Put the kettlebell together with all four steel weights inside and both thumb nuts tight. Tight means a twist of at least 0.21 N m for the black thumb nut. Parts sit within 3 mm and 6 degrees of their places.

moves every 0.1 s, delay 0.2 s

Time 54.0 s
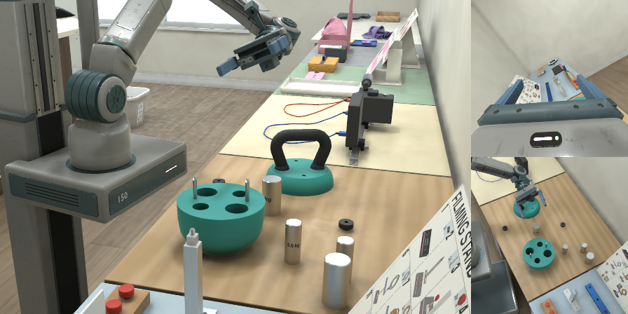C519 R508544525462506408418543537110e462507626

hold
B497500505
B489500518
B479499536
B469498553
R499499502 B462498563
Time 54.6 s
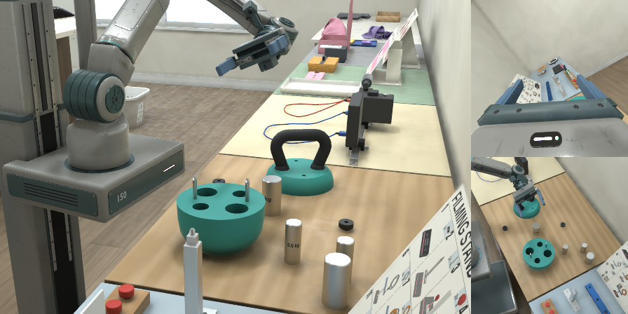C519 R507544529465506407417543534110e460507627

B459498566
B460498566
B464498561
B471498549
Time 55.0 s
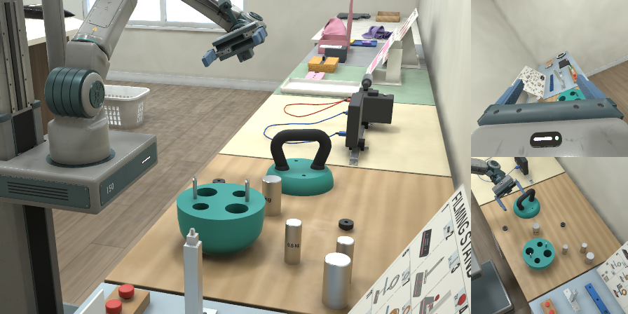C519 R499544555483506402412543518110e437507641

B480499533
B490499514
R502501498
hold
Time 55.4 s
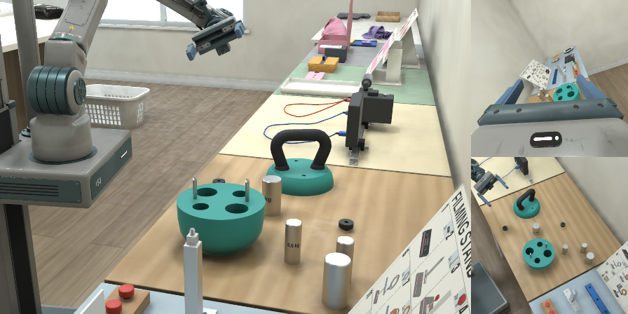C519 R491544572496506400410543506110e415507650

R500500499
hold
hold
hold
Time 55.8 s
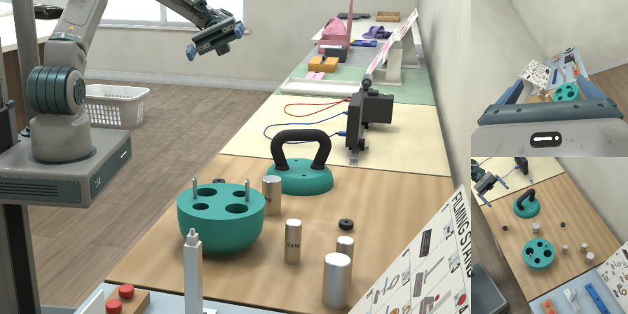C519 R491544571496506400410543507110e414507650

B500500500
R501498500
R503496500501498500500
R505492500503497499500
R506489500504495499500
R509485499505494499500
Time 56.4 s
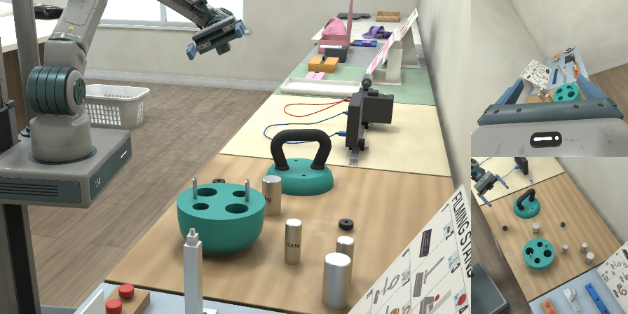C519 R492543571497507400410543506110e414506649

R510482498506493499500
R512479497507492499500
R514476496507490499500
R515475494508489499500e485480473
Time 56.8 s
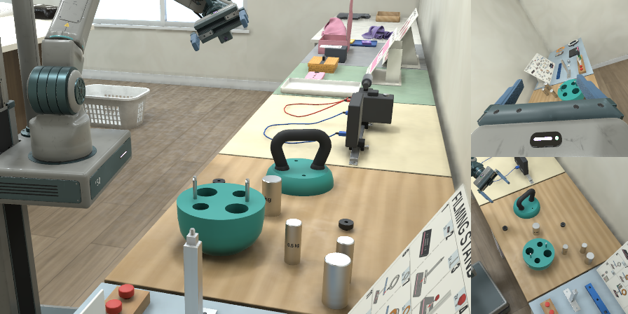C519 R495537570505514401410544502110e410500643

R516473491508488499500
R518473488508488499500
R520474484509487499500
R521476480509487500500
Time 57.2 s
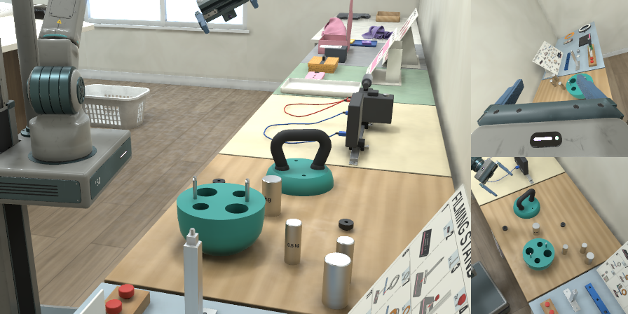C519 R501526568520525405411546493110e404491631

R522478475508487500500e496483449
R525483471507487501500e500485446
R527489467507487501500e504489444
R529495462507488501500e509493444
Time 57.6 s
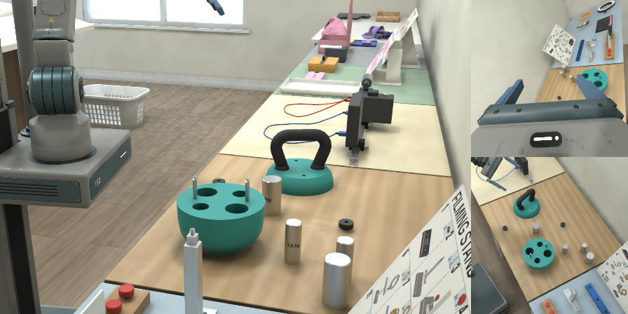C519 R510516560537537415414548483110e400483611

R530502458506489502500
R531510452506491502500e519501445
R530519447505494503500e524506447
R530528445504495504500e528510450
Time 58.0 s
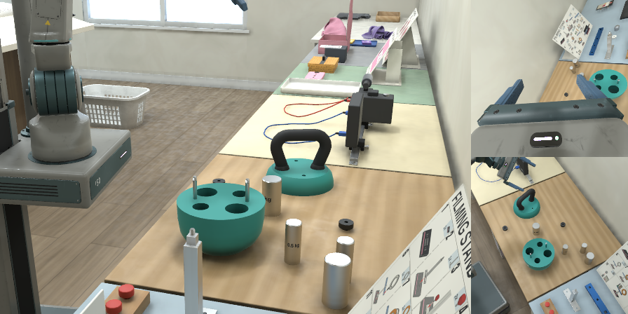C519 R522513543550546427416548473110e404479587

R528537442503497505500e530514453
R525545441502499505500e533518456
R523552444501499506500e535522460
R521557449499499508500e535525465
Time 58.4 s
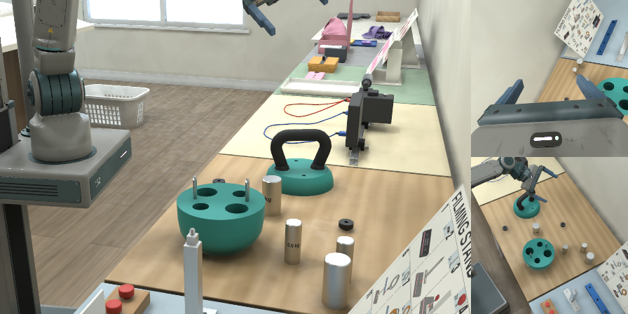C519 R534525519552554434415544470110e416484564

R518561453498499509500e536527470
R516563459498499509500e535528475
R513562464497499509500e534528479
R510560470496498510500e532528483
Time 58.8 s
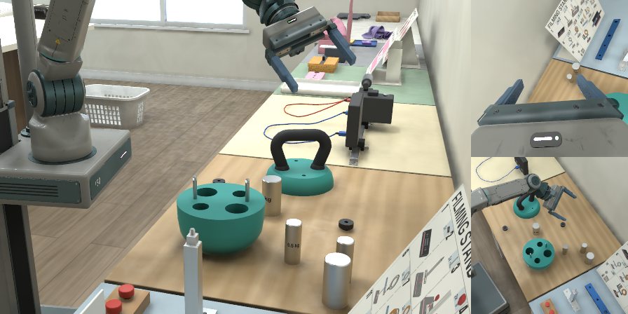C519 R543549497546560435411534469110e432494548

R508557475496498510500e530527487
R506552479496498509500e527526491
R505547483496497508500e523524493
R503542487497497508500e520522495
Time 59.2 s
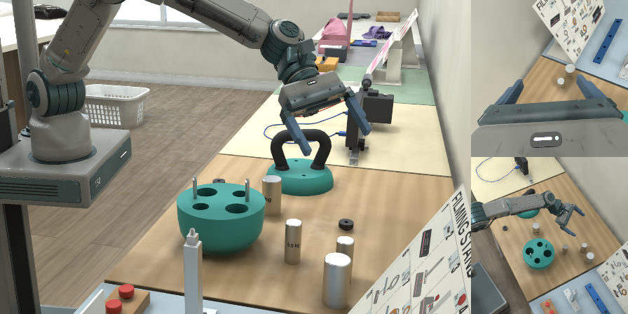C519 R548576483538564433408518465110e446507540

R502535489497497507500e517519497
R501529492497498506500
R501522495498498504500
R500515496499499503500
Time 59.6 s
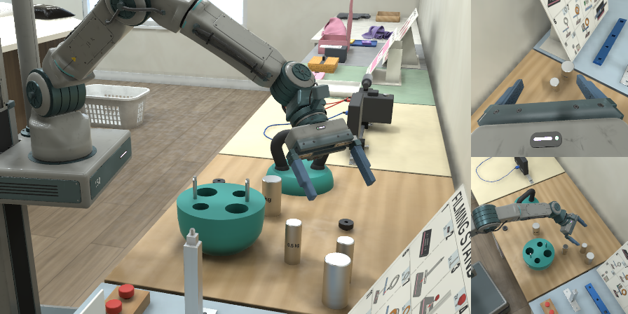C519 R550594477533565431408505461110e455516538

R500507498
R500502500499500500500
R500500500
hold
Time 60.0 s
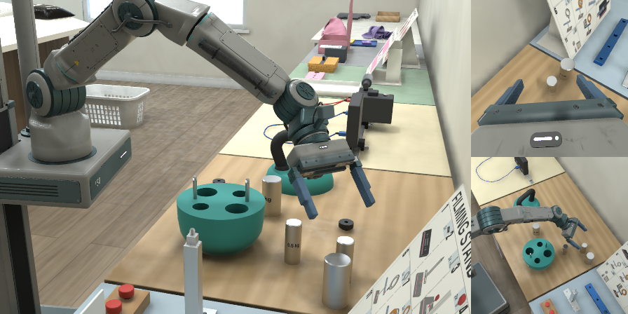C519 R550601475531565430409500459110e458521537

hold
R502508494500500500460
R504517489500500500460
R505527485500500500460
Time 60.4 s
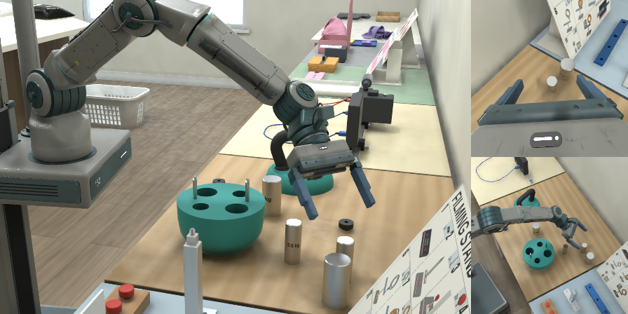C519 R550601475531564430409500459110e458520537

R504530486500500500477
R503526490
R501518496
R500509500
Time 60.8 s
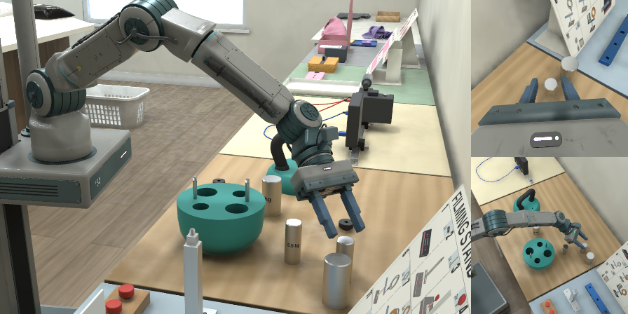C519 R552611470531564430409500459047e462528534

hold
hold
R500500500500500500460
R500500500500500500460
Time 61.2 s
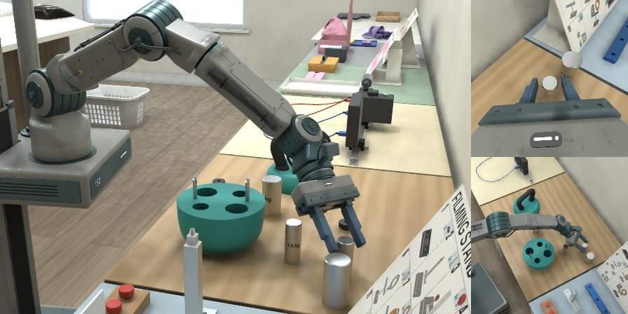C519 R552616468531564430409500459047e463532533

R500500500500500500468
hold
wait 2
R500490500
R499479501500499500500
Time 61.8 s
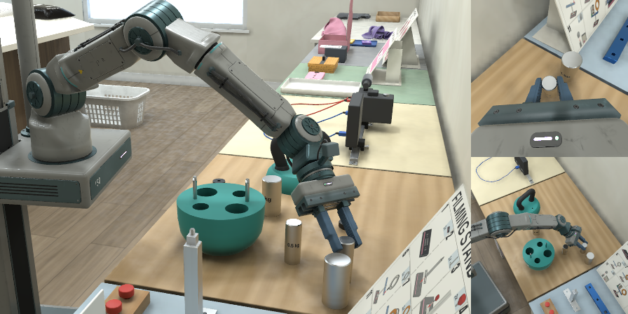C519 R552616468531564430409500459031e463532533

R495463504500498500500
R490454510500497500500
R484452515499495499500
R478457520499494499500
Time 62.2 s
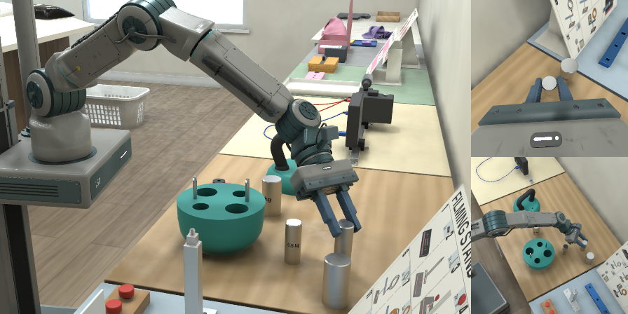C519 R551609469532565431409500458031e460527534

R473463525500492500500
R470468528500491500500
R467472530500490500500
R466476532500490500500
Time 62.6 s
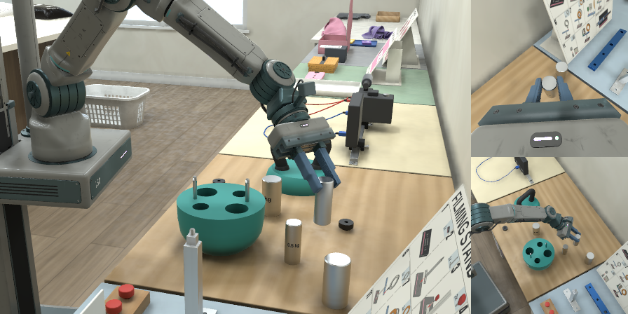C519 R541590479540564435415500448031e448509539

R465479533500489500500
R465481533500489500500
R464483533500489500500
R464487534500489500500
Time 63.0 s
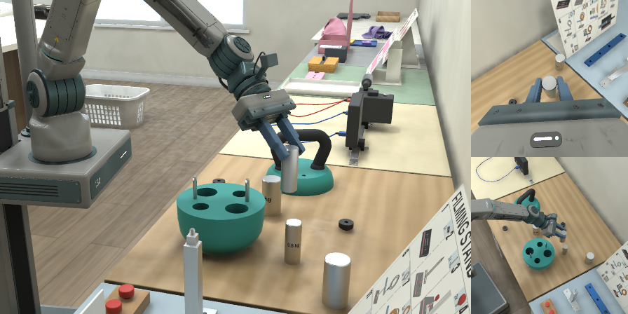C519 R527580493550564442424500435031e432494550

R464498535500489500500
R466509532500490500500
R474522522500493501500
R485528512500496500500
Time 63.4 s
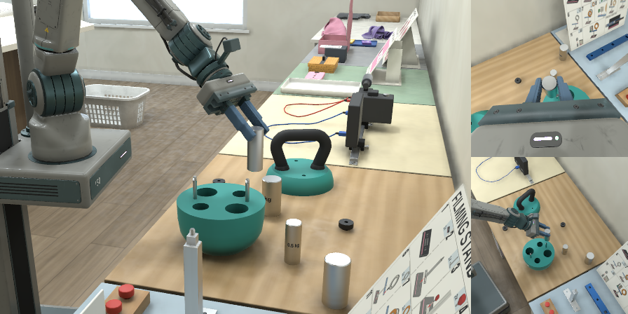C519 R512577508559564450435500424031e417484563

R495525506500498500500
R499516502500499500500
R499507501
R499502500
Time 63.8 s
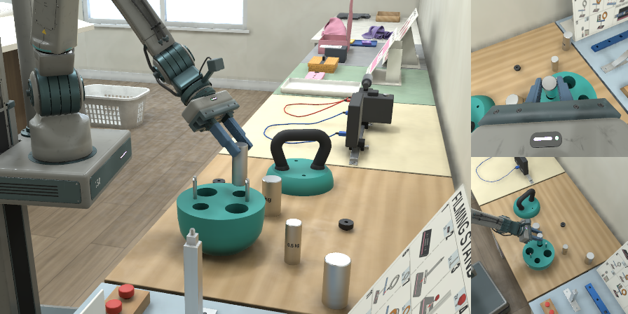C519 R507588512561564454440500420031e414485559

hold
hold
R501504501
R502509501
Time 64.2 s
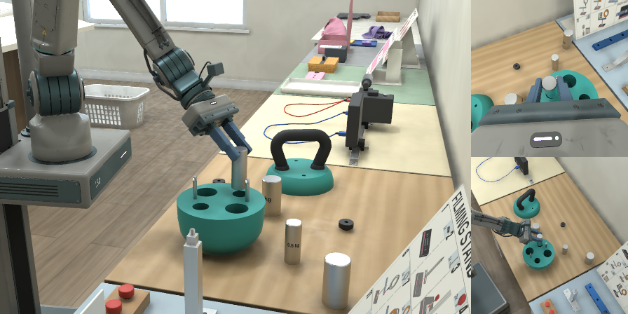C519 R507589512561565454440500420031e415485557

R502511501
R501511500
R499513501
R499517500
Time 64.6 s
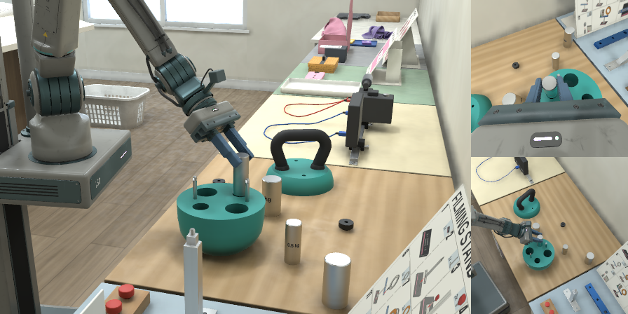C519 R508593513561564454440500420031e417487553

R499523500e509514474
R499526500
R499522501
R500514501
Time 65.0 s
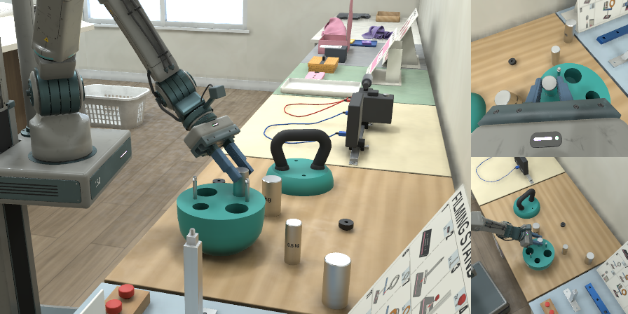C519 R508602513561564454440500420031e420491545

R500506501
hold
hold
R500500500500500500510
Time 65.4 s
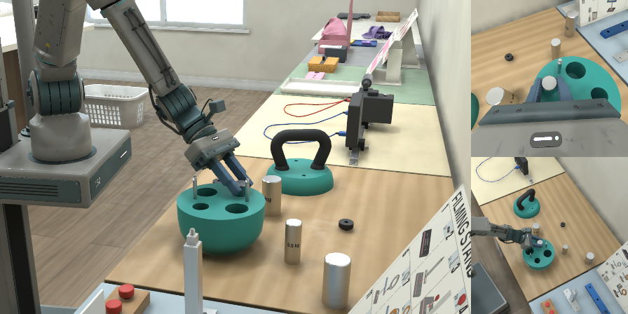C519 R508608513561564454440500420031e424496538

R500500500500500500509
hold
hold
R496496503
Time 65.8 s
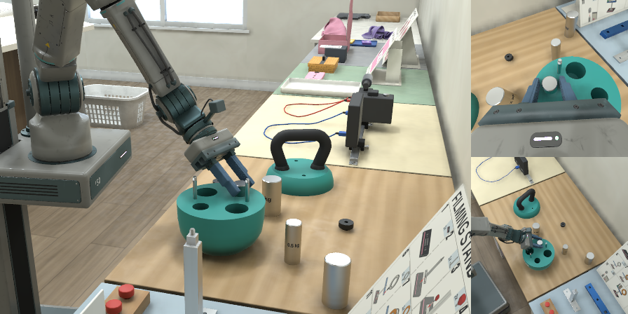C519 R508608513561564454440500420040e424496538

R491489507
R493486518501502501500
R502488531501505502500
R516495540501508502529
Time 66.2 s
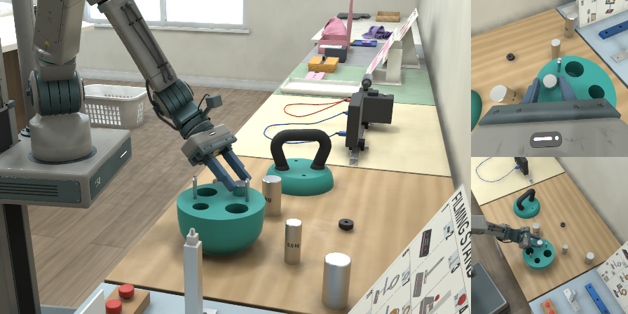C519 R505605515561564454439500420040e422494541

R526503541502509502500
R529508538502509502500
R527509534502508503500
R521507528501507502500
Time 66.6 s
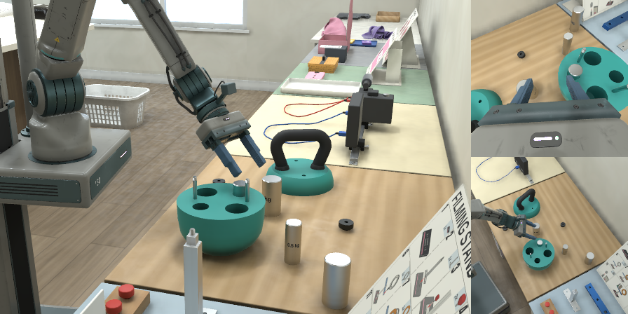C519 R513604531554567449431500428069e430492551

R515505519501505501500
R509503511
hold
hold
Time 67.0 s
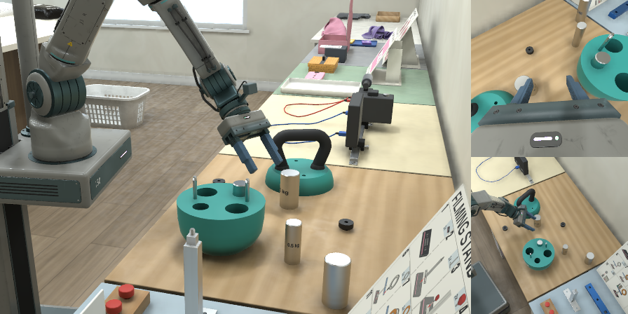C519 R521606541548569446425500434069e442497554

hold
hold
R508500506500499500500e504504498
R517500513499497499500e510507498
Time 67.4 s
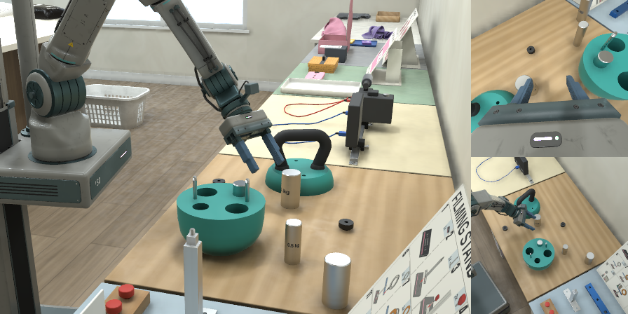C519 R522607542547569446425500434069e443497554

R524500519499495499500
R526500522499494499500
R521500518499495498500
R515500512499496499500
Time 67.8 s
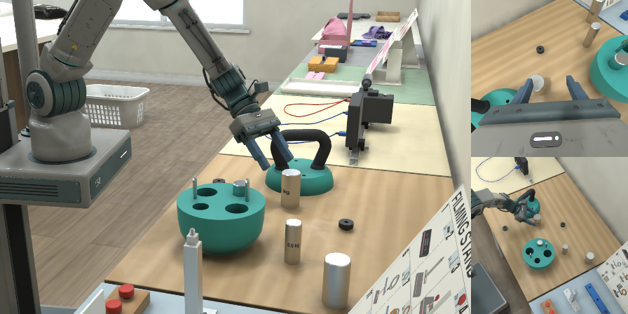C519 R530607548551568447428500431069e446500554

R507500506
hold
R500500500
hold
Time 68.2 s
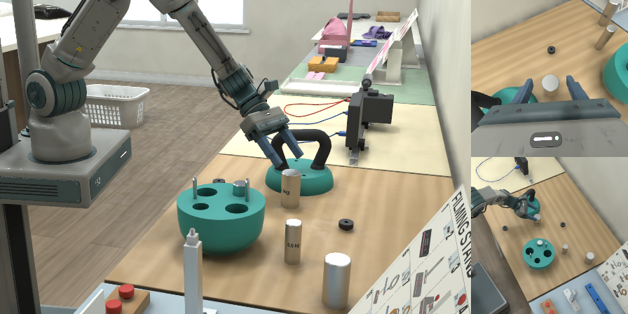C519 R535607553554567449431500427069e451502555

R500501499500500499492
R503505497
R505511495
R506517495
R505520496
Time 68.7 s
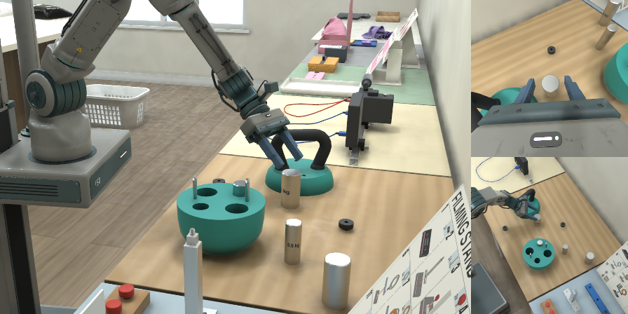C519 R536608552554567449431500427061e451503555

R503517497
R501512499
R500505500
hold
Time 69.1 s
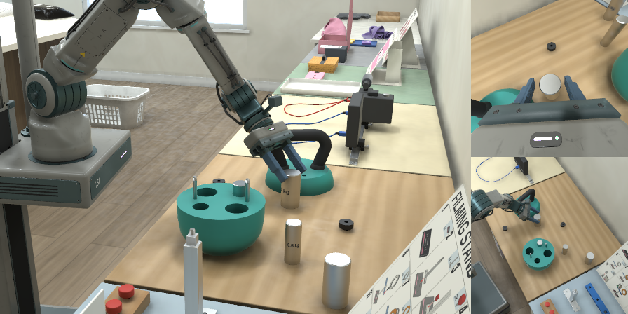C519 R538616550554567449431500427061e456508553

R500500500
R500500500500500500460
R500500500500500500460
R500500500500500500460
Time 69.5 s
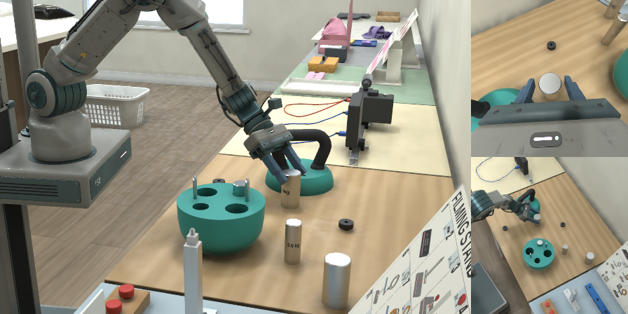C519 R538617550554567449431500427055e457509552

R500500500500500500490
R500500500500500501490
R500500501500500501490
hold
hold
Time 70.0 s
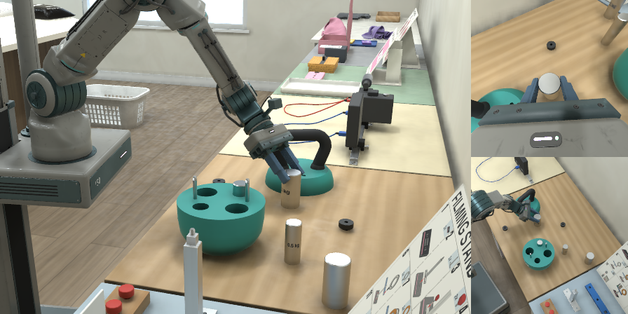C519 R538617550554567449431500428044e457509552

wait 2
R500490500
R499479500500500500500
R497462497499501499500
R492451495499503499500e470473509
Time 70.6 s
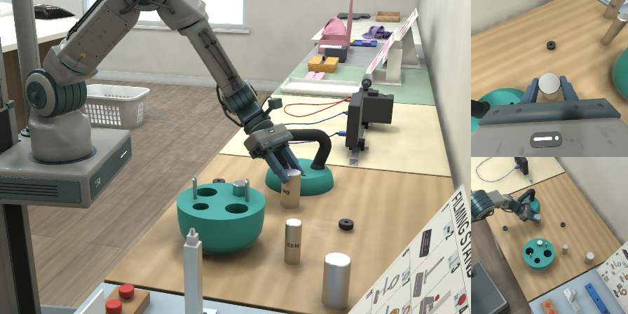C519 R538616550553568449431500427044e457509553

R486448489499506499500
R479453484499508499500
R472462478499511499500
R466470474499514499500
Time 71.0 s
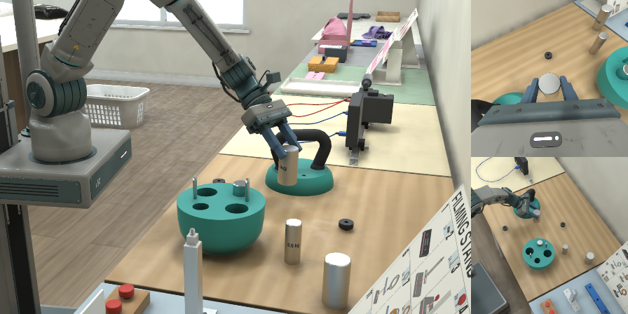C519 R534599548551568447428500431044e445498556

R462478470499516499500
R459485469499516499500
R458491468499517500500
R457495468500517500500
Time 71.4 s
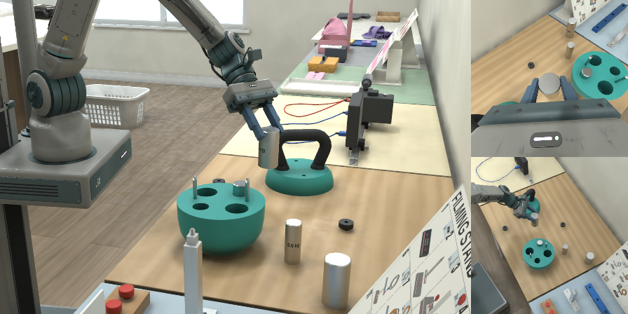C519 R521587538541567438416500445044e432489561

R457497468499517500500
R458498469499517499500
R463500473499515500500
R470503478499512500500
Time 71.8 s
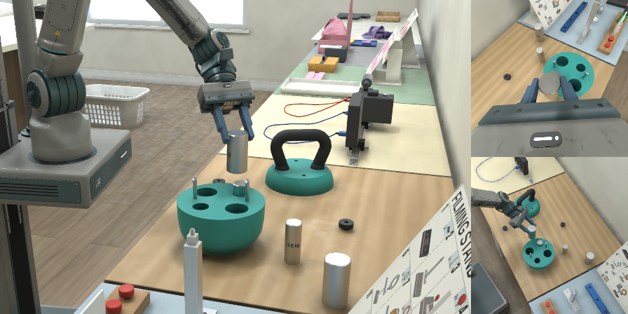C519 R503585524524567430406500467044e424486564

R480506486499508500500
R489507492500505500500e503503491
R495503497500502500500
hold
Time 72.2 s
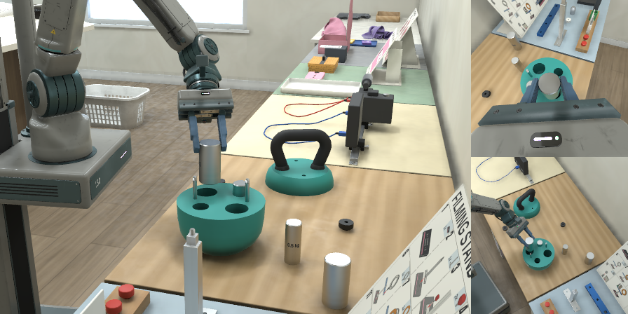C519 R490588515512567427401500484044e422485564

hold
R500498502
R500499501
R500503501
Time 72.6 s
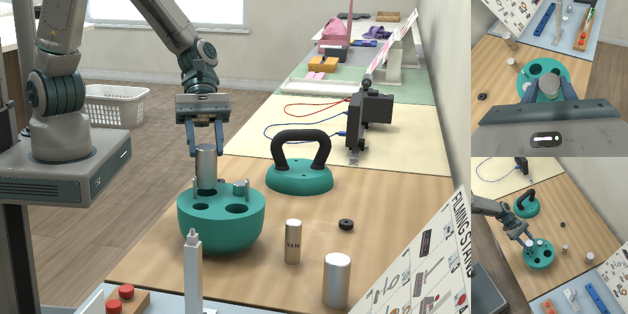C519 R489589514511567427401500485044e422486562

R499507501
R499509500
R499509500
R500512501
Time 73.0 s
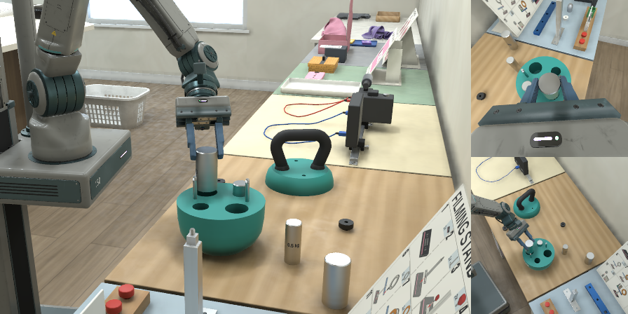C519 R489591514511567427401500485044e424487560

R500516501
R499522501
R499524501
R499520501
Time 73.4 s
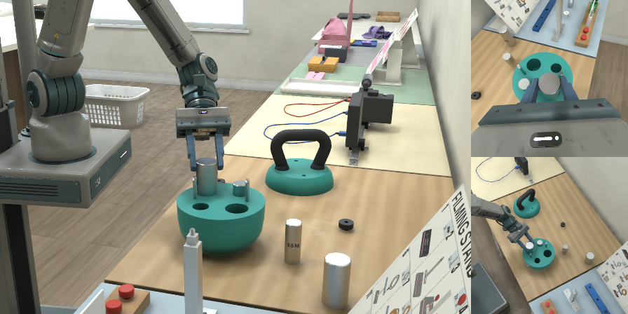C519 R489598514511567427401500485044e428489557

R499513501
R499505501
hold
R500498501
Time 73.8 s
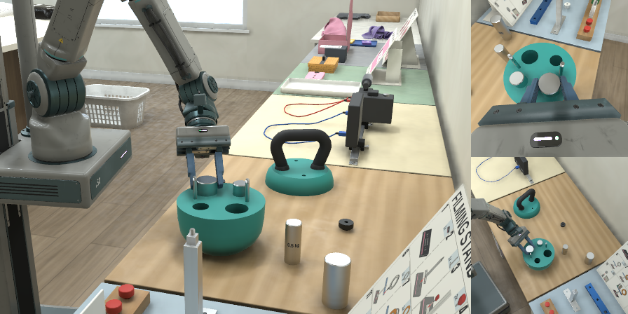C519 R489607514511567427401500485044e435494552

hold
R500500500500500500510
R500500500500500500509
R499499501
R500491500
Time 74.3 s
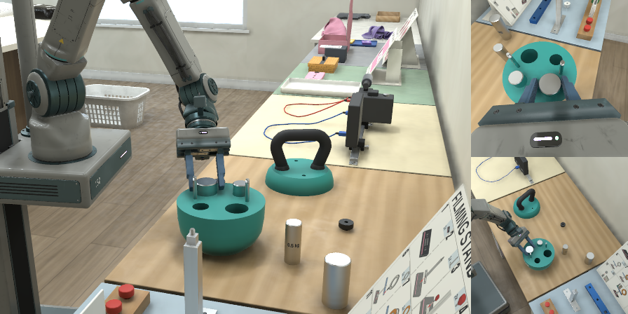C519 R489608514511567427401500485054e435494551

R502482499
R509472495500502500500
R518467489500503500500e488493505
R529471483500505500500
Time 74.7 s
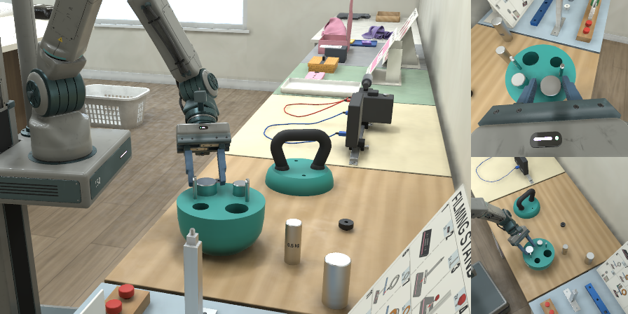C519 R489604514511567427401500485053e433492554

R536480478500506500503
R542490476500507500500
R542496476500507500500
R542502476500507500500
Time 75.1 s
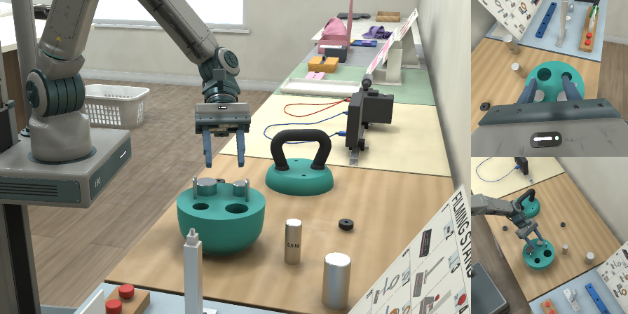C519 R500592507506567426400500492056e433493553

R542506476499507499500
R540513477499507499500e534536482
R536519478499506500500
R527525484499504500500
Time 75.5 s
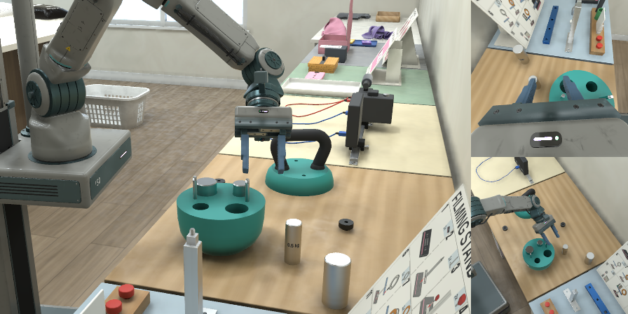C519 R518592496497567426400500503056e447504545

R517527491
R507523496500500499500
R501516498500500499500
R500508500
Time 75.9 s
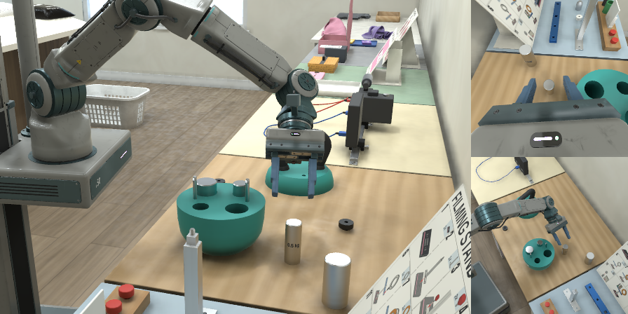C519 R530602490492567426401499510056e459519540

hold
hold
hold
R500506496500500500492
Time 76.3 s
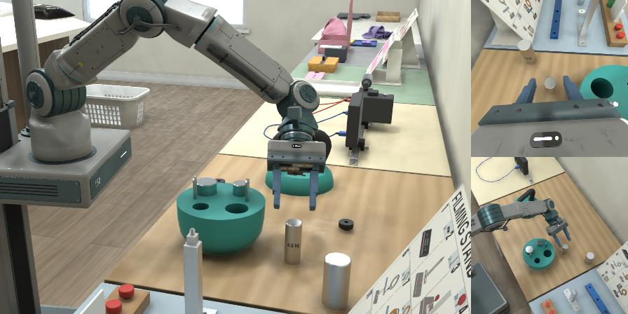C519 R530606489492567426401500510056e460521540

R499512492
R499518491
R499520493
R500518496
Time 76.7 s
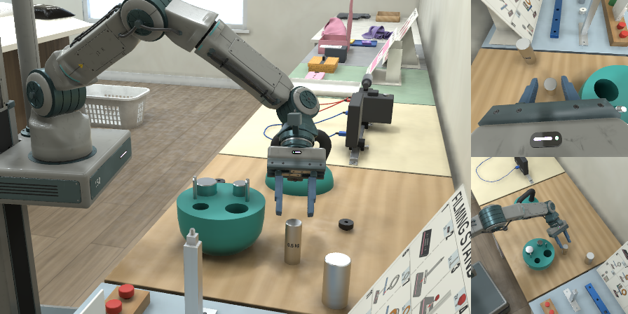C519 R530610487492567426401500510048e461523539

R500512499
R500505501
R500502501
hold
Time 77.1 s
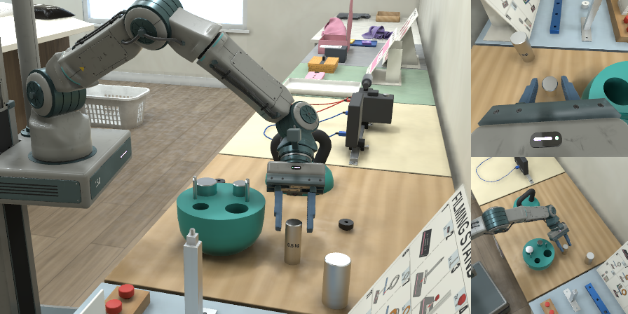C519 R530616485492567426401500510048e463527537

R500500500500500500460
R500500500500500500460
R500500500500500500460
R500500500500500500490
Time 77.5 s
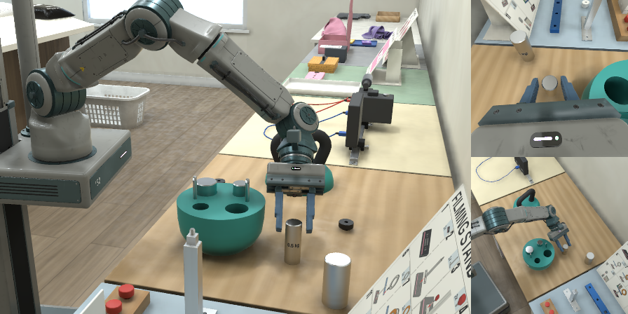C519 R530617486492567426401500510032e463527537

R500500500500500500490
R500500500500500500490
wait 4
R500490500
R499478500
R496461500500499500500
R493450502499498500500
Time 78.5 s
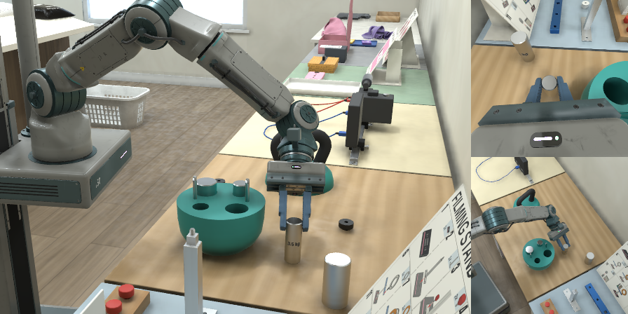C519 R530615486492567426401500510031e463526537

R486448504499496500500e471465506
R479452506500493500500
R468460507500490500500
R461467509500488500500
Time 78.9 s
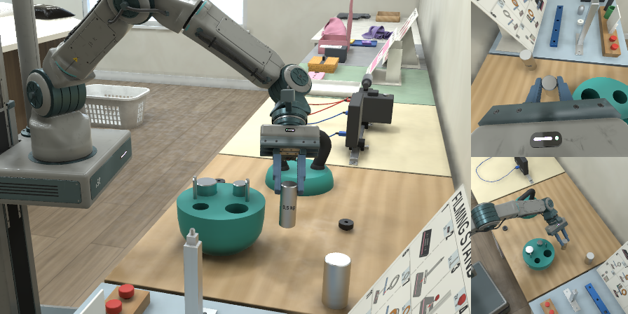C519 R526595487496567426400500505031e454515540

R456477511499487500500
R454484512499486500500
R452492512500485500500
R452497512500485500500
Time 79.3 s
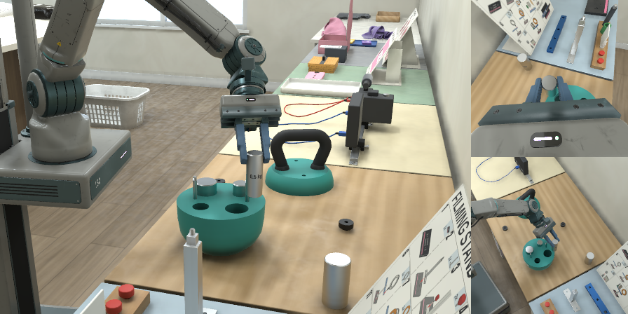C519 R509583491510567426401500487031e434496546

R458506511500487501500
R467513509500490501500
R481516505
R492514502500498500500
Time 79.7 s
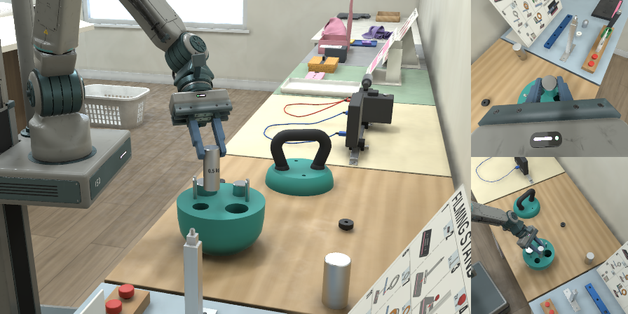C519 R492583496524567429405500468031e417485559

R499508500
R500502500
hold
hold
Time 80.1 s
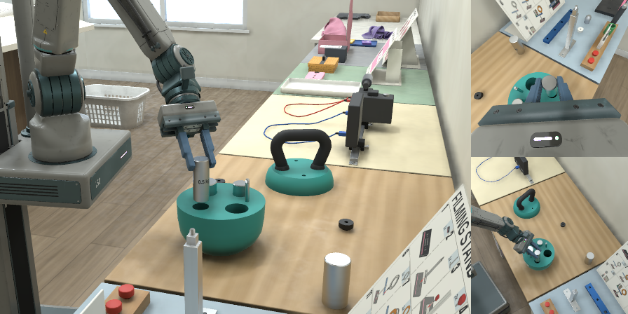C519 R487589497527567431407500463031e416485559

R499504500e501502492
R498510500e503504488
R499512500
R500511501
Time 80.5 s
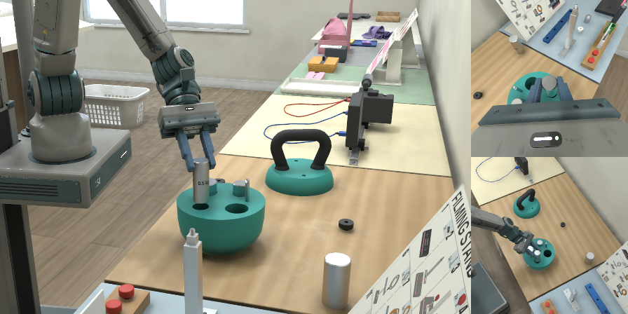C519 R487591497527567431407500463031e416485558

R499512501
R499517500
R500523500
R500526501
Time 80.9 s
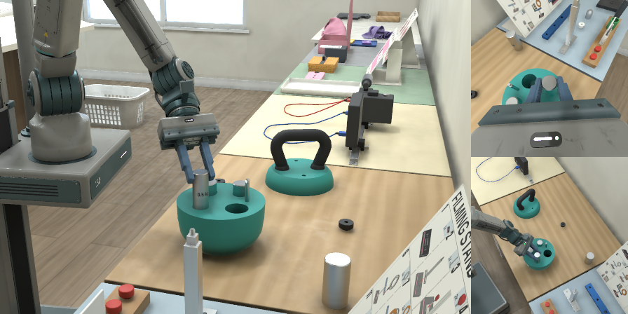C519 R487597497527567431407500463031e418488553

R499521501
R499514501
R500507501
R500502501
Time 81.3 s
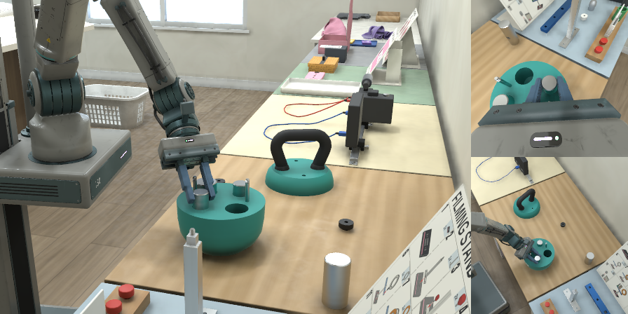C519 R487607497527567431407500463031e424493545

hold
hold
R500500500500500500510
R500500500500500500509
hold
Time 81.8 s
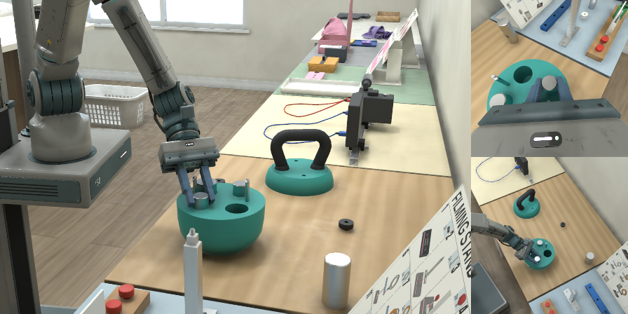C519 R487608497527567431407500463031e425494543

hold
R500494500
R501484499
R510477493500496500500
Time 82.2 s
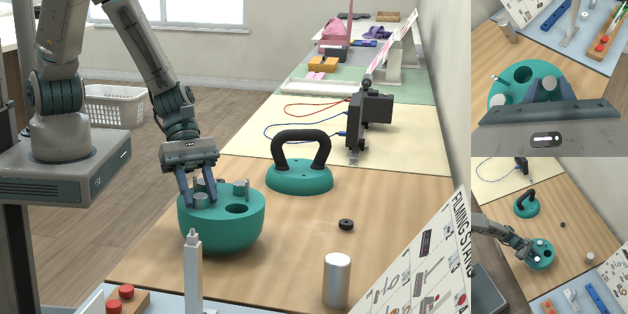C519 R487608497527567431407500463040e425494543

R524476482500491500500
R536483473500487500529
R543496469500484499500
R545505468499483499500
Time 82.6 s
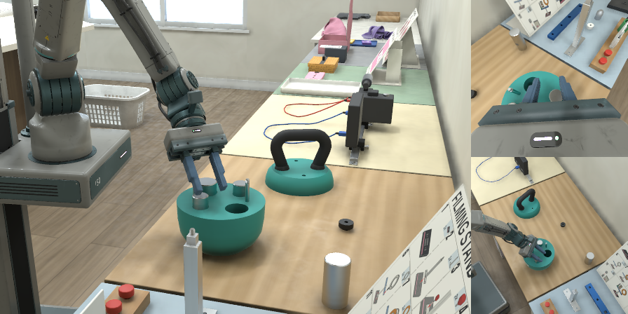C519 R494599492533567433411500455042e422491547

R545508467499483499500e510525464
R545508467499483499500
R545509467500483499500
R545509468500483499500
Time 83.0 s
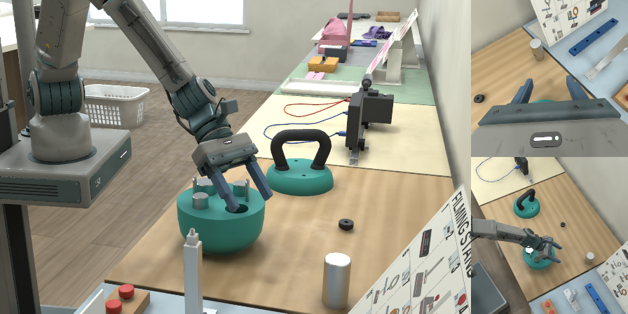C519 R513600478548566442424500435069e425498536

R545509468499483498500
R542508469499484498500
R538508472500485499500
R531506479500488499500
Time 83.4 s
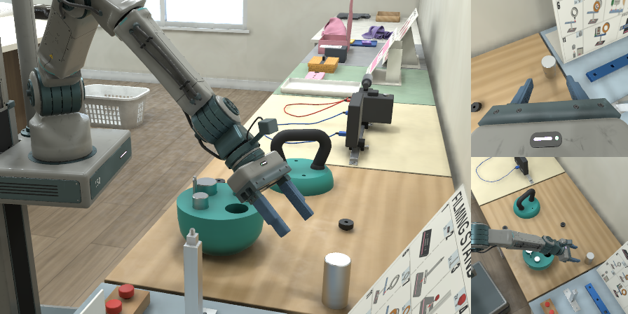C519 R531604463562565456442500419069e433511525

R522504485500492499500
R512502491500496499500
R505501497
hold
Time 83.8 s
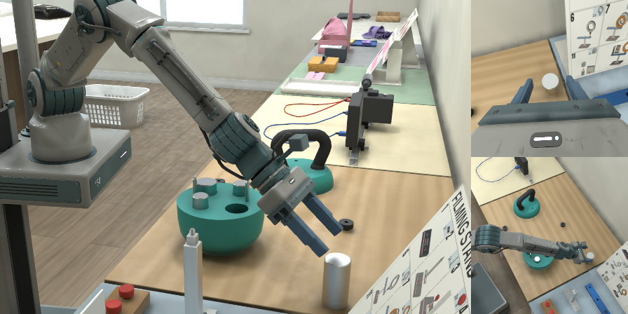C519 R543606455568565466455500411069e443522521

hold
hold
R504505499500500500492
R507511497
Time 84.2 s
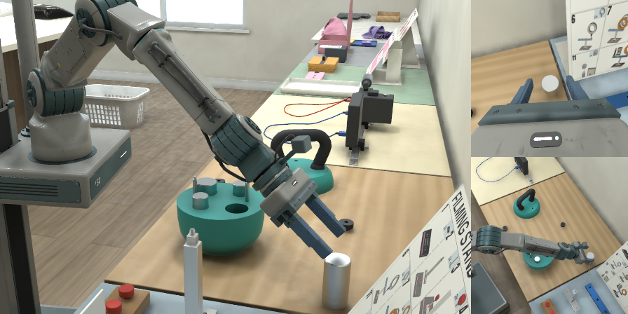C519 R543606455569564466455500411069e443523521

R508518497
R506520497
R504517498
R502512500
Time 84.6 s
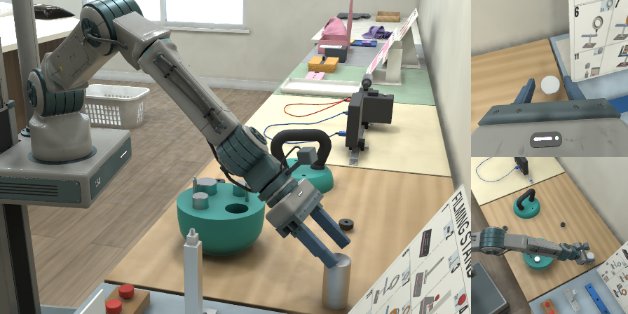C519 R546612454569564466455500410061e446527519

R500506500
hold
R500500500
R500500501500500500460
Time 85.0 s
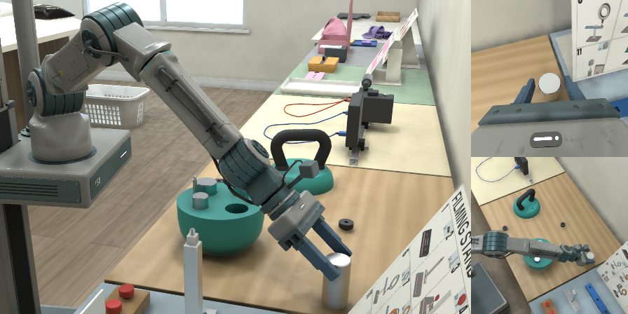C519 R546616453569564466455500411061e446531517

R500500500500500500460
R500499500500500500460
R500499500500500500490
R500499500500500500490
R500499500500500500490
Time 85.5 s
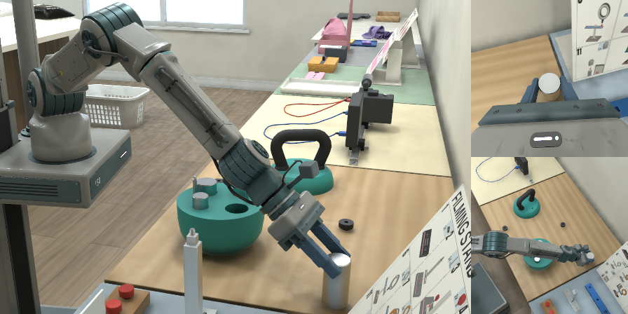C519 R546616453569564466455500411043e446531517

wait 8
R500489501500498500500
R498477503500495500500
R492461510499491499500
R482453518499487499500
R474457525499484499500
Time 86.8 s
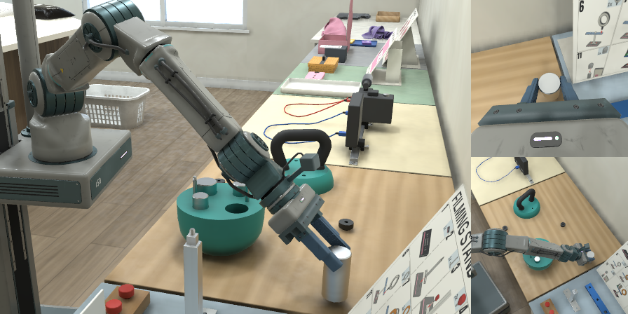C519 R546611454570565470460500408043e446529518

R470464531499482499500
R468473536500481499500
R466477537500481499500e459480499
R464481538500481499500e460482501
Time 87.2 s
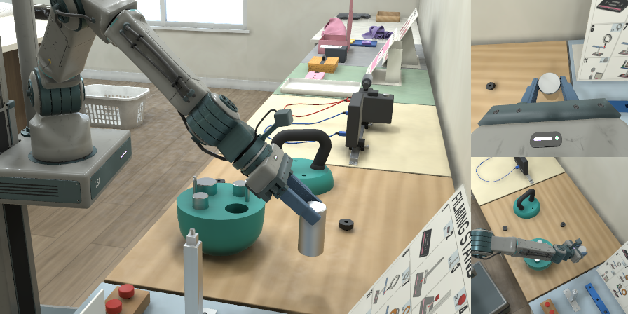C519 R535596465575565487483500402043e432516520

R463483538500481499500e465483504
R463485540500481499500e469483507
R464487539500481499500e473485508
R467490535500483499500
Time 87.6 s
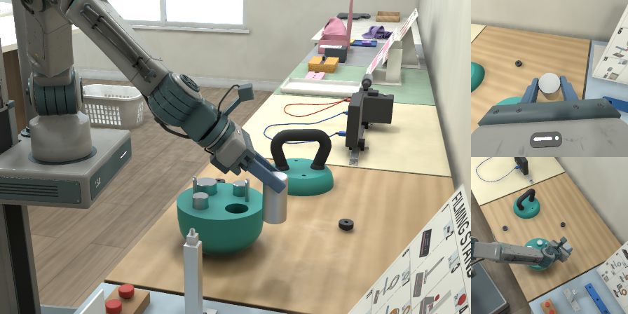C519 R520589481576565508510500401043e416507521

R472495529500486499500
R481501521500490499500
R489504512500494499500
R496503506
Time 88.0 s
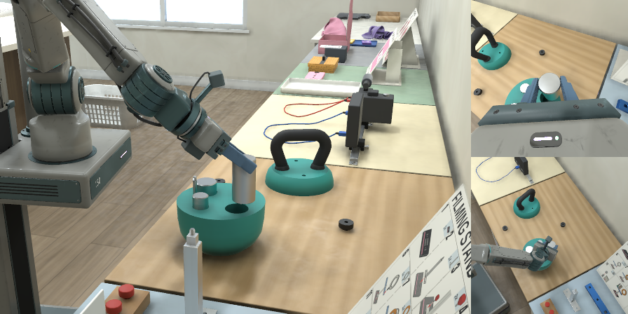C519 R508587494572565523530500405043e407501525

hold
R499497500
hold
R499497500501500499500
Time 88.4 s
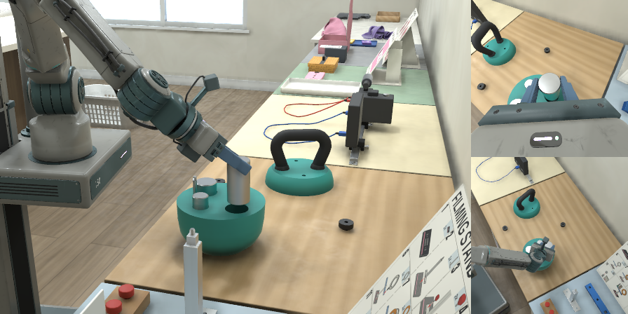C519 R506589497571565527535500406043e405501524

hold
R498500500
R497506500499500500500
R497510500
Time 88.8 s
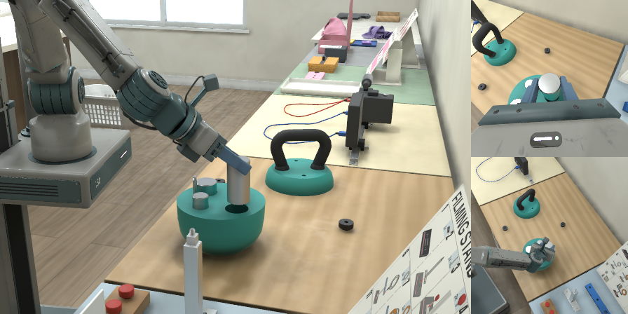C519 R506589497572564527535500406043e405502524

R498510500
R498510500
R499513500
R499519500
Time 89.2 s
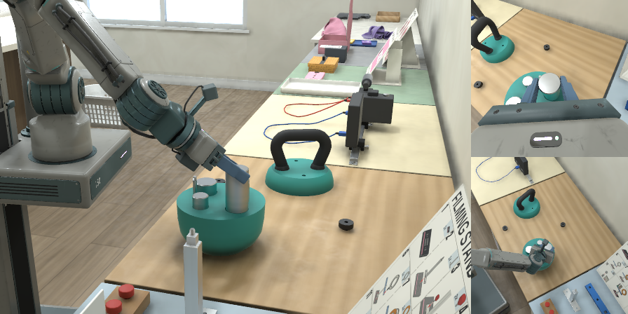C519 R505594497571565527535500406043e405503522

R499524500
R499523500
R499518500
R499509500
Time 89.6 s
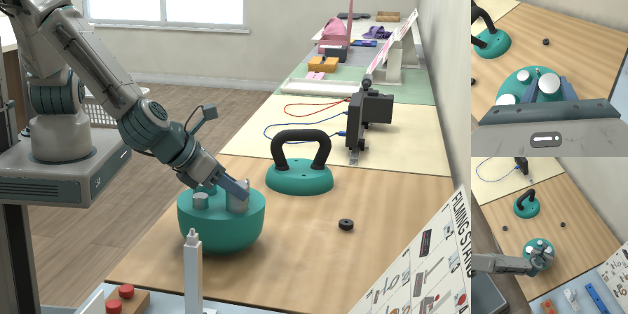C519 R505604497571565527535500406043e406508517

R499502501
hold
hold
R499499500500500500510
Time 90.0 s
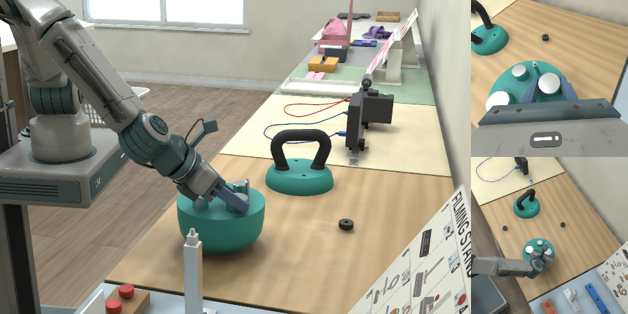C519 R505608497571565527535500406043e406512514

R499499500500500500509
hold
R500501500
R500496501
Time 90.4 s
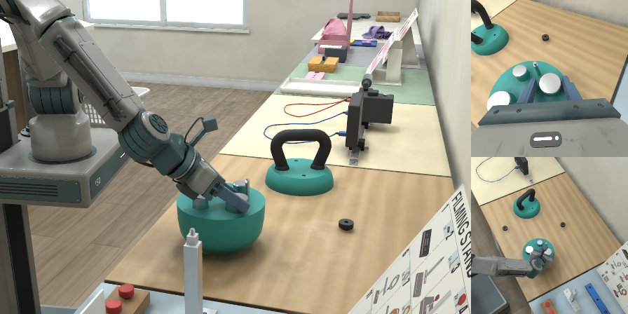C519 R505608497571565526535499406052e406511514

R501486501
R503475507501501500500
R508468518502502501500e500479522
R513469530503502502500
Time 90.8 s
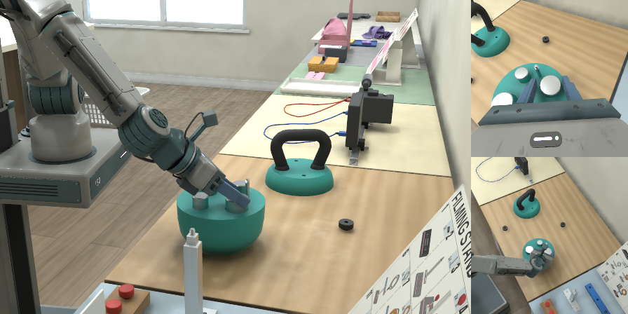C519 R505604497571565526535500406052e406510516

R517477539504503502500
R520485544505504501528
R520492546505504502500
R520496546505504502500
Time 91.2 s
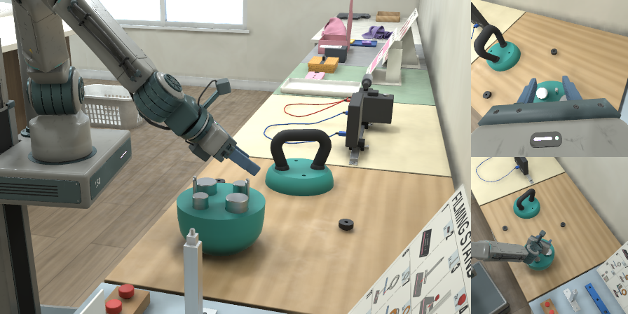C519 R510593508571565527532504405052e408501526

R521499547505504502500
R521501547505504502500e511499505
R521501547504504502500e512501502
R520501547504505501500e514502502
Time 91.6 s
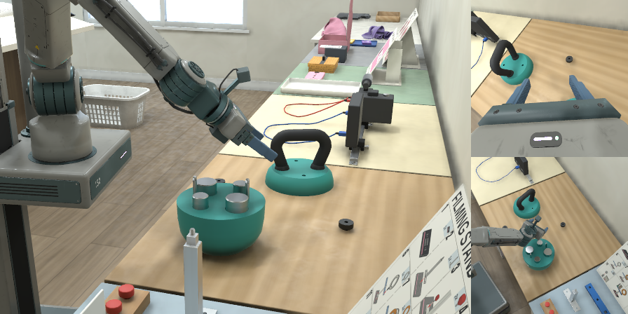C519 R521591531571565527525513404080e413497532

R521500548505505501500e516503501
R521501547505504502500e518507498
R521501546505504502500
R520500547505504502500
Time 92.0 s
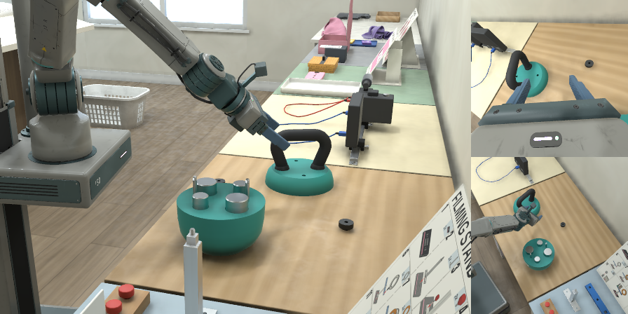C519 R530591551572564527518520404080e419498533

R520500547505504502500
R519500543504504501500
R517500537504503501500
R514499529503502501500
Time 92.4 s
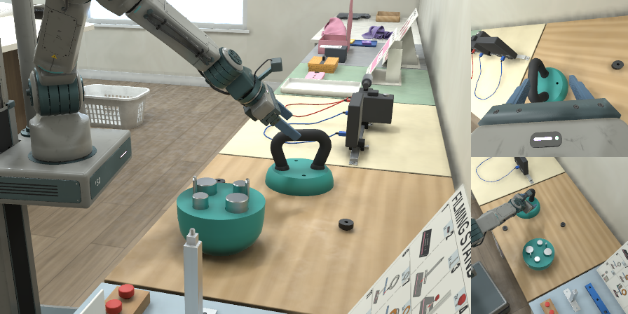C519 R539592571571565527511528405080e428504530

R510500522502502501500
R505500512
R502500504
hold
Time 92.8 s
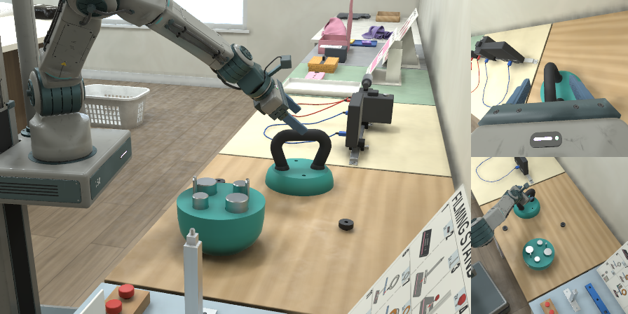C519 R545592582571565527507531405080e437511527

hold
hold
hold
hold
hold
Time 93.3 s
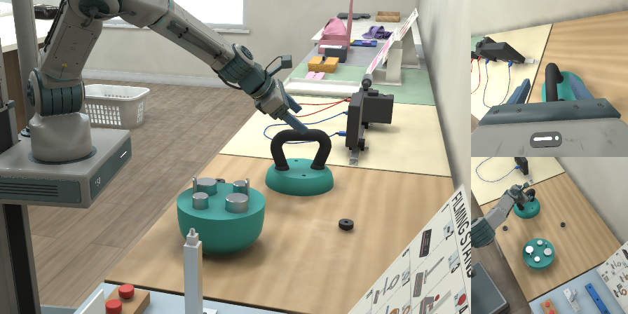C519 R545592583571565527507532405080e438511527

hold
R504507502500500500472
R509515505
R510522508501501500500
R506523509
R503519507
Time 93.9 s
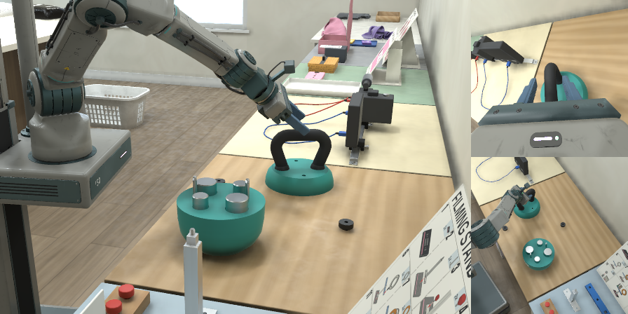C519 R547596584571565527507532405052e441515525

R501514505
R500507503
R499502501
hold
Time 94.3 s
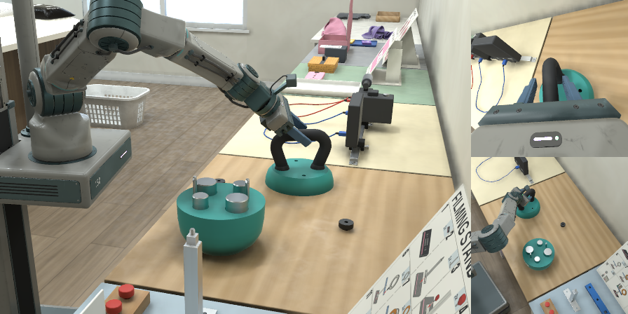C519 R549604587572564527506532406052e447526521

R500500500500500500460
R500500500500500500460
R500500500500500500460
R500500501500499500490
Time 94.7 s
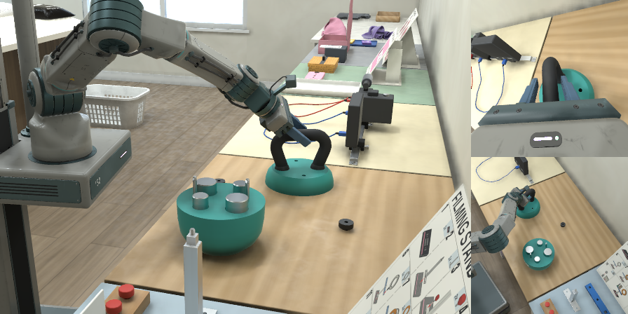C519 R549604587572564527506532406032e447527520

R500500501500499500490
R500500501500499500490
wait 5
R500490501500502500500
R499478500500504500500
R498459497500508499500
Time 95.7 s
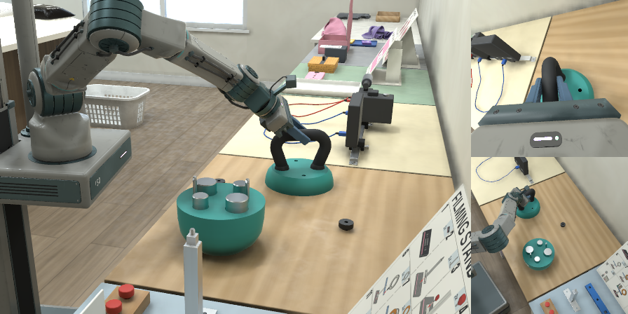C519 R548604587572564527506532406030e447527521

R494444492500512498500
R491443485500516499500e471460519
R488447481500517499500e469465517
R486455474500518498500e467469516
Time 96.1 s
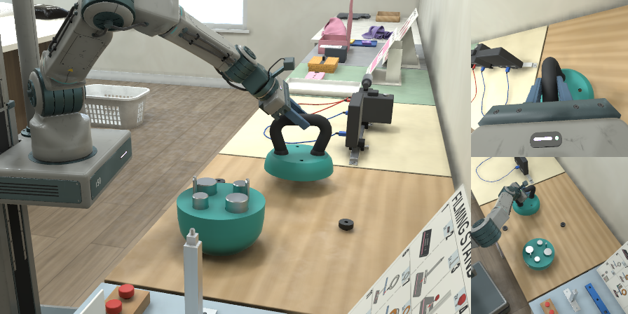C519 R548591586574565518495532405030e441514527

R483460469500518498500e466472517
R480467465500519498500e466475517
R478472463499519498500e468478517
R477477461499519499500e469481517
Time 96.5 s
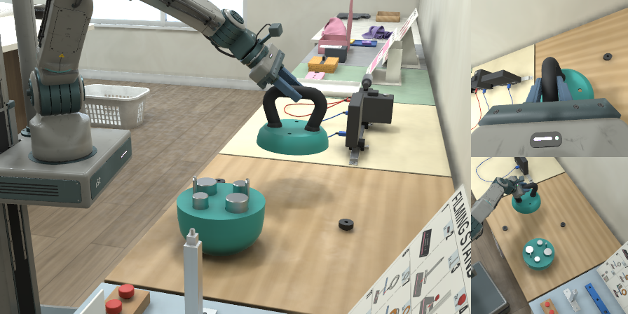C519 R541573576576565499471532410030e428500535

R477480460500519499500e470483517
R476481459500519498500
R476480458499519499500
R475480458499519499500
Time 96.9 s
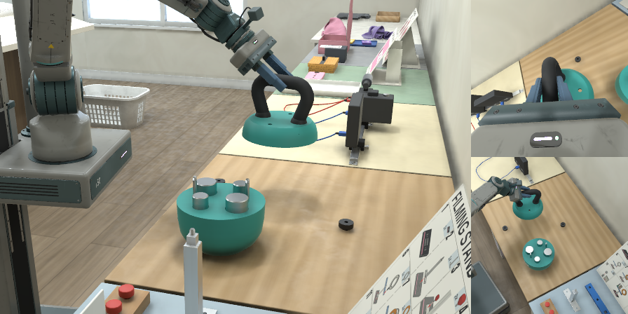C519 R532564560572565478447532421030e415492541

R475480459499519499500
R475480459499519499500
R476480459499519499500e484496507
R476480459500519498500e486498505
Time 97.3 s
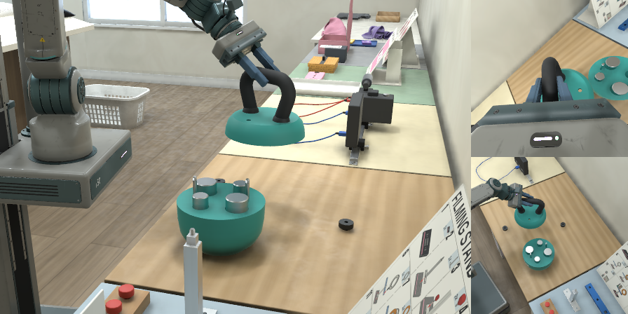C519 R521557543564565459428532439030e404487548

R475481459500519498500
R475482460499519499500
R476485462499519499500
R477492463499519499500
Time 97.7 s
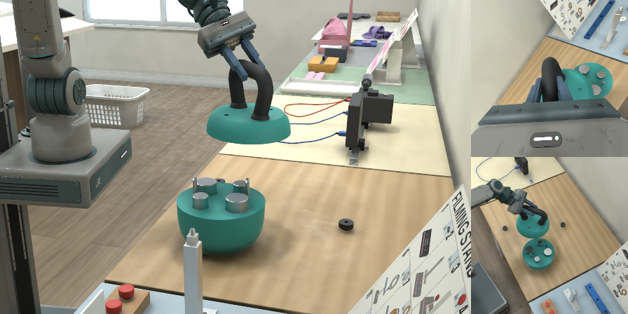C519 R511551526550565443414532461030e398485551

R478499466499519499500
R481510471499519500500
R484520477499518500500e519504494
R489528484500515500500
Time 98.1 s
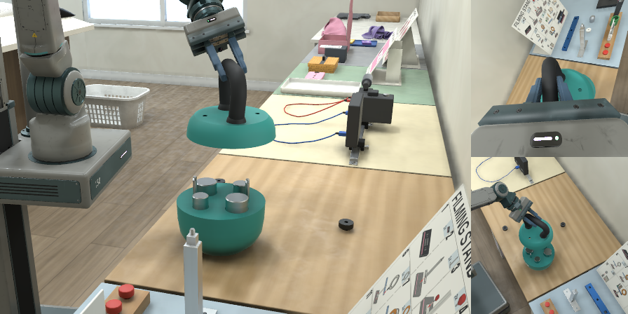C519 R502549513535565432407532483030e398484555

R492532491500512500500
R496526497500508500500
R498516501500504500500
R499505501
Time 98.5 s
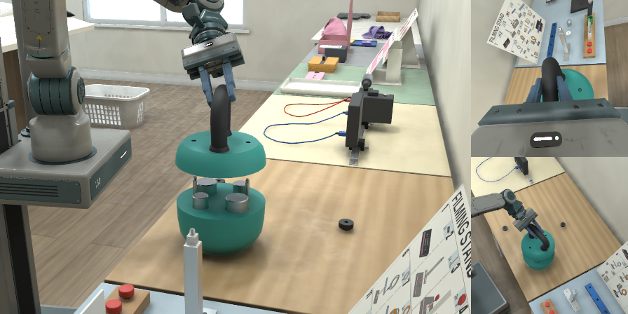C519 R496561503516564425406532508030e407487549

hold
hold
R499496502
hold
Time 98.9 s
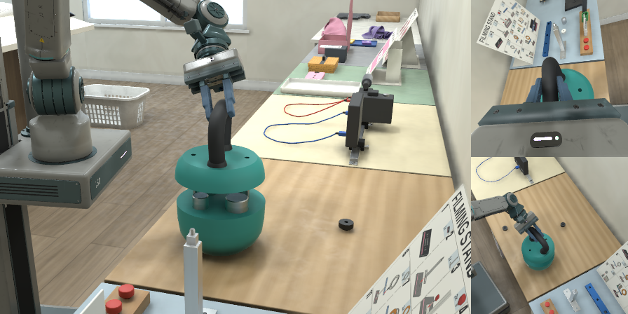C519 R496567503513565425406532511030e410489546

hold
hold
R498496502
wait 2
R500496501
hold
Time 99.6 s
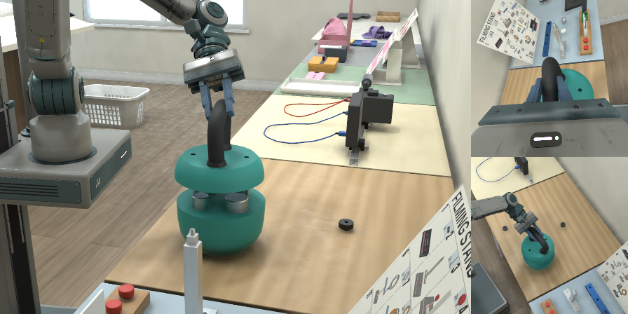C519 R496567503513565425406532511030e410488547

R500500501
R500507500
R500512500
R500514501e508508486
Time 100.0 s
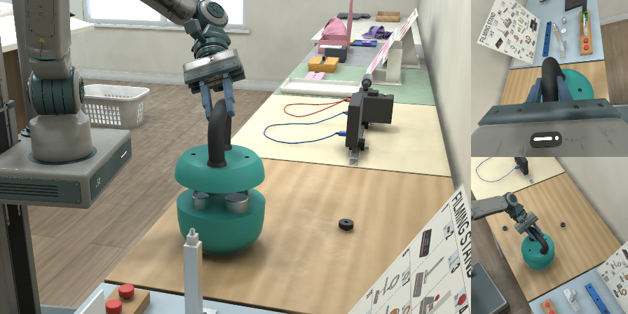C519 R496567503513564425406532511030e410489546

R499512502e507508487
R499509501e505505493
R499506502500500500500e505504497
R499505502e505503498
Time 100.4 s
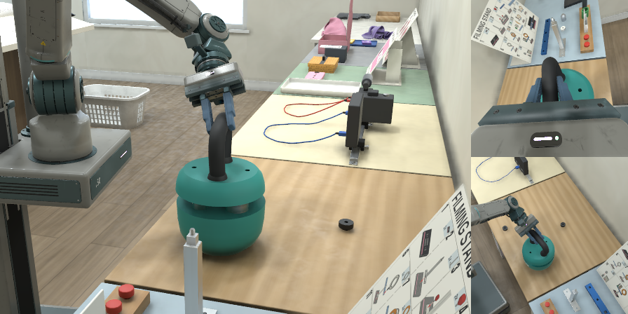C519 R496574503513564425406532511030e413492541

R499506501e505503497
R499507501e505503497
R499505501e504503498
R499500502e502502500
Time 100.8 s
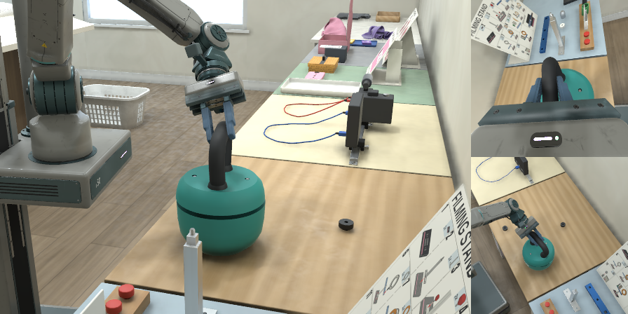C519 R496578503513565425406532511030e415493539

Re501501501
hold
hold
R500502500501500501520
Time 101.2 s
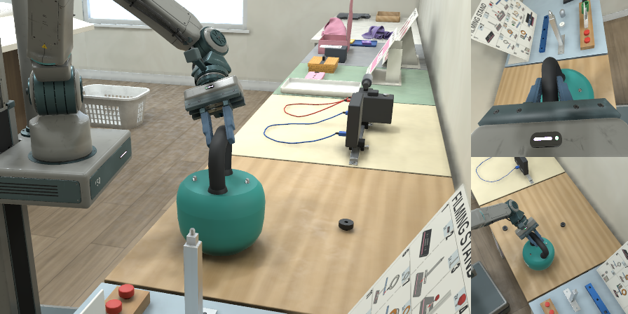C519 R496580503513564424406533511030e415494538

hold
hold
R499500500500500501500
R497495500
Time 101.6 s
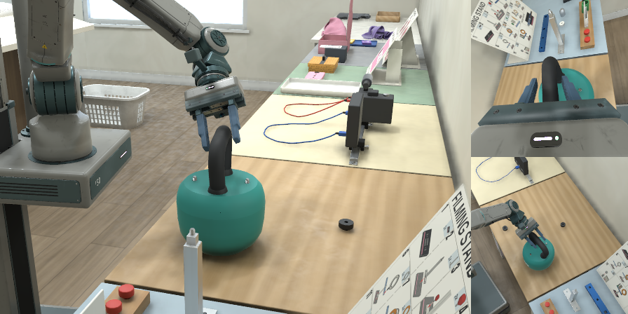C519 R496580503513565425406532511050e416494537

R495486500
R491478508
R488474521
R488482534500499501500
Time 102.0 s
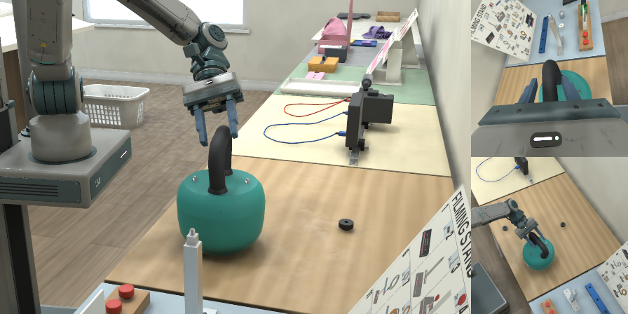C519 R495577503513565425406532511050e414493539

R491497543500496502500
R495512547501492503504e501494518
R497521547501489505500e506499507
R498526546501487506500e511502500
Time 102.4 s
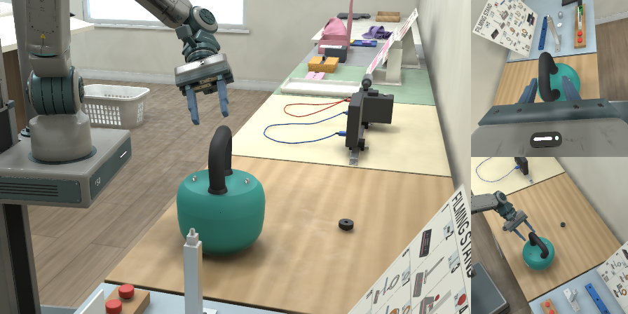C519 R491572519515565425405530507053e409485553

R500528545501485507500e516504495
R500529544501484507500e520507492
R500530542501483507500e524509490
R501530542501483507500e528512490
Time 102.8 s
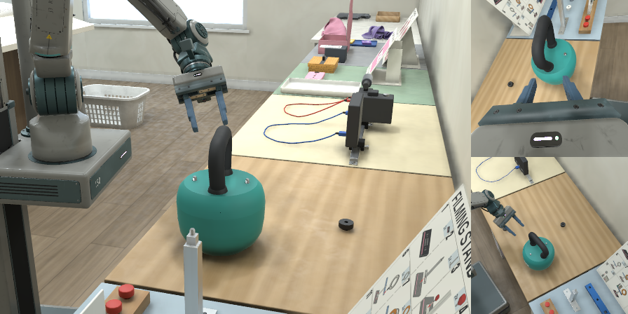C519 R490583538524567430403522488054e413486554

R501530542500483507500e533514492
R501531541500483507500e537517494
R501532541500483507500e541520496
R501533540500484506500e545523499
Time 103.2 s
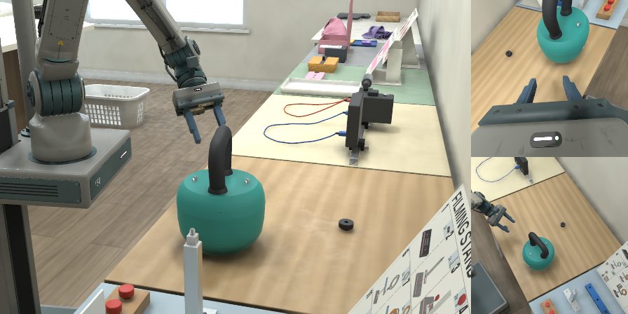C519 R491594554532570436407513467054e426491550

R501535539499484506500e548527503
R501535533499486505500e547529505
R500534526500489504500e541530506
R500529517500493503500e532526505
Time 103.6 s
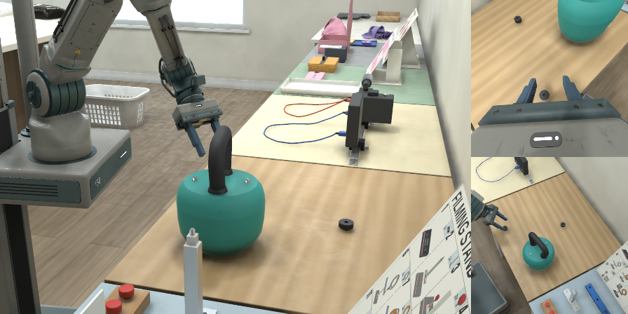C519 R491611574541573445418503443054e445501550

R500522508e522520503
R500513502500499501500e512512501
R499505500
hold
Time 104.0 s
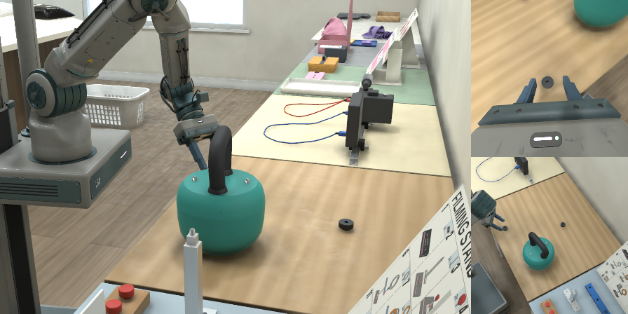C519 R492622580543574448423500436054e459512552

hold
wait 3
R501500499
hold
hold
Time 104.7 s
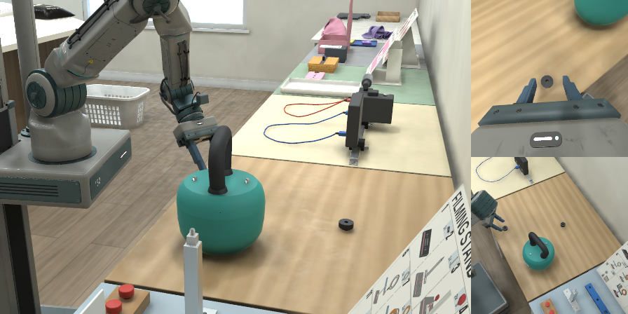C519 R491623580543574449423500436054e460513552

hold
R504505499500500500492
R508511497
R509516497
R507519498
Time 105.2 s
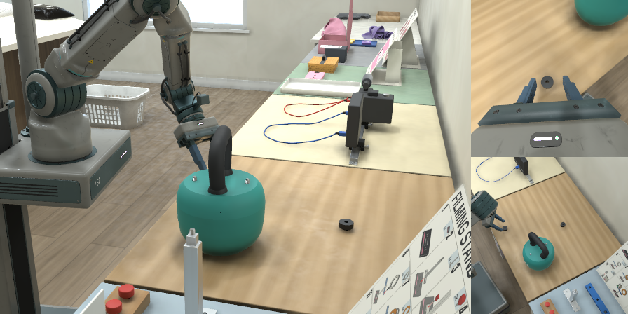C519 R492623579543574449423500436046e461514552

R504517499
R502512499
hold
hold
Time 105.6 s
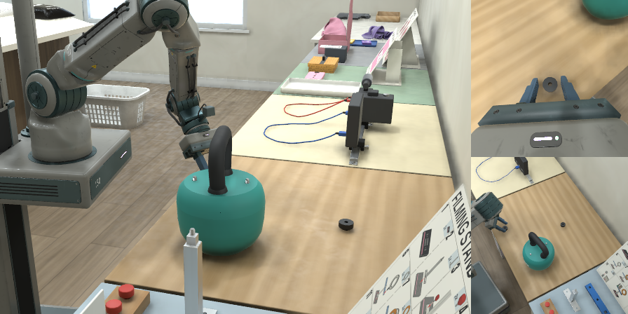C519 R495631578542574448423499436046e466520552

R499500500
R499500500500500500460
R500500500500500500460
R500500500500500500463
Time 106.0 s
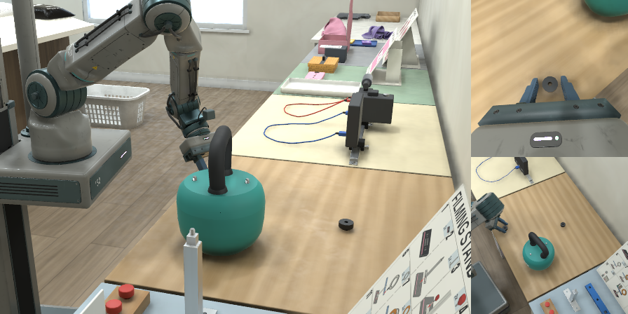C519 R495632578543574449423500436046e467521552

hold
hold
R500500500
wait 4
R500489500e492492496
R500476500500499500500
R500461500500498499500
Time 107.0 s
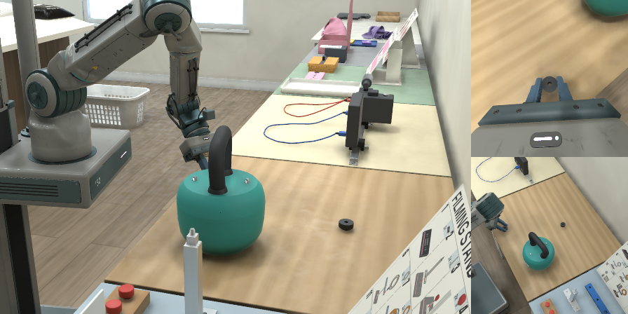C519 R495632578543574449423500436030e467521552

R501451500500497499500e456455500
R501446499500497500500e447453501
R501445498500497500500e442456504
R504446496500496500500e438460506
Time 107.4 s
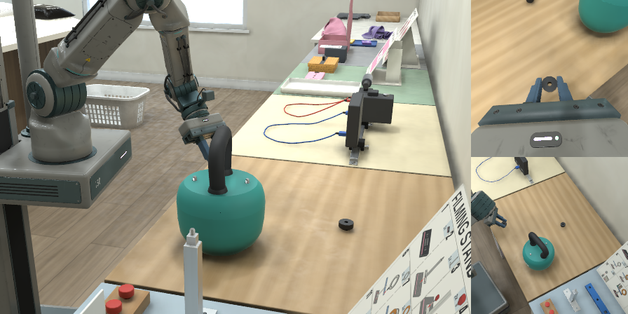C519 R496617578545574450425500434030e455508551

R508447493500494500500e438467506
R514450486500492500500e442477499
R519455479500490500500e451489487
R524464470500488500500e462502472
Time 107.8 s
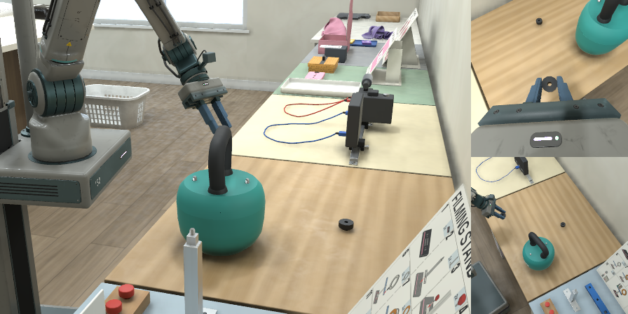C519 R497593576548574453430500429030e429491553

R526473462500486499500
R523482455500484499500
R518487451500483499500
R510490449500483499500
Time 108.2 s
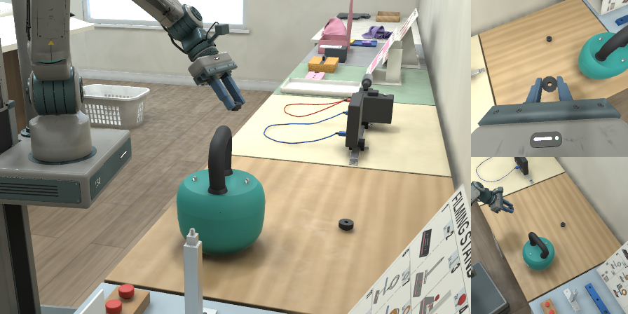C519 R506578564555575462443500418030e412490543

R503490449500483499500
R494490449500483500500e458536457
R487490451500483500500e456541460
R479490453500484499500e453545465
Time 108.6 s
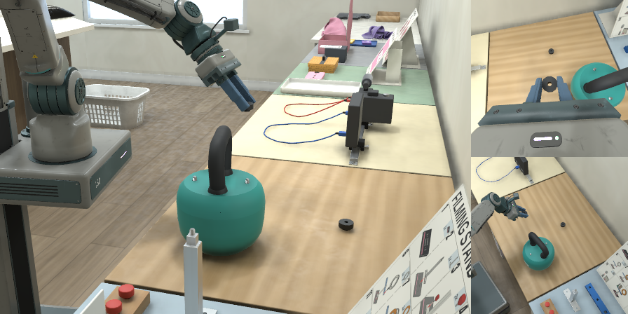C519 R511573543563574477465500406030e397502524

R472491457499484499500e452548471
R466492461499485500500e454550477
R462495465500485500500
R459505470500486500500
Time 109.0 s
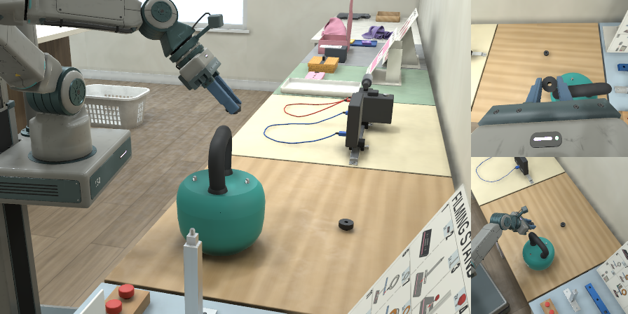C519 R502568523567574492488500401030e377521508

R459517475500486500500
R465532483499488501500
R474542488500491501500
R484545494500494501500
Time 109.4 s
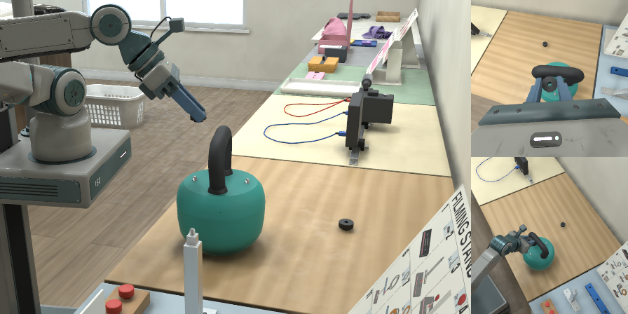C519 R484570509567574506509500400030e359543503

R492541497500496500500
R497531500
R499521500500499501500
R500510500
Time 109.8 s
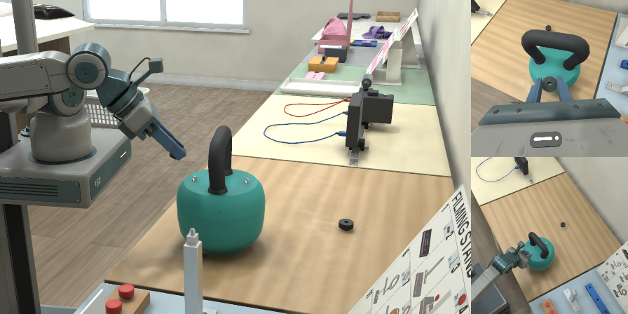C519 R476588506566574513519500402030e351558502

R500503500
hold
hold
R507501502e506503496
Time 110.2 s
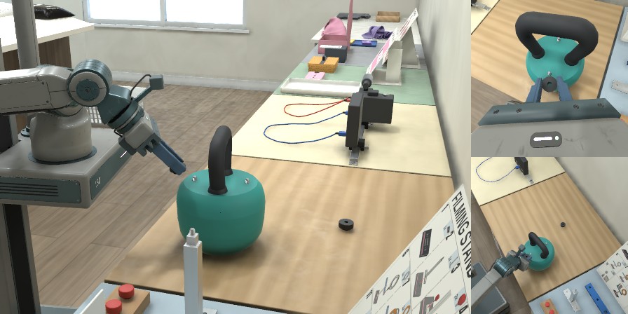C519 R476594506565574514520501402030e351560502

R513502503
R517502503
R516502503
R512504503
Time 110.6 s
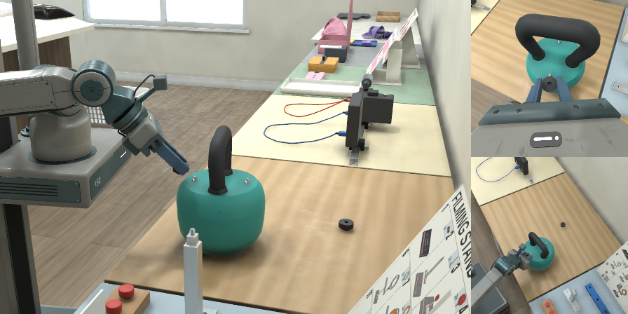C519 R479595507565574514520501402030e354561500

R507505502
R503505501
R501505500500501500500
R501504500500504500500
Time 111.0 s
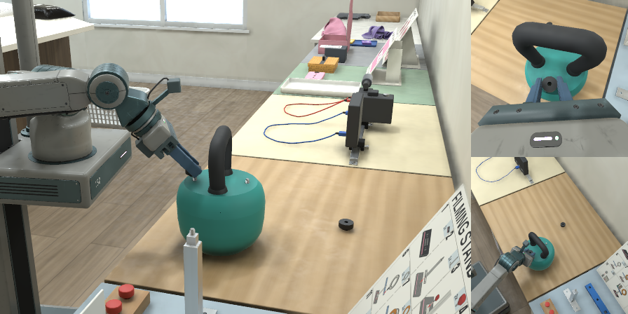C519 R484596508565575514520500402030e359560498

R500502500500508500500
R500502500500510500500
R500502500501509500500
R500502500501508501500
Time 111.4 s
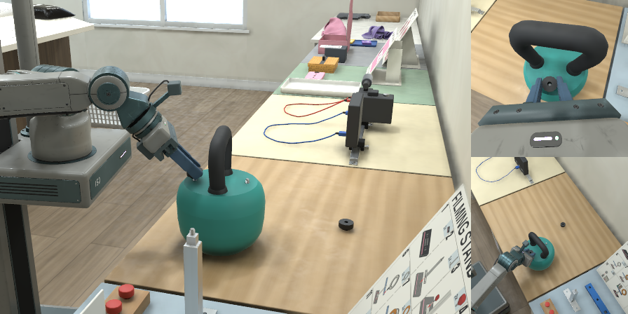C519 R484597508567574510514500401029e358558499

R500502500500508501500
R500502500500509500500
R500503500501509501500
R500503500501508501500e502492501
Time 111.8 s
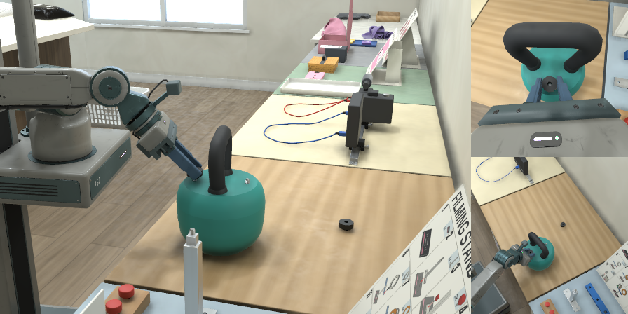C519 R484597507567574501501500400029e358552500

R500503500501508501500
R500503500501508501500
R500503500501508501500
R500503500501507501500
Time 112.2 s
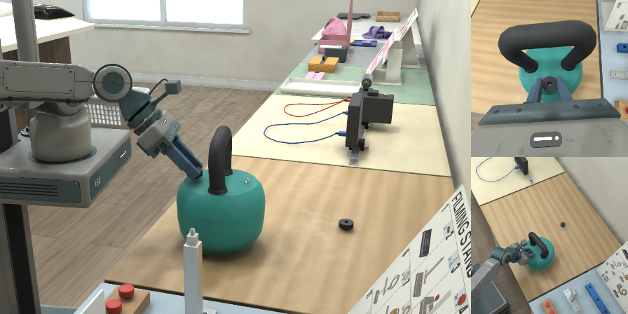C519 R484597507567574493489500401029e358547501

R499503500501507501500
R499503500500507501500
R499503500500507501500
R500503500501505501500
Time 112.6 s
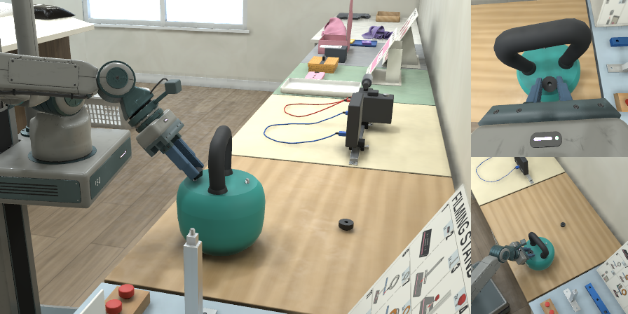C519 R484597507566574486478500402029e360544502

hold
hold
R500503500501500501510
R500503500501500501507
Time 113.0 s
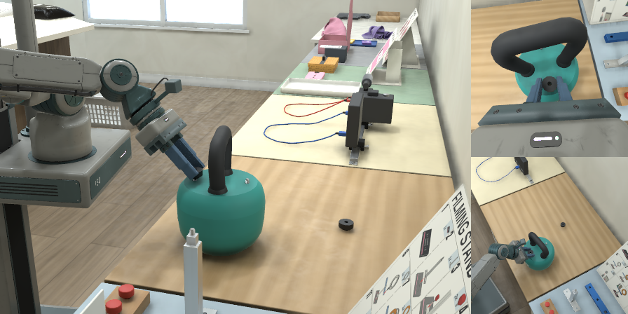C519 R484597507565574481472500404029e361542502

hold
hold
R498500501
R492501501
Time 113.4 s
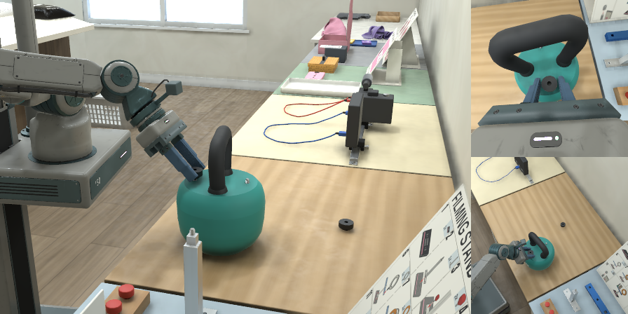C519 R484598507564574481472501404036e361543502

R489502501499500500500
R505501496e505503497
R523501491e522505489
R523501496
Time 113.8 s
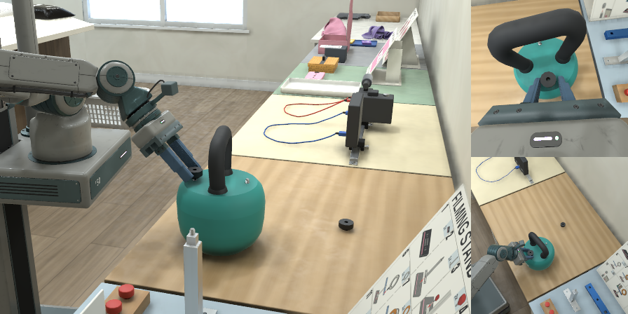C519 R482598507564574481472500404036e359543503

R508500506
R487500512
R473500511
R476499504
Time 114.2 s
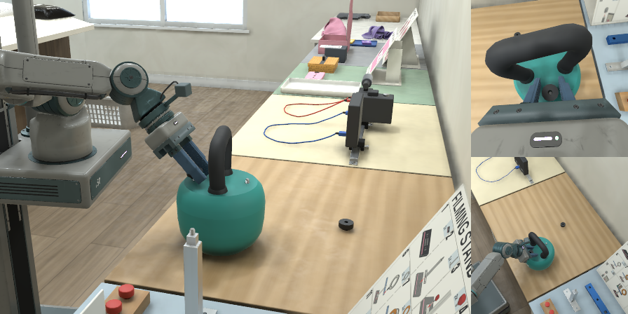C519 R488598506564574481472500404037e366543500

R491499494e488503504
R513500489e511504494
R527501490e527502488
R524501497e524500490
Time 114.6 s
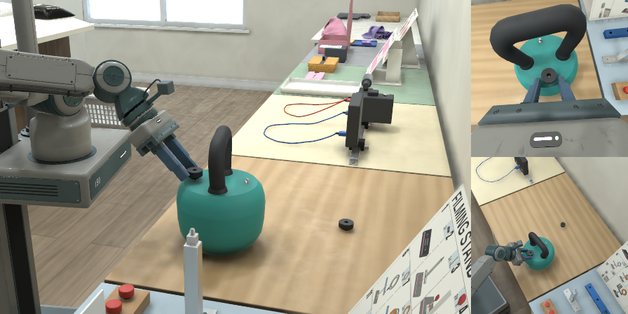C519 R481598507564574481471500404036e357543503

R509500506
R487499512
R473500511
R476500505
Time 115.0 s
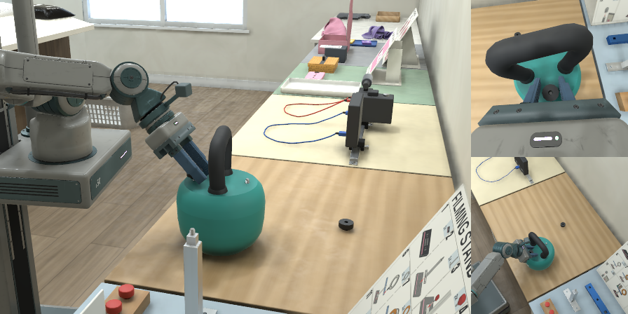C519 R489598507564574481472500404037e366543500

R490499495
R513500488e510503494
R527501490e528502488
R524500496e525501490
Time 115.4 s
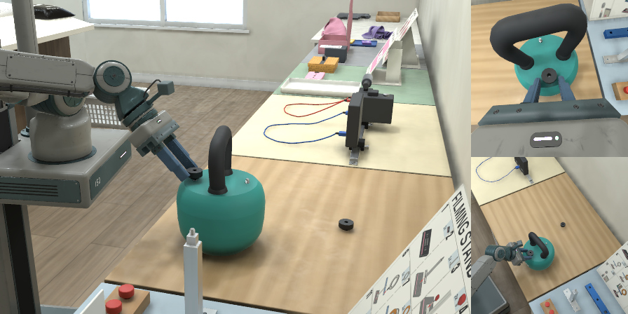C519 R481598507564574481471500404036e357542504

R509500506
R487499512
R473500510
R475500505
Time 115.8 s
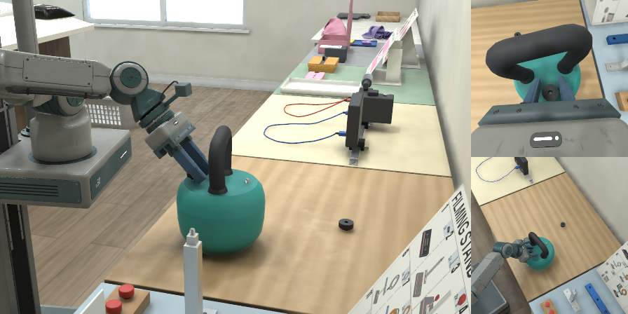C519 R489598507564574481472500404036e366543500

R491500495e488504504
R513500488e511504494
R527500490e528502488
R524500496
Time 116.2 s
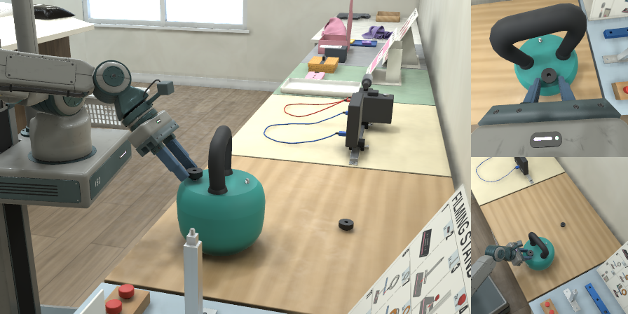C519 R480598508564574481471500404036e357543504

R509500506
R487500512
R473500511
R476499504
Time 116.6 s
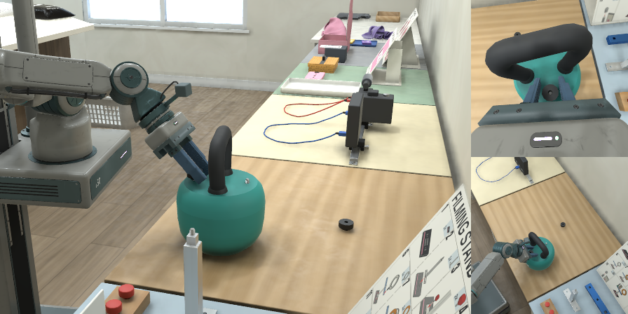C519 R489598506564574481472500404037e366543500

R491499494e488504504
R513500489e511504494
R527501490e528502488
R524501497
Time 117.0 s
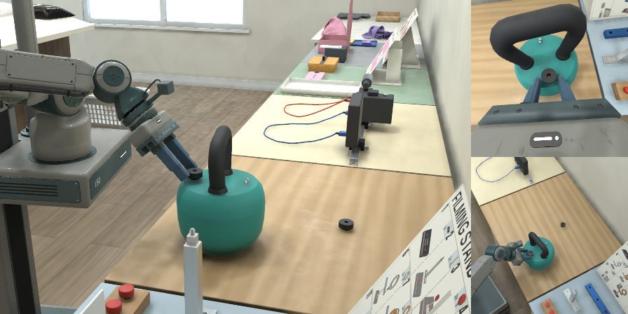C519 R481598507564574481472500404036e357543504

R509500506
R487499512
R473499511
R475500505e475502510
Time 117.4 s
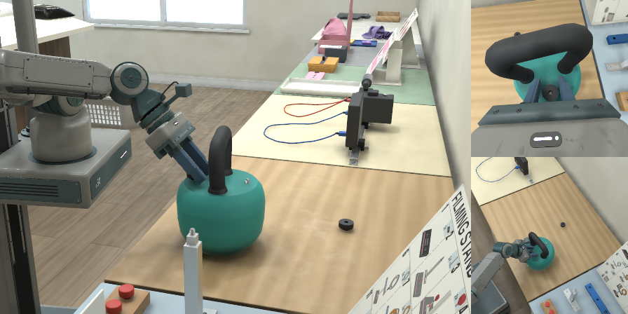C519 R489598507564574481472500404036e366543500

R491500495e488504504
R513500488e510504494
R527500490
R524500496
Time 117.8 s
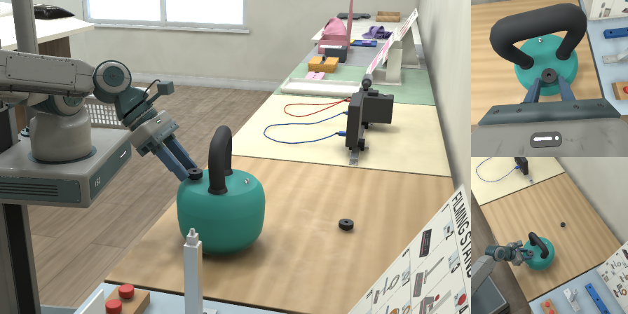C519 R481598507564574481471500404036e357543504

R509500506
R487500512
R473500511
R476500504e475502510
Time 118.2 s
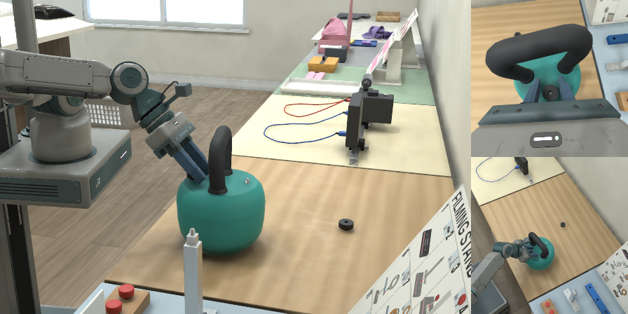C519 R489598506564574481472500404037e366542500

R491499494e488504504
R513500489e511502494
R527500490e527500488
R524500497e525499491
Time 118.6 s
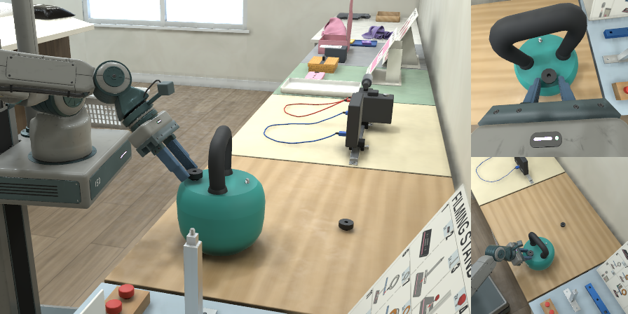C519 R481598507564574481472500404036e357543504

R509500507e512498497
R487499512e489500504
R472500511
R475500505
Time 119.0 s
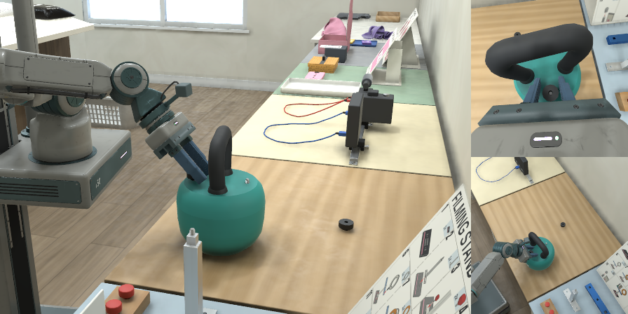C519 R489598506564574481472500404037e366542500

R491499495
R513500488
R527501489
R524500497e525501490
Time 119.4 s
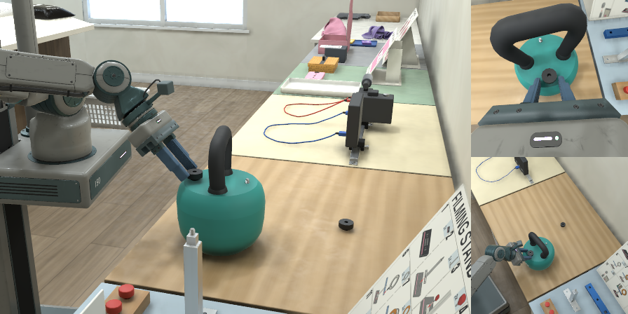C519 R481598508565574481471500404036e357542504

R509500506
R487499512
R473500510
R475500505
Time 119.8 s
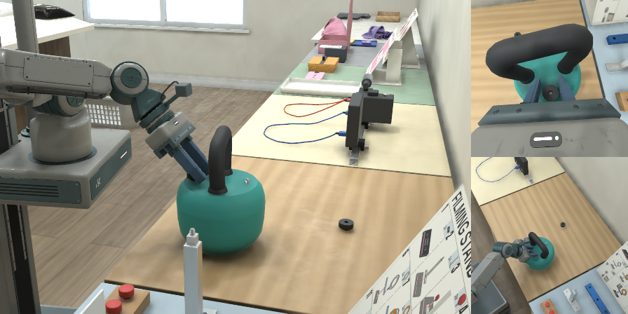C519 R489598507564574481472500404036e366542500

R490499496
R513500488e511503494
R528501489e528504487
R523501497e525501490
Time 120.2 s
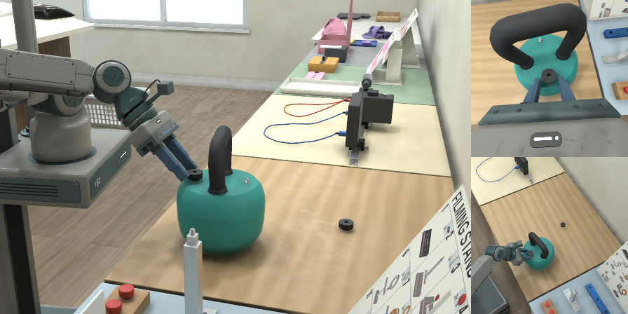C519 R480598508565574481471500404036e357542504

R508500506e512498497
R487499513e490499504
R474500511
R482500506
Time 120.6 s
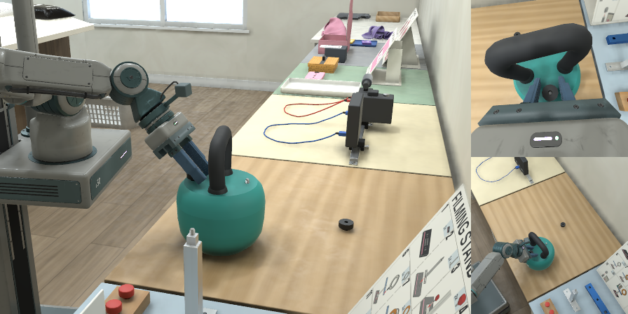C519 R488598507564574481472500404036e366542500

R499500499
R506500496
hold
hold
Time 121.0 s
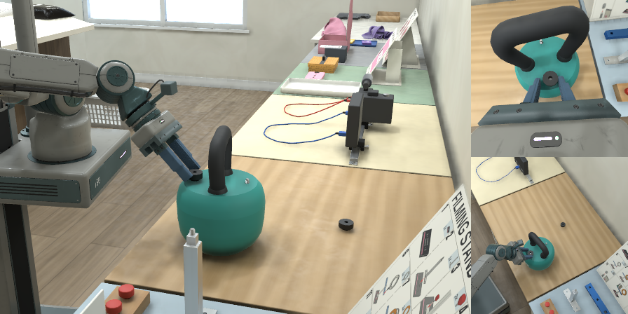C519 R482598508564574481471500404036e360542503

hold
R495500500
R492500499
R507499494
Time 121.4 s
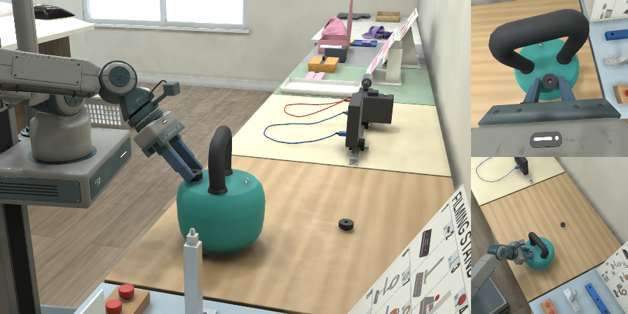C519 R483598508564574481472500404036e360542503

R524500490e525502490
R524501497e524502490
R508501505
R487499512
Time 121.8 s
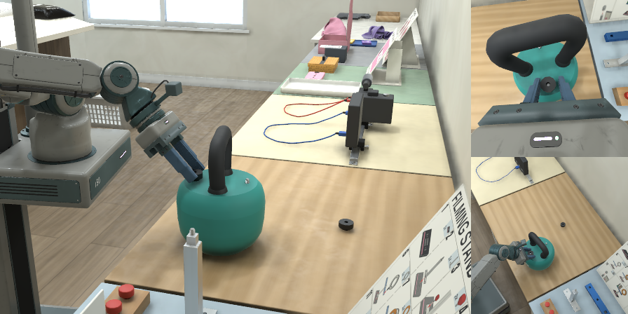C519 R486598506564574481472500404036e363542501

R473499511
R476499505
R490499495e488504504
R512500488e510504494
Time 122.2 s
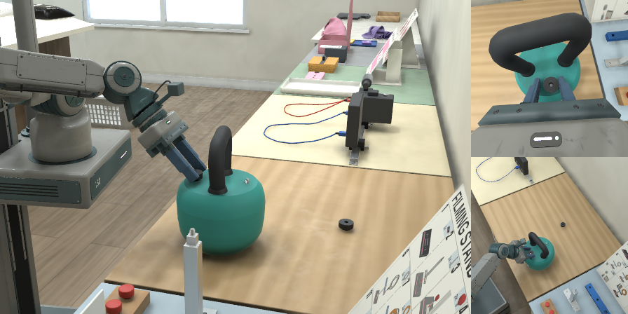C519 R483598508564574480471500404037e361541503

R527501489e527502488
R524500496e526499491
R509500506
R487499513
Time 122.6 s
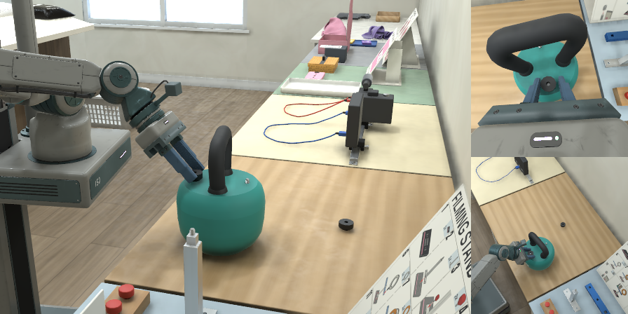C519 R486598506564574482472500404037e363542501

R473500511
R476500504
R490500495e488504504
R513501488e511503494
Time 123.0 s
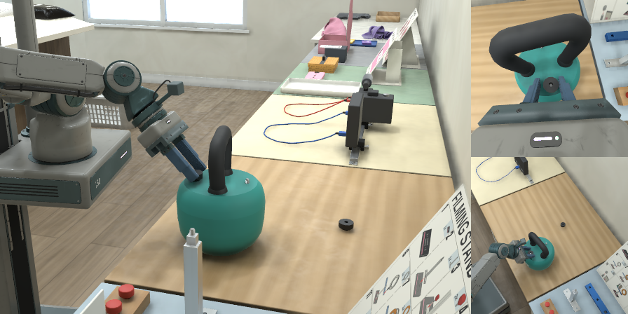C519 R483598508564574481471500404036e361541503

R527500489e528502488
R524500496
R509500505
R487499512
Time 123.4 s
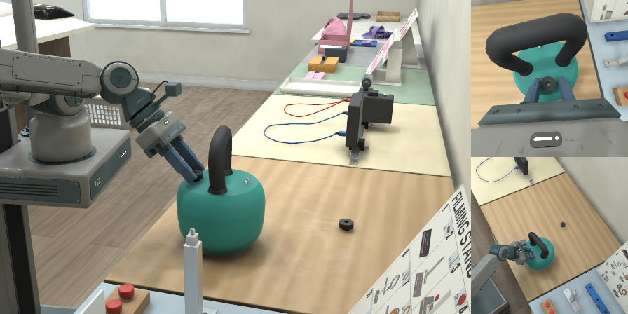C519 R484598506564574481472500404037e363542501

R473499511
R474501505e475502510
R489500496e487504504
R512500489e510502495
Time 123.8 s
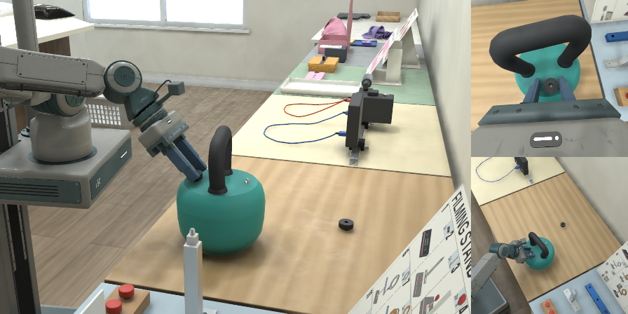C519 R484598508564574480471500404037e361541503

R528500490e527501488
R524501496
R509501505
R487500512
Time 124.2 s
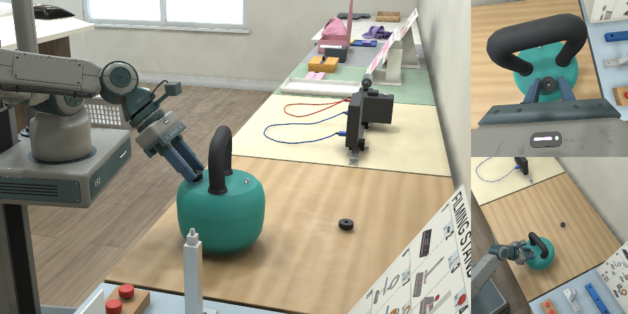C519 R484598506565574481472500404037e363542501

R474499512
R480500506
R496499499
R505500496
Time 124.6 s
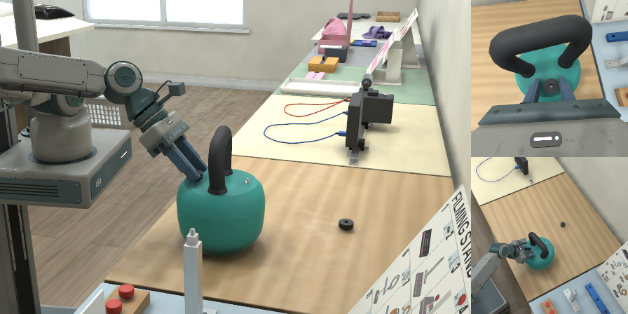C519 R484598508564574481472500404037e361541503

hold
hold
R500500500
hold
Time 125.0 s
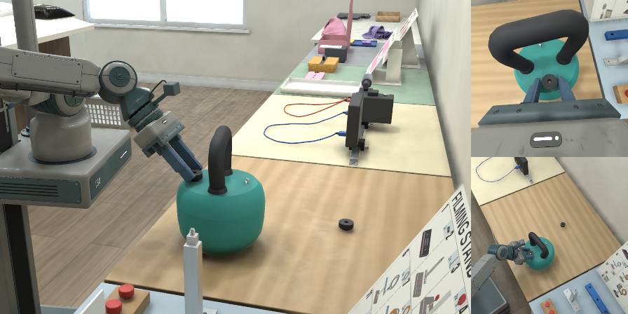C519 R483598507564574481472500404036e360541503

R503500499e503502498
R505501499500500500486e505504496
R504501499
hold
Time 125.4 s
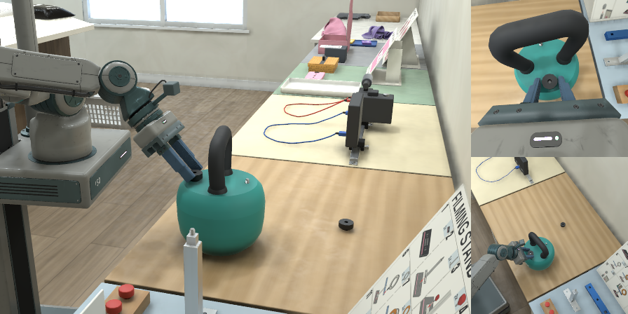C519 R483598507564574481472500404036e361541503

hold
R502500500500501500500
R502500500500505500490
R501500499500510500500
R501500499500512500500
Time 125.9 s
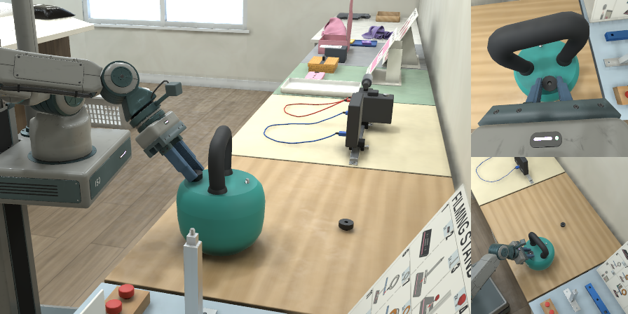C519 R484598507564574481472500404029e361542502

R501500499500512500500
R501500499500511500500
R501500499500512500500
R501500499500514500500
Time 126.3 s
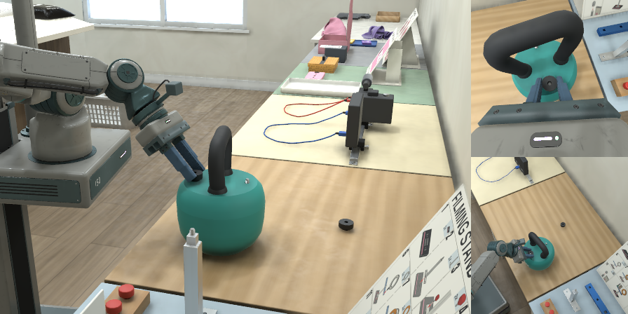C519 R484598507561574472459500409029e365539502

R501500499500516500500e521495496
R501500499500515500500
R501500499500513500500
hold
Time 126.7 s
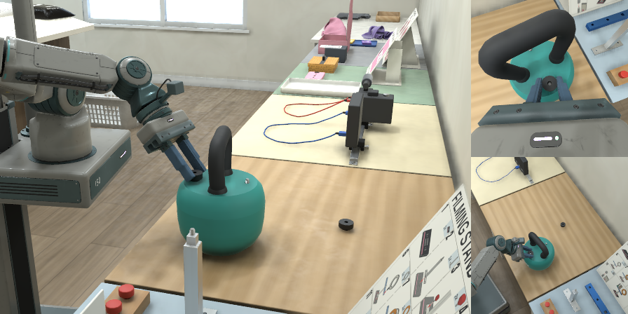C519 R484598507556574463445500417029e370537501

hold
hold
R501500500501503500514
hold
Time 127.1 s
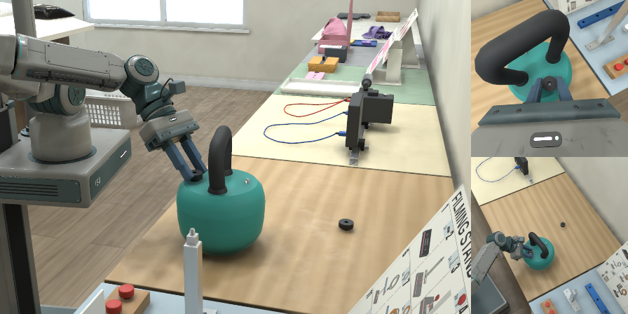C519 R484598507552574457437499422030e374536500

hold
hold
R498495500
R497485502
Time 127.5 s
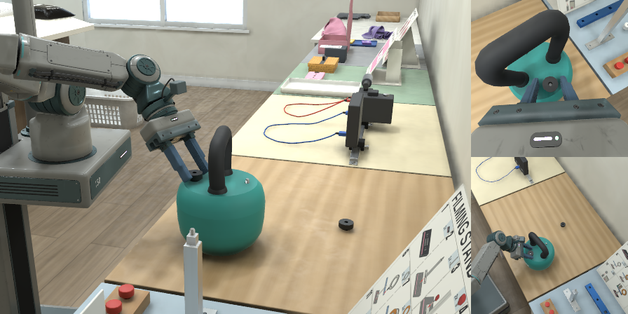C519 R484598507551574457436500423044e375535500

R496471504
R496459506500501500500e489479514
R500452507500502500511e496477515
R507450509500505501500e508473514
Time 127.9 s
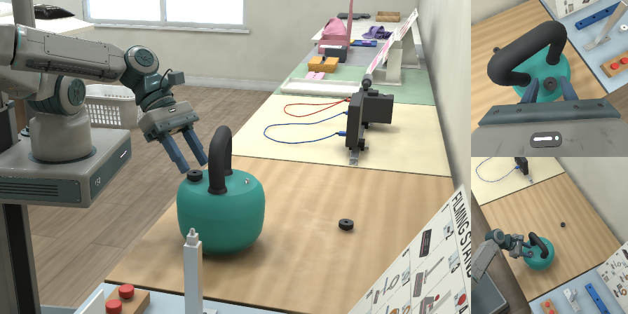C519 R483592507551574457435500424044e373531503

R520457510500508501500e528469514
R534469511501511501500e548468513
R544483511501514501500e563471513
R549496510501515501500e570479513
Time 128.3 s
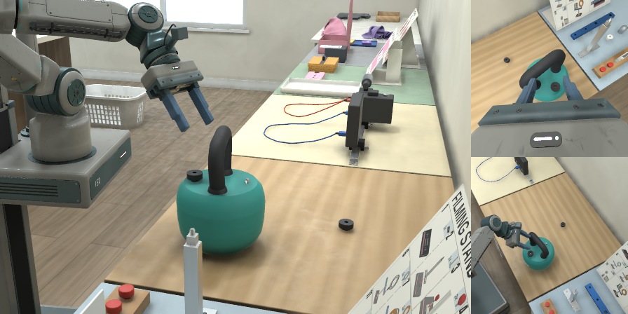C519 R486572511547575453430500429055e377520509

R550505509501515501500e571489513
R550510507502514501500e570498513
R550512507502514501500e568506513
R550513507501514501500e567513513
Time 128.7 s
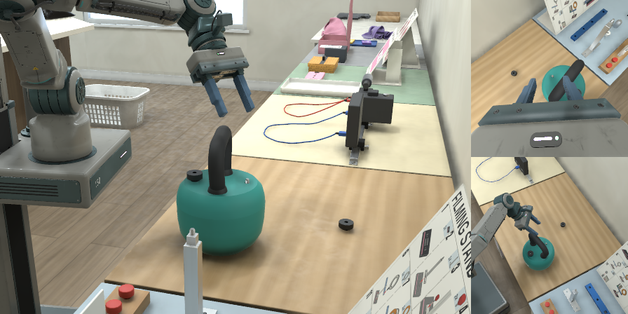C519 R506568515535577446416500445055e405511515

R550514508501514500500e565519515
R550515507501514500500e563523518
R549517507501514500500e561528521
R548521507501514500500e558531523
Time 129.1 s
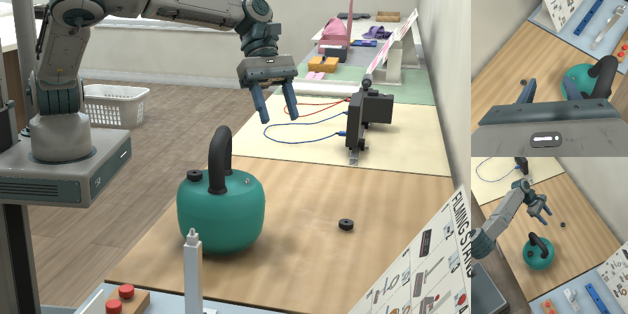C519 R528574518522579442407500464055e434515521

R545527506501513500500e554535525
R541533505501511500500
R535540504501510500500
R528546503501508500500
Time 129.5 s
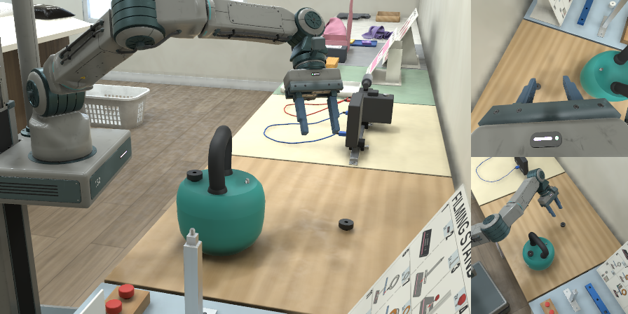C519 R548582521510580441401500484055e459528531

R521551502501506500500
R513554501500503500500
R507552500
R503545499500500499500
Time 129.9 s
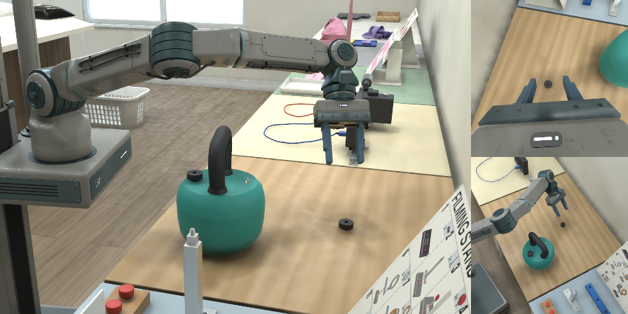C519 R560597523502581441400500496055e474544540

R500536499e503520495
R499525500e503516496
R499515500500500500500
R500506500
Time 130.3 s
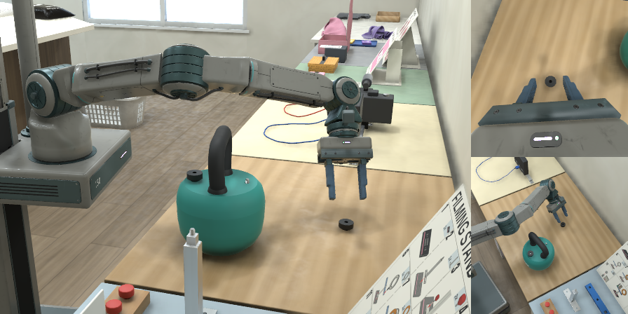C519 R562619523502581441400500498055e477554540

hold
hold
hold
R500504497500502500491
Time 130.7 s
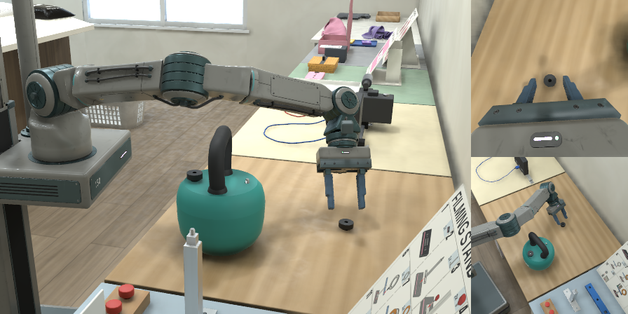C519 R562623523501581441400500498055e478557540

R500509494500505500500
R501516493500505500500
R501519494500504500500
R500517496500503500500
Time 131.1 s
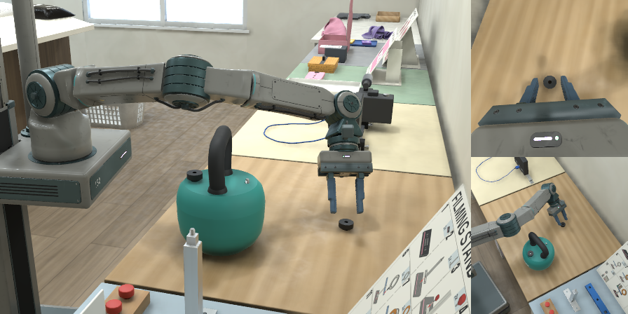C519 R562626521499581441400500502046e478559541

R500511499
R500506500
hold
hold
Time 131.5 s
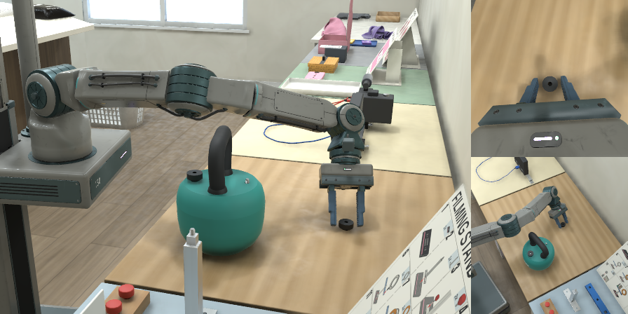C519 R562632520497581441400500505046e480564542

R500499500500500500460
R500499500500500500460
R500500500500500500460
hold
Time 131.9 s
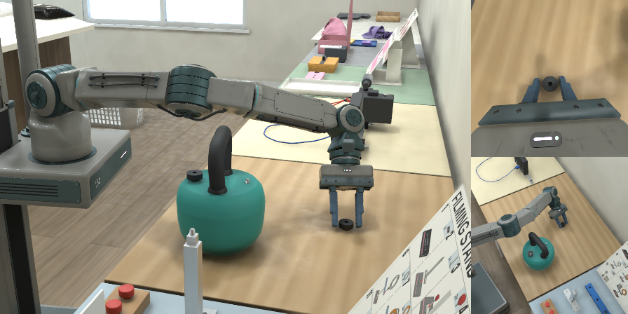C519 R563632520497581441400500505040e480564542

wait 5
R499489500500501500500
R498478500500504500500
R492465500500508500500
R484459502500511500500
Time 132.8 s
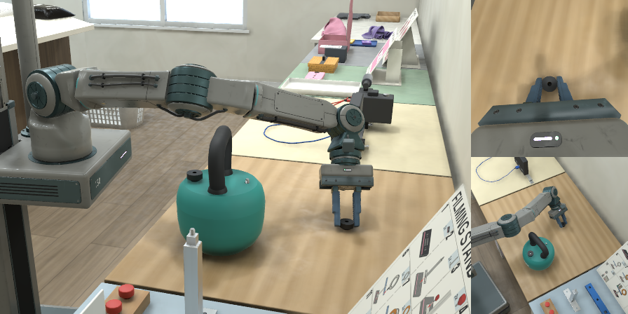C519 R562631520497581441400500506030e480563542

R475457502500514500500
R467460503500516501500
R461466504500517501500
R456470504500518501500e481468487
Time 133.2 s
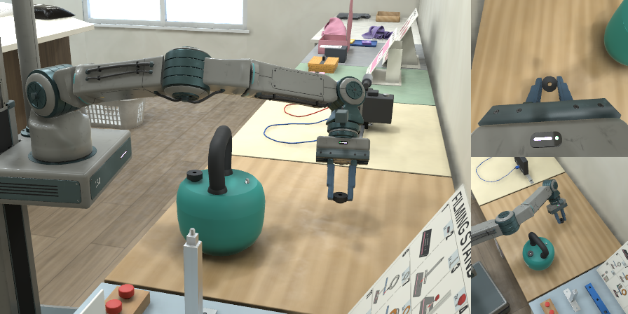C519 R556615521489581442402501521030e477553541

R453474500500518501500e478460491
R452478495501518501500e475456495
R452482488501518501500e473463492
R454486482501516501500e472468492
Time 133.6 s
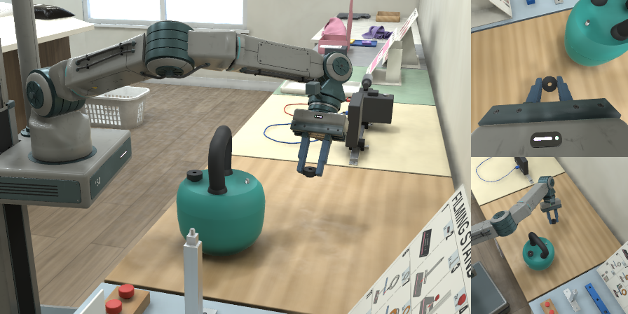C519 R539601522475581447410501544030e469539536

R461491478500513501500e475476491
R469495478500510500500
R479498481500506500500
R486500487500504500500
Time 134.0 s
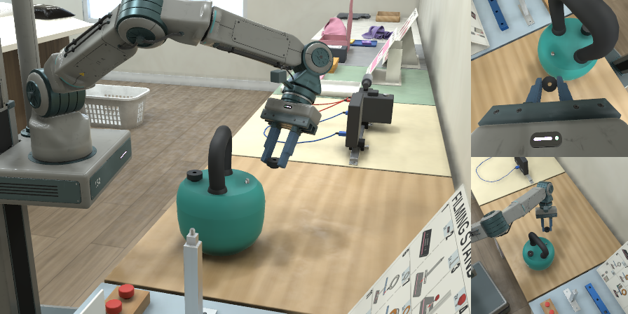C519 R520595515463581454422500563030e457525532

R494500494
hold
R500500499
hold
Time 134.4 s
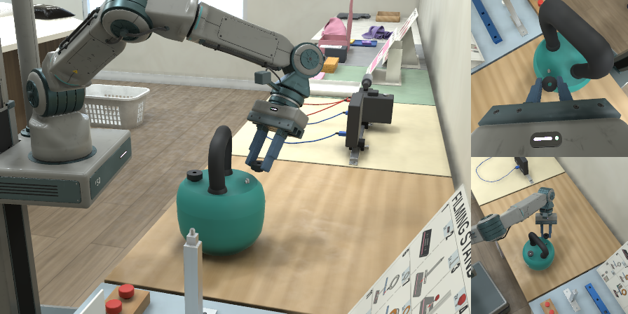C519 R513595510460581457427501568030e453522529

R499500499
R496500495
R491500490
R489500488
R489501489
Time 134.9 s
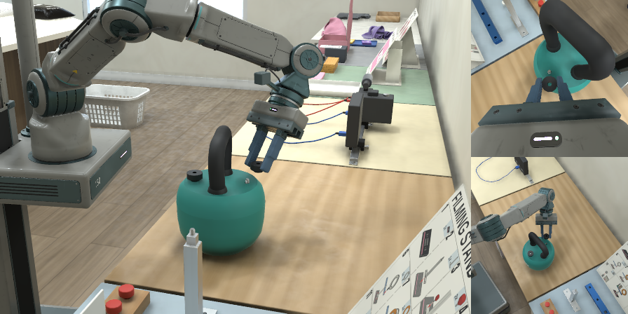C519 R512595509460581457427500568030e452522529

R492503491
R494504494
R497505497
R499505499500501500500
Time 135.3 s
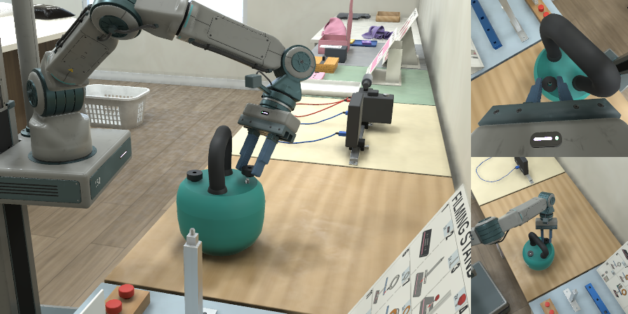C519 R508595504460581457427501568030e448520527

R500504500500506500500
R500502500500511500500
R500502500500515500500
R500502500500518500500
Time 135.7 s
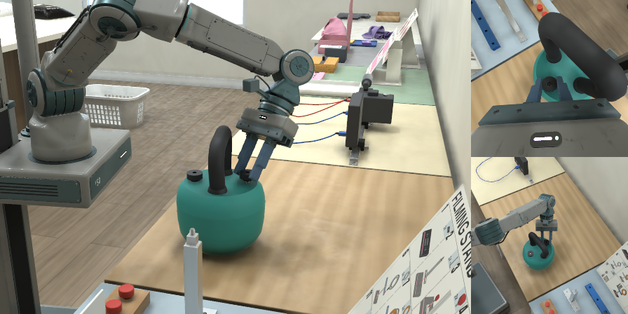C519 R507597503459581458429501571029e449521526

R500502501500520500500e513506508
R500502501500520500500e514502512
R500502500500519500500e513504510
R500502500500519500500e512506508
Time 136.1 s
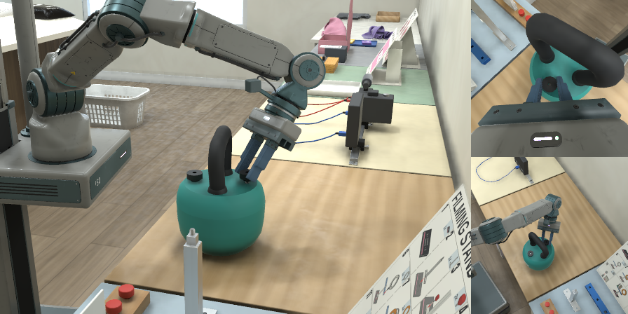C519 R507597504450581470449501586029e453524528

R501502500500519500500
R501502500500518500500
R501502500500514500500
R501502500500510500500
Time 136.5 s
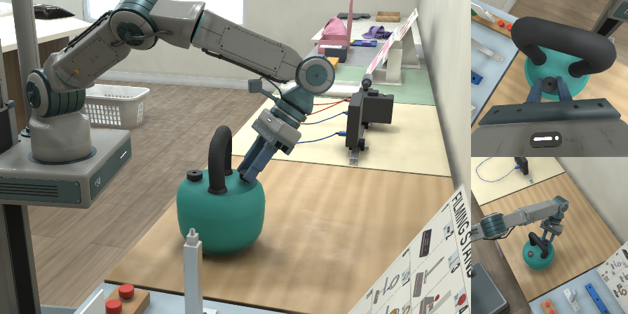C519 R507597504443581485475501597029e457526531

R501502499500506500500
hold
hold
R501502499500499500510
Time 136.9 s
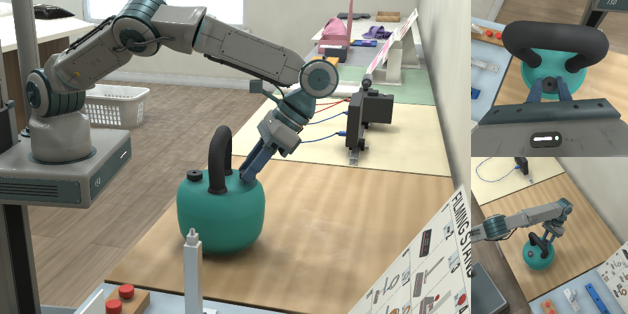C519 R507597504442581494491501600029e459529530

R501502499500499500507
R502501500
R508500503501500500500
R511502505
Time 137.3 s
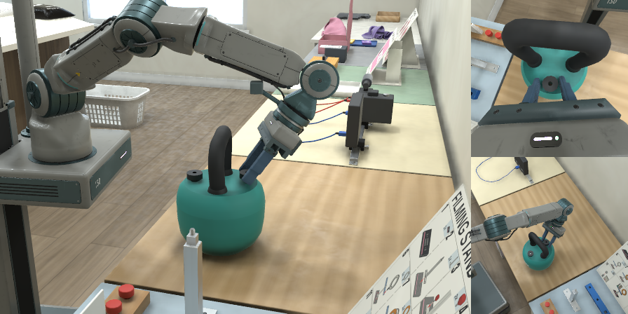C519 R507598504442581494491501600036e459529530

R495502503
R475500501
R476499495
R494499491
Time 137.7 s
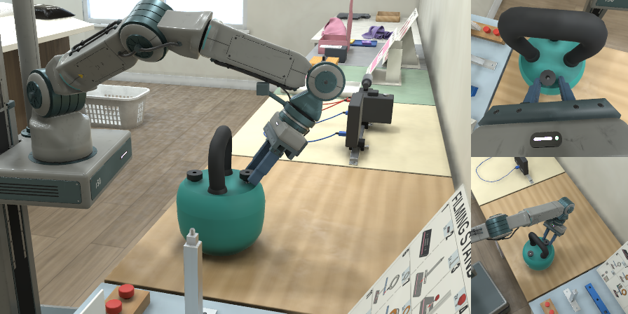C519 R509598505442581495491500600037e460530531

R517500494
R530500500
R523501505
R506501508
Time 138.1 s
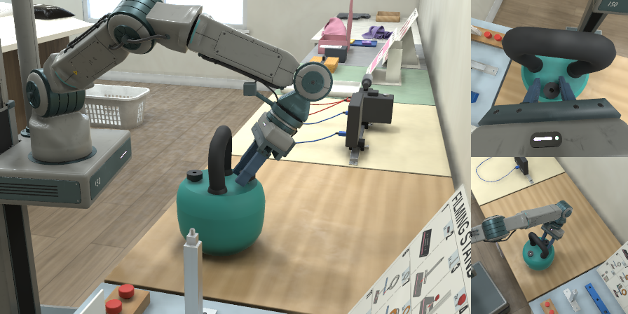C519 R505598504442581495491499600037e458529529

R483499505
R470499500
R476499494
R494499491
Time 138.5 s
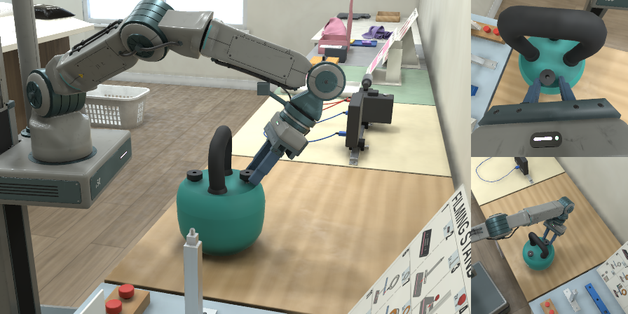C519 R509598505442581494491500600037e460530531

R518500494
R530501500
R523501505
R506501508
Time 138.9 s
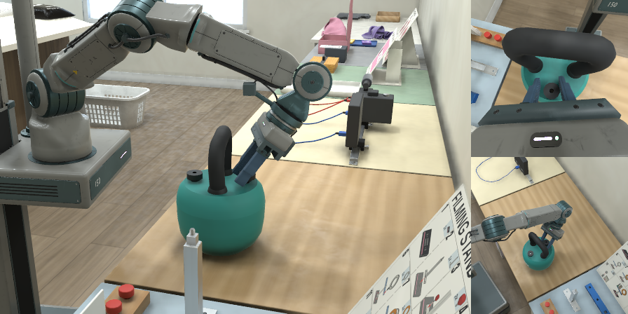C519 R505598503442581495491499600037e458528530

R484499506
R471499500e475476490
R476499495e481485490
R493499491e496501494
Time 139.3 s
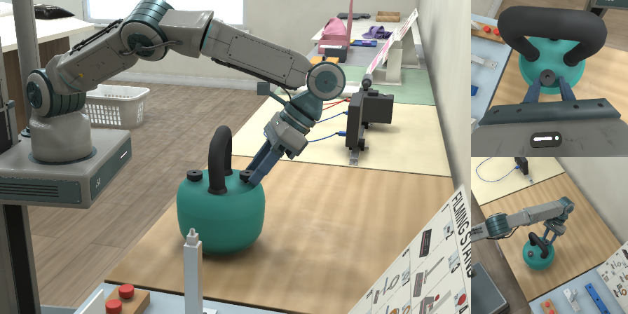C519 R510598506442581494491500600037e460530531

R517500494
R530501500
R524501504
R507501508
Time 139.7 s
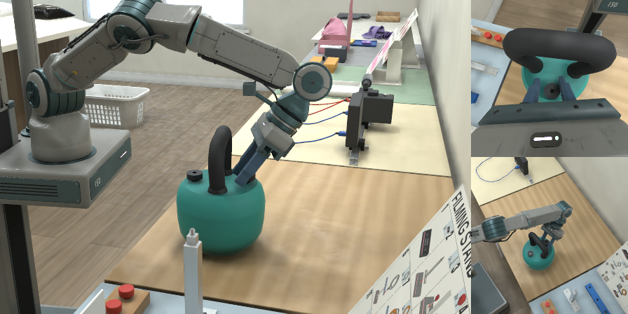C519 R505598504442581495491499600037e458529529

R483499506
R470498500
R476499495
R494499491
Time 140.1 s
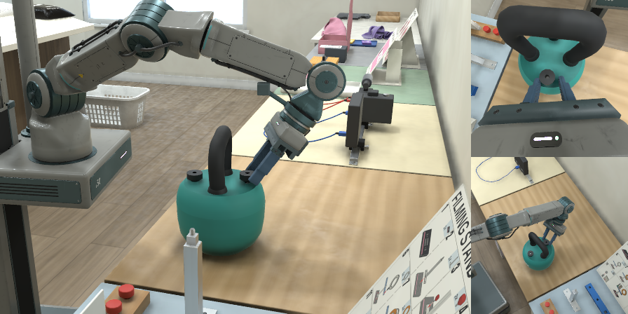C519 R509598505442581494491500600037e460530531

R517500494
R529501500
R523500505
R506500508
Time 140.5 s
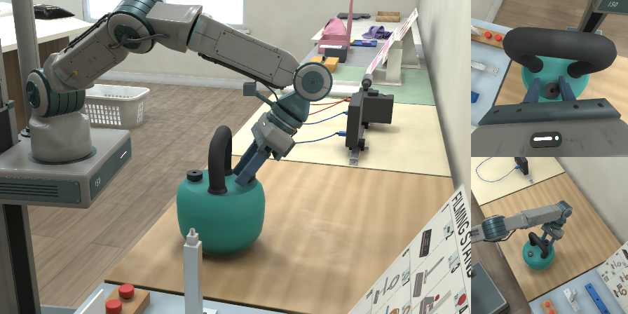C519 R505598504442581495491499600038e458528530

R483500505
R471500500e475477490
R477499495
R494499491
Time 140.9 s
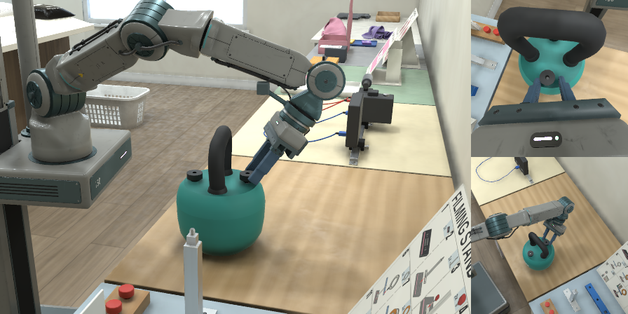C519 R508598505442581494491500600037e460530531

R516500494
R529501500
R524501505
R507501508
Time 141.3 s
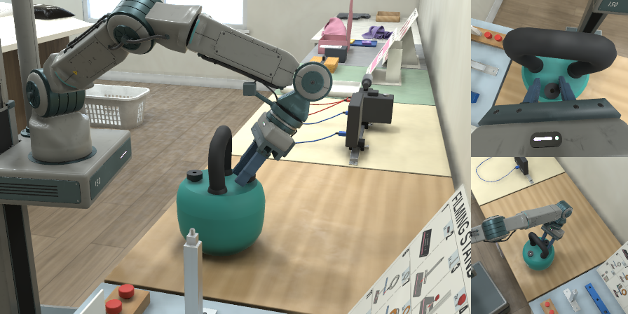C519 R505598503442581495491499600037e458529529

R483499506
R470499500
R476499494
R494499491
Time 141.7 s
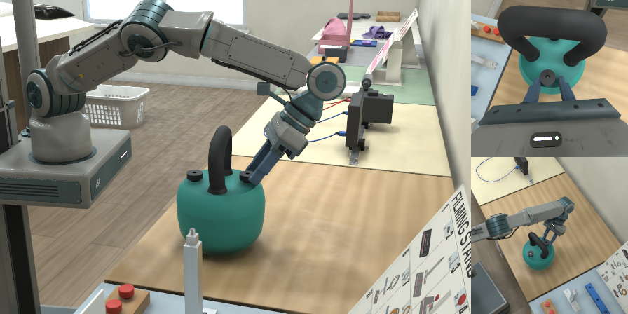C519 R509598505442581494491500600037e460530531

R518501493
R530501500
R524500505
R506500508
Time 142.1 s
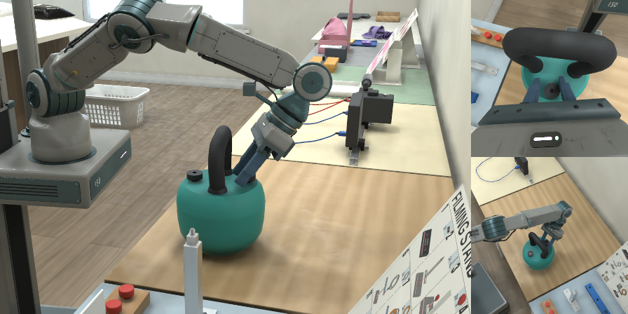C519 R505598504442581495491499600038e458528530

R483499506
R471499500e475476489
R476499495
R493499491
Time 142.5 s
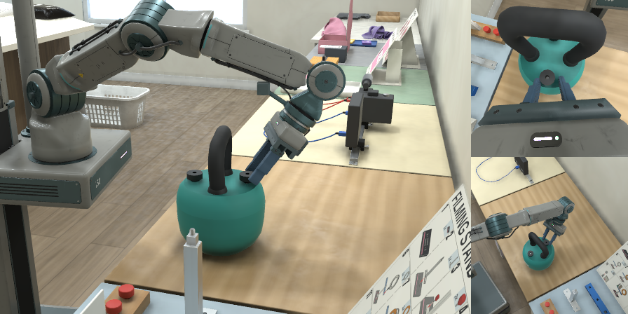C519 R509598505442581494491500600037e460530531

R517501494
R530501500
R524501505
R506501508
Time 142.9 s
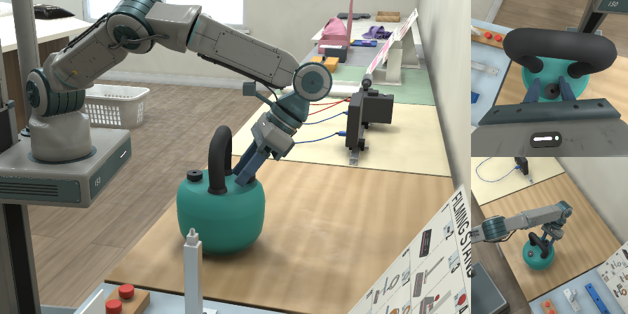C519 R505598503442581495491499600037e458528529

R483499505
R471498500
R477499495
R494499491
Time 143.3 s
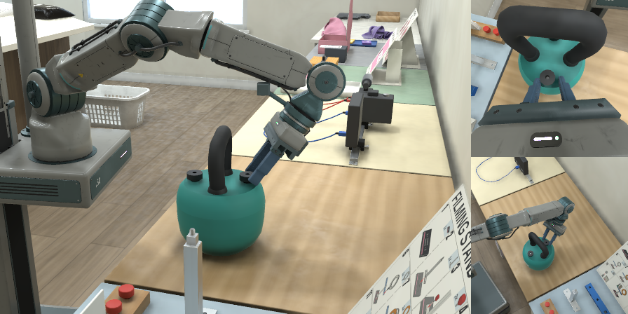C519 R509598505442581494491500600037e460530531

R517501493
R529500500
R523500505
R506501508
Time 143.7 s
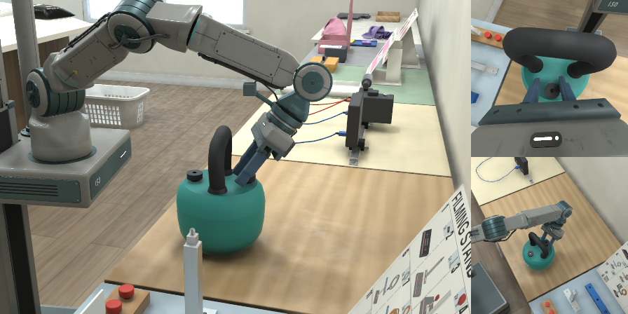C519 R505598503442581495491499600037e458528529

R483499506
R471499500e475477490
R477499495
R494499492
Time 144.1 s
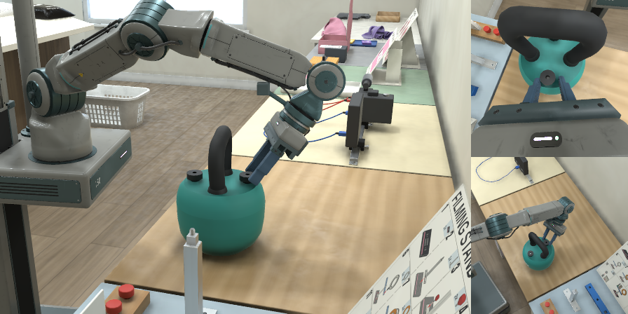C519 R509598505442581494491500600037e460529531

R517500494
R529501500
R523501501
R508501502
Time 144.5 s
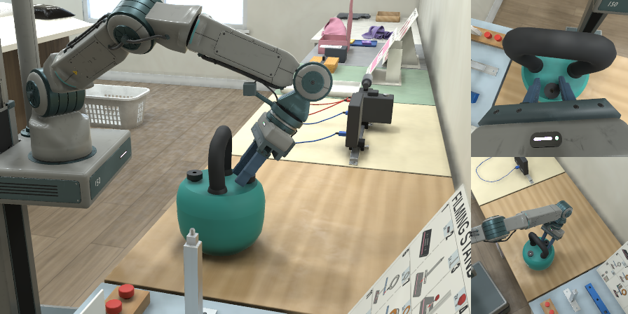C519 R504598503442581495491500600037e458529529

R499499503
R499499502
hold
hold
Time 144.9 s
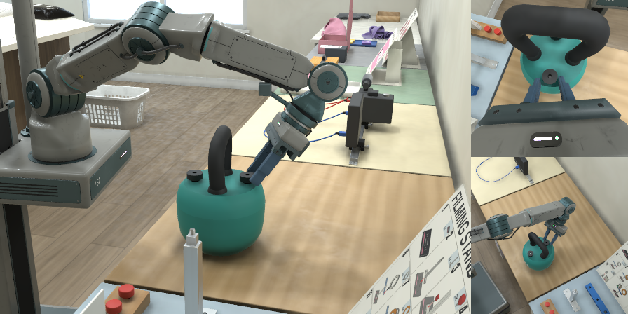C519 R510598505442581495491500600036e462533531

R501500501
R499500502
R485500502
R471500500
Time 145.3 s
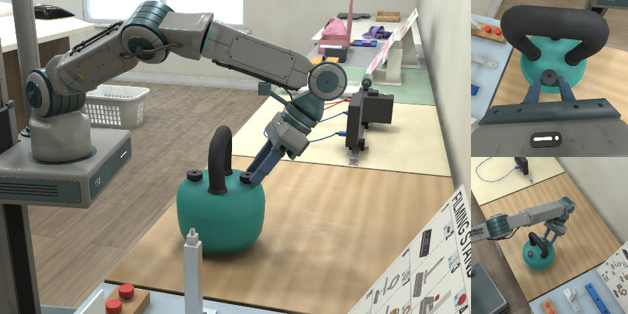C519 R511598505442581495491500600036e462532531

R477499495
R495499492
R517501494
R529501500
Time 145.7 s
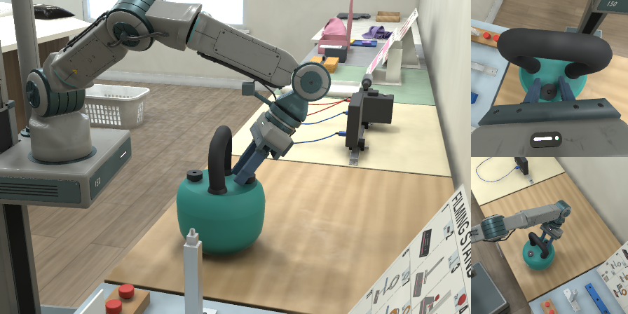C519 R502598504442581495491500600036e456526529

R524501504
R507501508
R483499506
R471499500e475477490
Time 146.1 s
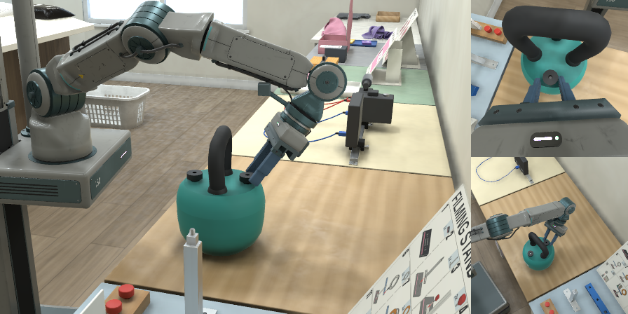C519 R511598504441581495491499600036e462533532

R476499495
R494499491
R517500494
R530501500
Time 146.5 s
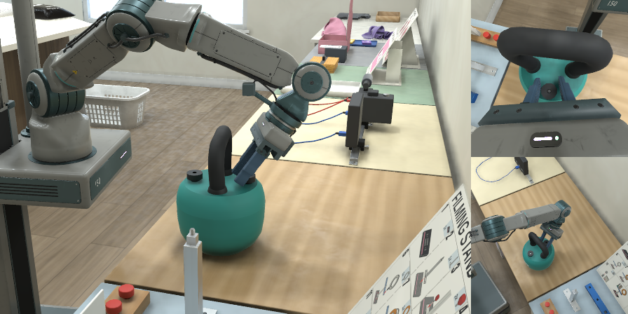C519 R502598504442581494491500600036e455526529

R524501505
R506501508
R484499506
R471498500
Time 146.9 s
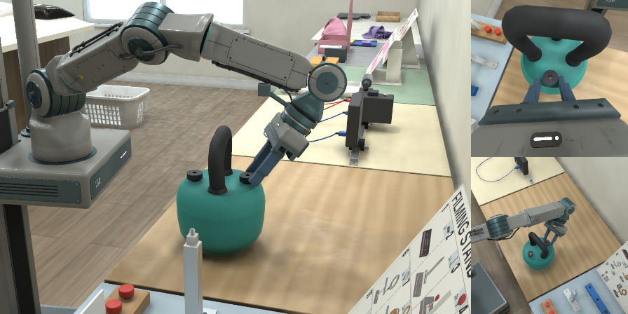C519 R511599505441581495491499600036e462533531

R476499495
R492500491
R516501493
R529501500
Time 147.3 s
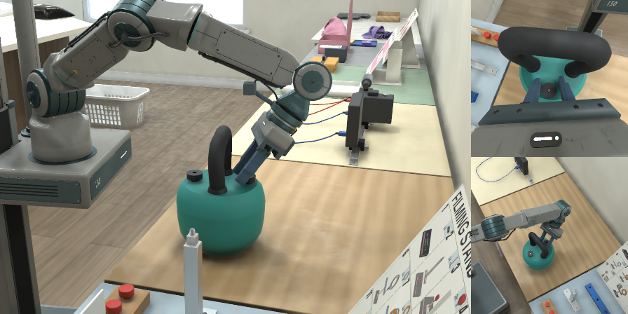C519 R503598504442581494491500600036e456526529

R527501502
R512501503
hold
hold
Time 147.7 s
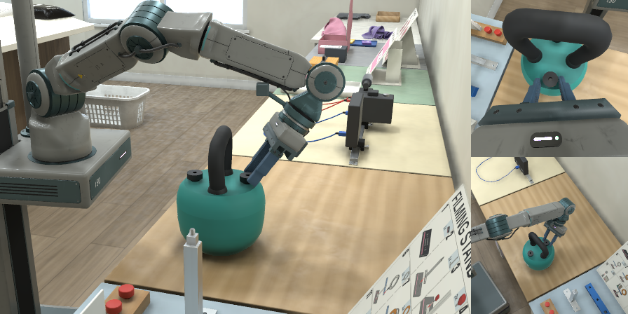C519 R510598504441581495490499600037e462533531

hold
hold
R499500500500496500505
R498500500500491500500
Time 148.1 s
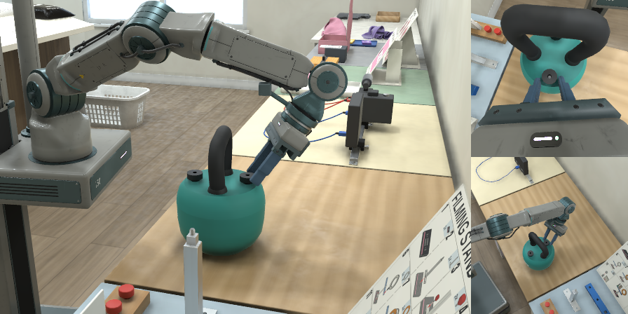C519 R511598505442581495491500600036e462532532

R498500499500487500500
R497500499500484500500e493489500
R497500499500483500500
R497500499500482500500
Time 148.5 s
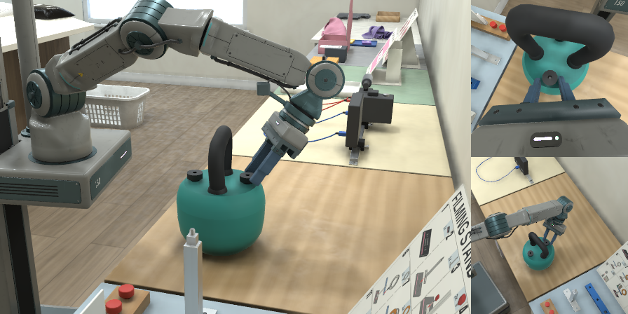C519 R510598504442581488480500598036e461530532

R498500499500482500500
R497500499500482500500
R497499499500482499500
R497500499500483499500
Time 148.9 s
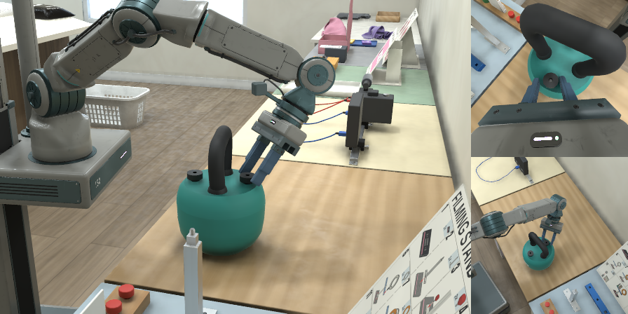C519 R509598504446581475458500591041e457524533

R498500500500485500500
R498500499500487500500
R499500500500490500500
R499499500500494500500
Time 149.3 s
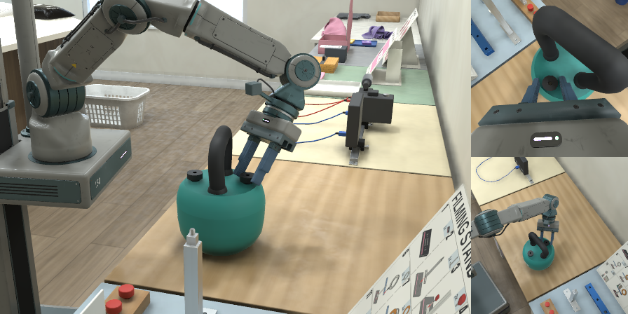C519 R508598504456581461434500575041e453518534

R500500500500497500500
hold
hold
R500500500500500500481
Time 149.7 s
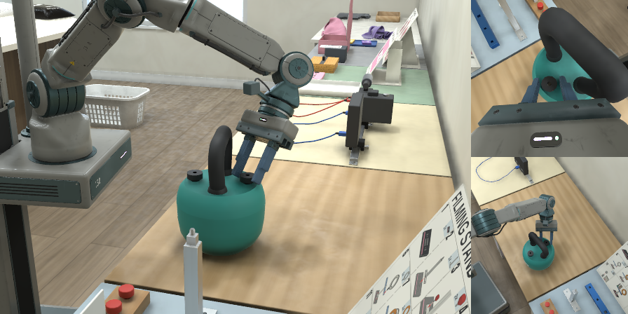C519 R507598503460581457426500568041e451516534

hold
hold
hold
R499500500500501500500
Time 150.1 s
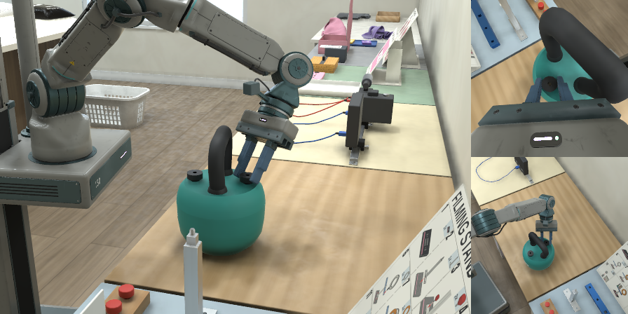C519 R508598503460581457426500568031e451516534

R499500500500505500500e502505496
R499500501500510500500
R499500501500514500500
R499500501500517500500
R499500501500517500500
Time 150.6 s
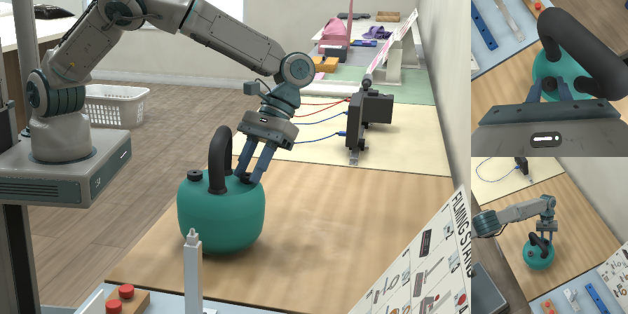C519 R507598503458581459430500572031e451517533

R499500501500516500500
R500500501500513500500
R499500500500509501500
hold
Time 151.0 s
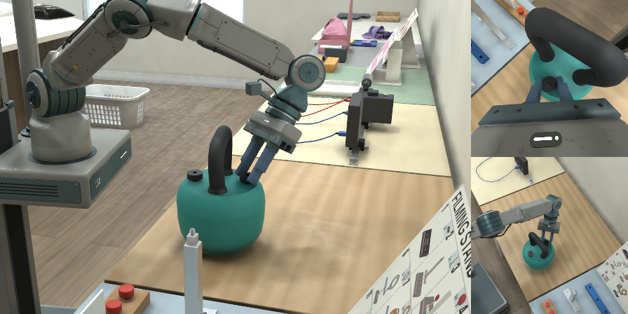C519 R507598504450581470448500586031e455521533

R500500500500501500490
hold
hold
hold
hold
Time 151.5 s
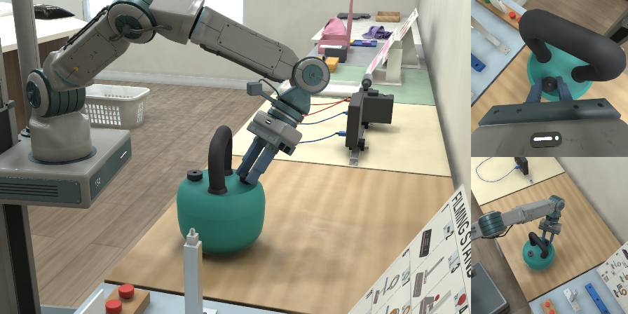C519 R507598504447581474456500590030e456523532

R500500500500505500500
R500500501500509500500
R500500501500513500500
R500499501500515500500
R500499500500517500500
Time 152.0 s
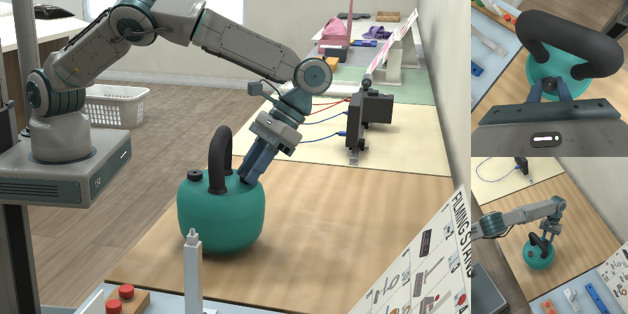C519 R507598504445581478463500593029e457524532

R500499500500516500500
R500499500500514500500
R500499500500511500500
hold
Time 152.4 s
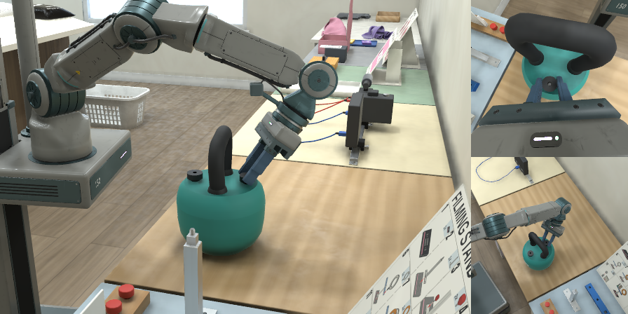C519 R507598504442581490483500599029e459528531

hold
R500499500500503500514
hold
R500500500
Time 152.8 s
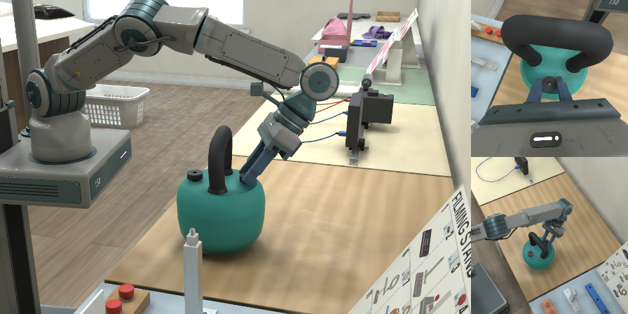C519 R507598504442581493489500599032e459529531

R500501500
R500499500
R502490500500498500500
R505479501500495500500
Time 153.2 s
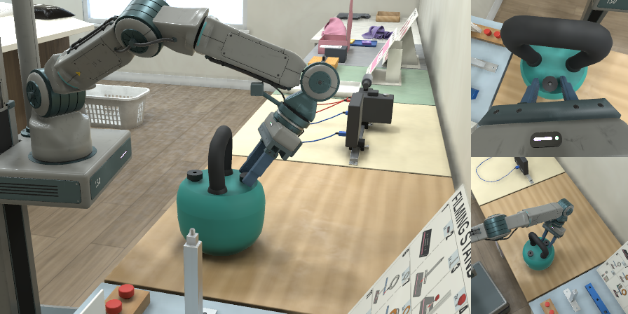C519 R507598504442581495491500600043e459529531

R510466501500491500500
R515457501500487500537
R518457501499484500500
R518464501499482500500
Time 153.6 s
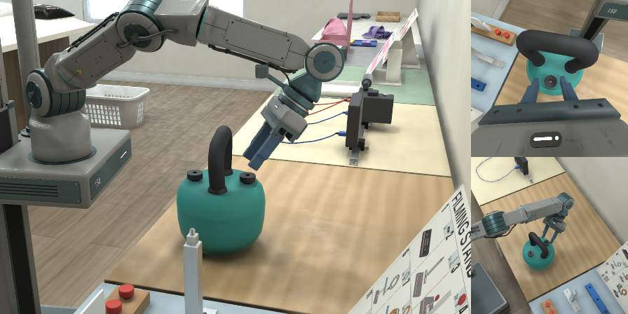C519 R510588504442581489481500598046e460527533

R518474501500481500500
R518482501500481500500
R518491501500482500500
R518497501500482500500
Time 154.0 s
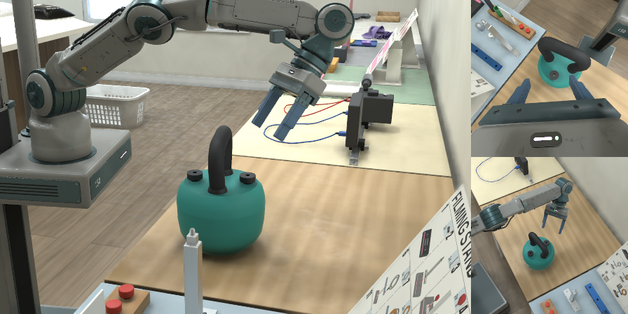C519 R518574505447581475456500590080e463524540

R516502501500484500500
R513503501499486500500
R509503500499490500500
R506503500500493500500
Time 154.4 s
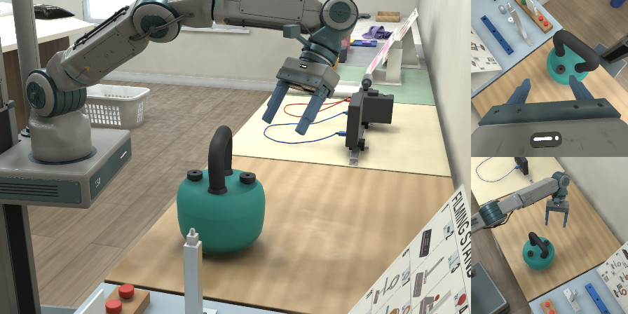C519 R525572505455581462436500576080e465524544

R504502500
hold
hold
R499500500
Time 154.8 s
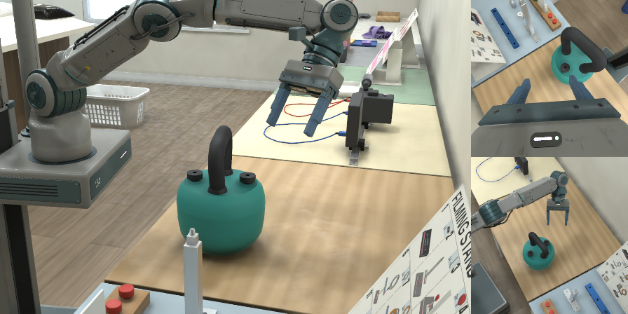C519 R527573505458581458429500570080e465524545

hold
hold
hold
hold
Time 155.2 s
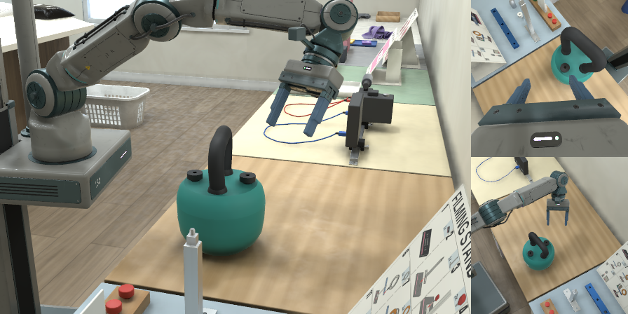C519 R527573505458581458429500571080e465523544

hold
hold
hold
hold
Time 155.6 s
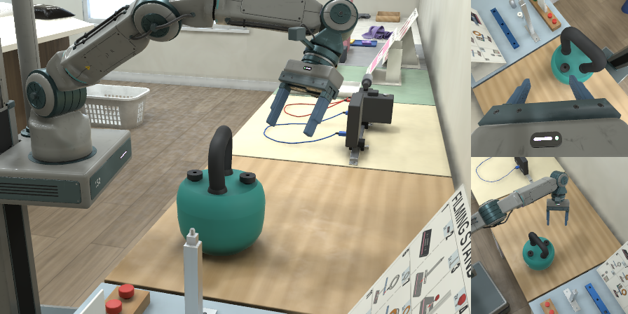C519 R527573505458581458429500571080e465523544

done
